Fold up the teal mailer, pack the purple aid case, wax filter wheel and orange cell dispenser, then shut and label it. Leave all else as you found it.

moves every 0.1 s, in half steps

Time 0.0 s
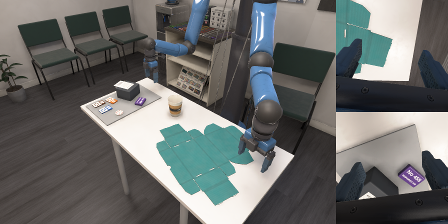C537 R466666564500600500556500417094e529631608 L571658384500600500555500417094e591595461

L500500500500500500496
R503498492498490502500 L491500519500500502500
R506496475492472507496 L475498546498500504490
R509494463489454509500 L461500575498500504500
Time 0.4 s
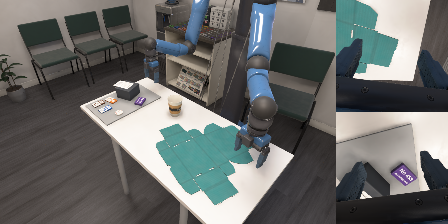C537 R467666560497600496567499426090e530631608 L568658390498600499555500417085e591601466

R511492455487444513500 L451500598498500506500
R512490447485438513497 L444502610499500508494
R514490445485436513500 L442502616501500508500
R516490445485434515500 L440502619501502508494
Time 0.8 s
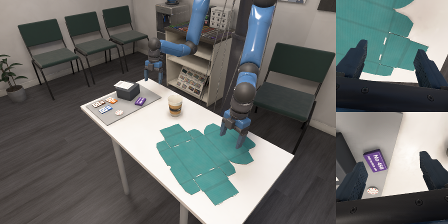C537 R470664549492598483594502465087e532631608 L556658414493600498555502417072e590618485

R518490443485434515500 L438504619501502508500
R518490443483434513495 L438504619501500510494
R516490445483434513500 L440502619499500510500
R518490445485434515500 L440500619499500508494
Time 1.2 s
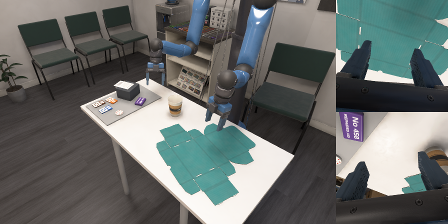C537 R474662536494594467598511515082e533631608 L543659441486599496555505416060e592627503

R520490444485434515500 L438502619501500508500
R518490451485440513496 L438502619501502510494
R513490457487450511500 L438502619501502510500
R510494471492466507500 L440502617499500508494
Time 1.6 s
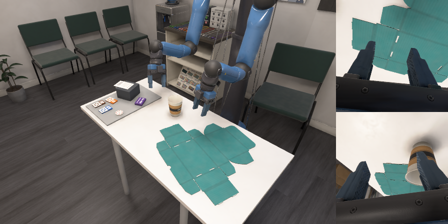C537 R477660526501590457582523552078e531631605 L530659467480598496554508416048e595632518

R505498488496486502500 L440502617499500508500
L445500604501500508496
L456500585501500508500
R500498502 L470500556
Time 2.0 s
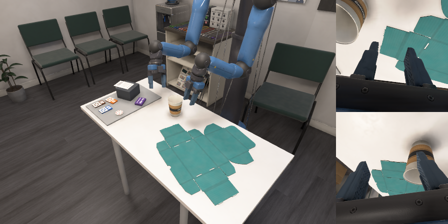C537 R478660525502590456581524554078e531630604 L519659488475597495553509416044e598633526

L486502525
hold
hold
hold
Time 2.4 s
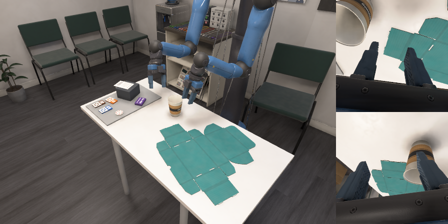C537 R478660525502590456581524554078e531630604 L518660489475597495553510416044e598633527

L500498500 B500501500
B499506499
B498513498
B497520497
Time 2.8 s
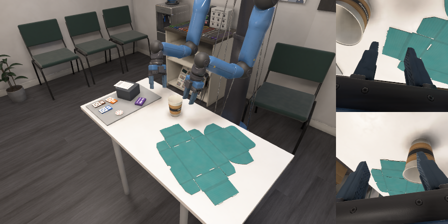C537 R479660523502590456581524553078e533630603 L520659487475597495553509416044e600633525

B496526497
B496532496
B495537495
B494541495
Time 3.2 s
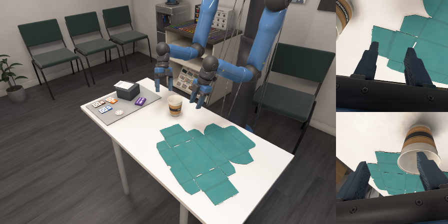C537 R489660513501590456582524552078e542630593 L529660477475597496552510415044e608633515

B493546494
B493549493
B493552493
B493554493
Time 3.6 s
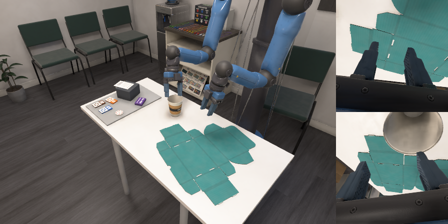C537 R502660499500590456583524551078e557630578 L542659461474597496550510414044e621633498

B493556493
B492556493
B492556493
B492555493
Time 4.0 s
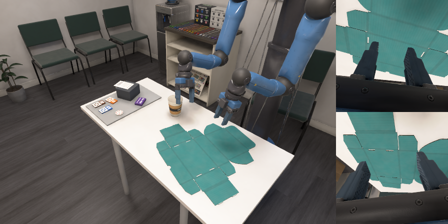C537 R515660484500590456584524549078e573630560 L554660445474597497548510413044e636633479

B493553493
B493551493
B494547494
B494543494
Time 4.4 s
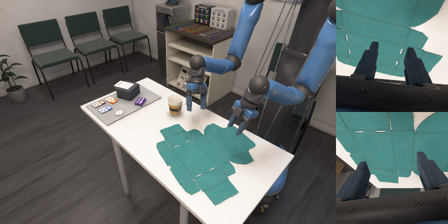C537 R530660466499590456585524547078e587630543 L567660427474597497546510412044e648633461

B494539495
B495534495
B496527496
B497522497
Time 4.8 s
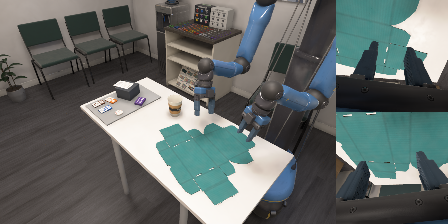C537 R538660457498590457585524546078e597630532 L575660417474597498545510411044e657633449

B498516498
B499509499
B500505500
B500510499
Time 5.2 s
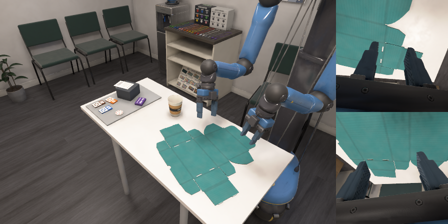C537 R539660454498590456586524546078e600630528 L576660414474597498545510411044e659633445

B500524497
B501537496
B502545495
B502546495
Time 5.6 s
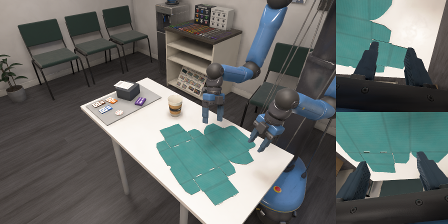C537 R546660441497590456586524544078e606630516 L582659401474597498544510411044e665633432

B501541496
B500529497
B500513498
hold
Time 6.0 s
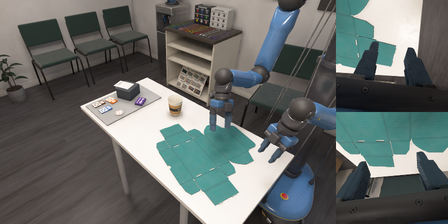C537 R551660431497590457587524544078e613630504 L587660391474597499543510410044e670633420

hold
hold
hold
hold
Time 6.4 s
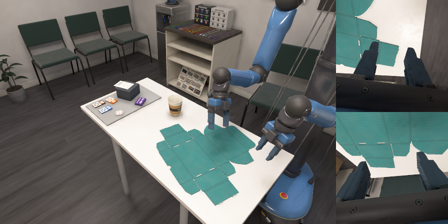C537 R550660433497590456587524544078e612630506 L586660393474597498543510410044e670633421

hold
hold
hold
hold
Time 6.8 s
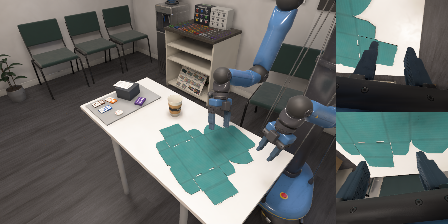C537 R550660433497590456587524544078e612630505 L586660392474597498543510410044e670633420

hold
R502504498 L502504498
R502512498e500512500 L502512498e500512500
R500516500e500520500 L500516500e498520500
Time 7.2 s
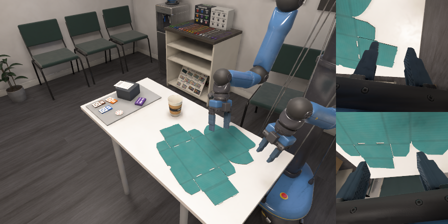C537 R550661432497590456587524544078e613631505 L586661392474597498543510410044e670634421

R500510502 L498510502
hold
hold
L502500500
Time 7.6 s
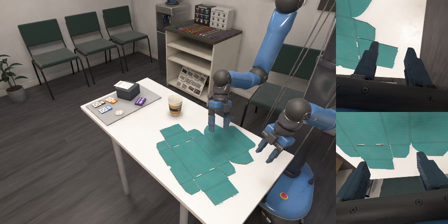C537 R550662433497590456587524544078e613633505 L586662392474597498543510410044e670636420

hold
L500500500
L481510509502500500500
L457524519504500498500
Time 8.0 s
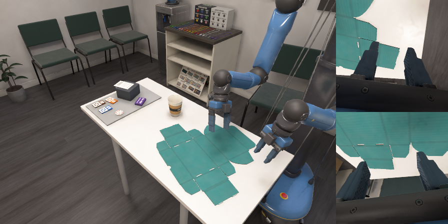C537 R550662433497590456587524544078e613633505 L583664394474597499543511410044e669636420

L436536529506500496500
R498502500 L421544538510502495500
R482518499500500494500 L415548540510502495500
R464538501501500488500 L413548540510500495500
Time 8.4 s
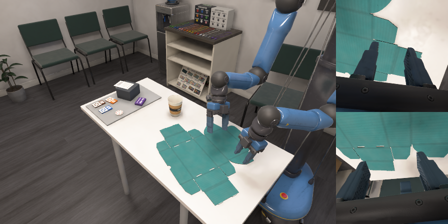C537 R548665433500590456587522544078e611632505 L566674402479598505543514411044e656633418

R446560500501498484500 L413548542510500495500
R432574501501498480500 L413548540510502495500
R434572501503500480500 L420542536508502495500
R444562500503500482500 L432536531508500497500
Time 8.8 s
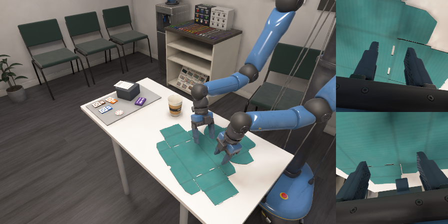C537 R534681433514590458589508545078e597626499 L548684410483598512543518412044e639625417

R450554500501500486500 L442532528506500498500
R460552501501500490500 L456536523506500498500
R474554502501500492500 L467542516
R488550503 L482542507
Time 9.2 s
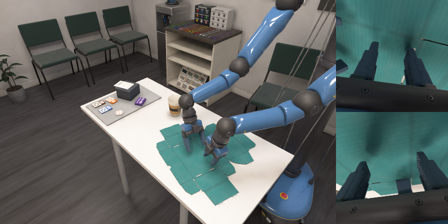C537 R526693433521588458589500545078e581615493 L539693415485598515543520412044e625616417

R498542502 L494536502
R506524502500500500500 L506522500
R514514501 L514512499
R526516498 L526512500
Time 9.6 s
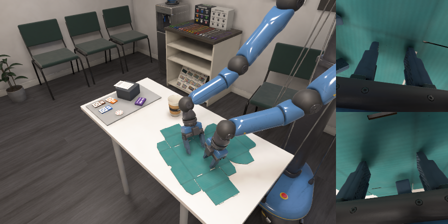C537 R527695433521588458589500545078e578612492 L540695415484598514543520412043e624615417

R540514499 L540512499
R558516498 L556514498
R568516497 L566514499
R576516497 L574516499
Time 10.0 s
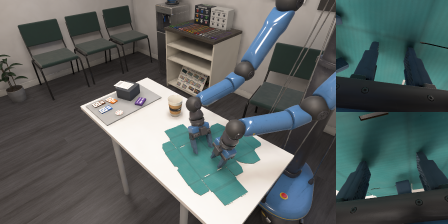C537 R535695433521588458589501546077e589621496 L548695414483598514543520412043e635623418

R580516494 L578516498
R580516496 L580516500
R580516496 L578516500
R576516497 L576516501
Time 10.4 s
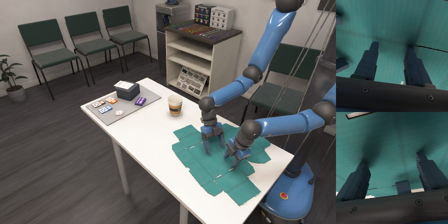C537 R552695432521589459589500546078e603629501 L565695414483598514543520412043e651631420

R572516497 L572516501
R564516497 L562516502
R554516498 L554516500
R540516497 L540516501
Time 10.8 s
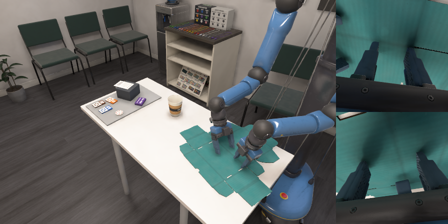C537 R563695432521588459589500546078e612633505 L575695413483598514543520412043e662635421

R530514498 L530512502
R520496499 L520490501
R508476499 L516466497
R472466498 L534462471500498494500
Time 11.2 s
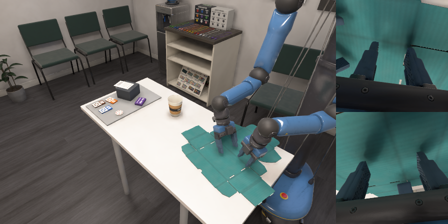C537 R565692431521588458589500546078e615634506 L580691412485598514544520412044e666636422

R438474502 L564480443493498486500
R430494503 L570496437491500485500
R440512502 L560504446493500486500
R466524502 L536504467495500490500
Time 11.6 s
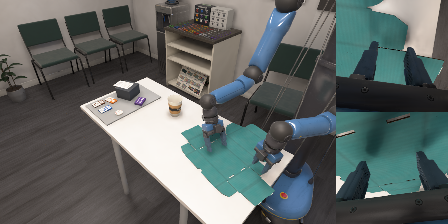C537 R552691432522588458589500546078e605630502 L592690401493599510545512412044e671636421

R488530501
R500532500
R500530500
R502530502
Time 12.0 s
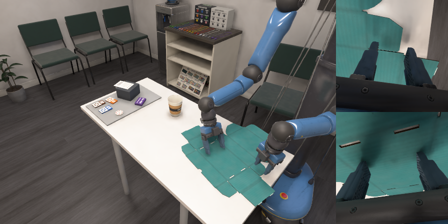C537 R550695432521588457589500546078e602628500 L594689400495600508545510411044e671636421

hold
L496504496
hold
L496502498
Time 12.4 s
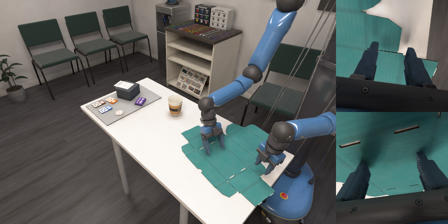C537 R550695432522588457589500546078e602628500 L594690399495600508545510411044e671636421

R502530502
L496508500500498500500
L500522504500494500500
L504534506500490498500
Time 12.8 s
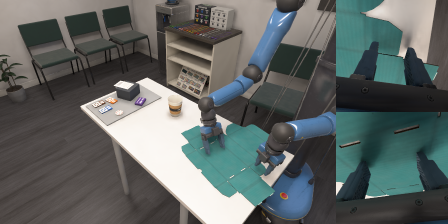C537 R550695432522588457589500546078e602628500 L595692400495600508547510412044e672636422

L504536506500490498500
L502528506502492500500
L496514506
L493504509500498500500
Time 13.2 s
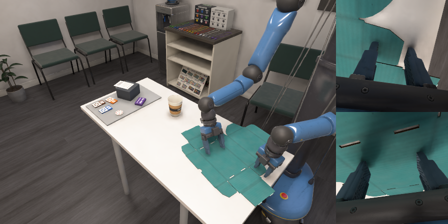C537 R550695432522588457589500546078e602628500 L596697402494600508552510415044e674636423

L489502511
L489500511
L490496505
L492490503
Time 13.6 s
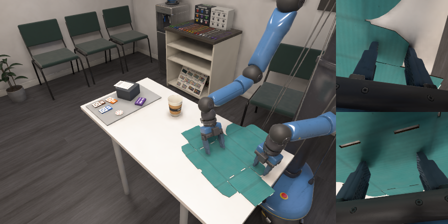C537 R550695432522588457589500546078e602628500 L595696403495600508553509415045e674636423

L492484503
L492476505
L489470509
L487472511
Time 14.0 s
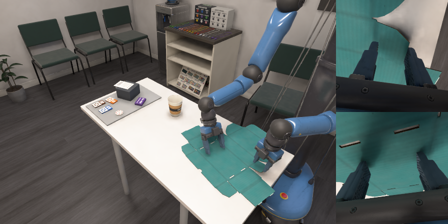C537 R550695432522588457589500546078e602628500 L594690405494600508553510415044e673636423

L489482509
L494500498
L501522488
L507538481
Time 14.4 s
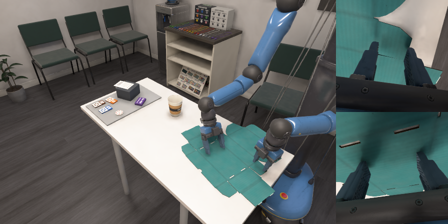C537 R550695432522588457589500546078e602628500 L594690405494600508552510415044e673636423

L509542479
L503532486
L496514498
L489498509
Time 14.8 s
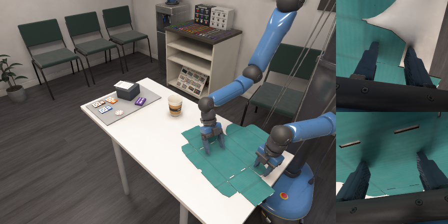C537 R550695432522588457589500546078e602628500 L596697402494599508552510415044e674636423

L487484513
L485472515
L481464521
L474464532
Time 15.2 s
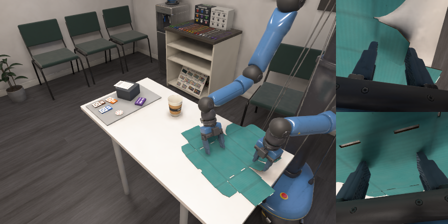C537 R550695432521588458589500546078e602628500 L594689406495600507553509416045e673636423

L467468542
L463480547
L464498551
L464516551
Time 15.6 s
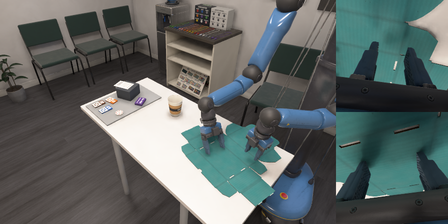C537 R550695432522588457589500546078e602628500 L587686416494600508553509415044e668636423

L465530545
L471540536
L476544528
L485538517
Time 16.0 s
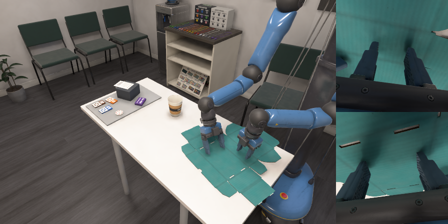C537 R550695432522588457589500546078e602628500 L582693425495600508553509415044e664635424

L492520507
L498496494
L501470480
L497456464
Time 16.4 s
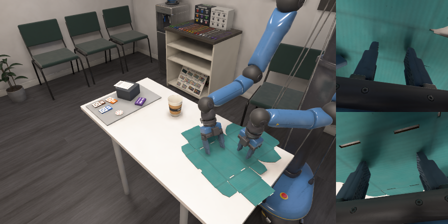C537 R550695432522588457589500546078e602628500 L582691423494600508552510415044e664635424

L484452451
L465462434
L444482420498500502500
L435502408496500506500
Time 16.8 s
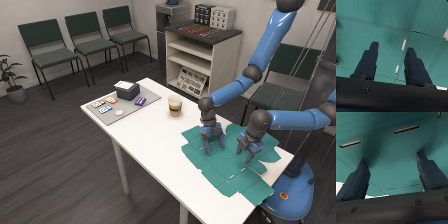C537 R550695432522588458589500546078e602628500 L573684408492599507552510415044e657633421

L438514398493500509500
L444520394491500511500
L444520394491500513500
L449520405493500513500
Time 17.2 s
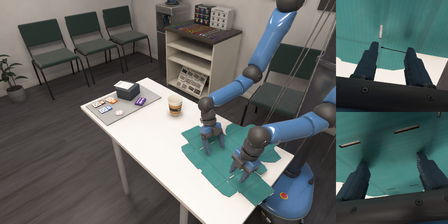C537 R550695432522588458589500546078e602628500 L562687385484599502551510415044e646628413

L458516423493500509500
L470512446494500506500
L484508477
hold
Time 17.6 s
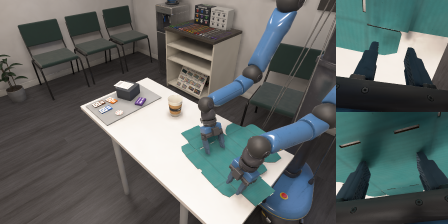C537 R550695432522588458589500546078e602628500 L557689376480598499551510414044e641625408

hold
L496504498
hold
L494508496
L492508497
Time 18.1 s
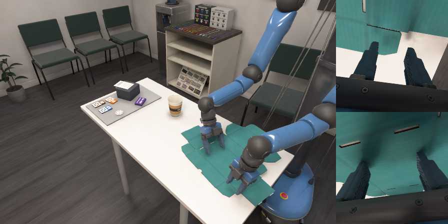C537 R550695432522588458589500546078e602628500 L557689376480598499551510414044e641625408

hold
hold
L517504511502500498500
L538506525504500494500
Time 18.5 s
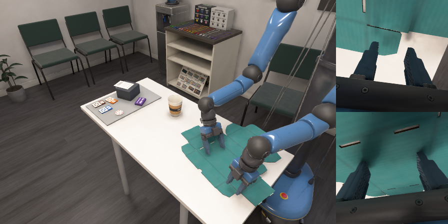C537 R550695432522588458589500546078e602628500 L558689377480598500551510415044e643626408

L559508540503500492500
L574506549505500492500
L584506554507500489500
L584506554507500489500
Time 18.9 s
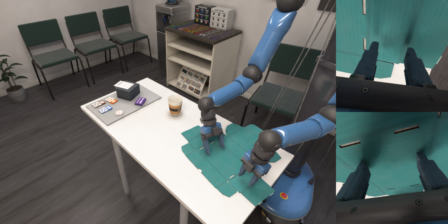C537 R550695432522588458589500546078e602628500 L575690387486599503552510415044e656632415

L582506554507500489500
L580506552505500490500
L565504541505500490500
L546504531
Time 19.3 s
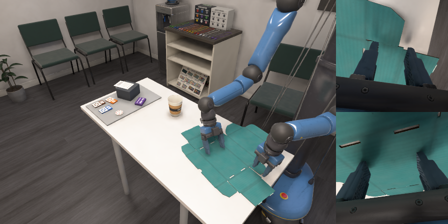C537 R550695432522588458589500546078e602628500 L591690397492599506552510415044e671636421

L521504517504500496500
hold
hold
hold
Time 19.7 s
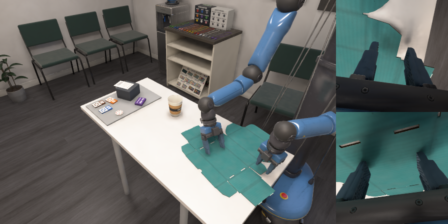C537 R550695432522588458589500546078e602628500 L596690401494599508552510415044e674636422

L496518500
L494532500
L494536500
L494532500
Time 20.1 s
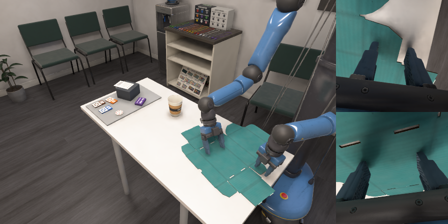C537 R550695432522588458589500546078e602628500 L596694401495599508552510415044e674636422

L492520505
L490508507
L489506511
L485506515
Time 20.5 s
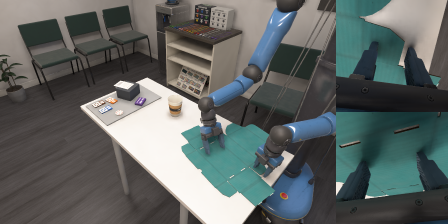C537 R550695432521588458589500546078e602628500 L595697402495600508552509415045e673636422

L487502513
L490496507
L492488503
L492480503
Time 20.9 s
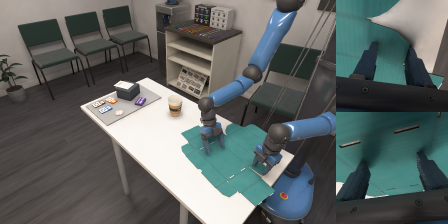C537 R550695432522588458589500546078e602628500 L594695404495600508553509415045e673636422

L490472507
L487470511
L489478509
hold
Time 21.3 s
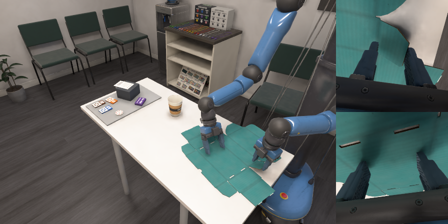C537 R550695432522588458589500546078e602628500 L593690405495600508553510415044e672636423

L498514494
L503532484
L507540479
L507538481
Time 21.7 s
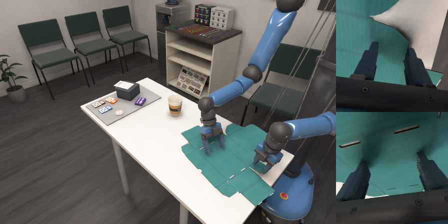C537 R550695432522588458589500546078e602628500 L594695403494599508552510415044e673636422

L500522494
L492504507
L489490513
L487478513
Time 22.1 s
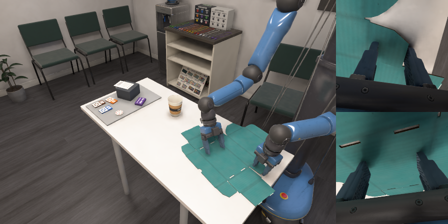C537 R550695432522588458589500546078e602628500 L594696403494600508552510415045e673636423

L483468517
L478464526
L471466536
L465476547
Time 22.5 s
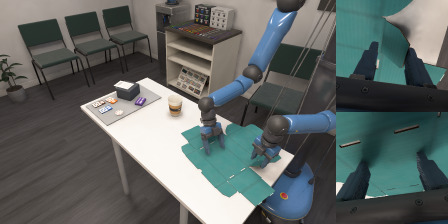C537 R550695432521588458589500546078e602628500 L591688408495600508553509416045e671636423

L462492553
L460510553
L463526549
L469538542
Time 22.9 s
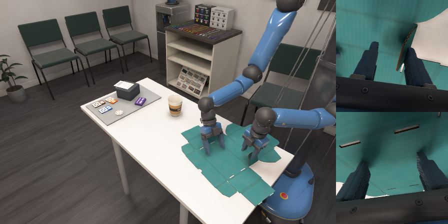C537 R550695432522588458589500546078e602628500 L584689420495600508552510415044e666635424

L474544532
L481542521
L489528511
L494510500
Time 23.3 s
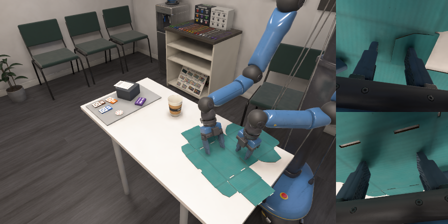C537 R550695432522588458589500546078e602628500 L581695425495600507553509415045e663635425

L497490488
L500466474
L491452455
L474456440
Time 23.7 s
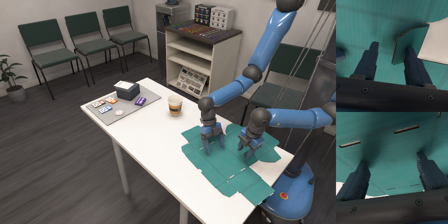C537 R550695432522588457589500546078e602628500 L581690421495600508552510415044e663635423

L452474425498500502500
L438494412496500504500
L437508402494500506500
L442516396493500511500
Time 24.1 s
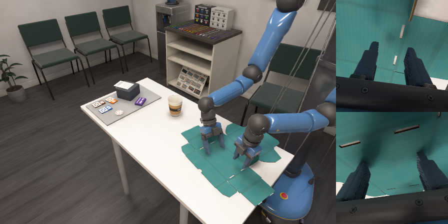C537 R550695432522588457589500546078e602628500 L569685402491599506552510415044e651631418

L444522394491500513500
L446522398491498513500
L456518413493500511500
L465514436495500508500
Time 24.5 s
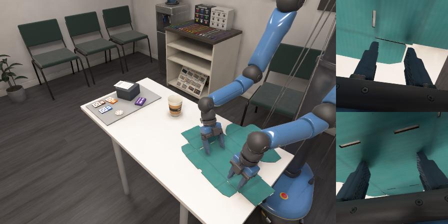C537 R550695432522588458589500546078e602628500 L559689380482598501551510415044e643626409

L479508465
hold
L496504498498500500500
hold
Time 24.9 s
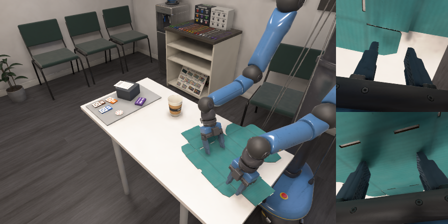C537 R550695432522588458589500546078e602628500 L557690376480598500551510415044e641625408

L494506498
L494518500
L494532502
L494538502
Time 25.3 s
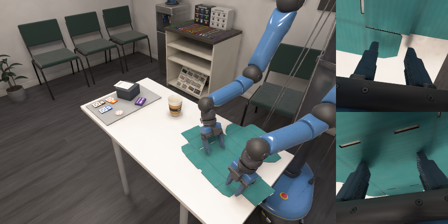C537 R550695432522588458589500546078e602628500 L557692376480598499551510415044e641625408

L494534500
L494520502
L492508507
L489506511
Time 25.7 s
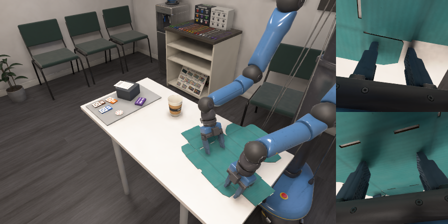C537 R550695432522588458589500546078e602628500 L556696377480598498551509415045e640624408

L487506513
L489502509
L492498505
L494488502
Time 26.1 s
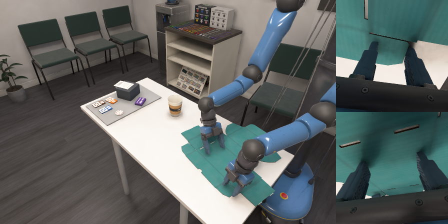C537 R550695432522588458589500546078e602628500 L555696379480598498551509415045e639624408

L494480504
L492474505
L489472509
L490482507
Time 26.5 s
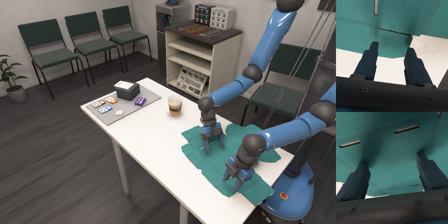C537 R550695432522588457589500546078e602628500 L554690381480598499551510415044e640624409

hold
L499516492
L505534484
L507542479
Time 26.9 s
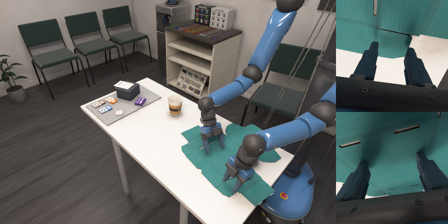C537 R550695432522588457589500546078e602628500 L555692379480598499551510415044e640624409

L507538481
L500522494
L490506507
L485490513
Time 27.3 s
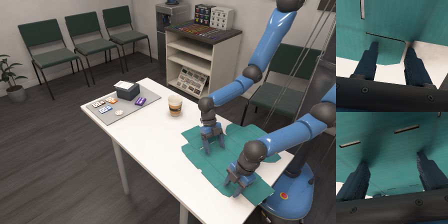C537 R550695432522588458589500546078e602628500 L556696378480598499551510415044e639624408

L485480513
L483470515
L481464521
L476466530
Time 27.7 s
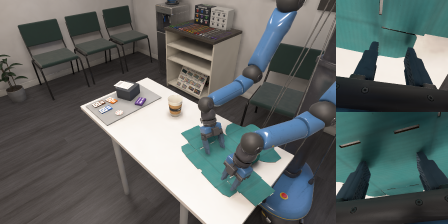C537 R550695432522588458589500546078e602628500 L553689382480598499551510415044e639624410

L469476540
L463492549
L464510553
L465528549
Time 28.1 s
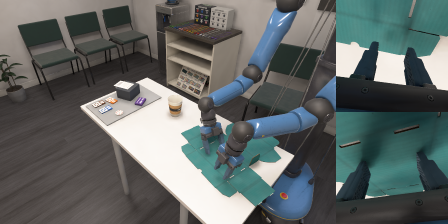C537 R550695432522588458589500546078e602628500 L546686393480598499551509415044e635622413

L469540542
L474544532
L481544521
L489528511
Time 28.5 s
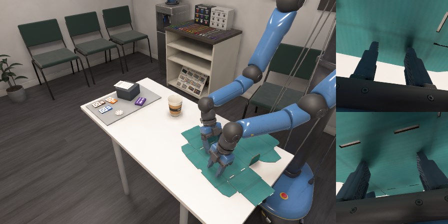C537 R550695432522588458589500546078e602628500 L542694400480598499551509415044e629619415

L496510500500500500484
L505484482
L514464467500502500467
L515454463500512496500
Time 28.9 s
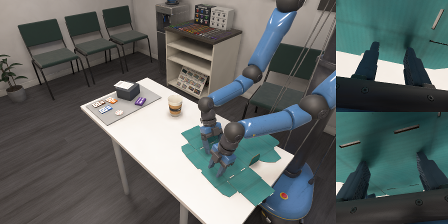C537 R550695432522588457589500546078e602628500 L543691398480598499551509414035e632620415

L511450461499524492471
L502454468497548486500
L492462473493570482494
L484478473489578485500
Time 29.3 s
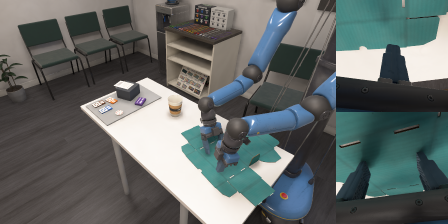C537 R550695432522588458589500546078e602628500 L545681391486599501526505404000e628617411

L480496469485580493500
L480506467482582497500
L479512465480582501500
L479516465480580503500
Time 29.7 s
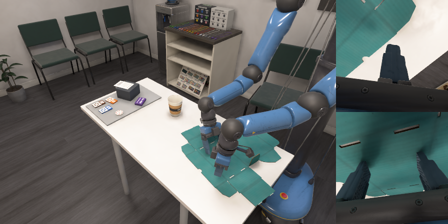C537 R550695432522588458589500546078e602628500 L541680384489599495458491410000e623613409

L479516465480578503500
L482524471484570503500
L486534479488556501500
L495546490492532501500
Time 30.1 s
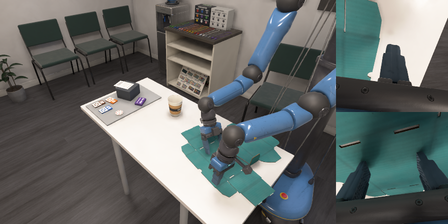C537 R550695432522588458589500546078e602628500 L538685378483598490420480444000e623612407

L502550502
L515524511500500498500
L523490516504500496500
L527472518506500494500
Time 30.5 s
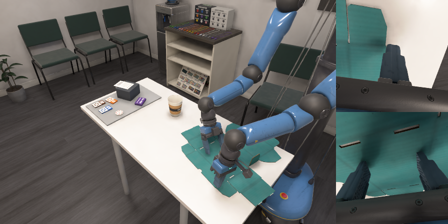C537 R550695432522588458589500546078e602628500 L541689379483598489417480448000e626615408

L528468520505500492500
L532474522505500492500
L538482523505500492500
L540490527505500492500
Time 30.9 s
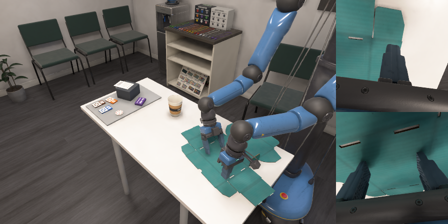C537 R550695432522588458589500546078e602628500 L549682384488599493416486448000e633621411

L540500529505500492500
L542508527503500492500
L542512525503500492500
L540512525505500492500
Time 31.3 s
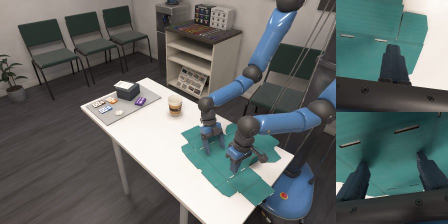C537 R550695432522588458589500546078e602628500 L560682391494600496415493447000e641626414

L536508525504500494510
L532482520502500498506
L531458514500500500523
L540466521500500498500
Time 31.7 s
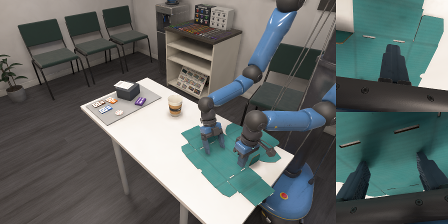C537 R550695432522588458589500546078e602628500 L569677396495600498415495447000e648630417

L553490534502500496540
L557506538504500494540
L553512538504500494540
L551516536502500496540
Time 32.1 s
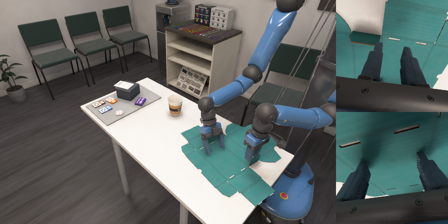C537 R550695432522588458589500546078e602628500 L580676403498600499415497447032e659634421

L547520535502500496540
L536528527502500496535
L523534516502500498500
L511524507
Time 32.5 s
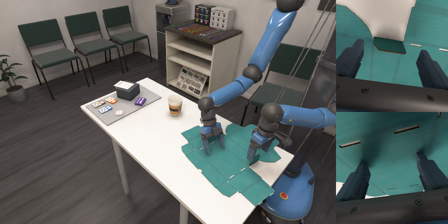C537 R550695432522588458589500546078e602628500 L591681411499600500415499447088e668636423

hold
hold
hold
hold
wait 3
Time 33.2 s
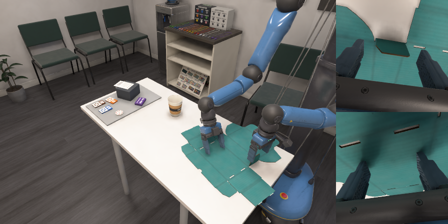C537 R550695432522588458589500546078e602628500 L592682411500600500415500447088e669636423

L519496491502500500486
L541488483506498502471
L544486473506490504500
L531488462506480504467
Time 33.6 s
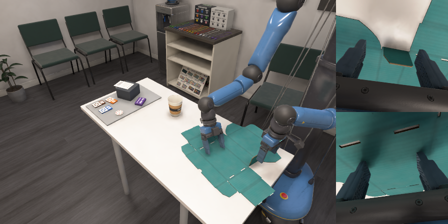C537 R550695432522588458589500546078e602628500 L599680408498600503417500444082e676637424

L499496452506466500500
L464502444506452498482
L439506434504440496500
L430506425504432496496
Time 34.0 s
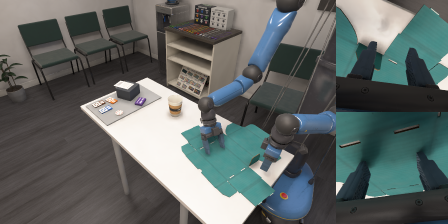C537 R550695432522588458589500546078e602628500 L592679394496600506446503416045e669636420

L426508425506428498500
L425512433504428500500
L422518447502428504500
L415526460503428508500
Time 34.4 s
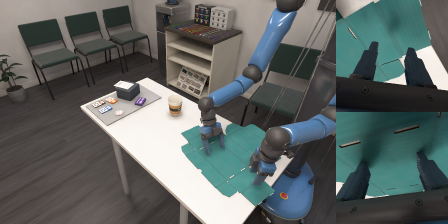C537 R550695432522588458589500546078e602628500 L578681382493599507492506401045e654631412

L410534472501428510500
L408536479501428512500
L423532486501440512500
L443526490499456510500
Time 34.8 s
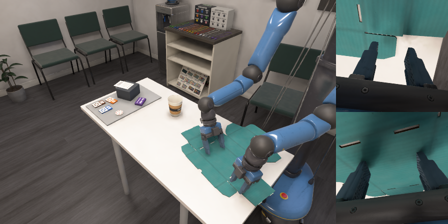C537 R550695432522588458589500546078e602628500 L559688376482598501546509412045e643626408

L468516494498476506500
L486508499
hold
hold
hold
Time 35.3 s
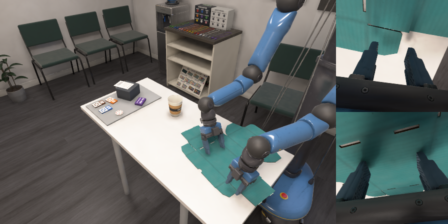C537 R550695432522588458589500546078e602628500 L557689376480598499551510415045e641625408

L496504498
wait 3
L496520500
L496534500
L494538500
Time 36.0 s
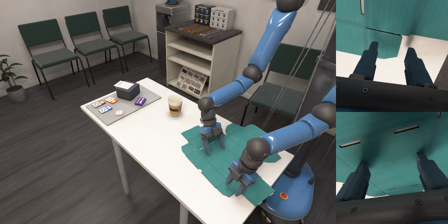C537 R550695432522588458589500546078e602628500 L557692376480598499551510415045e641625408

L494534502
L492520505
L490508505
L487506511502500500497
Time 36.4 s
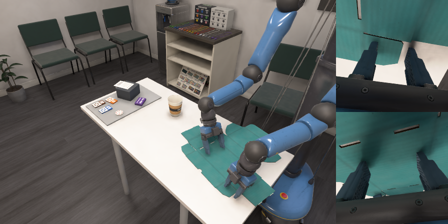C537 R550695432522588458589500546078e602628500 L556696377480598498551509415046e640624408

L485506515
L489502511
L492496507
L492488505502500500500
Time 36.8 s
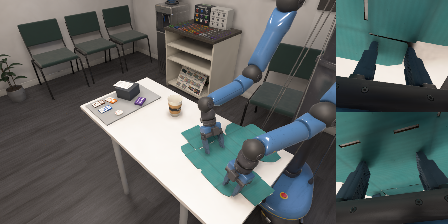C537 R550695432521588458589500546078e602628500 L555696379480598498551509415044e639624408

L492482505
L489474509
L487472513
L487480513
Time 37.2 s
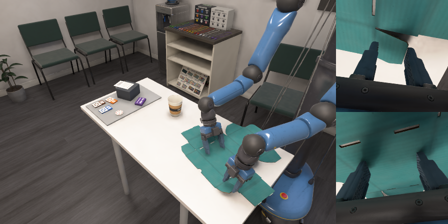C537 R550695432521588458589500546078e602628500 L554690380480598498551509415044e639624409

hold
L498516498
L503534488
L507544483
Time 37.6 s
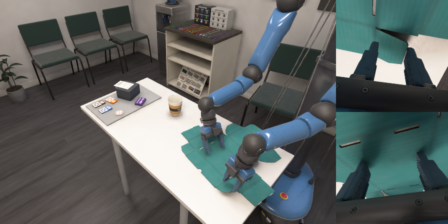C537 R550695432521588458589500545078e602628500 L555690380480598498551509415044e640624409

L507540483
L500524494
L490504505
L487490511
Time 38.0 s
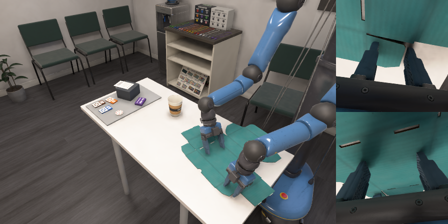C537 R550695432521588458589500545078e602628500 L556696378480598499551510415043e639624408

L485480511
L481470517
L478464526
L473468538
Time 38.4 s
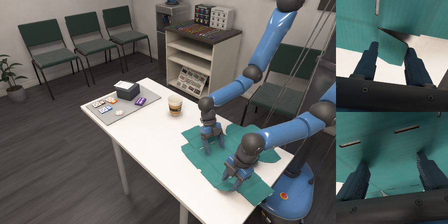C537 R550695432521588458589500545078e602628500 L553689381480598498552509415045e639624409

L467476548
L464494555
L462510555
L463528549
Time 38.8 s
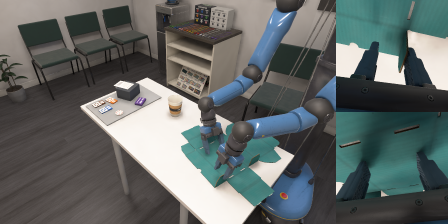C537 R550695432521588457589500545078e602628500 L546686393480598499551509415043e634622413

L469538542
L474546532
L481546521
L489528511
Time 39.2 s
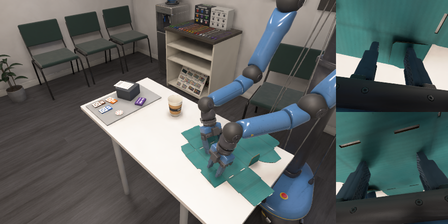C537 R550695432521588457589500545078e602628500 L542694400480598499551509415043e629619415

L496510500500500500485
L505492488
L512472473502502500468
L515454461502510498500
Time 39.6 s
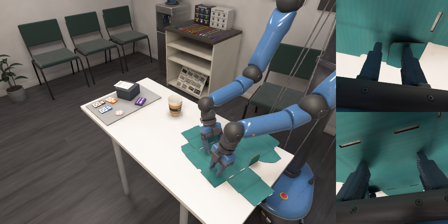C537 R550695432521588457589500545078e602628500 L543691398480598499551509414026e631620415

L513448461500524494480
L502452466495548486500
L488460473493570482500
L480472473489580487500
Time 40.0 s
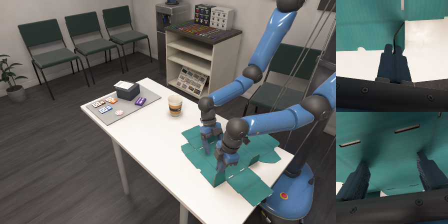C537 R550695432521588458589500545078e602628500 L545680391488599501520503402003e628617411

L482494469485582493495
L481506465482582497500
L481512465482576501500
L486510479490546501500
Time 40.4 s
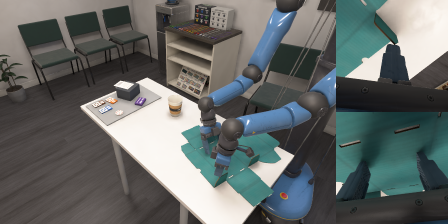C537 R550695432521588457589500545078e602628500 L541680384490599495460491409000e623613409

hold
hold
R496504498500500500500 L496504498
hold
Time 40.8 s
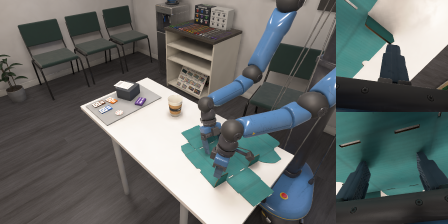C537 R550695432521588458589500545078e602629500 L541680383489599494455490411000e623613408

R498504498
hold
hold
R508520501502498500500 L495504488492536501500
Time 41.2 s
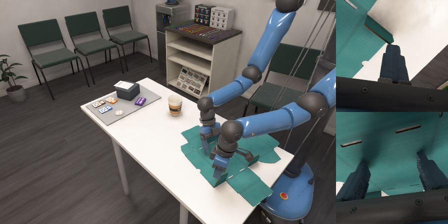C537 R549695432521588457590500545078e602629500 L541680383489599494455490411000e623613408

R514532503 L488510477484570503500
R514534503 L486520475484570503500
R514536505 L489534481486556501500
L495546490492532501500
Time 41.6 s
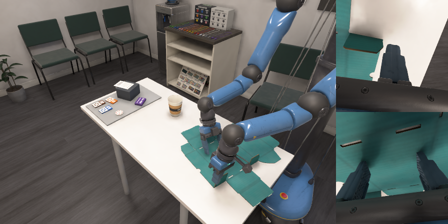C537 R549695432521588457589501545078e601628500 L539684379483598489419480444000e623612407

L504550500
R514534505502498500500 L515522509502502498500
L523488516502500496500
R514534503 L534476524504500494500
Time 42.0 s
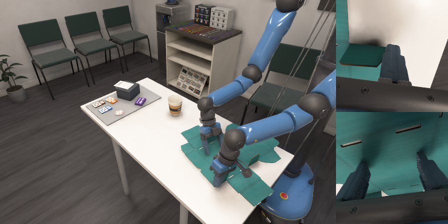C537 R549695432521588458589500546078e602628500 L541687380483598489417480448000e626615408

L538472527507500489500
L542476529507500487500
L546484531507500489500
L550494532507500489500
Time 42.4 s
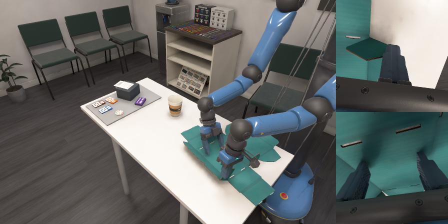C537 R550695432522588458589500547078e601628500 L548681384487599492416485448000e633621411

R510534501502502500500 L550504532507500489500
L550514532507500489500
L548520531507500489500
L546520529505500490500
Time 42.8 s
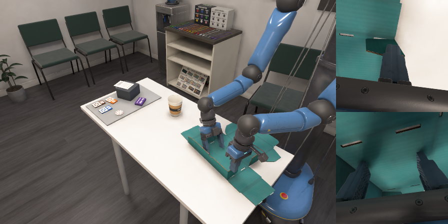C537 R550695432522588458589500547078e601628500 L560681392493600496415492448000e641626414

L544512527503498492510
L538484521502498496506
L535460517502500498523
L544466523
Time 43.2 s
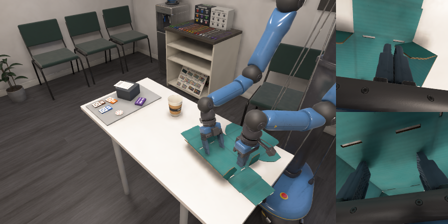C537 R550695432522588458589500547078e601628500 L569677397496600498415495447010e648630417

L555488534502500496535
L559502540502500494500
L557510540504500494540
L553516536504500496530
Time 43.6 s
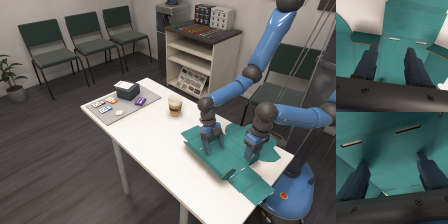C537 R550695432522588458589500547078e601628500 L581675404498600498415497448044e659634421

L546520533502500496537
L536528525
L525534516502500498500
L513524509
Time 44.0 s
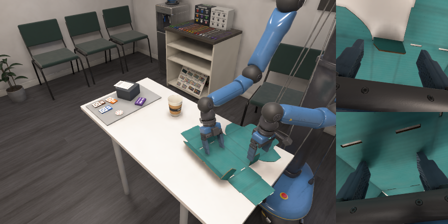C537 R550695432522588458589500547078e601628500 L592681411500600500415499447088e669636423

hold
hold
hold
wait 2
L496500498
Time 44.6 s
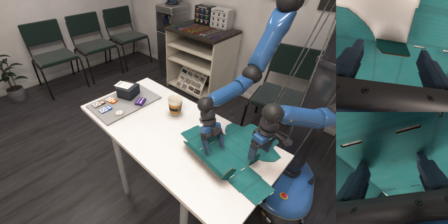C537 R550695432522588458589500547078e601628500 L592682412500600500415500447088e670636424

hold
hold
hold
L492522497500498500503
L490540497500498500504
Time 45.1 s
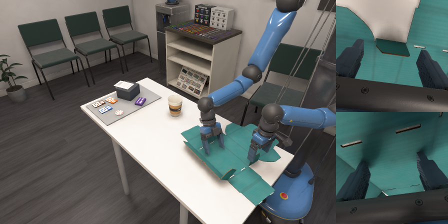C537 R550695432522588458589500547078e601628500 L592683412500600500415500447088e670636424

L490546497
L488540495
L481516487502500500500
L473490482504500502500
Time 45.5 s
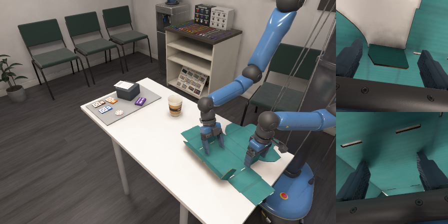C537 R550695432522588458589500547078e601628500 L590691411500600500415500447092e668636423

L468474480506500504500
L468468480507500508500
L462468477505500512500
L458472473501500514500
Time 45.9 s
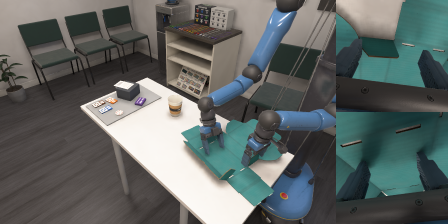C537 R549695432521588458589501545078e601628500 L584683407495600505415499447094e663635421

L450482470497500520500
L445490466496500524500
L443498462494500529500
L443506464494500527500
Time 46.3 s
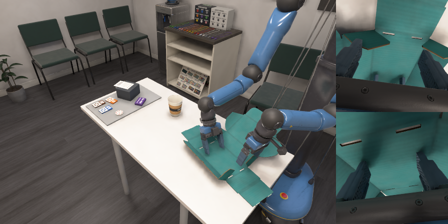C537 R549695432521588458589501545077e601628500 L576677402484599505416489447094e661634419

L450516468495500518500
L458518471497500510500
L473518482
hold
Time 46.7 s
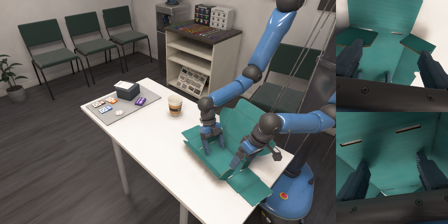C537 R549695432521588458589500545077e602628500 L567677396474597505417481447092e656633417

hold
hold
L490512495498504502500
L483512493498508502500
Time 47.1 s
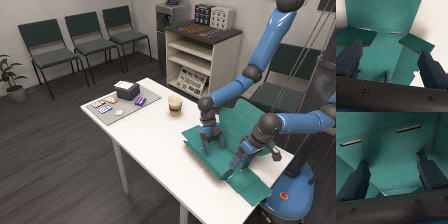C537 R549695432521588458589500545077e601628500 L566677396474596505417480448092e656633417

L487512493
hold
hold
hold
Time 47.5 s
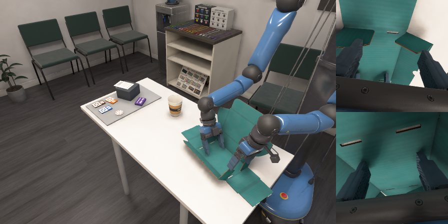C537 R549695432521588458589500545077e602628500 L565678396473596505416479450092e655632417

L496516498503502492500
L496520498507502485500
L502520500
L508516503500500498489
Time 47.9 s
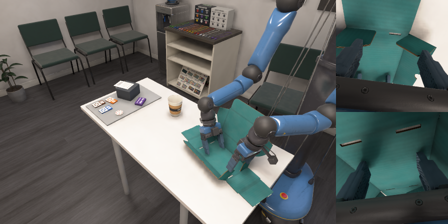C537 R549695432521588458589500545077e602628500 L565679396479597508414486450092e652631415

L513516507500500500500
L513520509502500498477
L513524509502500494500
L511522507503500492476
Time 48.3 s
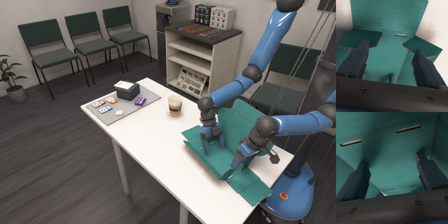C537 R549695432521588458589500545077e601628500 L568679397482598510414489450067e653631416

L510520505505500490500
L508518505507500487489
L511520507511500481500
L508520505512500477491
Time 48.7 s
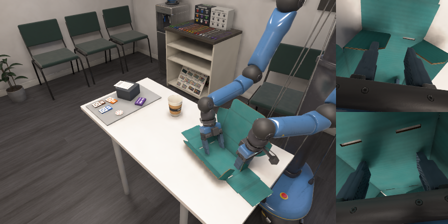C537 R549695432521588458589500545077e602628500 L570681398492598516414501450044e649630414

L506524506511500479500
L502524504509500485500
hold
L504520504
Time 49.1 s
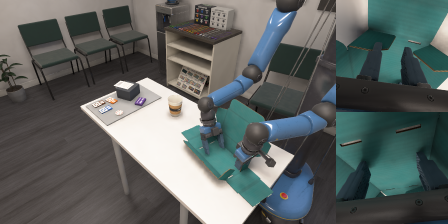C537 R549695432521588458589500545077e602628500 L570682399502598522414513450034e644627412

hold
L504520504500500498497
hold
hold
hold
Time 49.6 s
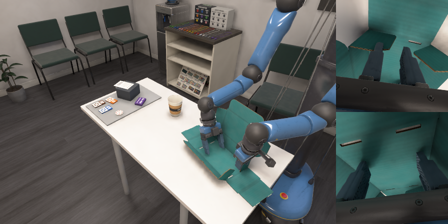C537 R549695432521588458589500545077e602628500 L570682399502598522414513451030e643627412

L504518504
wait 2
L506496500494500502500
L508474495491500509504
L503456490487500513500
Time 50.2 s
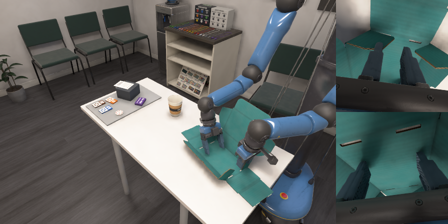C537 R549695432521588458589500545077e602628500 L571679399499598518414509450031e647629413

L509452487485500511523
L523470484486500503500
L535490481488500495525
L543502483487500493500
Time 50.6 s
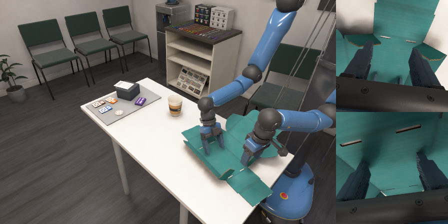C537 R549695432521588458589500545077e602628500 L577671395496600508414500450067e653631415

L545508489487500493518
L553520506491500493500
L558530526494500494504
L549538545
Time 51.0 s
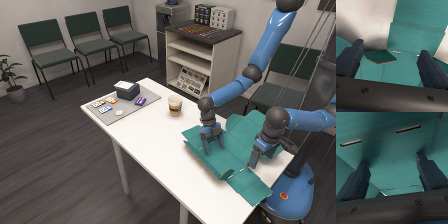C537 R549695432521588458589500545077e602628500 L587674396499600501414500450090e663635420

L532538556
L504530556
L479520548
L478510528
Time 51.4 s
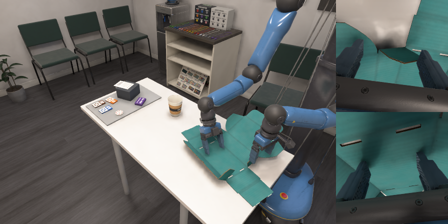C537 R549695432521588458589500545077e602628500 L592681409500600499414500450089e669636423

hold
hold
hold
L485524493
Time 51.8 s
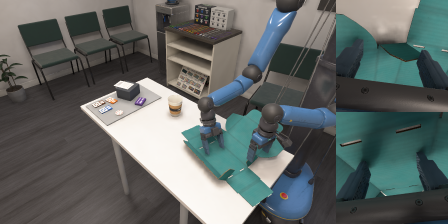C537 R549695432521588458589500545077e602628500 L591681410500600500414499450090e668636423

L473538488502500500503
L471530484506500500500
L466514478510500501504
L458496473508500505500
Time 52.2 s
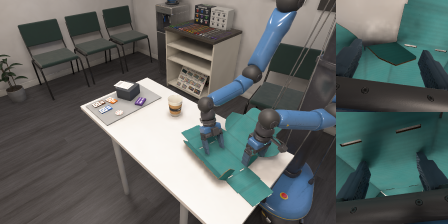C537 R549695432521588458589500545077e602628500 L584684407496600503414498450094e664635422

L454480473507500512500
L454480473501502518500
L450484472498502522500
L450492470498500524500
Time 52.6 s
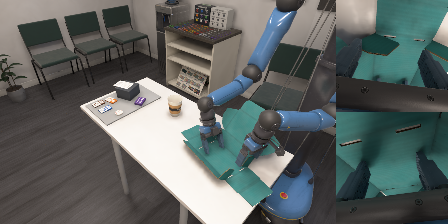C537 R549695432521588458589500545077e601628500 L575679402485599505414489450094e660634419

L450498468498500522500
L452502469497502516500
L456504475
L473504484498500504500
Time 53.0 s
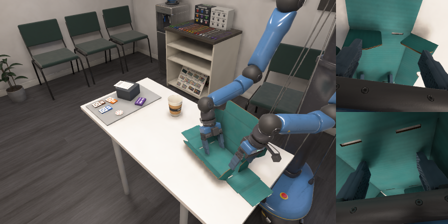C537 R549695432521588458589500545077e602628500 L567678397474596505415480451094e656633417

L487504491
hold
hold
L496510498505500492500
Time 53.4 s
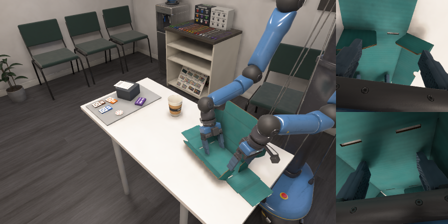C537 R549695432521588458589500545077e602628500 L565678396473596504415479451094e656632417

L496516498509500485500
L500514500
L504510504500498498487
L511512507500500498500
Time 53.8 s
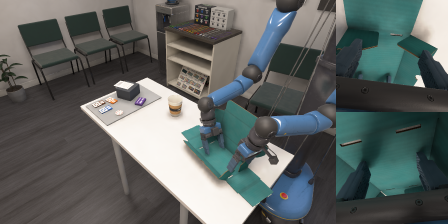C537 R549695432521588458589500545077e602628500 L566679396479597508415486450094e653631416

L511516507502500498474
L511518507504500494500
L513522507503500492463
L511524507505500490500
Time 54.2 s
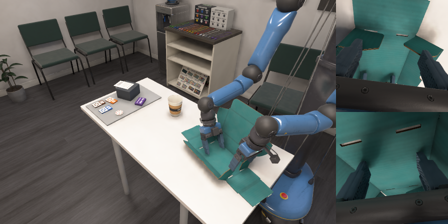C537 R549695432521588458589500545077e601628500 L568679397483598511414490450093e653631415

L513528507507500485460
L513530507511500479500
L511532507516500471460
L502532504514500473471
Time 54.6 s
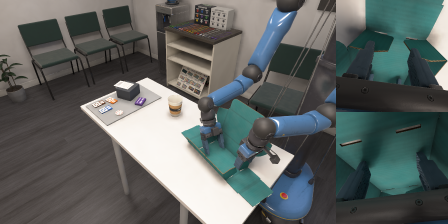C537 R549695432521588458589501545077e601628500 L571681399494598517414503450048e649630414

L498530500511500481483
L500520502507500487500
L504516502502500494500
hold
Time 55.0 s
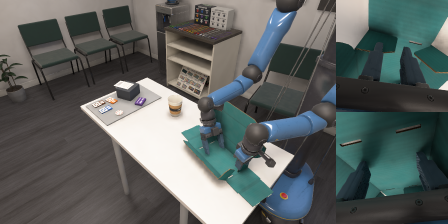C537 R549695432521588458589500545077e602628500 L570683399502598522414513450031e644627412

hold
hold
L504494498494500502500
L506470496489500509504
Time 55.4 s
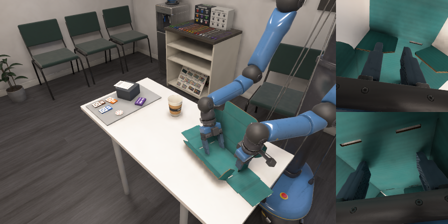C537 R549695432521588458589500545077e602628500 L571682399502598521414512450032e645628413

L505452492487500513500
L509450487487502511522
L523470484486502503500
L535490481486500495525
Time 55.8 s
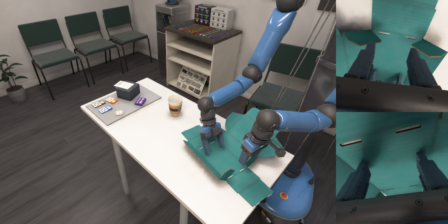C537 R549695432521588458589500545077e602628500 L575672397494599510413500450053e652631415

L541502481487500491500
L545508487489500493518
L552520504492500495500
L558530526494500494505
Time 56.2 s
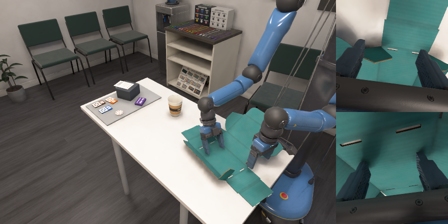C537 R549695432521588458589500545077e602628500 L586673395499600502414500450085e660634418

L549538545
L532538556
L502530556
L477520548
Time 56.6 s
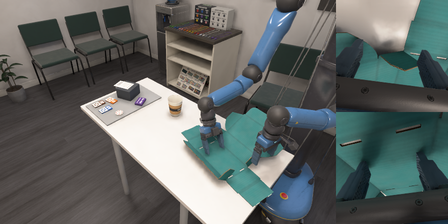C537 R549695432521588458589500545077e602628500 L593680406500600500414500450090e670636423

L478510528
hold
hold
hold
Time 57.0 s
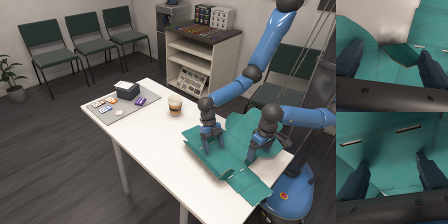C537 R549695432521588458589500545077e602628500 L591681410500600500414500450090e668636423

hold
L483522493
L471538488
L465520481504500504500
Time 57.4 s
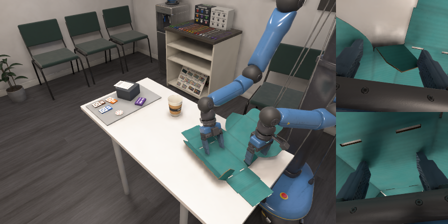C537 R549695432521588458589500545077e602628500 L588685409500600500414500450090e666635423

L460494477507500508504
L458482475507500512500
L456480475505500514500
L456482473501500518500
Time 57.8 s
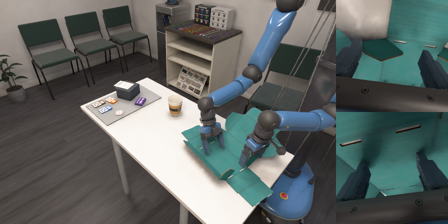C537 R549695432521588458589500545077e602628500 L581682405493600505414497450094e661634420

L452486471500502522500
L450494470498502522500
L450498470498500522500
L454502471499500516500
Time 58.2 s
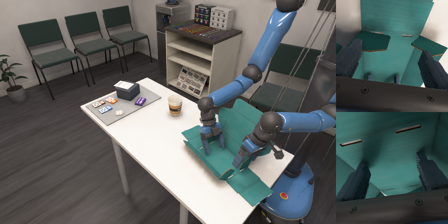C537 R549695432521588458589500545077e602628500 L570678399476597505415482451094e659634418

L458504475
L473504484
L487504493498500502500
hold
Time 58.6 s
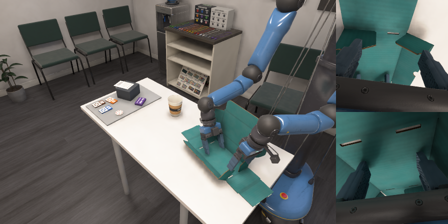C537 R549695432521588458589500545077e602628500 L565678395473596505415479451094e656632417

hold
hold
L496512498505500492500
L496516498509500485500
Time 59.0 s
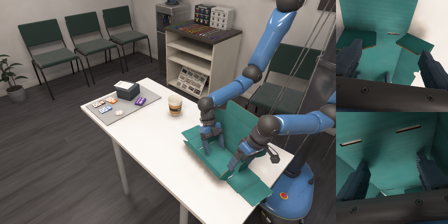C537 R549695432521588458589500545077e602628500 L565678396475597506415481451094e654632416

L500514500
L504512504500500498487
L511512507
L513516509502500496474
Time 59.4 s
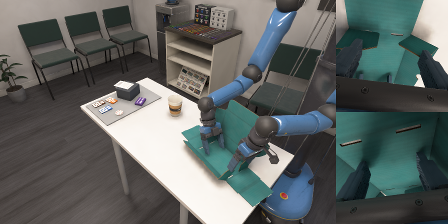C537 R549695432521588458589500545077e602628500 L566679396479597508414486450093e653631416

L513520507504500494500
L511522507503500492463
L508520505505500490500
L506516506507500487481
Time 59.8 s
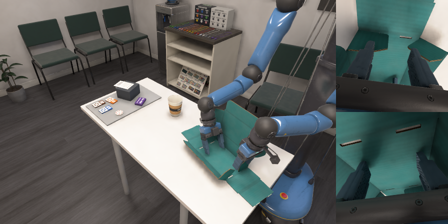C537 R549695432521588458589500545077e602628500 L569681398485598512414493450055e653631416

L508516505511500479500
L506516504512500477491
L504520504511500479500
L502518502507500485500
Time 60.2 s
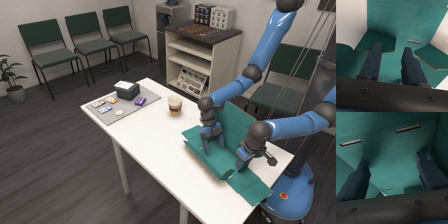C537 R549695432521588458589500545077e602628500 L570682399499598520414509450034e646628413

L502518502505500492497
hold
hold
hold
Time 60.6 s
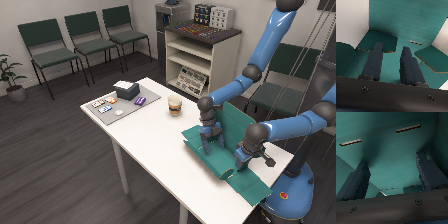C537 R549695432521588458589500545077e602628500 L570683399502597522414513450031e644627412

L500508498489500517509
L496502496478500532522
L494498494480500530500
L489496493487500521534
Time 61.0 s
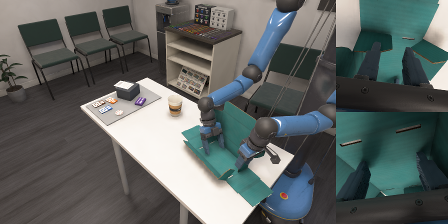C537 R549695432521588458589500545077e601628500 L570681398483598511414491450045e653632416

L489498493491500515500
L490500495491500513527
L490502495493500511500
L492506495494500506511
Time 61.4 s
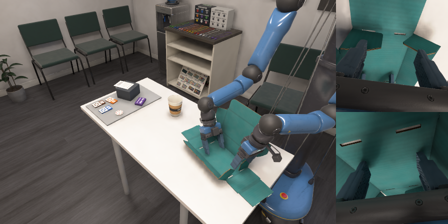C537 R549695432521588458589500545077e602628500 L568678397474596506415481450085e657633417

L487506493
L487510493498500500505
L487510491
L487512491500500500500
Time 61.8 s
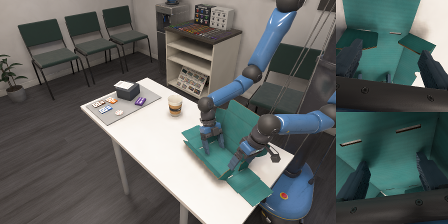C537 R549695432521588458589500545077e602628500 L566678396474596505416480450093e656633417

L489516493503500492500
L494518496509500485500
L496516498507500489500
hold
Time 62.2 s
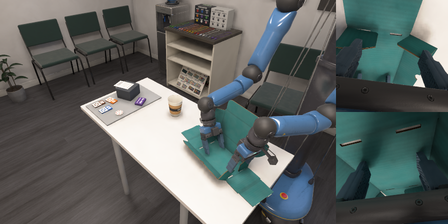C537 R549695432521588458589500545077e602628500 L565679396480598509415488450094e651631415

hold
L498514498
L500514500500502498489
L502512502
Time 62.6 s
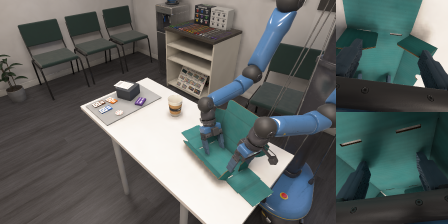C537 R549695432521588458589500545077e601628500 L565679396480597509414487450093e651631415

L506514506500500498479
L508514505
L508514505502500496488
L508516505504500494500
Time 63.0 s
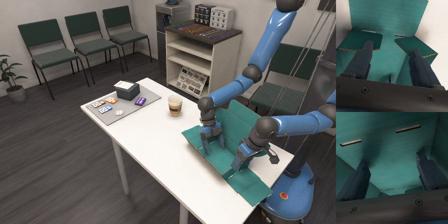C537 R549695432521588458589500545077e602628500 L567680397481598509414488450061e653632416

L506514504503500492490
L508516505503500490500
L504514504503502492500
hold
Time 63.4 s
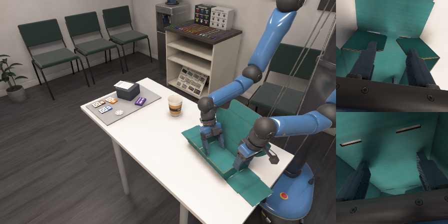C537 R549695432521588458589500545077e602628500 L568680398485598512414493450050e652631415

L502512502
hold
hold
L500514500502500496483
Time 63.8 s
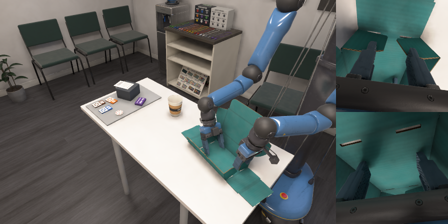C537 R549695432521588458589500545077e602628500 L569680398486598512414493450050e652631415

L502520502509500485500
L504526504516500473467
L504530502518500467500
L502528500518500469500
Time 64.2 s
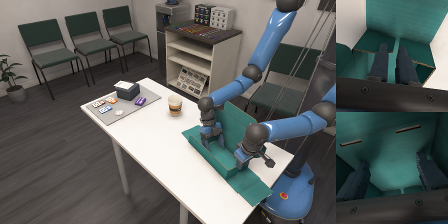C537 R549695432521588458589500545077e601628500 L570683399504597523414515451016e644627412

L502518500511500479500
hold
hold
R501516514502494500500
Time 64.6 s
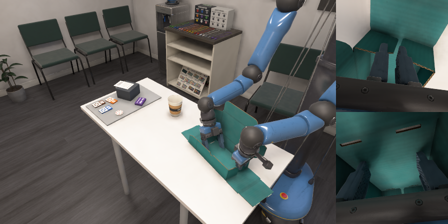C537 R549695432521588458589500546077e601628500 L570683399509596526415521451017e639624410

R490496527502492498497
R475474542500492496500
R465452549496494494495
R464450561495496488500
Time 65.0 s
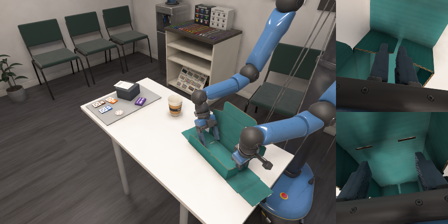C537 R544688442527586458586498550073e599628503 L570684399510596526415522451016e639624410

R465458569495498482500
R475466568495500482500
R491474565495502484500
R518486553499500486500
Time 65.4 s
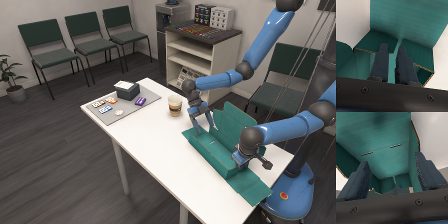C537 R540681455536581454586490550073e594627508 L570684399510596526415522451016e639624410

R537502535503500490500
R527518516
R510528503
R500532498
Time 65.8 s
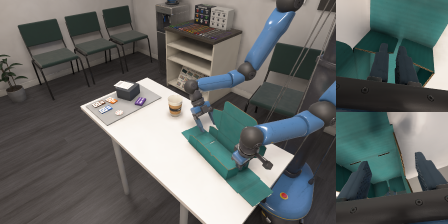C537 R546685460540580455585486550073e598629510 L570684399510596526415522451016e639624410

R494532494500498502484
R476520480499498508500
R461506463497500516500
R470502448508500525500
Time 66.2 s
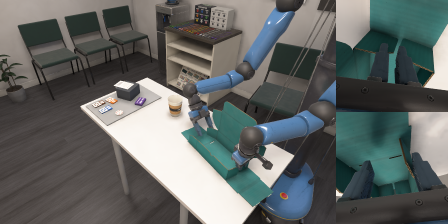C537 R542688456535582455586492551064e595627508 L570684399510596526415522451016e639624410

R490504439520500531509
R511502435522500524500
R526502438517500517531
R528502446515500511500
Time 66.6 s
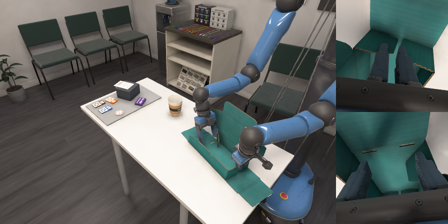C537 R543688443519593468586500551074e600628502 L570684399510596526415522451016e639624410

R523500456513500509508
R503496490507502508500
R482490525500502506485
R465486547496500506500
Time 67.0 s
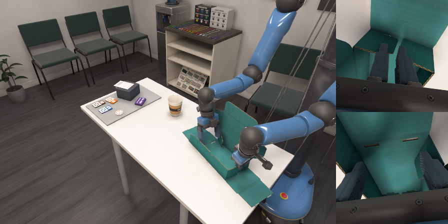C537 R543686442513595472586503551083e602629501 L570684399510596526415522451016e639624410

R456480551495500510484
R445470542499500516500
R438464529505500518500
R438474506507502514500
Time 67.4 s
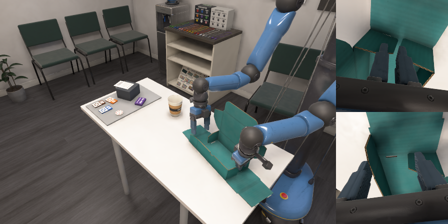C537 R533680450503596472585512551072e601629504 L570684399510596526415521451016e639624410

R449494490507502508500
R469516488504500502500
R490532495502500496500
R500538498500500494500
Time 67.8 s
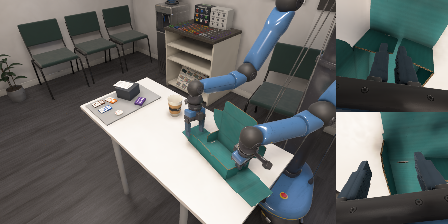C537 R526683449502597475586511551072e595626501 L570684399510596526415522451016e639624410

R504536502498500494493
R519526513497500488500
R538512521499500482487
R551506510499500482500
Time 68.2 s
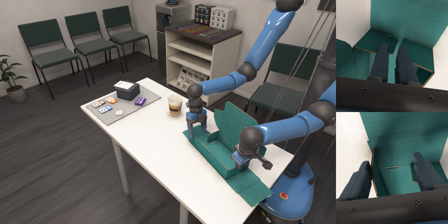C537 R532687452511596474586504550062e596626503 L570684399510596526415522451016e639624410

R555504490497498484500
R550504470497498490510
R539504455500500498524
R533502452504500502500
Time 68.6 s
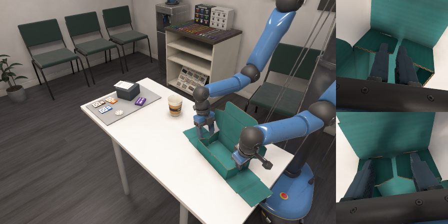C537 R542688445516595473586500550060e600628502 L570684399510596526415522451016e639624410

R529500452504500502535
R525500454504498502500
R519500461504498502500
R512502475
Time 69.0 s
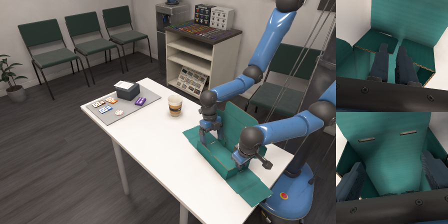C537 R547688437514596476586500551093e602628498 L570683399510596526415522451016e639624410

R503502490502500500500
hold
R496502502500500500490
R485496521
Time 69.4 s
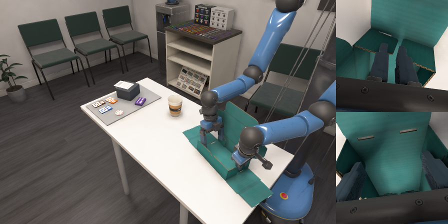C537 R547687437514596477586500551093e602628498 L570684399510596526415522451016e639624410

R471490544504502500490
R458486563506510500500
R455486567508520501500
R464496557508532499479
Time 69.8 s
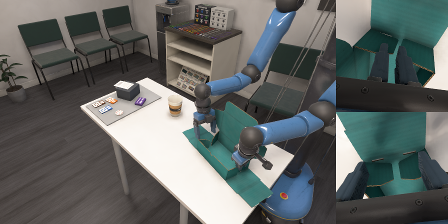C537 R539685450511597479591498541077e601628502 L570684399510596526415522451016e639624410

R475502540510546495475
R478508534512558493500
R476512534512566493496
R477512536514570493500
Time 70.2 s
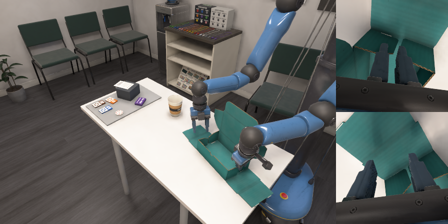C537 R534686458508598483600492496054e601629504 L570684399510596526415522451016e639624410

R477512536513572491496
R477512536511574491500
R477512538512574493497
R479512536514572493500
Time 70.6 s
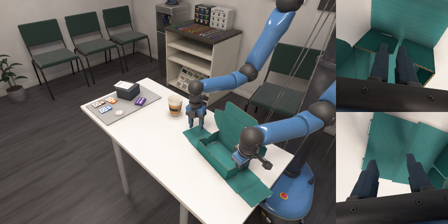C537 R529689467506599488581489443047e599629506 L570684399510596526415522451016e639624410

R478510534513570491497
R482508529510560493500
R486508523508544495500
R491506513506524498500
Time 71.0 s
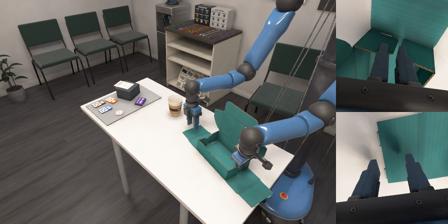C537 R526690473507600493552490415044e596627507 L570684399510596526415522451016e639624410

R496502502502508500500
hold
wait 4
R498502498
hold
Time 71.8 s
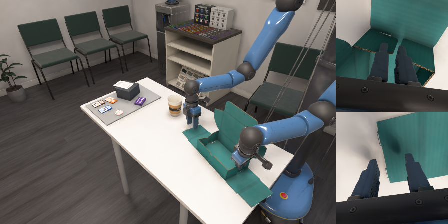C537 R526691473506600493551491414044e596627507 L570684399510596526415522451016e639624410

hold
hold
R502516500500502500500
R506530500
R508534497500504498500
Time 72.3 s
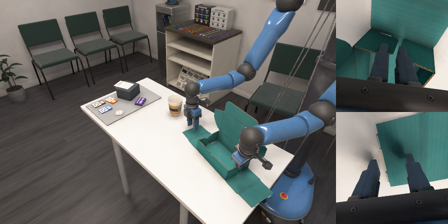C537 R526694473506600493550491414044e597628507 L570684399510596526415522451016e639624410

R508532497
R506520496500502500500
R505508492
R509508489
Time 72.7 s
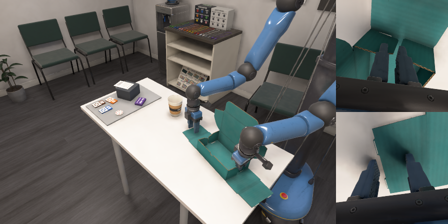C537 R527697472505600493548491413045e597628506 L570684399510596526415522451016e639624410

R511506485
R509502487
R505498492
R504488494
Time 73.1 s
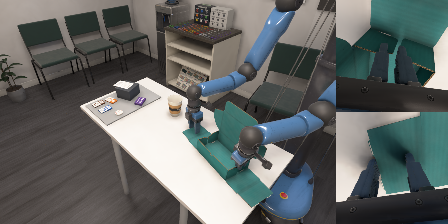C537 R528697471505600493548492413045e598628506 L570684399510596526415522451016e639624410

R504480494
R503476492
R505474488
R507472485
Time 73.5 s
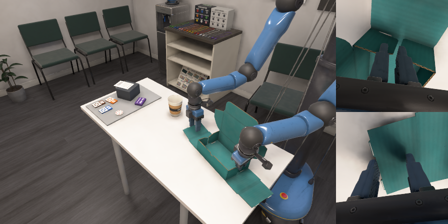C537 R529691470506600493548491413045e598628506 L570684399510596526415522451016e639624410

R507474485
R507476485
R509478481
R511480479
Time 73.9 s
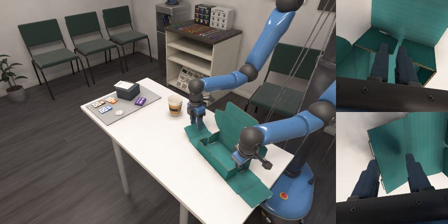C537 R530686468506600493548491413045e599628505 L569684399510596526415522451016e639624410

R509482483500498500485
R496496506502500500500
R484512527506500502470
R475522542508500501500
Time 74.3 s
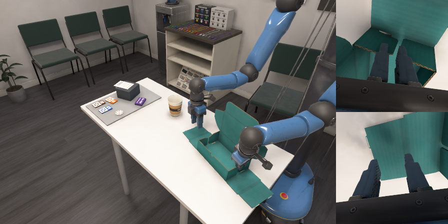C537 R530685469505600495548493413035e599628505 L570684399510596526415522451016e639624410

R473524546508500501466
R475522544508500503500
R481520537508500503500
R487512521
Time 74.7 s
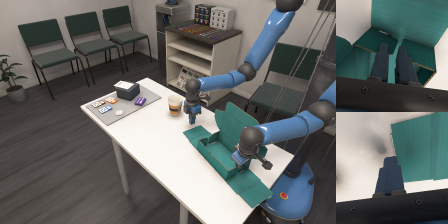C537 R525689477504600500548499413000e597628507 L570684399510596526415522451016e639624410

hold
hold
hold
R505502488496500498522
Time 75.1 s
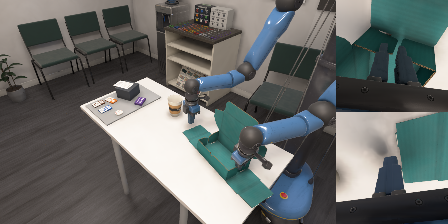C537 R525690479503600501548500412000e597628507 L570684399510596526415522451016e639624410

R512504475490500497540
R514504469488500495540
R512502469490500497540
R507502481494500498540
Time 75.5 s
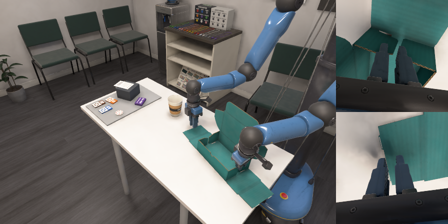C537 R527690473506600494548492413016e598628507 L570684399510596526415522451016e639624410

R502504494498500498528
R500516498
R500528498
R502534498
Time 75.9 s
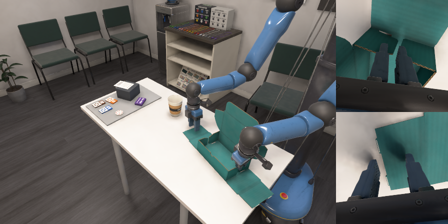C537 R528695473506600493548491413044e598628507 L570684399510596526415522451016e639624410

R500532496
R502518494
R503508490
R505508486
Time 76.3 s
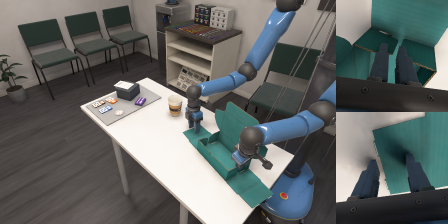C537 R528697472506600494548492413045e597628506 L570684399510596526415521451016e639624410

R507506483498500498500
R507502485
R505498492
R504488494
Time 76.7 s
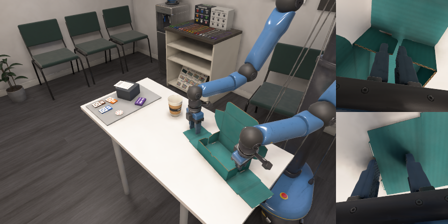C537 R529696470506600493548492412045e598628506 L569684399510596526415522451016e639624410

R502478494
R503472490
R505470488
R507470485
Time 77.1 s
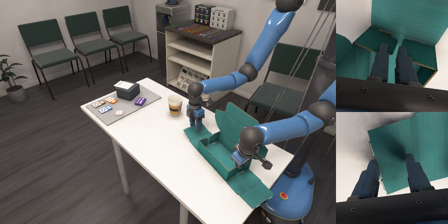C537 R530690469506600493548491413045e599628506 L569684399510596526415522451016e639624410

R507470483
R511472481
R512476477
R512478475
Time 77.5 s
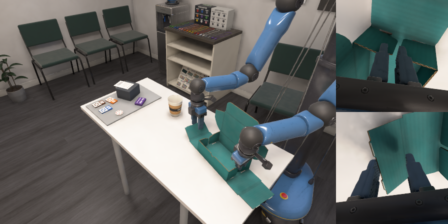C537 R532684466506600493548491412045e600629505 L569684399510596526415522451016e639624410

R511480479500500498486
R498496502502498500500
R484516527504498502469
R477526544506500502500
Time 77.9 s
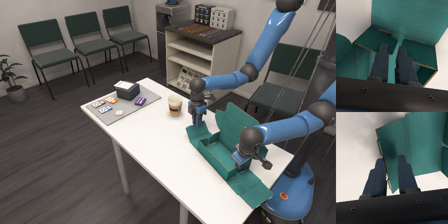C537 R530685469505600496548494412016e599629505 L569684399510596526415522451016e639624410

R474530550508500501478
R473528548508500501500
R477522542508500503500
R486512523
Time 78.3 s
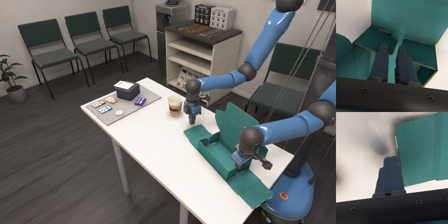C537 R525690479503600502548500412000e597628507 L569684399510596526415522451016e639624410

hold
hold
hold
R502516498
R502532496
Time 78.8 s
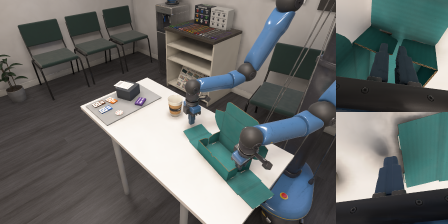C537 R525691479503600502548500412000e597628507 L569684399510596526415522451016e639624410

R502538494
R501534492
R503520490
R505504488
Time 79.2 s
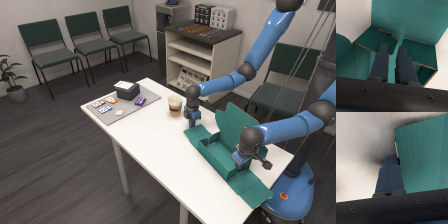C537 R526697478503600502548500412000e597628506 L569684399510596526415522451016e639624410

R505500488492500495500
R503494492485500491500
R502488494483500489500
R502486494481500487500
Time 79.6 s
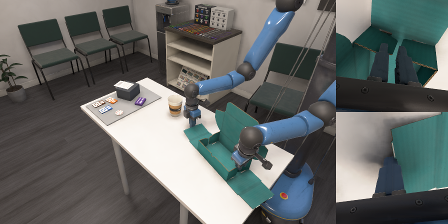C537 R527696476508599493548490413000e596628508 L569684399510596526415522451016e639624410

R503480490473502484500
R505472486465502481500
R508462475462502479500
R511452463464502477510
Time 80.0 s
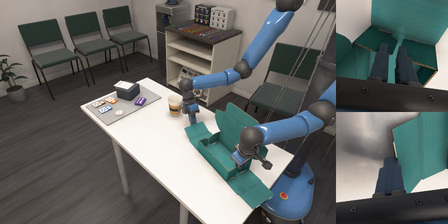C537 R528690473521593469544463418000e592626511 L569684399510596526415522451016e639624410

R514454447472502478507
R513464433479502481524
R509474433483502487500
R502482442485502491540
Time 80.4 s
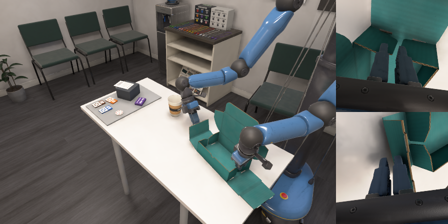C537 R531681460532582453536443426018e588623509 L569684399510596526415522451016e639624410

R500488450487502491500
R503492454489502493527
R511498453494502494500
R518502449498500496495
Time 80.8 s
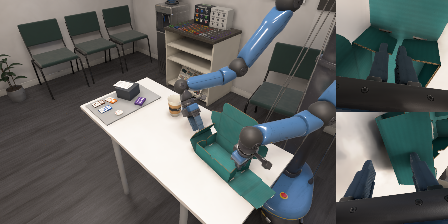C537 R532679450536576446532436430059e585621506 L569684399510596526415522451016e639624410

R526508442506500500500
R528510442516500503485
R521512452529498508500
R513514463537496511500
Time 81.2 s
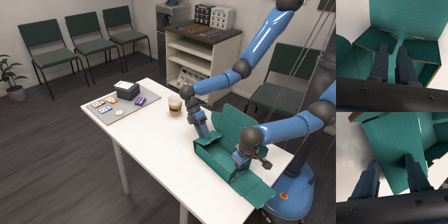C537 R537680439536583456534445424044e587621499 L569684399509596526415521451017e639624410

R507518479541494515497
R504524494545492517500
R506536500549492516500
R508554501551492516500
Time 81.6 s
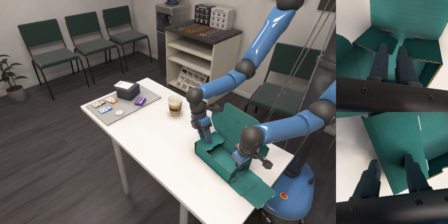C537 R538680436526596486544476413042e587617489 L570683399509596525415521451017e639624410

R512576503549492512500
R510576503545492511460
R497532510529494510500
R491508519
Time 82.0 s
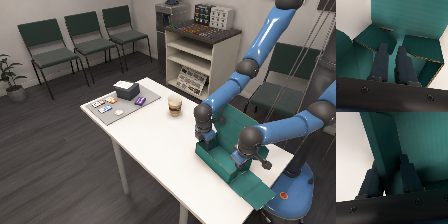C537 R540691436517597514550504413029e586611479 L569683398510596526415522451016e639624410

R488512529510500503500
R484510527
R487510521510502503500
hold
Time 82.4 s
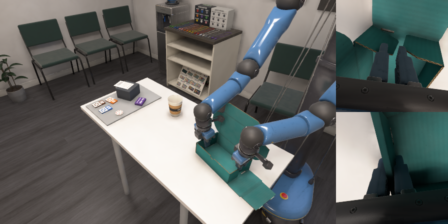C537 R539691439516597516551506414014e586611480 L569683398509596526415521451016e639624410

hold
hold
R495508510506504502512
R495504510
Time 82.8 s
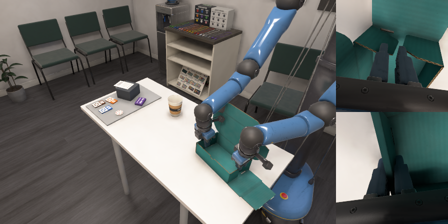C537 R539691439515597517551507414015e586611480 L569683398509596526415521451016e639624410

hold
R493500509
R488490501504510500500
R487476487500516500500
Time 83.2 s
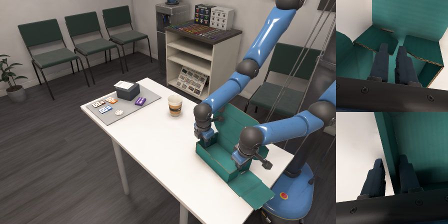C537 R538691440516597518550508414027e586611480 L569683399510596526415522451016e639624410

R484468479498516500500
R487472481498514500500
R491484489498510500500
hold
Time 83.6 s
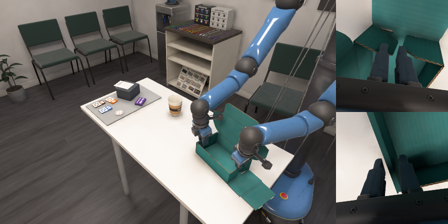C537 R535684436517597514539507408026e584608478 L569683399510596526415522451016e639624410

hold
R500500498500500498495
R500500498
hold
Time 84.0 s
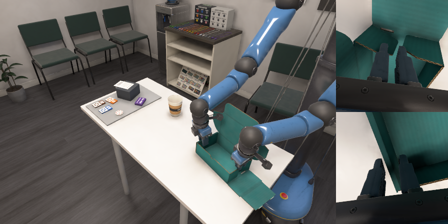C537 R535684436518597514539506408026e583608478 L569683399510596526415522451016e639624410

hold
R500502500502500500495
hold
R500502498500500500495
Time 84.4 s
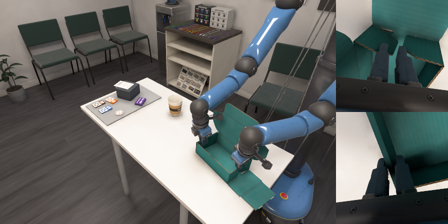C537 R535684436518597515539507408016e583608478 L569683399510596526415522451016e639624410

hold
R500504498500500500496
R500512498
R500520498500500500496
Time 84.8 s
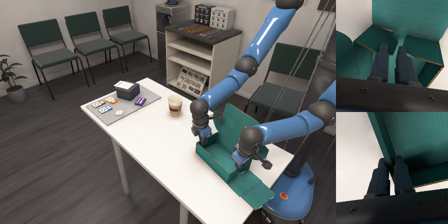C537 R535684436518597515540506408014e583607478 L569683399509596526415521451016e639624410

R500526498
R500528498
R500526500
R500526500500504500500
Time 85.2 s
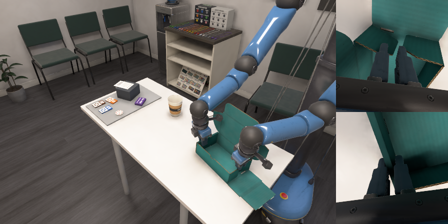C537 R535686436518597514540506409014e582606477 L569683399509596525415521451016e639624410

R500528500
R500528500498504498500
R500530500
R500532500498504496500
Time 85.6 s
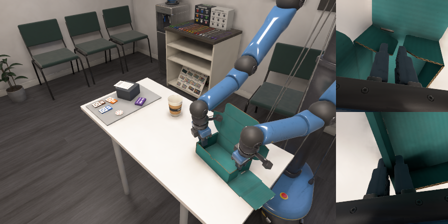C537 R535687436518598513540505408015e582606477 L569683399509596525415520451016e639624410

R502532502
R502528502500504498495
hold
hold
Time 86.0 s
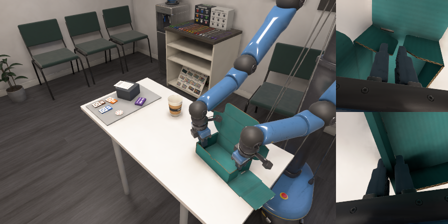C537 R535687436519597512540504408016e581605477 L569683399509596526415521451016e639624410

hold
hold
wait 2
R502516502500502500515
R502508502
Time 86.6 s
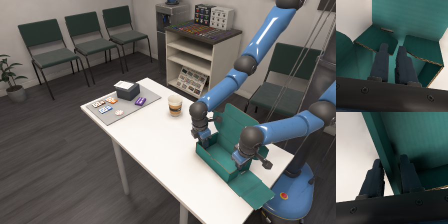C537 R536689436519597513539504408031e581606477 L569683399509596526415521451016e639624410

R498496500 L504516500500500498500
R498490498498500500500
R496478494494492506500
R491464493491482511500
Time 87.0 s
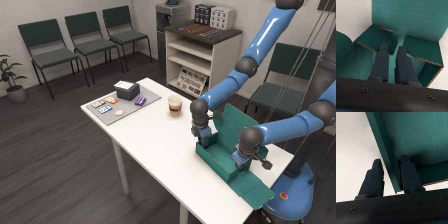C537 R535685435516598510543503410031e584609479 L569683399509596526416522451015e639624410

R491458491489478513500
R493462488489480513500
R506480477491486509500
R518500467496494504500
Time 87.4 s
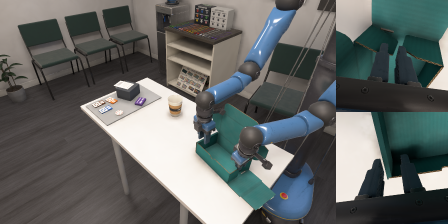C537 R535678432507600504554500416031e590616483 L569683399509596526416521451015e639624410

R514506475500500502500
hold
hold
hold
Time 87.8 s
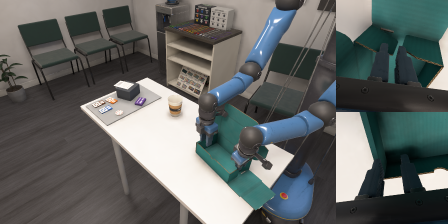C537 R536678430506600504553500416031e591615482 L569683399509596526416522451015e639624410

R498514500
R500524500
R500528498
R500536498
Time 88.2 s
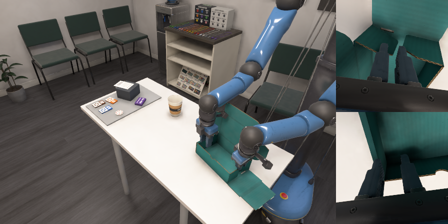C537 R536680430505600505553501415031e591615481 L569683399509596526416521451016e639624410

R498540500
R498542500
hold
R498544502
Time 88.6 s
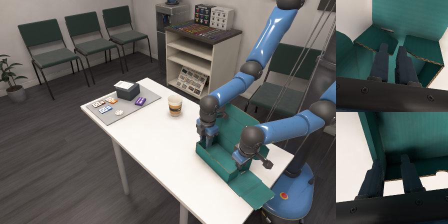C537 R536681430504600506553503415031e590614480 L569683399508596526415520451016e639624410

hold
hold
R498530500
R498518500
R498506500
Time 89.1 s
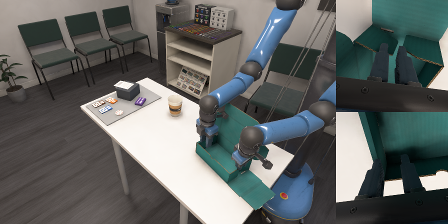C537 R536680430505600506553503415031e591615481 L569683399509596526416521451016e639624410

R498496504
R489494521498498494500
R483496537501500492500
R490510527505500490500
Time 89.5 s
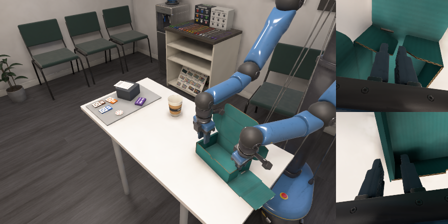C537 R534679435509599506553500415031e590616483 L569683399509596526416522451015e639624410

R499526510507500487500
R500530500507500485500
R502528500507500487470
R502518500505500492500
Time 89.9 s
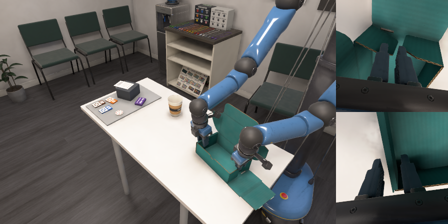C537 R535685436519598512554500416031e583609479 L569683399510596526416522451016e639624410

hold
hold
hold
hold
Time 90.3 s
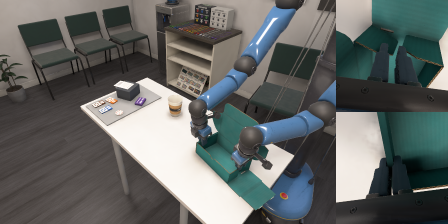C537 R535686436519597512554500416010e582607478 L569683399509596526416522451015e639624410

hold
hold
L506512498498500502500
L507500487493498511500
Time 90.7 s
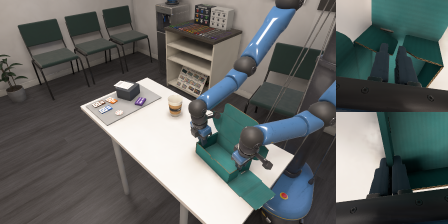C537 R535686436520597512553500415009e582607478 L569683398508597525415520450016e639624410

R500502500 L508484475487496517500
R503504510500502500500 L506472473485494521500
R507508520500506500500 L504468478485490519500
R510510527500508500500 L508480477490474507500
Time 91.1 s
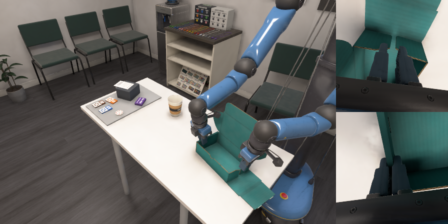C537 R535686438520597511551499414009e583609480 L571678393493599515418503443017e648629412

R510514527502508500500 L510496469496456494510
R505520518 L513506461499442488500
R503524510 L517510455501432486516
R503526508 L521514454501428486500
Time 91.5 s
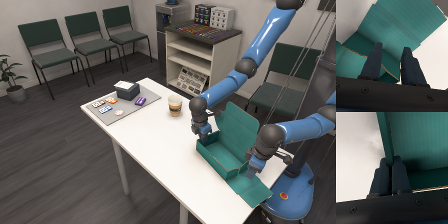C537 R536686440520597510549499413009e585612482 L575678384495599512453508412033e649629410

L519518457501428486506
L519526461501428488500
L521530464499426490503
L526534468499426492500
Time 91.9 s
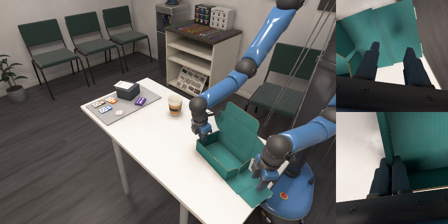C537 R536686440520597510549499413009e585612482 L580684375497599510508510401041e651629408

R503526508502500500500 L526534468501430492503
L518530473502442494500
L513524479500454496500
L507514489500474498500
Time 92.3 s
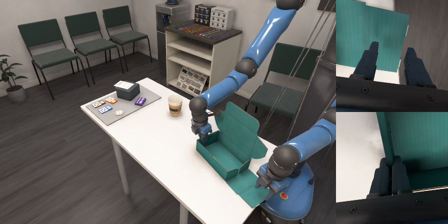C537 R536686440520597510549499413009e585612483 L585690370497599510547510412044e653630407

L500504498500492498500
L496502500
hold
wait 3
L496500500
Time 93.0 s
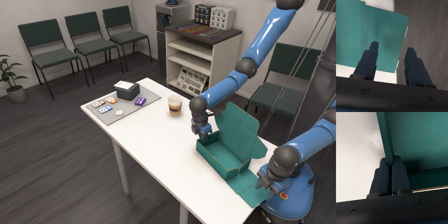C537 R536686440520597510549499413009e585612483 L585690370497600509548510413044e654630407

hold
hold
hold
L496518498
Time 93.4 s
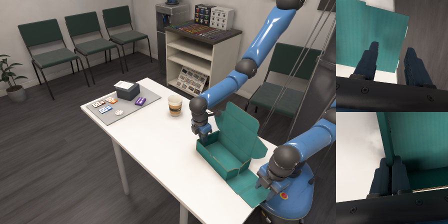C537 R536686440520597510549499413009e585612483 L585690370497600509548510413044e654630407

L494534498
L494540496500498500500
L494536496
L494520500
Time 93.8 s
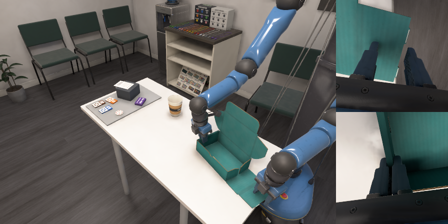C537 R536686440520598510549499413009e585612483 L584697370497599510549510413044e653630407

L490504507
L489500511
L491500511
L492498507
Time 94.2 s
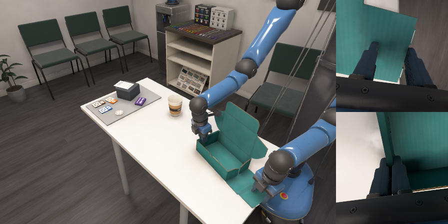C537 R536686440520598510549499413009e585612483 L583697372497600509549510413045e653630407

L494494504
L492486505
L492480507
L490476507
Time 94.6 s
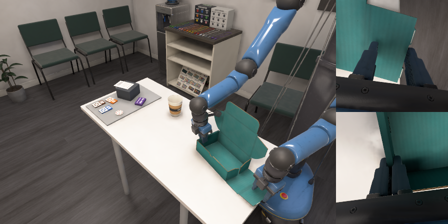C537 R536686440519598510549500413009e585612482 L583693372497600509549509413046e653630408

R505526508 L491476509
L489476511
L489476513
L487476515
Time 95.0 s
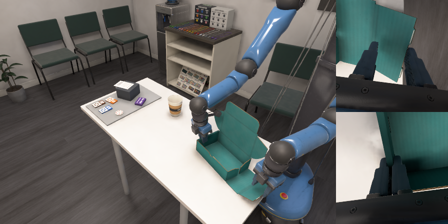C537 R536686440519598510549500413009e585612483 L582687374497600509549509413046e653630408

L487480517
L485480519
L487484515502500500485
L500500496500500498500
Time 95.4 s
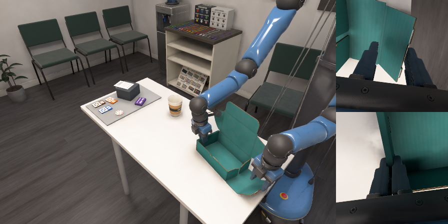C537 R536686440520598510549499413009e585612483 L581683376497600509549509413045e652630409

L512514475496502496469
L521524460494502494500
L523526454494500494460
L523524456494500494471
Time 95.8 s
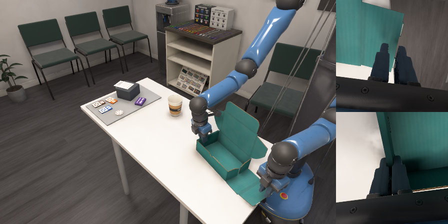C537 R536686440519598510549499413009e585612483 L586688368501600504549503413008e653630407

L519520463494500494500
L510512477
L501506492
hold
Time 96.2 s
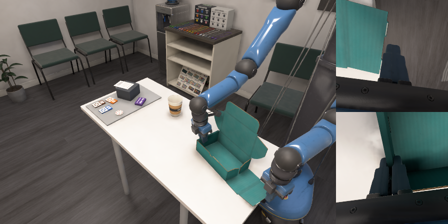C537 R536686440519598510549499413009e585612483 L588690364503600502549500413000e653630406

hold
L496516500
L496532502
L496538502
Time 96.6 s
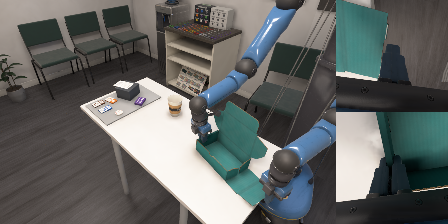C537 R536686440519598510549499413009e585612483 L588694364503600502549500413000e653630406

L496536502
L492522507
L489506511502500500500
L491494509508500503500
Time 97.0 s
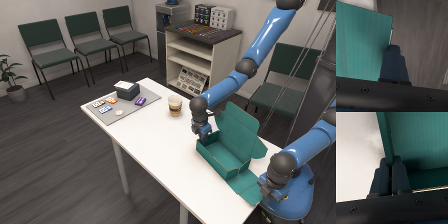C537 R536686440519598510549499413009e585612483 L588697365503600503549501413000e652630406

L492490505515498509500
L494490504517498511500
L494488504519500511500
L492484507527500514500
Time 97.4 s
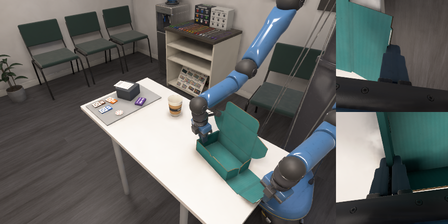C537 R536686440519598510549499413009e585612483 L587694366494598517549518414000e654630404

L489474511535498517500
L481462519539498519500
L474454528539498517510
L459456537533498514507
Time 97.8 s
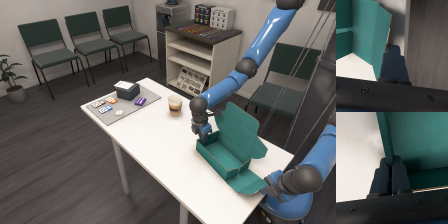C537 R536686440519598510549500413009e585612483 L583685371481588544546548425000e653628399

L445464546525498510524
L445474542519498507500
L450482532517498507539
L456490527515498507500
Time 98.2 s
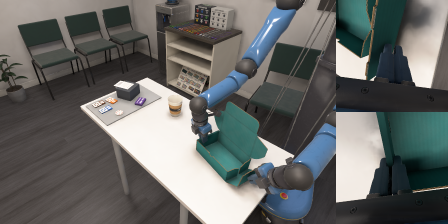C537 R536686440519598510549499413009e585612483 L574680379476580555543559432004e649626397

L460496527512498505540
L462500535508500501540
L463504543504500500519
L461510549498500494500
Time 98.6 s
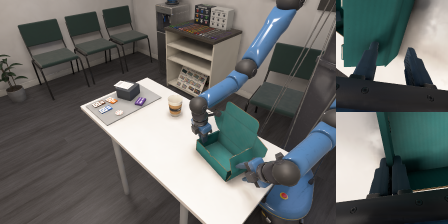C537 R536686440519598510548499413009e585612483 L566678387474576560542565436045e645624398

L464514553489500487500
L467516544478502480500
L474516532472504474500
L485520519466506470491
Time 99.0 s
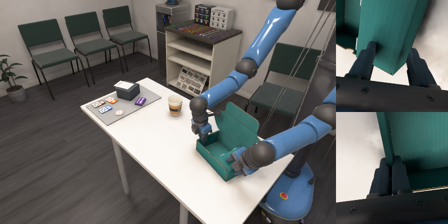C537 R536686440519598510548500413009e585612483 L559681397488588546549545426046e639622403

L494524506462508469500
R505526508502500498500 L502532502461510467500
L502538504461510467500
L504540504464508471500
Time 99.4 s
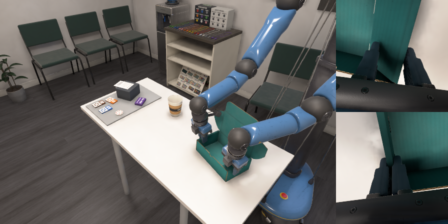C537 R536686440519598510548499413009e585612483 L560686398510597522551514415041e629617408

L504542502468508474460
L507528491479506483500
L503514492491502493500
L507512487496500494500
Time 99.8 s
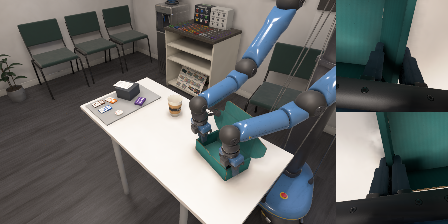C537 R536686440519598510548500412009e585612483 L561690396522597506548495412028e623613411

L509512483494500494500
L509512483
hold
hold
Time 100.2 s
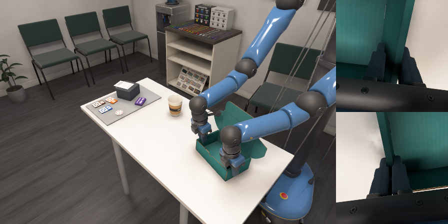C537 R536686440519598510548499412009e585612483 L562690396521598507547496412024e624614411

hold
hold
hold
hold
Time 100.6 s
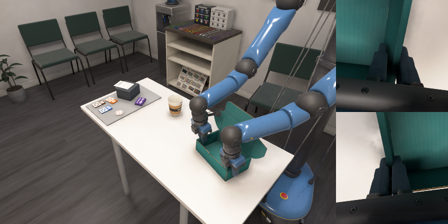C537 R536686440519598510548500412009e585612483 L562690396521597507547496412020e624614410

hold
hold
hold
hold
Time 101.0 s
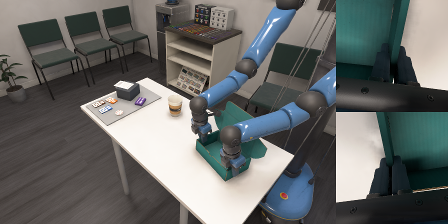C537 R536686440519598510548500412009e585612483 L562690395523597505548493412014e623613411

hold
L504508496498500496512
L504502496
hold
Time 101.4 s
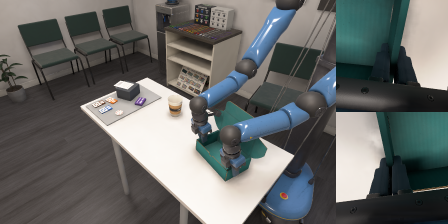C537 R536686440519598510548500412009e585613483 L562690395523597504548492413014e624614411

L502498496500500498500
L498488498500490498500
L492478503500480500500
L490476503502476502500
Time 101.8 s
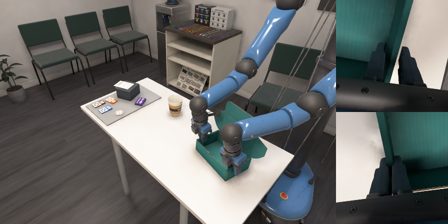C537 R536686440519598510548500412009e585613483 L562687395523597506554492416026e625614411

L492478503502478502500
L494488500502486500500
L496498500
hold
L496502500500500500495
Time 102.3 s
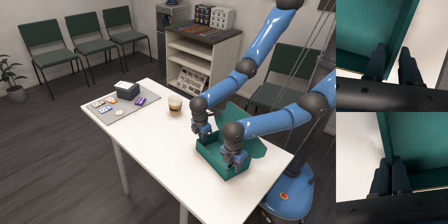C537 R536686440519598510548500412009e585613483 L562684396521597509563494423026e625615410

hold
L498504498
hold
hold
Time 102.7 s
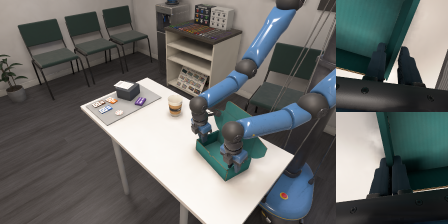C537 R536686440519598510548500412009e585613483 L562684396521597509563494423021e625615410

L498504498500500500495
hold
L496502500500500500495
hold
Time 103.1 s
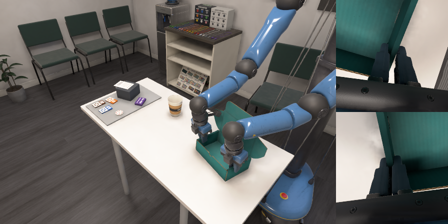C537 R536686440519598510548500412009e585613483 L562684395521597509563493423014e626615410

hold
L494504500
L494514500500500500496
L496522500500500500505
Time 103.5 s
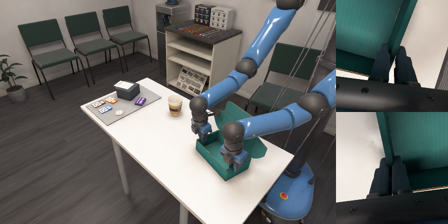C537 R536686440519598510548500412009e585612483 L562684395521597508562493422014e625615410

L496528500
L496530500
L496528500500496500500
L496524502502496500500
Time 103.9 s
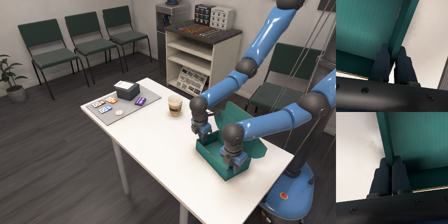C537 R536686440519598510548500412009e585612483 L562686395521597509562494422014e625614410

L496526502
L496528502504496502500
L496528502
L498530502
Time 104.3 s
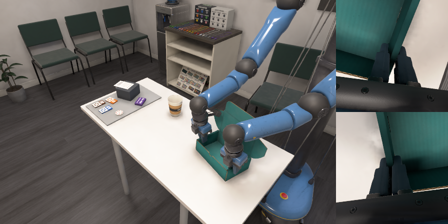C537 R536686440518598510548500412009e585612483 L562686395520598510563496422014e625614410

L498530502
L498532502
hold
L498528502504496500505
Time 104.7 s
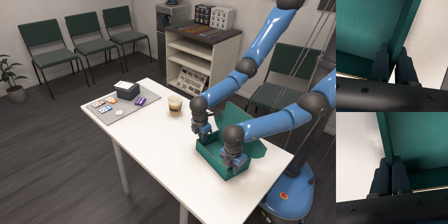C537 R536686440518598510548500412009e585612483 L562687395520598510562496422016e625614410

hold
hold
hold
hold
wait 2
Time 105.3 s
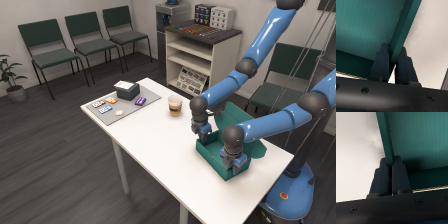C537 R536686440518598510548500412009e585612483 L562687395520597511563496422016e624614409

L500514502500498500514
L500504502
R506524506 L496496498
L494492496500500502500
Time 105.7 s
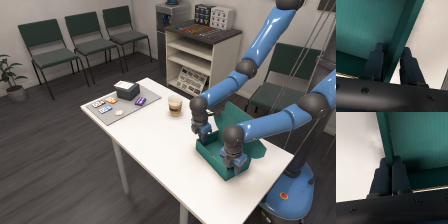C537 R536686440518598510548500412009e586613483 L562687396520597511563496423030e625615410

L492480497499508508500
L490466495495518514500
L488460495493522517500
L486464499495520514500
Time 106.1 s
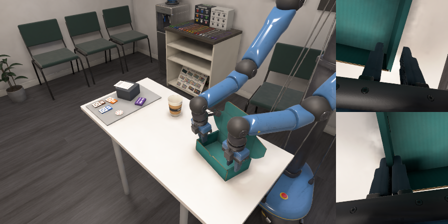C537 R536686440518598510548500412009e586613483 L560679395510599506553500415030e630619412

L479482516497512510500
L476502530496504504500
L484508523498502502500
hold
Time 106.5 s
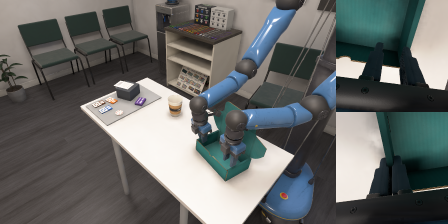C537 R536686440519598510548500412009e586613483 L557678400506600503549500413030e631620414

hold
hold
hold
hold
L496504496
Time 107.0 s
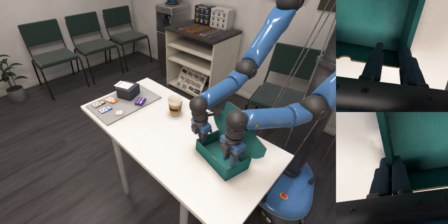C537 R536686440519598510548500412009e586613483 L557678400506600503549500413030e631620414

hold
hold
hold
L498514500
L498524500
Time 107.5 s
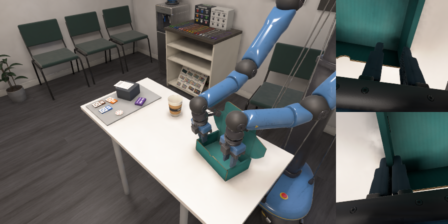C537 R536686440519598510548500412009e586613483 L557679399506600503549500413030e631620414

L498530498
L498534498
L498538498
L498540498
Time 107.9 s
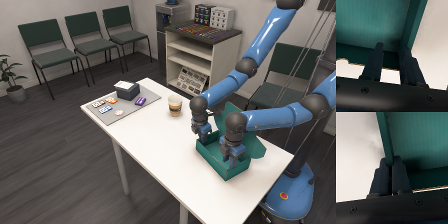C537 R536686440519598510548500412009e585612483 L557681399506600502550499413030e630619414

L498540498
hold
hold
L498528496
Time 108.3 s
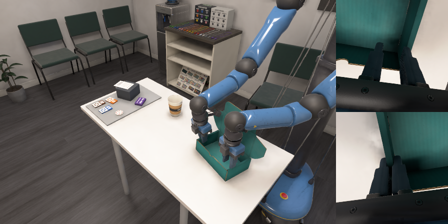C537 R536686440518598510548500412009e585612483 L557681399507600501550497413030e630619415

L498516496
L498504498
L500494496
L511492481506502498500
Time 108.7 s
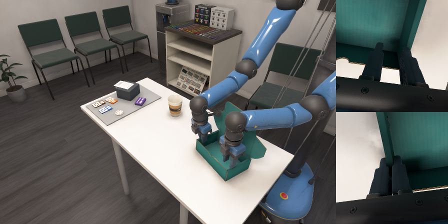C537 R536686440518598510548500412009e586613483 L557680399506600503549499413030e631620414

L520496468506502494500
L514512477507502489500
L505526492509500487500
L500532500509500485500
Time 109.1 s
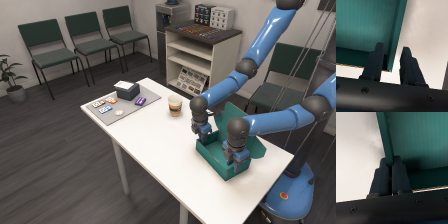C537 R536686440518598510548500412009e586613483 L561681395513599508549500413030e629618411

L500532502507500487500
L498520500505500492500
hold
hold
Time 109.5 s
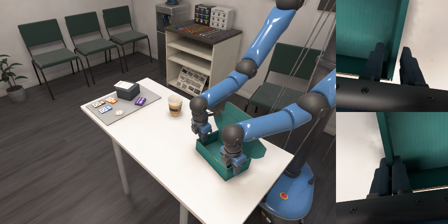C537 R536686440518598510548500412009e586613483 L561685395520597512549501413030e624614409

L498502498500500500495
hold
hold
L498504500500500500495
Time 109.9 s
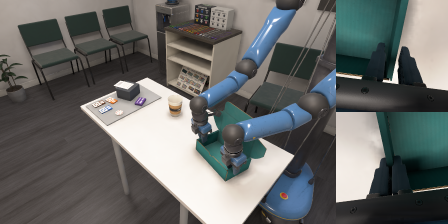C537 R536686440518598510548500412009e586613483 L561685395520597512549501413021e625614409

hold
L496502498500500500495
hold
L496502498500500500495
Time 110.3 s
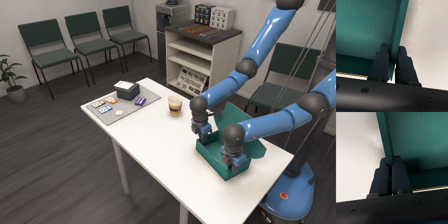C537 R536686440518598510548500412009e586613483 L561685395519597512549501413016e625614409

hold
L498504500500500500497
hold
L496504500500500498497
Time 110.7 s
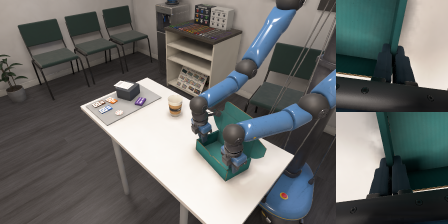C537 R536686440518598510548500412009e586613483 L561685395519598511549500413009e625615409

hold
hold
L496504500502500500500
hold
hold
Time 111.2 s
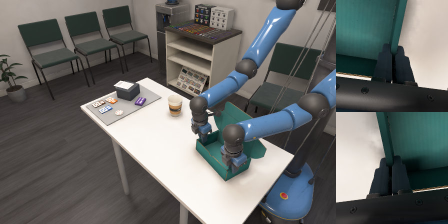C537 R536686440518598510548500412009e586613483 L561685395519597511549500413009e625614409

hold
R504514502502500496505
R502506502
R504502502 L500502502
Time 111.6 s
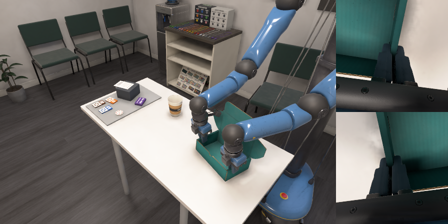C537 R536686440519598510548500412009e586613483 L561685395520597511549500413009e625615409

R508500503 L504502506
R515500507 L511500509
R519500511 L515500511
R515500507 L511500509
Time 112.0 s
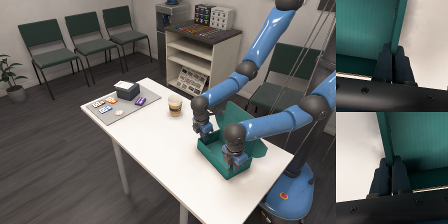C537 R538686442520598510548500412009e588616485 L563685396520597511548500412009e628617410

L504500504
hold
hold
hold
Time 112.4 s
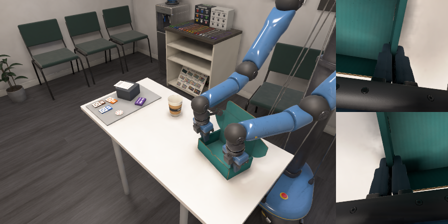C537 R538686442520597511548500412009e588616485 L563685396520597511548500413009e628617411

B498495503
B494486509
B489476515
B485467520
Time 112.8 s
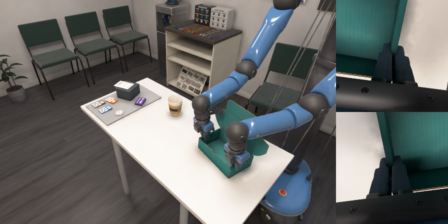C537 R539686444519597511551500414009e588616489 L566685400519597512551501414009e630617415

B483460524
B482456527
B481455528
B481456528
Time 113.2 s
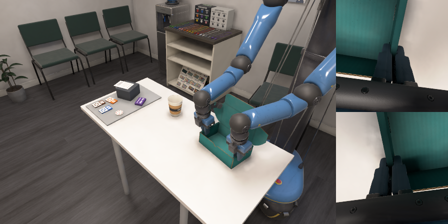C537 R541686456518597513558500419009e586616502 L571685413519597514558500419009e634617432

B483459527
B485464524
B487470519
B490479513
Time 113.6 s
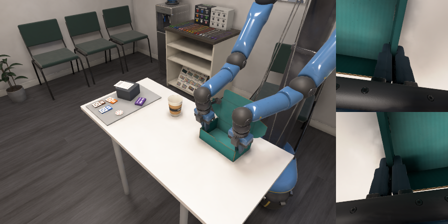C537 R542686463518597514563500423009e583616514 L575685423518597515564500423009e636617447

B495489507
B500495504
B504492506
B507482513
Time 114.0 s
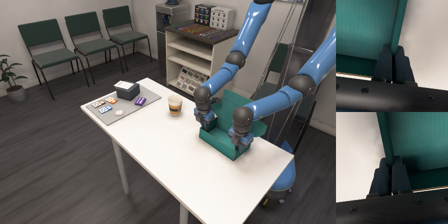C537 R541686463517597515565500424009e582616516 L575685423517597515565501424009e635617450

B511470520
B515460526
B518453531
B521447536
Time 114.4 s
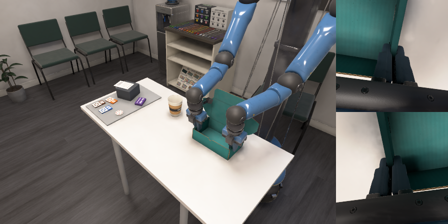C537 R530686462516597516571500430009e568616517 L567685426516597516571500430009e627617457

B524443540
B525442542
B525441543
B525442542
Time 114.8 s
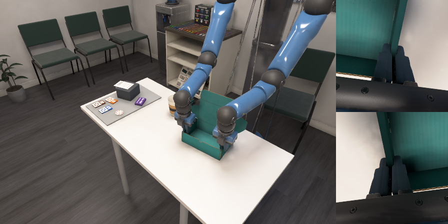C537 R515686458514597518580500440009e546616518 L557685426514597519580500440009e612617465

B523444540
B521448536
B518454532
B515462527
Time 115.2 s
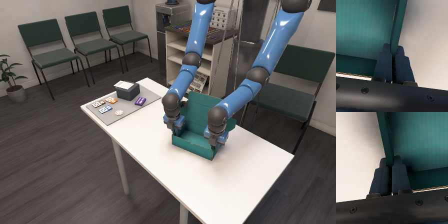C537 R502686453512597519586500449009e526616516 L547685426512597520586500449009e597617471

B512472520
B508481513
B503491507
hold
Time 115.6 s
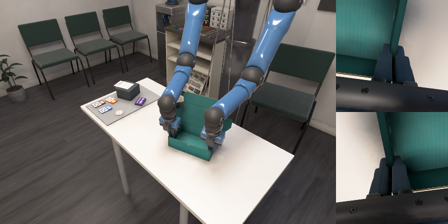C537 R498686451511597520588500452009e518616514 L544685426511597520588500452009e591617472

hold
hold
hold
hold
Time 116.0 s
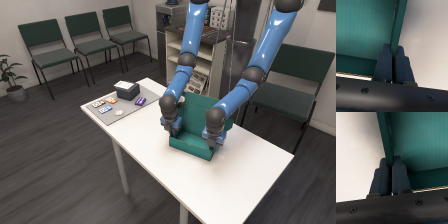C537 R499686451511597520588500452009e518616514 L545685426511597520588500452009e592617473

hold
hold
hold
R500502500500500500500 L500504500500500500522
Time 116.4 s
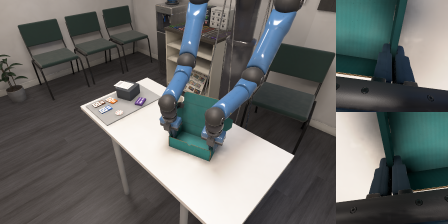C537 R499686451511597520587500452009e518616514 L545685426511597520588500452009e592617473

R500506500 L500506500
hold
L500504500
L500502500
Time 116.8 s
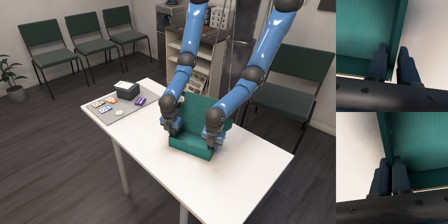C537 R499686451511598519587500452009e518616514 L545685426511597520588500452028e591617472

R500506500500500500522 L500494498
L498472494492500505500
L497450486483498509500
L510448477481486513500
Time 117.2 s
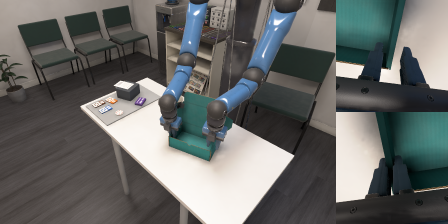C537 R499686451511598519587500452019e518616514 L544678424506599512589501454031e594620475

R500504500 L530456466485472515500
R500502500 L561472453489460521500
R500492498 L582480448492460527500
R497466492492500505500 L586480466484496533500
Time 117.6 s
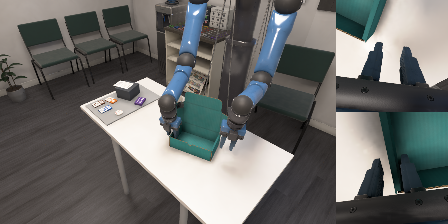C537 R499686451511597519587500452031e518616514 L556672415489599504596512476031e606626479

R491442489483502509500 L577474488473536536500
R474442496478512508500 L561474508468560534500
R453456511478528504500 L545474517466570531500
R424472532480544497500 L532476524466572529500
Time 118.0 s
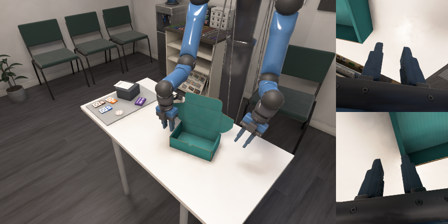C537 R491674451507600502579495439031e518621522 L571666416459591492569526432031e620633491

R405488551479552493506 L524476528466572527504
R416498580482534499500 L517476535466572527500
R438504607484508507512 L511474541468572528508
R453506622487488511500 L505472548468574528500
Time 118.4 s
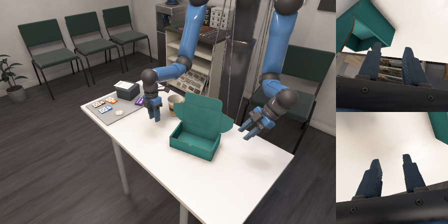C537 R475673467507599488566487426036e516629539 L574661422440580498524516404036e626636499

R463508627489480513514 L498472550466572529508
R465510627491478515500 L492476553466570529500
R463510625491476515506 L490476553468568526500
R463510625491476515500 L491480545476558522500
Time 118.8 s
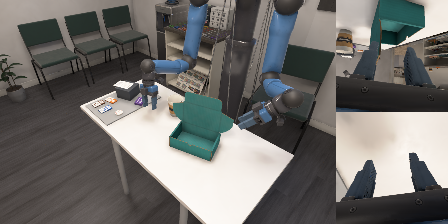C537 R466675499498598479579488440056e526636559 L573655435427566518466487407044e628636501

R465512625491476515506 L494486534481542517500
R465510627491476517500 L499492518489524511500
R465510627493476517506 L500498506498508502503
R465510625493476515500
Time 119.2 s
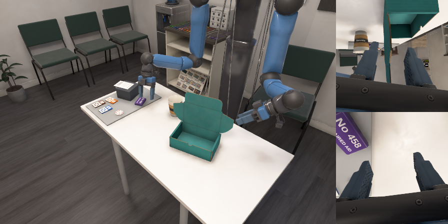C537 R460677523492596472588493454068e537637569 L572653439426563525453479414044e628636501

R464510619491476515504
R469508600493480513500
R477508576497486508500
R487504543498492506500
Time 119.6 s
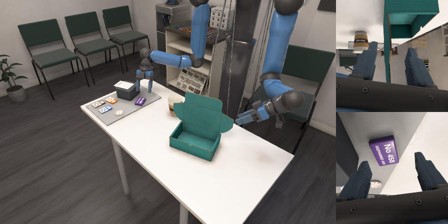C537 R453678546488593464595499468072e539637570 L572653439426563525453480414047e628636501

hold
hold
hold
L500498500
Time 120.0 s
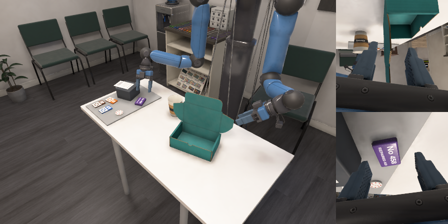C537 R453678547488593464595500468072e539637570 L572653439426563525453480414047e628636500

hold
R500500502
hold
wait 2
R489518489 L510500495
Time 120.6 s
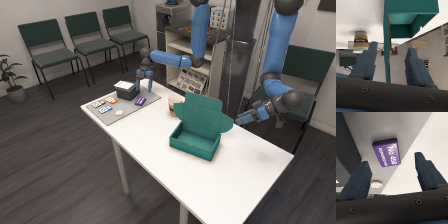C537 R453678547488593464595500468072e539637570 L572653439426563525453480414047e628636500

R480538475500502500500 L514502493500500500497
R478548468 L492504505504500498500
R477550466500502500500 L467506518510500495500
R484548473 L448510528514500493500
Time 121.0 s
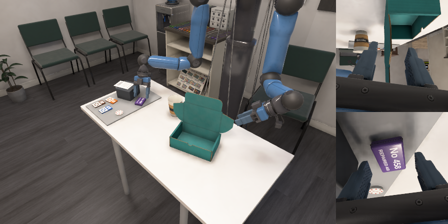C537 R449688541488593465594500467072e535637569 L570654440428563527453483413044e627636500

R491538483 L440512532514498493495
R497520492 L440514532514498493500
R500506498 L446518530514500493497
L454518525512500495500
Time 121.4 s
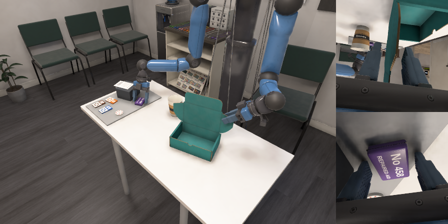C537 R447694538488593465594500467072e534637569 L557658447431564534453496412036e625636500

L461516521508500495500
L477510512504500498500
hold
hold
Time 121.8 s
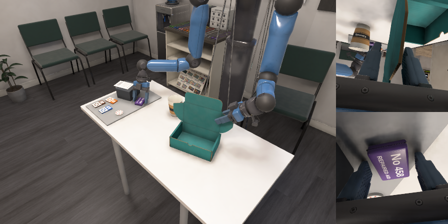C537 R447694538488593465594500467072e534637569 L552660450433564536453500412036e624636500

R502498500500500500476 L502498500500500500464
hold
R500500500
hold
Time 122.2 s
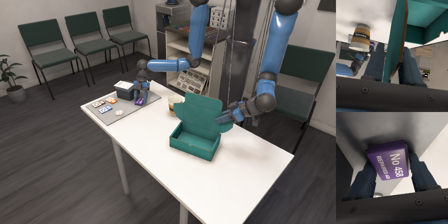C537 R447694538488593465594500467052e534637569 L552660449432564536453500412019e624636500

hold
hold
hold
R500500500500500500496
R500496500
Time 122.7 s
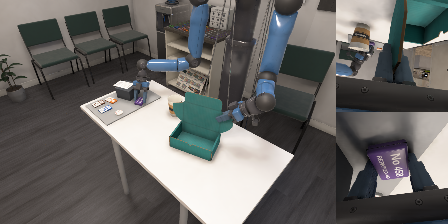C537 R447694538488593465594500467052e534637569 L552660449432564536453500412007e624636500

R502478498
R504458494
R503450492
R504454494
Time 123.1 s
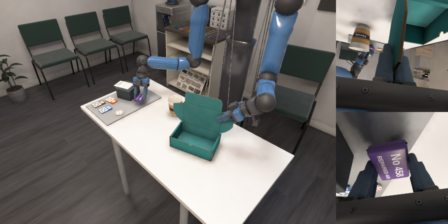C537 R448685537487593465594500467052e534637569 L552660449432564536453500412007e624636500

R502472498
hold
hold
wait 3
L502498502
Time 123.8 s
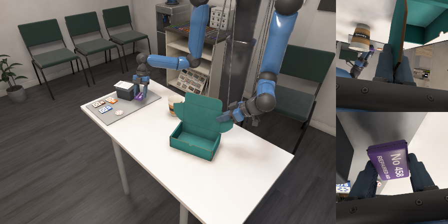C537 R448683537488593465594500467052e534637569 L552660450432564536453500412007e624636500

L502496504
hold
hold
R516494471500484500500
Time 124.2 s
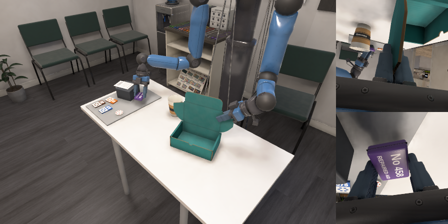C537 R449683536488593464595500468052e534637569 L552659450433565536453500412007e624636501

R534490437500466500500
R550486410500452500500
R560482391500442500500
R566480383500436498500
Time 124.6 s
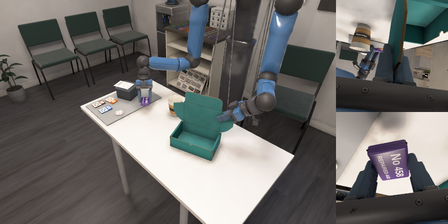C537 R460679515502593464600500507052e532637568 L552659450433564536453500412007e624636501

R566480381498434498500
R566480381498434498500
R566480383498434500500
R566480383498434500500
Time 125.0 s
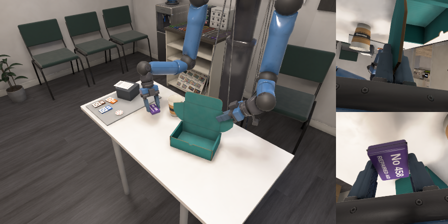C537 R474675489520593469584500554052e524636559 L552659450433564536453500412007e624636501

R564480385500434498500
R562482393500440498500
R561484403498448500500
R574488414498462500500
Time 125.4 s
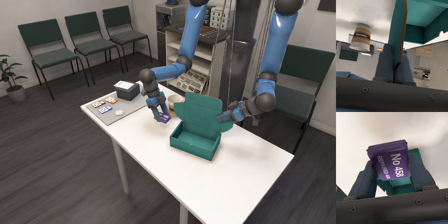C537 R488672466531593480554500584052e517631544 L552659450433564536453500412007e624636501

R591494421500476500500
R603500430500488500500
R608506440
R597524449
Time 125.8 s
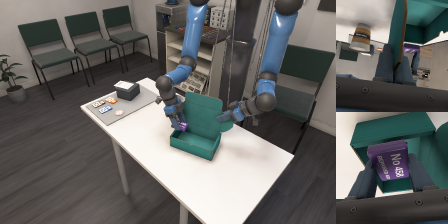C537 R511673451532593483547500588052e522629535 L552659450433564536453500412007e624636501

R577546460
R544570477
R513586491
R500578500
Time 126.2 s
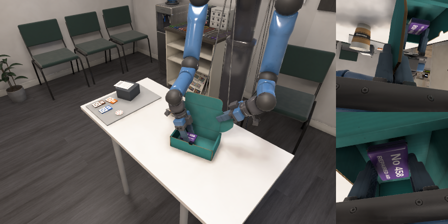C537 R519689447533593483547499588052e525628533 L552659450433564536453500412007e624636501

R498556502498502500513
R500530502
R500510502500500500500
hold
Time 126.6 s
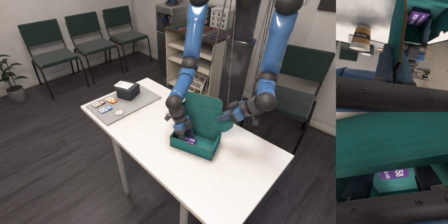C537 R519695447533593482547500588065e525628532 L552659450433564536453500412007e624636501

hold
hold
R498468500
R496434502
R488412507
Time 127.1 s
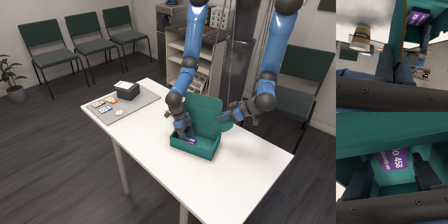C537 R519688447533593482547500588065e525629533 L552659450433564536453500412007e624636501

R473406514
R436432531
R399468549500502500500
R384488561500508500500
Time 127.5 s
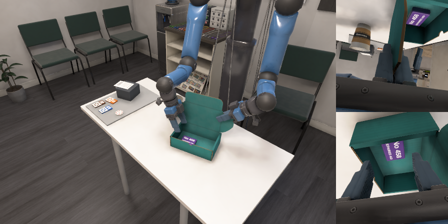C537 R506674454533593482548501588065e521629536 L552659450433564536453500412007e624636501

R382492565500518500500
R391498568500544500500
R399502571498570502500
R405504573496584504500
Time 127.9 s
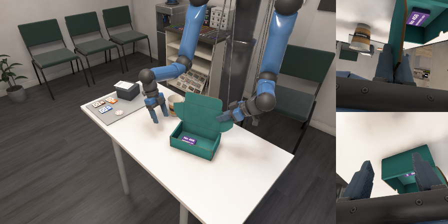C537 R481673468525592471573501568065e517632546 L552659450433564536453500412007e624636501

R407506573496588504500
R409506573496588502500
R409506575496588502500
R409506577498590502500
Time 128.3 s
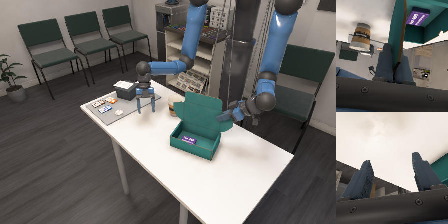C537 R461674485500592460600504508065e523635558 L552659450433564536453500412007e624636501

R409506577498590504500
R409506579496590504500
R410506581496590504497
R410506583498590504500
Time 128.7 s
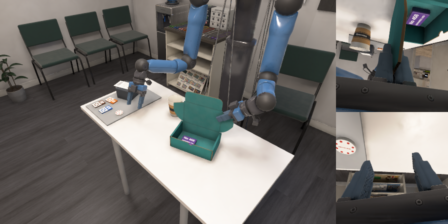C537 R444675500475590465587505450065e525636562 L552659450433564536453500412007e624636501

R410506585498590502496
R412504585496588502500
R414506584496590504500
R414504584498590504500
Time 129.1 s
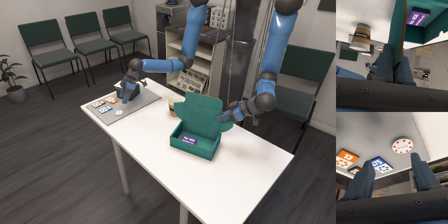C537 R425676519457589487536504407061e520635561 L552659450433564536453500412007e624636501

R418504586498588502496
R420504586498588502500
R424504582498586504500
R437502567498572504500
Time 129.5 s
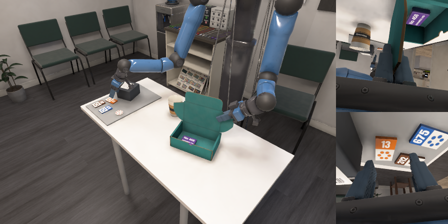C537 R405678540457588518463501407057e505630557 L552659450433564536453500412007e624636501

R455502549498554502500
R478500528500530500500
R493498509
hold
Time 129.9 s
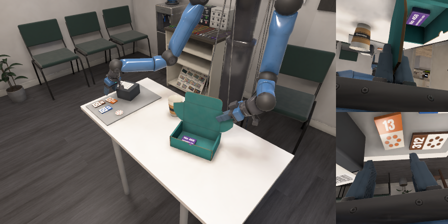C537 R399678547463588528441500420057e497626556 L552659450433564536453500412007e624636501

hold
hold
R492500497500478500500
R483500493500456498503
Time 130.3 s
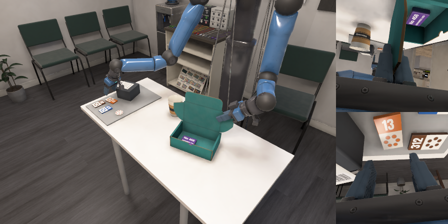C537 R398678547461588525446500416057e497627557 L552659450433564536453500412007e624636501

R479500493500436498500
R473500490500420498505
R473500490500414496500
R473500488500412496506
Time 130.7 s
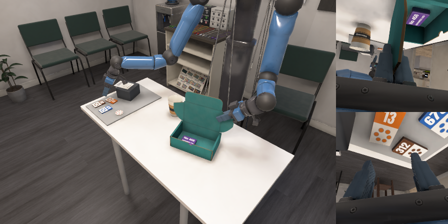C537 R393678545455589505491501400061e497627561 L552659450433564536453500412007e624636501

R473500488500412496500
R477500490500414496500
R483498493500428498500
R488498495500446500500
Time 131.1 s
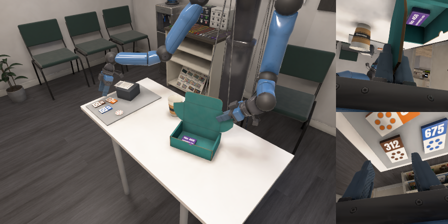C537 R387678542465591476558500418063e488622565 L552659450433564536453500412007e624636501

R494498496500470500500
hold
hold
hold
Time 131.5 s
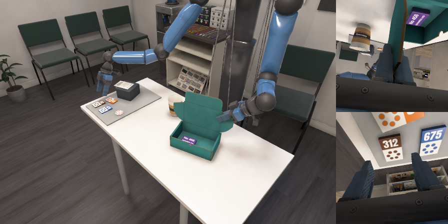C537 R387678542469591471568500427063e485620565 L552659450433564536453500412007e624636501

hold
R519500511504494496510
R538500521508488493523
R554502530509482491500
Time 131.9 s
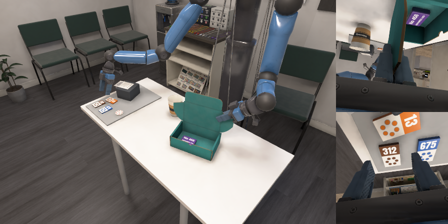C537 R392678545473592473572500431063e487622566 L552659450433564536453500412007e624636501

R563502536511478491532
R558502532509480491500
R544500525507486491500
R523500514
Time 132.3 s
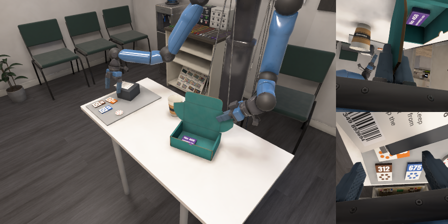C537 R403678551482595476581500441094e493626568 L552659450433564536453500412007e624636501

R506500504502498498500
R500500500
hold
R500502498
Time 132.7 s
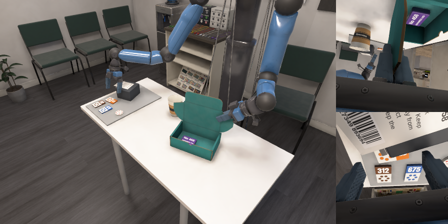C537 R404679551483596476581500441094e494626568 L552659450433564536453500412007e624636501

R491518489500498500500
R482536479
R478548474500496500500
R478552472
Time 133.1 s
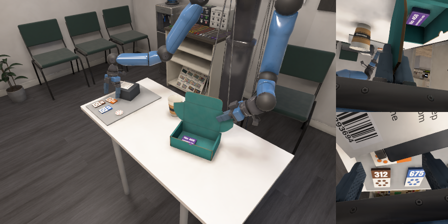C537 R400687547484596476582500443094e490624567 L552659450433564536453500412007e624636501

R484548479
R491538489
R498520494
hold
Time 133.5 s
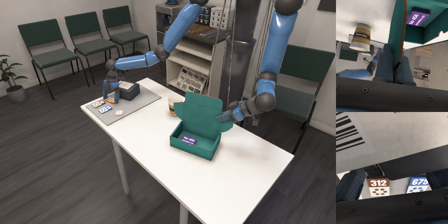C537 R398694544484596476582500443094e485621565 L552659450433564536453500412007e624636501

hold
R500500500500500500477
hold
hold
hold
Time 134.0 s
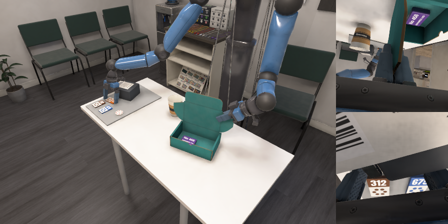C537 R398694544483596476582500443082e485621565 L552659450433564536453500412007e624636501

hold
hold
R502496500
R502478504
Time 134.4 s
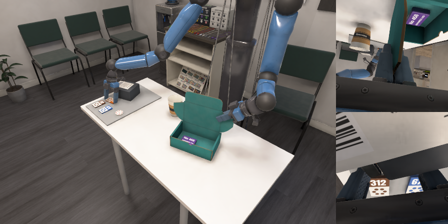C537 R398693544484596476582500443075e486621565 L552659450433564536453500412007e624636501

R502458506
R504450506
R504452506
R502472504
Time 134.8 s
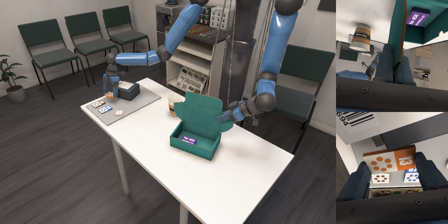C537 R399683545483596476582500443075e488623566 L552659450433564536453500412007e624636501

hold
hold
R522496478500486500500
R551492452498472500500
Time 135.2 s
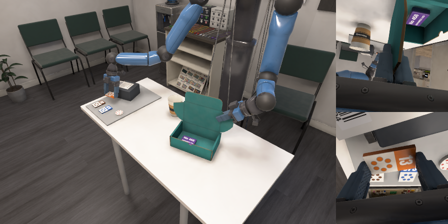C537 R402683542485596475586500449075e489623565 L552659450433565536453500412007e624636501

R575490430498460500500
R592486417498452500500
R598486413498448498500
R600488413498448498500
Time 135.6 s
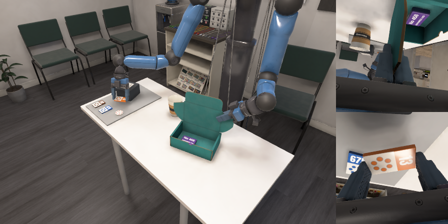C537 R422680524495595470599500483075e501629561 L552659450433564536453500412007e624636501

R600488411498446498500
R600486411498446498500
R600486411496446498500
R600486413496446498500
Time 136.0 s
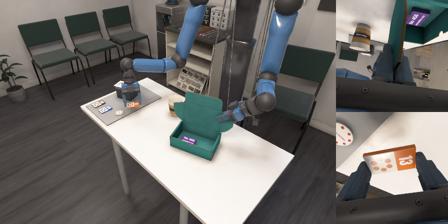C537 R444677504508595470597499524075e510632557 L552659450433564536453500412007e624636501

R600486413498446498500
R600486413498448498500
R600486413498448498500
R598488413498446498500
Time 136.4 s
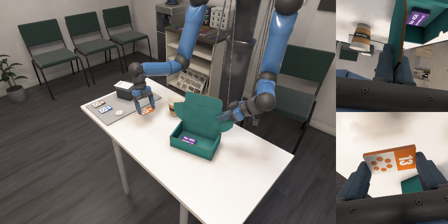C537 R466674485520595475580499560075e514632552 L552659450433564536453500412007e624636501

R596486415498446498500
R598486415496448498500
R598490419496458498500
R599492425498468498500
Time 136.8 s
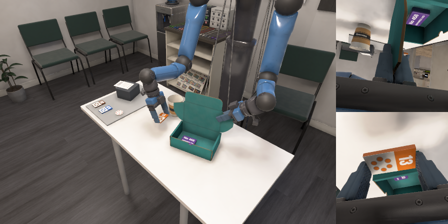C537 R488672467529594482554500584075e516630543 L552659450433564536453500412007e624636501

R601496433500480500500
R604504438500492500500
R602512442
R593524449
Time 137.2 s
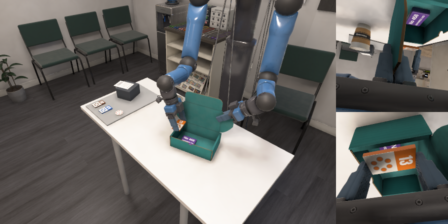C537 R510674453530594484548500588075e522629536 L552659450433564536453500412007e624636501

R560552468
R527576484
R508574495
R500556500498500500513
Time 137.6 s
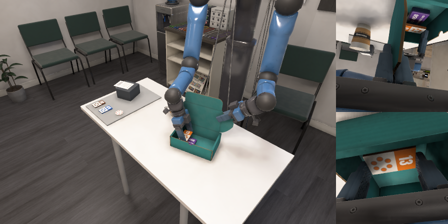C537 R516689450530594484548500588075e525629535 L552659450433564536453500412007e624636501

R498528502
hold
hold
hold
hold
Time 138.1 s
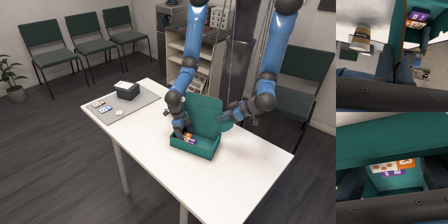C537 R516691450530594484548500588088e525629535 L552659450433564536453500412007e624636501

R498472500
R494444502
R479426510
R457426521
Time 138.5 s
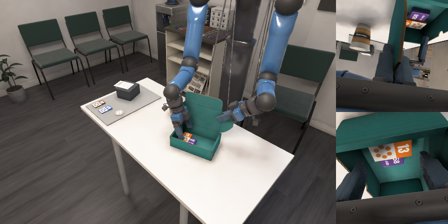C537 R514680451530594483548500588088e524630536 L552659450433564536453500412007e624636501

R427448537
R401476551500502500500
R392492558500506498500
R392496562500510498496
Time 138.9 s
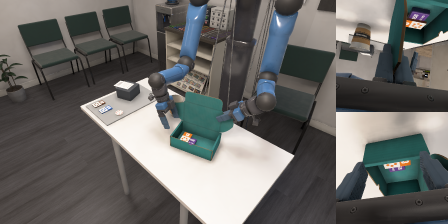C537 R495673461530594482550500587088e518630539 L552659450433564536453500412007e624636501

R396502566500518500500
R399506571500524500493
R401506573498526498500
R401508573498528498500
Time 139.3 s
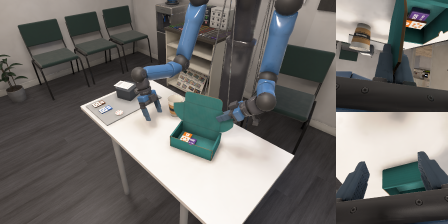C537 R472674477528593476563501578081e512630546 L552659450433564536453500412007e624636501

R401510573498528498497
R401508571498528498495
R401506571498528500500
R401506571498528500497
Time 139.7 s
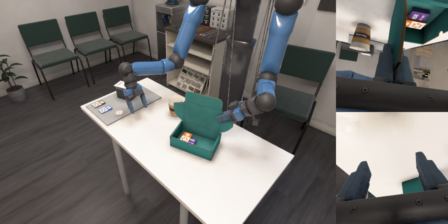C537 R450675493524592469578501562076e505629551 L552659450433564536453500412007e624636501

R401508573498528498500
R401508573498528498497
R401508571500528500500
R407506569500528500500
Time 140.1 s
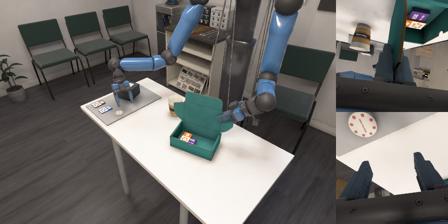C537 R431677507519591463589500546070e494625556 L552659450433564536453500412007e624636501

R422504558498522500500
R443504542498516500500
R470502522500510500500
R490498507
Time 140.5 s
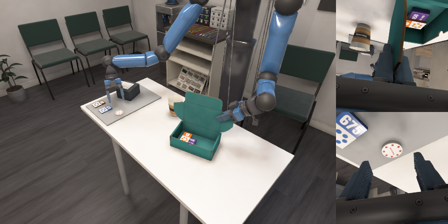C537 R415678519514590459595500532070e485620559 L552659450433564536453500412007e624636501

hold
hold
hold
hold
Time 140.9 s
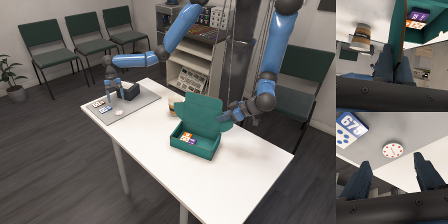C537 R415678519513591460595500532070e485620559 L552659450433564536453500412007e624636501

R505520486
R512540471
R515550465
R514552465
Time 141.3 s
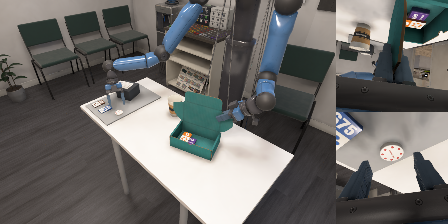C537 R417686514513591460595500532070e486620557 L552659450433564536453500412007e624636501

R510546471
R507536479
R505520490
R502506498
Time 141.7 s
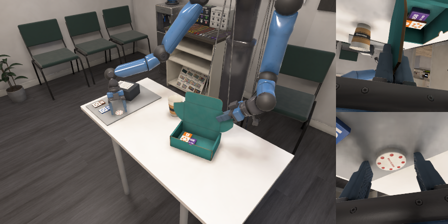C537 R419694509513591460595500532070e485619554 L552659450433564536453500412007e624636501

hold
R500498502500500500474
hold
hold
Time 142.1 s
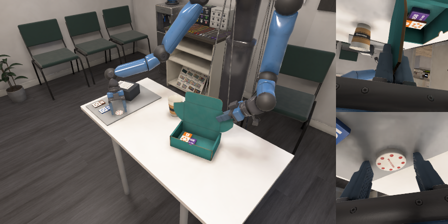C537 R419694509513591460595500532068e485619554 L552659450433564536453500412007e624636501

R500500500
hold
hold
R500496500
R500478502500500500497
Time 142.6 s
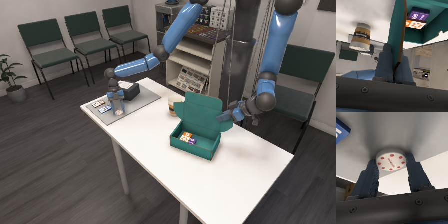C537 R419693509513591460595500532046e485619554 L552659450433564536453500412007e624636501

R498460506
R499452508
R498454506
R498470502
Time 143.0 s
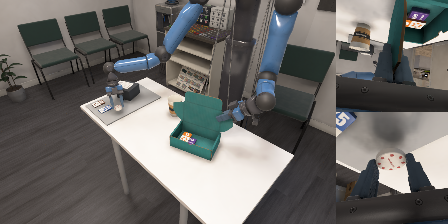C537 R418685511513591460595500532046e487621556 L552659450433564536453500412007e624636501

R500490500
hold
hold
hold
hold
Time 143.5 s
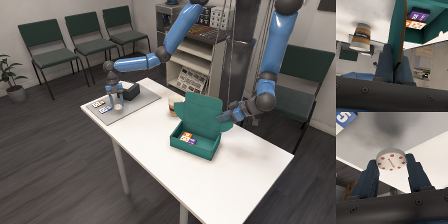C537 R418683511513591460595500532046e487621556 L552659450433564536453500412007e624636501

R523494484500492500500
R552490466500484500500
R577488450500478500500
R594484439500472500500
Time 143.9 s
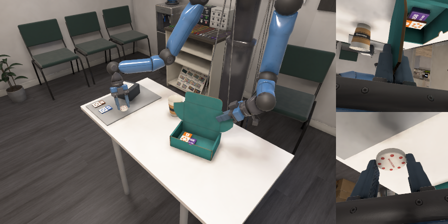C537 R428681504517591462591500541046e493624554 L552659450433564536453500412007e624636501

R601482433500468500500
R603482432500468500500
R603482432500468498500
R603482432500468498500
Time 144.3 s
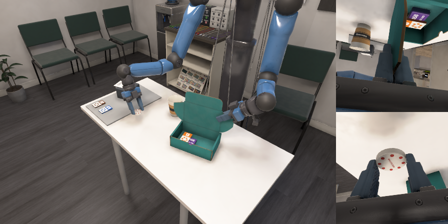C537 R451677489526591467578500562046e504628549 L552659450433564536453500412007e624636501

R605484432498468498500
R603482432498468498500
R603482432500468500500
R601482433500470500500
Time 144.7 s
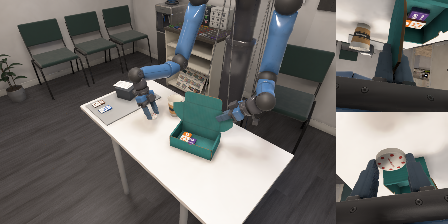C537 R477673472534591476558500581046e511629544 L552659450433564536453500412007e624636501

R602488436500476498500
R602492438500482498500
R602496440498490498500
R600502445498496500500
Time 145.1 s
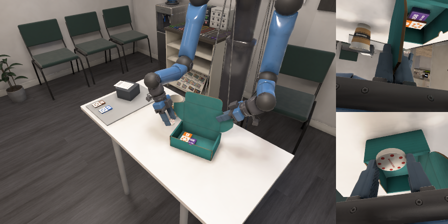C537 R499672458537591480549500587046e517629538 L552659450433564536453500412007e624636501

R598510447
R591518451
R562544465500500498500
R531570482
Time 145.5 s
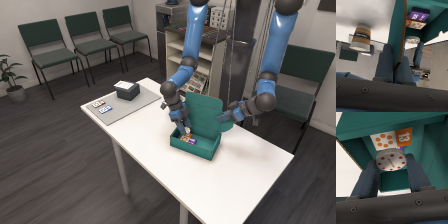C537 R516679449537591480548500588046e523629535 L552659450433564536453500412007e624636501

R510568495
R500550500498500500514
R498526500
hold
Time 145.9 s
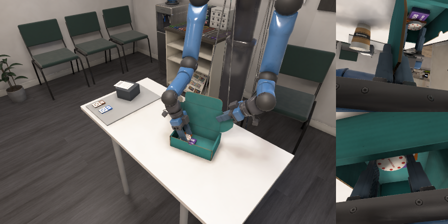C537 R517689448537591480548500588046e524629535 L552659450433564536453500412007e624636501

hold
hold
hold
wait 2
R498474502
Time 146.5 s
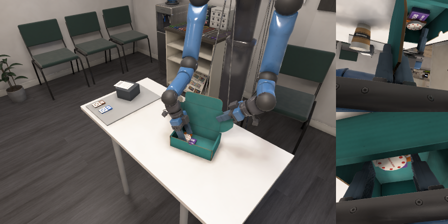C537 R517688448537591479548500588060e524629535 L552659450433564536453500412007e624636501

R498450502
R498442502
R494446504
R475464512
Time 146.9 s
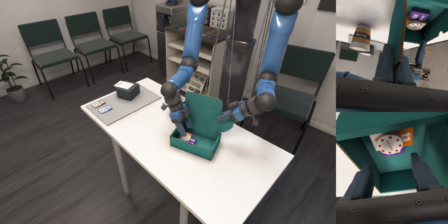C537 R516677449537591479548501588060e523629535 L552659450433564536453500412007e624636501

R454482523
R428488535
R413488548500500498492
R418480562491500491500
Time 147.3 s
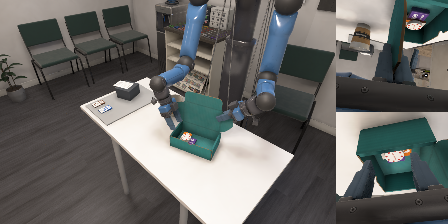C537 R504674455537590479548500588060e519629538 L552659450433564536453500412007e624636501

R437474573481498483474
R472466582468496472500
R504458586459496463476
R517462573461496467500
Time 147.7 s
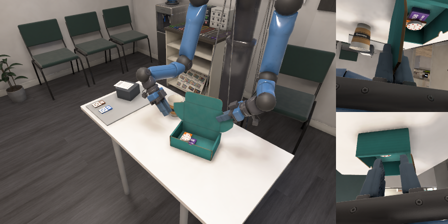C537 R494666474555574461548511587024e519633552 L552659450433564536453500412007e624636501

R518470557470496474500
R523484542483498485500
R526496532492498497500
R528502530496498500500
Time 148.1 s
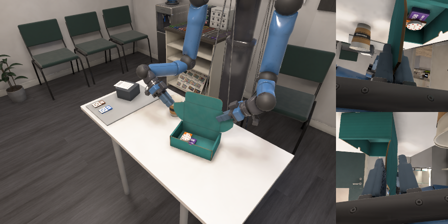C537 R498662484563561452548519586024e525636561 L552659450433564536453500412007e624636501

R528502526498500500503
R532504506504500498500
R533506480512500493512
R509502459517500491500
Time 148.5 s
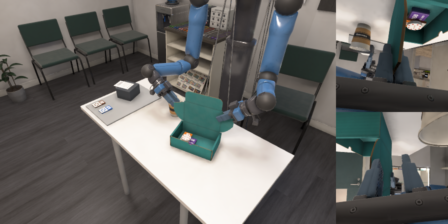C537 R505663486564561453548515586036e529636563 L552659450433565536453500412007e624636501

R486498449519500491517
R496496442517500491500
R518496441514500493505
R540498447
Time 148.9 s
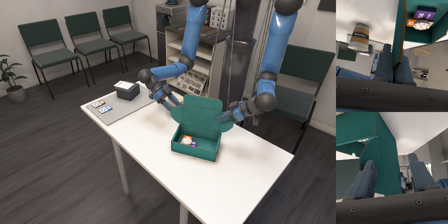C537 R505663473569562462548501587054e521634553 L552659449432565535454500411007e624636501

R557498458500500500486
R564500475
R559500490500498498465
R542500501
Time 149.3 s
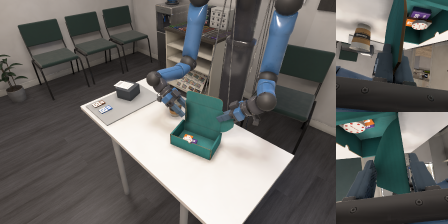C537 R517663467569562462549500587055e525635553 L553659450433565536453500412007e624636501

R522500504498500500460
R508500505498500500460
R502500502500500500470
hold
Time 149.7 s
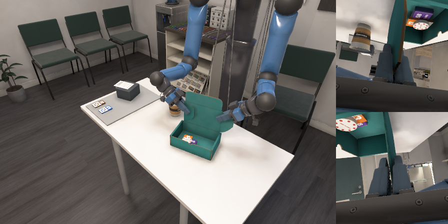C537 R520663467568562461549500587010e526635555 L552659450433564536453500412007e624636501

hold
hold
L500500498500500500517
hold
hold
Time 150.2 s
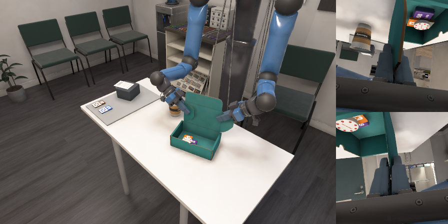C537 R520663467568562460550500586009e527635555 L552660450433564537453501412007e624636501

L500498498
hold
hold
L512500493496500502500
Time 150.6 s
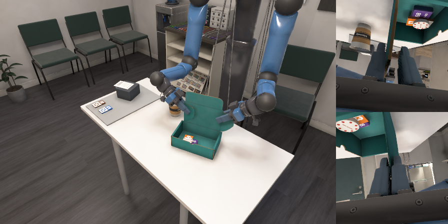C537 R520663468568562461549500587008e526635555 L552659450433564536453500412024e624636501

L535498483492502507500
L558502470489502509500
L577508458487502511500
L579512458487502511500
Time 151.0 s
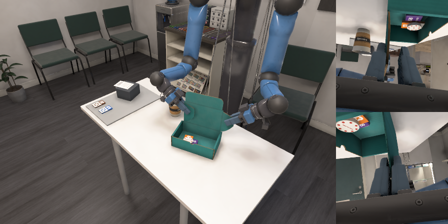C537 R520663468569562461549500587008e526635555 L561660445430563533452492413024e626636501

L566512465489500509500
L545510487490500507500
L525506516
L513502535496500502500
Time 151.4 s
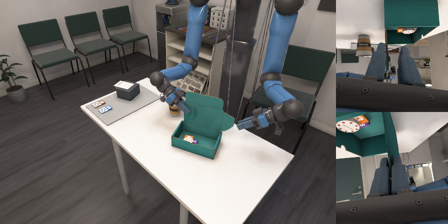C537 R520663468569562462549500587008e526635555 L575662441425560528453482414024e628636503

L509500541494500502500
L499502536500500500503
L476504526510500495500
L462504501515500491512
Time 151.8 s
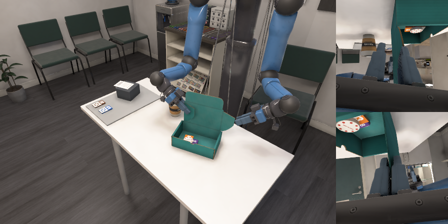C537 R520663468569562462549500587008e526635555 L574663448426560529453483414025e629637510

L464502471517500491500
L459498461517500491517
L446496472515500491500
L435496491510500493506
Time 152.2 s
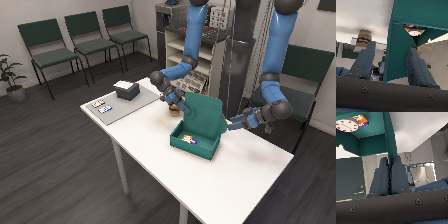C537 R520663467568562460551500586009e527635555 L564663442431562537451498413052e625635497

L433498511504500498500
L440498530502500500485
L455498541
L471500538498498502464
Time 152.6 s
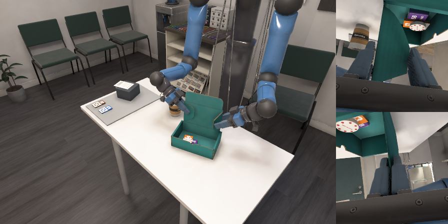C537 R520663468569562461549500587008e526635555 L552663446432562539451501413055e623635498

L488500527
L497500514500500500500
hold
hold
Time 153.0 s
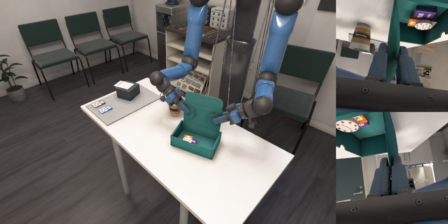C537 R520663468568562461550500587009e526635555 L549663451431562538452500412020e624636501

L498500500500502500490
L498500500500500500490
L498500500500500500495
L498500500500500500495
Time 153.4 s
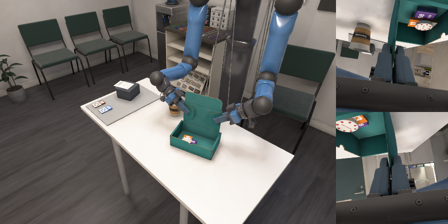C537 R520663467568562460551500586009e527635555 L549663451431562537452500412009e624636501

hold
hold
R504500506500494500521
R503500508500494500540
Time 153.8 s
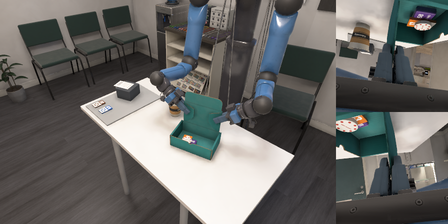C537 R520663468568562460551500586009e527635555 L549663451431562537453500412008e624636502

R500500502500494500540
R498500494500494500540
R493498484500496500540
R491498481500498500540
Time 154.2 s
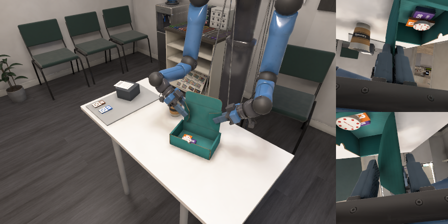C537 R519662466569562462549500587053e525635553 L549663451431562537452500412008e624636501

R489498481500498500533
R489500483
R489498491
R488494501
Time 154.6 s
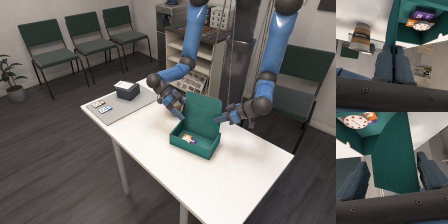C537 R516662463569562462548500588079e523634550 L549663451431562538452500412008e623636501

R475486512
R460476525498500500495
R455470543492502505500
R464466563487502511484
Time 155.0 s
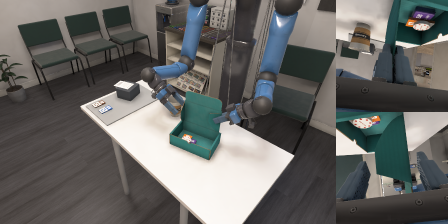C537 R508657470567562459549505587079e521634551 L549663451431562538452500412008e623636501

R494470579479500520500
R522476585472500524478
R530482576472500522500
R528486556477500520500
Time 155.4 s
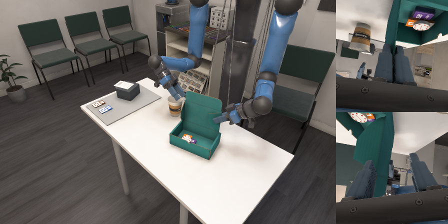C537 R511652487556563447547529583057e534637567 L549663452431562538452500412008e623636501

R534486520481502519500
R543486489481504519503
R562480471476506526500
R578472464472508532505
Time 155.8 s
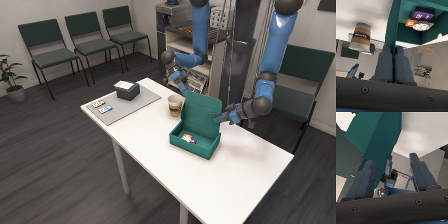C537 R520649485544563436543547577057e546636579 L549663451431562538452500412008e623636501

R583466458478506526500
R581468454485504515500
R567476457490502507500
R545484463
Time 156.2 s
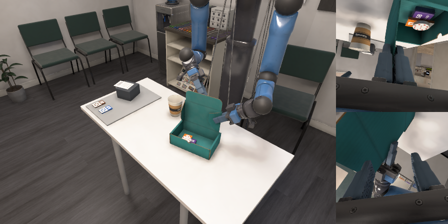C537 R538642475533560427538562569062e544635589 L549663452431562538452500412008e623636501

R513490459
R487498455
R474508450
R472518450
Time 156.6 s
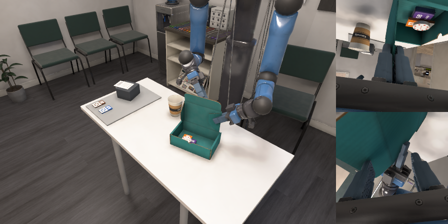C537 R536642465533559427538563568062e540636580 L549663451431562538452500412009e623636501

R477534458 L500498502500502502500
R482550467502502500493
R489556481
R493552492
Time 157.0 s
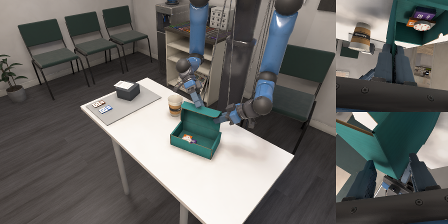C537 R532651459533559426538563568055e539637574 L549663451431562538452500412009e623636501

R498534498504500500500
R500516500
hold
hold
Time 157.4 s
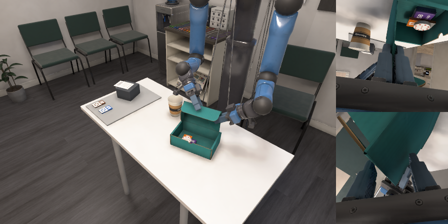C537 R532653458533559427538563568055e539637575 L549663451431562538452500412008e623636501

hold
hold
L498498502500504500522
L496500504500506500540
L494500498500504502540
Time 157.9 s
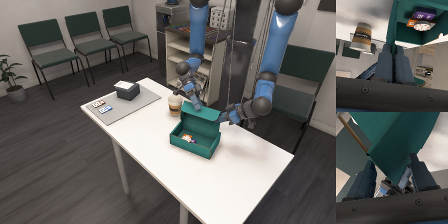C537 R532653458533560427538563568055e539637575 L549663452432562539451501413008e623636500

L491500491498502502540
L489502483498502500540
L489502481500500500540
L489500481500500500530
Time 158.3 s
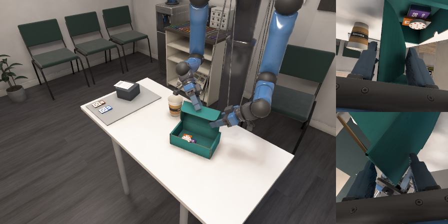C537 R532653458533560427538563568055e539637575 L546663448431561539450500413049e621635497

L491500481
L497498486
L507496489
L525486482
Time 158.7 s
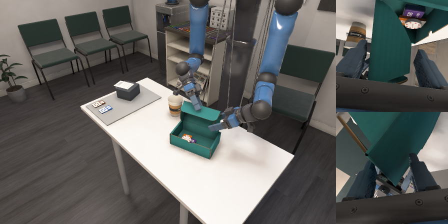C537 R532654458533560427538563568055e539637575 L546663445432561539450500414078e620634494

L540478473500500498500
L548482466495500492500
L542496465491500485505
L520522468484500471500
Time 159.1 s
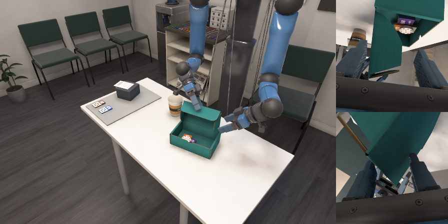C537 R532653458533560427538563568055e539637575 L556660437437569536450500413078e621633491

L498546472477500458509
L486558473474500452500
L484560475473500454500
L485556485479500465500
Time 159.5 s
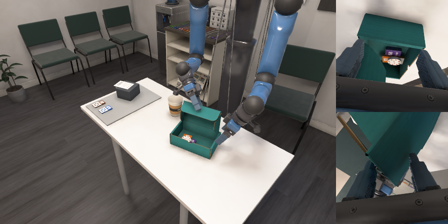C537 R532654458533560427538563568055e539637575 L553673432465591521450500414087e615632488

L484550495488500479500
L490538501
L498526502498500498500
L500522500
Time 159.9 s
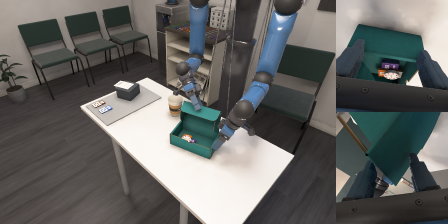C537 R532653458533560427538563568055e539637574 L551681432471594517450500414087e612631488

L500520500
L500516500
hold
hold
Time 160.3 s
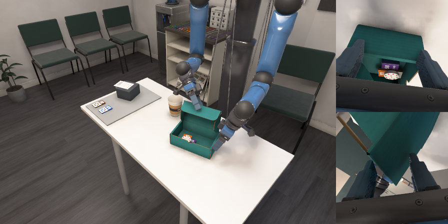C537 R532653459533560427538563568055e539637575 L551681432470594518450500414087e612631488

R493508492515502491500
R487512487531504484500
R482516479537504479500
R482518473539504479500
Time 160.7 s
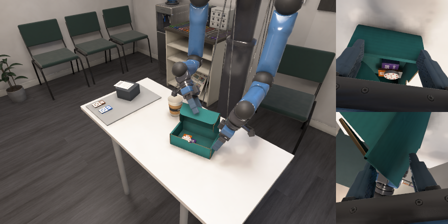C537 R530655455539569439546543578055e535637565 L551681432470594518450500414087e612631488

R482520471541502479500
R482522469540500477500
R482526471538500477500
R482528473538500477500
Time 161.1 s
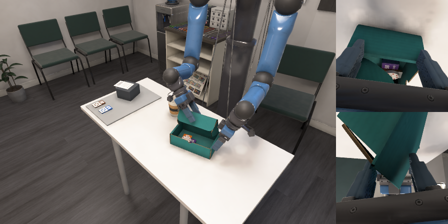C537 R526659449551576460551511585056e527633546 L551681432470594518450500414087e612631488

R484532475539500479500
R484534477539500479500
R486536479539500479500
R489538481539500479500
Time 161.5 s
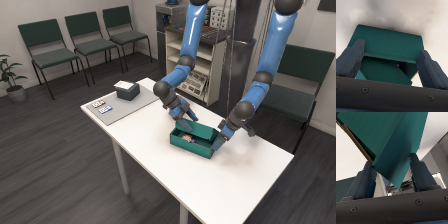C537 R523666444565574482550477584056e519625529 L551681432470594518450500414087e612631488

R489538485535500481500
R491534489531500484500
R496522494519502491500
R498510498
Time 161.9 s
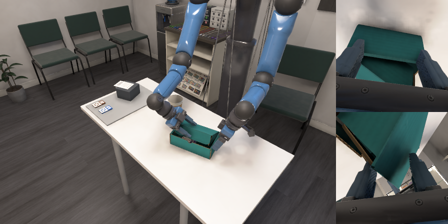C537 R521671442572569494547457578056e512615516 L551681432470594518450500414087e613631488

R498506500500500502500
hold
hold
R498512494494498504500
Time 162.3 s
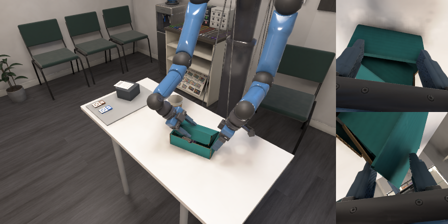C537 R521671442572569494547458578056e512615516 L551681432470594518450500414087e612631488

R495516488487496509506
R493516488481498511500
R493512490479500514510
R495510490477500514500
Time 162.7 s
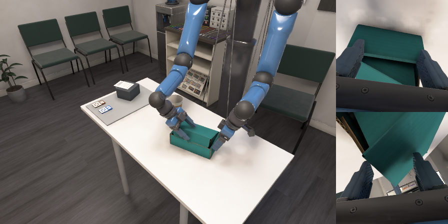C537 R520673440566574485549473583067e514618519 L551681432470594518450500414087e612631488

R495508490477500514503
R495508490475500514500
R497510492473500516500
R497514492471500516500
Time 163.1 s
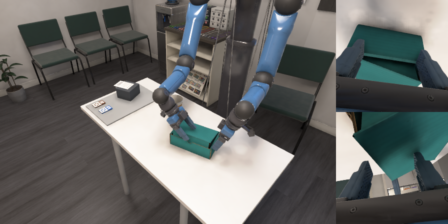C537 R519674439558576472550494586070e518624527 L551681432470594518450500414087e612631488

R497516492473500516500
R498520494479500514500
R500522496485500509503
R500518496
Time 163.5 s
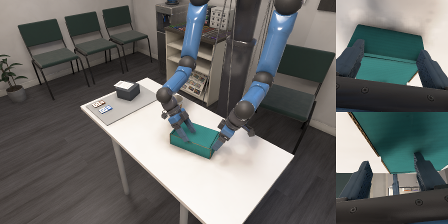C537 R519677438552576461550510586070e521628533 L551681432470594518450500414087e612631488

hold
hold
hold
hold
hold
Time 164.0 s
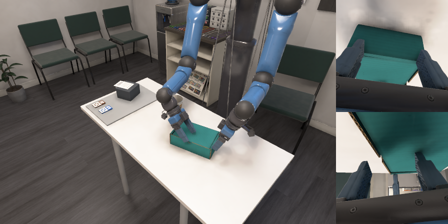C537 R519677438552576461550510586073e521628533 L551681432470594518450500414087e612631488

R496478502498502500500
R487454513500506500500
R457460545502514498500
R427480577506524496500
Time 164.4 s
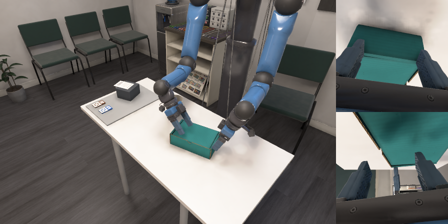C537 R515670443550576459555509583073e521630538 L551681432470594518450500414087e612631488

R415494594508528493500
R413498599508530493500 L500516500
R413500599508530493500
R413500597510528493500
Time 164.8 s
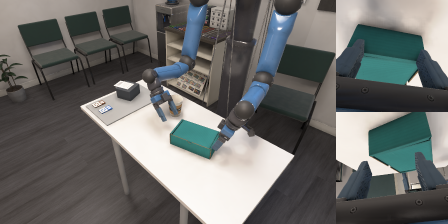C537 R494669468543576452574501567073e522634553 L551681432470594518450500414087e612631488

R411500597510530493500
R409498599508530495500
R411500599510530495500
R411500597510530493500
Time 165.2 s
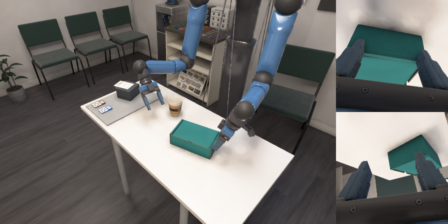C537 R475668490535578447587494548073e522635560 L551681432470594518450500414087e612631488

R411500599510530493500
R409500599510530495500
R409500599510530495500
R409498599508530495500
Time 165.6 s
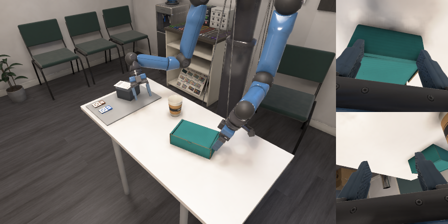C537 R458667509527579445595488530073e517635564 L551681432470594518450500414087e612631488

R409498601510530493500
R409500601510530493500
R409500601512530493500
R409500601516530493497
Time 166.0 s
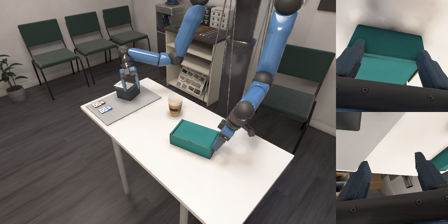C537 R436667535518582446598481504073e506632568 L551681432470594518450500414087e612631488

R409500603523530490500
R411500605531530486500
R416500608542530477500
R419500606552530472496
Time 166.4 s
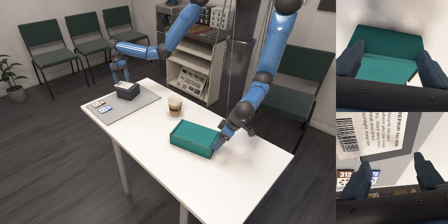C537 R418667559520591464592470475066e488623573 L551681432470594518450500414087e612631488

R434500589550524472500
R451498568542518477500
R473498536525510488500
R491498509510502497500
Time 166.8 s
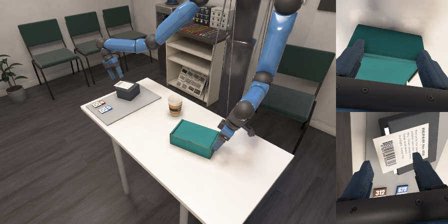C537 R409667571531594483584465457066e471609574 L551681432470594518450500414087e612631488

hold
hold
hold
hold
R498502496
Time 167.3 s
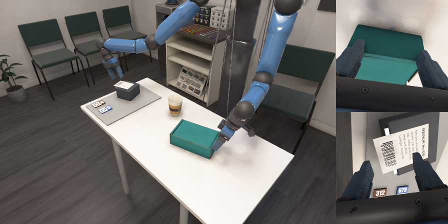C537 R409666571530594484584466458066e471609574 L551681432470594518450500414087e612631488

hold
hold
R500500496
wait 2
R505524492
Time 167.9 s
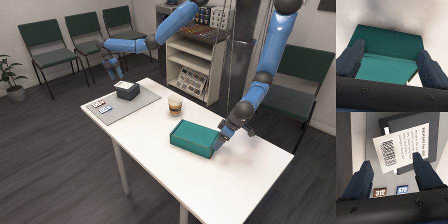C537 R409667571530594484584466458066e471609574 L551681432470594518450500414087e612631488

R513548489
R517556487
R515550489
R513528491
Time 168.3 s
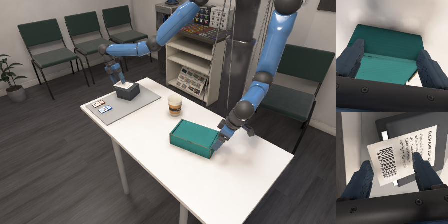C537 R413677568531594484584466458066e474611573 L551681432470594518450500414087e612631488

R512506493
R508494493
R504490494
R502488496
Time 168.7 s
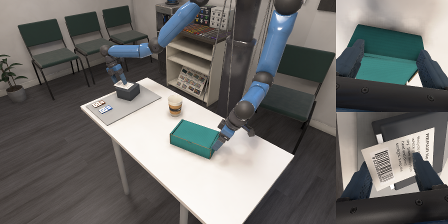C537 R414677568530594484584466458066e476613573 L551681432470594518450500414087e612631488

R504486496
R506482496
R504482496500500500480
R498486498
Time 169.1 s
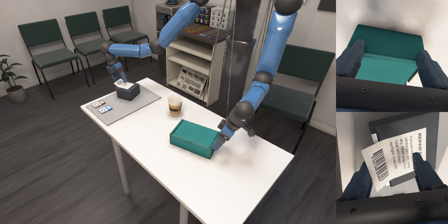C537 R416673567530594484584466458066e478615572 L551681432470594518450500414087e612631488

R492490501500500500461
R490492501
R492494501502500498460
R496498500502500498474
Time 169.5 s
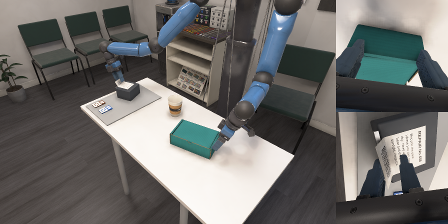C537 R414671568531594484584466458021e476613573 L551681432470594518450500414087e612631488

R498498498500500500480
R498498498
R502498496502500502500
R506488494507500514500
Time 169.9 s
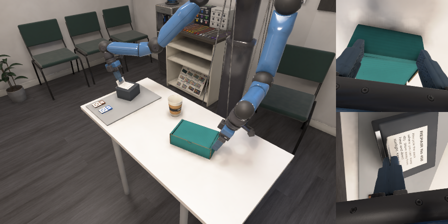C537 R414671568530594485584467457000e476613573 L551681432470594518450500414087e612631488

R511474491514500525500
R517462489519500535500
R521452486521500541500
R527444484521500545500
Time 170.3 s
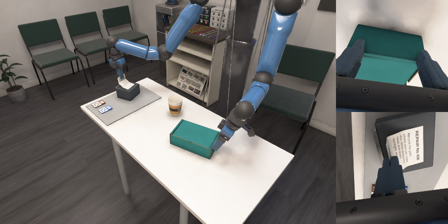C537 R417664567509599495589489455000e491625569 L551681432470594518450500414087e612631488

R529442482523500544500
R525444484521500539500
R517452487516500529500
R509472491509500517500
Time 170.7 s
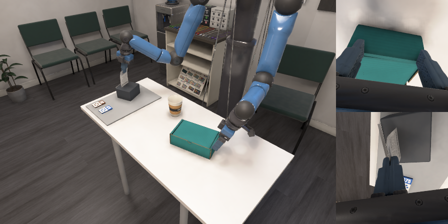C537 R423651563476596512586526456000e507632565 L551681432470594518450500414087e612631488

hold
R498500498
hold
hold
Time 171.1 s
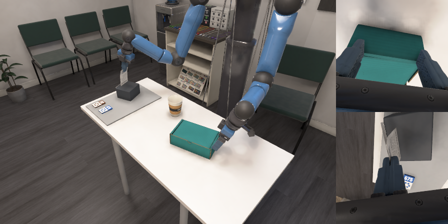C537 R423649563473596513585530457000e508632565 L551681432470594518450500414087e612631488

R516498471494500504500
R536494439489500511500
R556488414483498515500
R569486395477498518500
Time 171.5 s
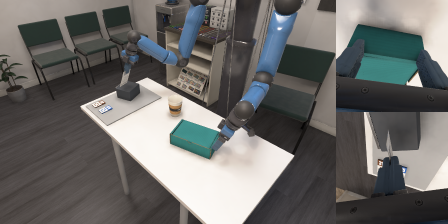C537 R429648555468595507584532455000e516634564 L551681432470594518450500414087e612631488

R574486386475498520500
R574486384474498522500
R574486384473498520500
R578488382475498512500
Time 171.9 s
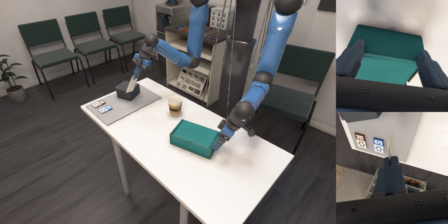C537 R445645530454588490579536450000e533637567 L551681432470594518450500414087e612631488

R582498382475496494500
R586510384478492474500
R590524383480490447500
R594532383483488427500
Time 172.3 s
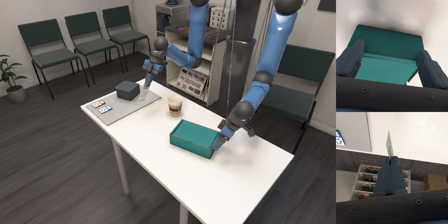C537 R464645505463589473583518448000e532637565 L551681432470594518450500414087e612631488

R598534387484484415500
R600532388484482411500
R600526390483482409500
R601520392486484411500
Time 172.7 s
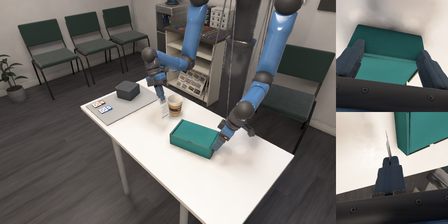C537 R488653478533585460578451461000e521634553 L551681432470594518450500414087e612631488

R597516399488488423500
R596516407490490439500 L500514500498500498495
R599518421493494462500 L498496504
R595518433497498484500 L496476506498500498478
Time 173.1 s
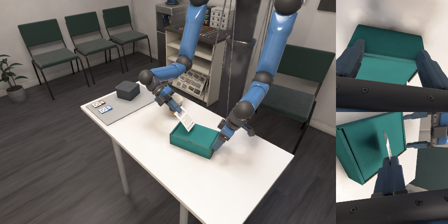C537 R507656460568560459552420470000e518631545 L551681432470594518450500414087e613632488

R577526452 L487466513496500494500
R552534472 L479470520493500488479
R519544491 L474480522491500483500
R492550503 L470490522489500483487
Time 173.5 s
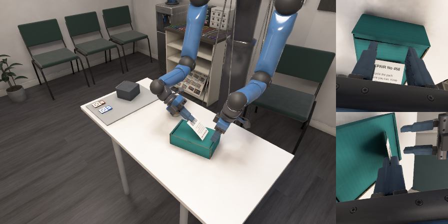C537 R522664451571558459550418471000e521632543 L547675436478597513450500414047e609631489

R482550507 L464500525489500481500
R483546509 L460508525491500481500
R484540507 L460510523491500483497
R488534507 L464514523491500487500
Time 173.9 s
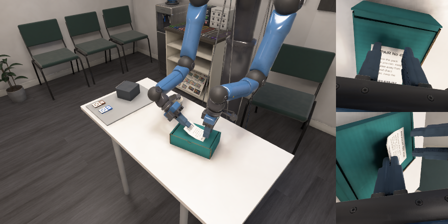C537 R519674452571557459549418471000e520632543 L540676440490599506450500414036e603630491

R494520504 L477516514495500492500
L492520505
L500522500
L502522500
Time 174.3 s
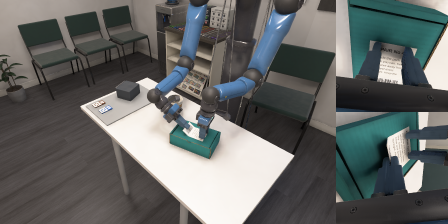C537 R518677453571557459549418471000e520631543 L536680443496600503450500414036e600629491

L500514500
hold
hold
R504494498498500500518
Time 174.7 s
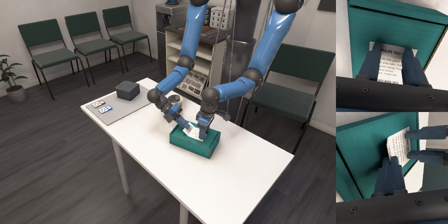C537 R518677453571557459549418471000e520631543 L536680443496600503450501414036e600629491

R504488498498500500524
R490486505
R473484514498498500520
R460484523
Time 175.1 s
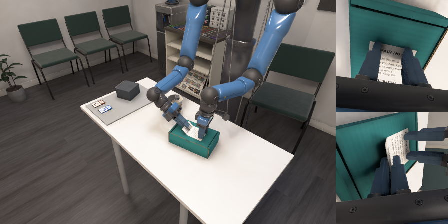C537 R516676455571558459550418470014e520632544 L535680443496600503450501414036e600628490

R457482521500500502494
R490480503507500512500
R525476482512500521487
R554492468511500519500
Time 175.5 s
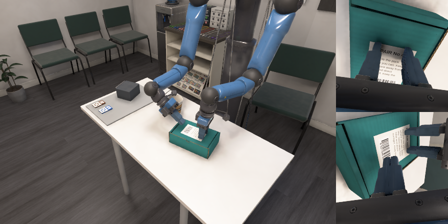C537 R513671456565565462556424467000e520632544 L535680443496600503450500414036e600629491

R567510461509500513500
R563520461
R550524468500500502500
R533530480
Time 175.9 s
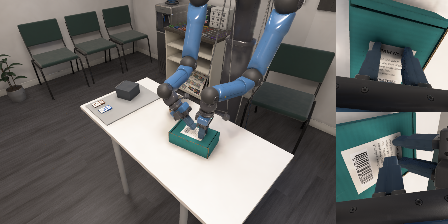C537 R526674448561571464561429464000e524632542 L535680443495600503450500414036e600629491

R515536491
R490524505
R469508516
R456506525
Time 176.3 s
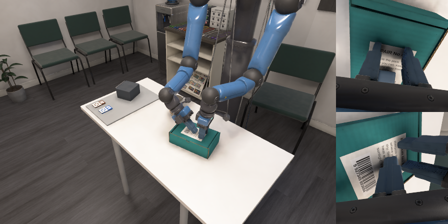C537 R526678448561570464561429465000e524632542 L535680443495600503450500413035e600629491

R452506528
R452506526
R458506523
R473506516
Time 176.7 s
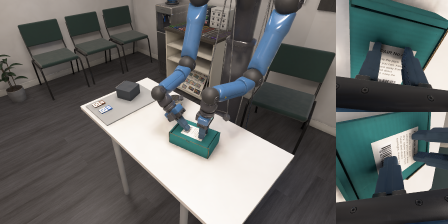C537 R517678453562569463560428465000e521632543 L535680443495600503450500413035e600629491

hold
hold
hold
R485486509502500504510 L512488495498500502505
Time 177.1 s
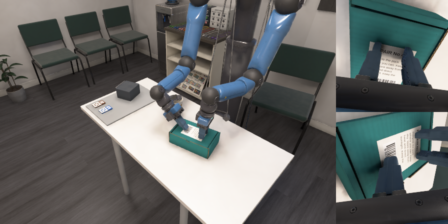C537 R516678454561570464561429465000e521632544 L535680443495600503450500413035e600629491

R471468516502500504520 L519466491498502506525
R469464516500500506500 L533456480499502514500
R471470516499500510539 L548460470499502520540
R473476516499500514500 L558464466500502524531
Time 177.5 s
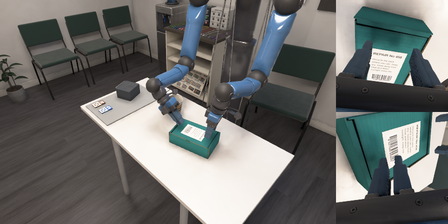C537 R509671458557574463565433464019e521632545 L544671438483599503449494414070e606631492

R473480514499500514540 L556466466500502524532
R473484514501500512531 L550470468500502522500
R471484514501500512535 L540474473501500518500
R471484516499500512500 L523484484501500510500
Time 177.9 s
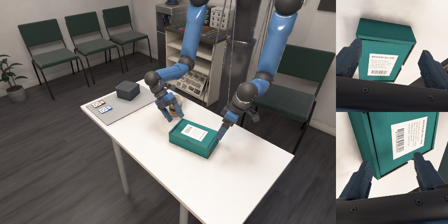C537 R503668461550579464570439464069e520632547 L553665432469595503450487414094e615633493

R473482516499500512525 L508496495
R473482514499500514500
R473484512499502512500
R484490507
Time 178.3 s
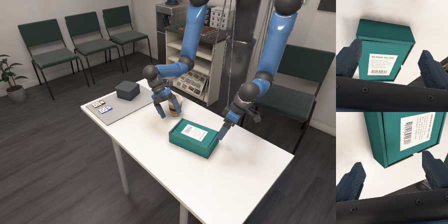C537 R497664464542583462576446464094e520633548 L554665431468595503450486415094e615633493

R496496502500500502500
hold
R500500500
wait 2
R502500502
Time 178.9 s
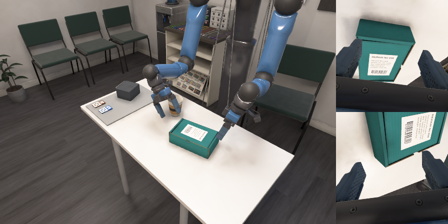C537 R497664464541583462576446464094e520633548 L554665431468595503450486415094e615633493

R502498504
hold
hold
hold
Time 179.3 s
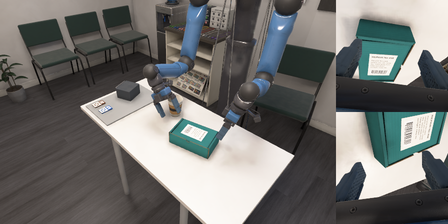C537 R497663465541583462576446464094e521633548 L554665431468595503450486415094e615633493

hold
hold
hold
R500500500
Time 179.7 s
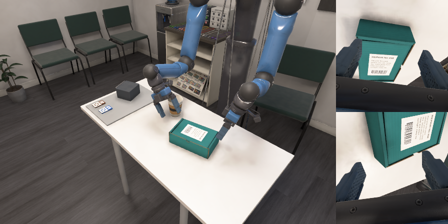C537 R497664465541583462576446464094e521633548 L554665431468595503450486415094e615633493

hold
hold
hold
hold
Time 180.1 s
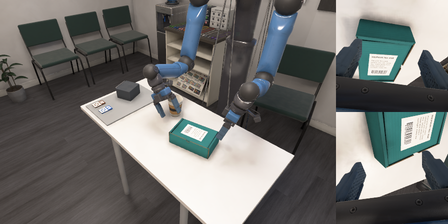C537 R497664465541583462576446464094e521633548 L554665431468595503450486415094e615633493

done
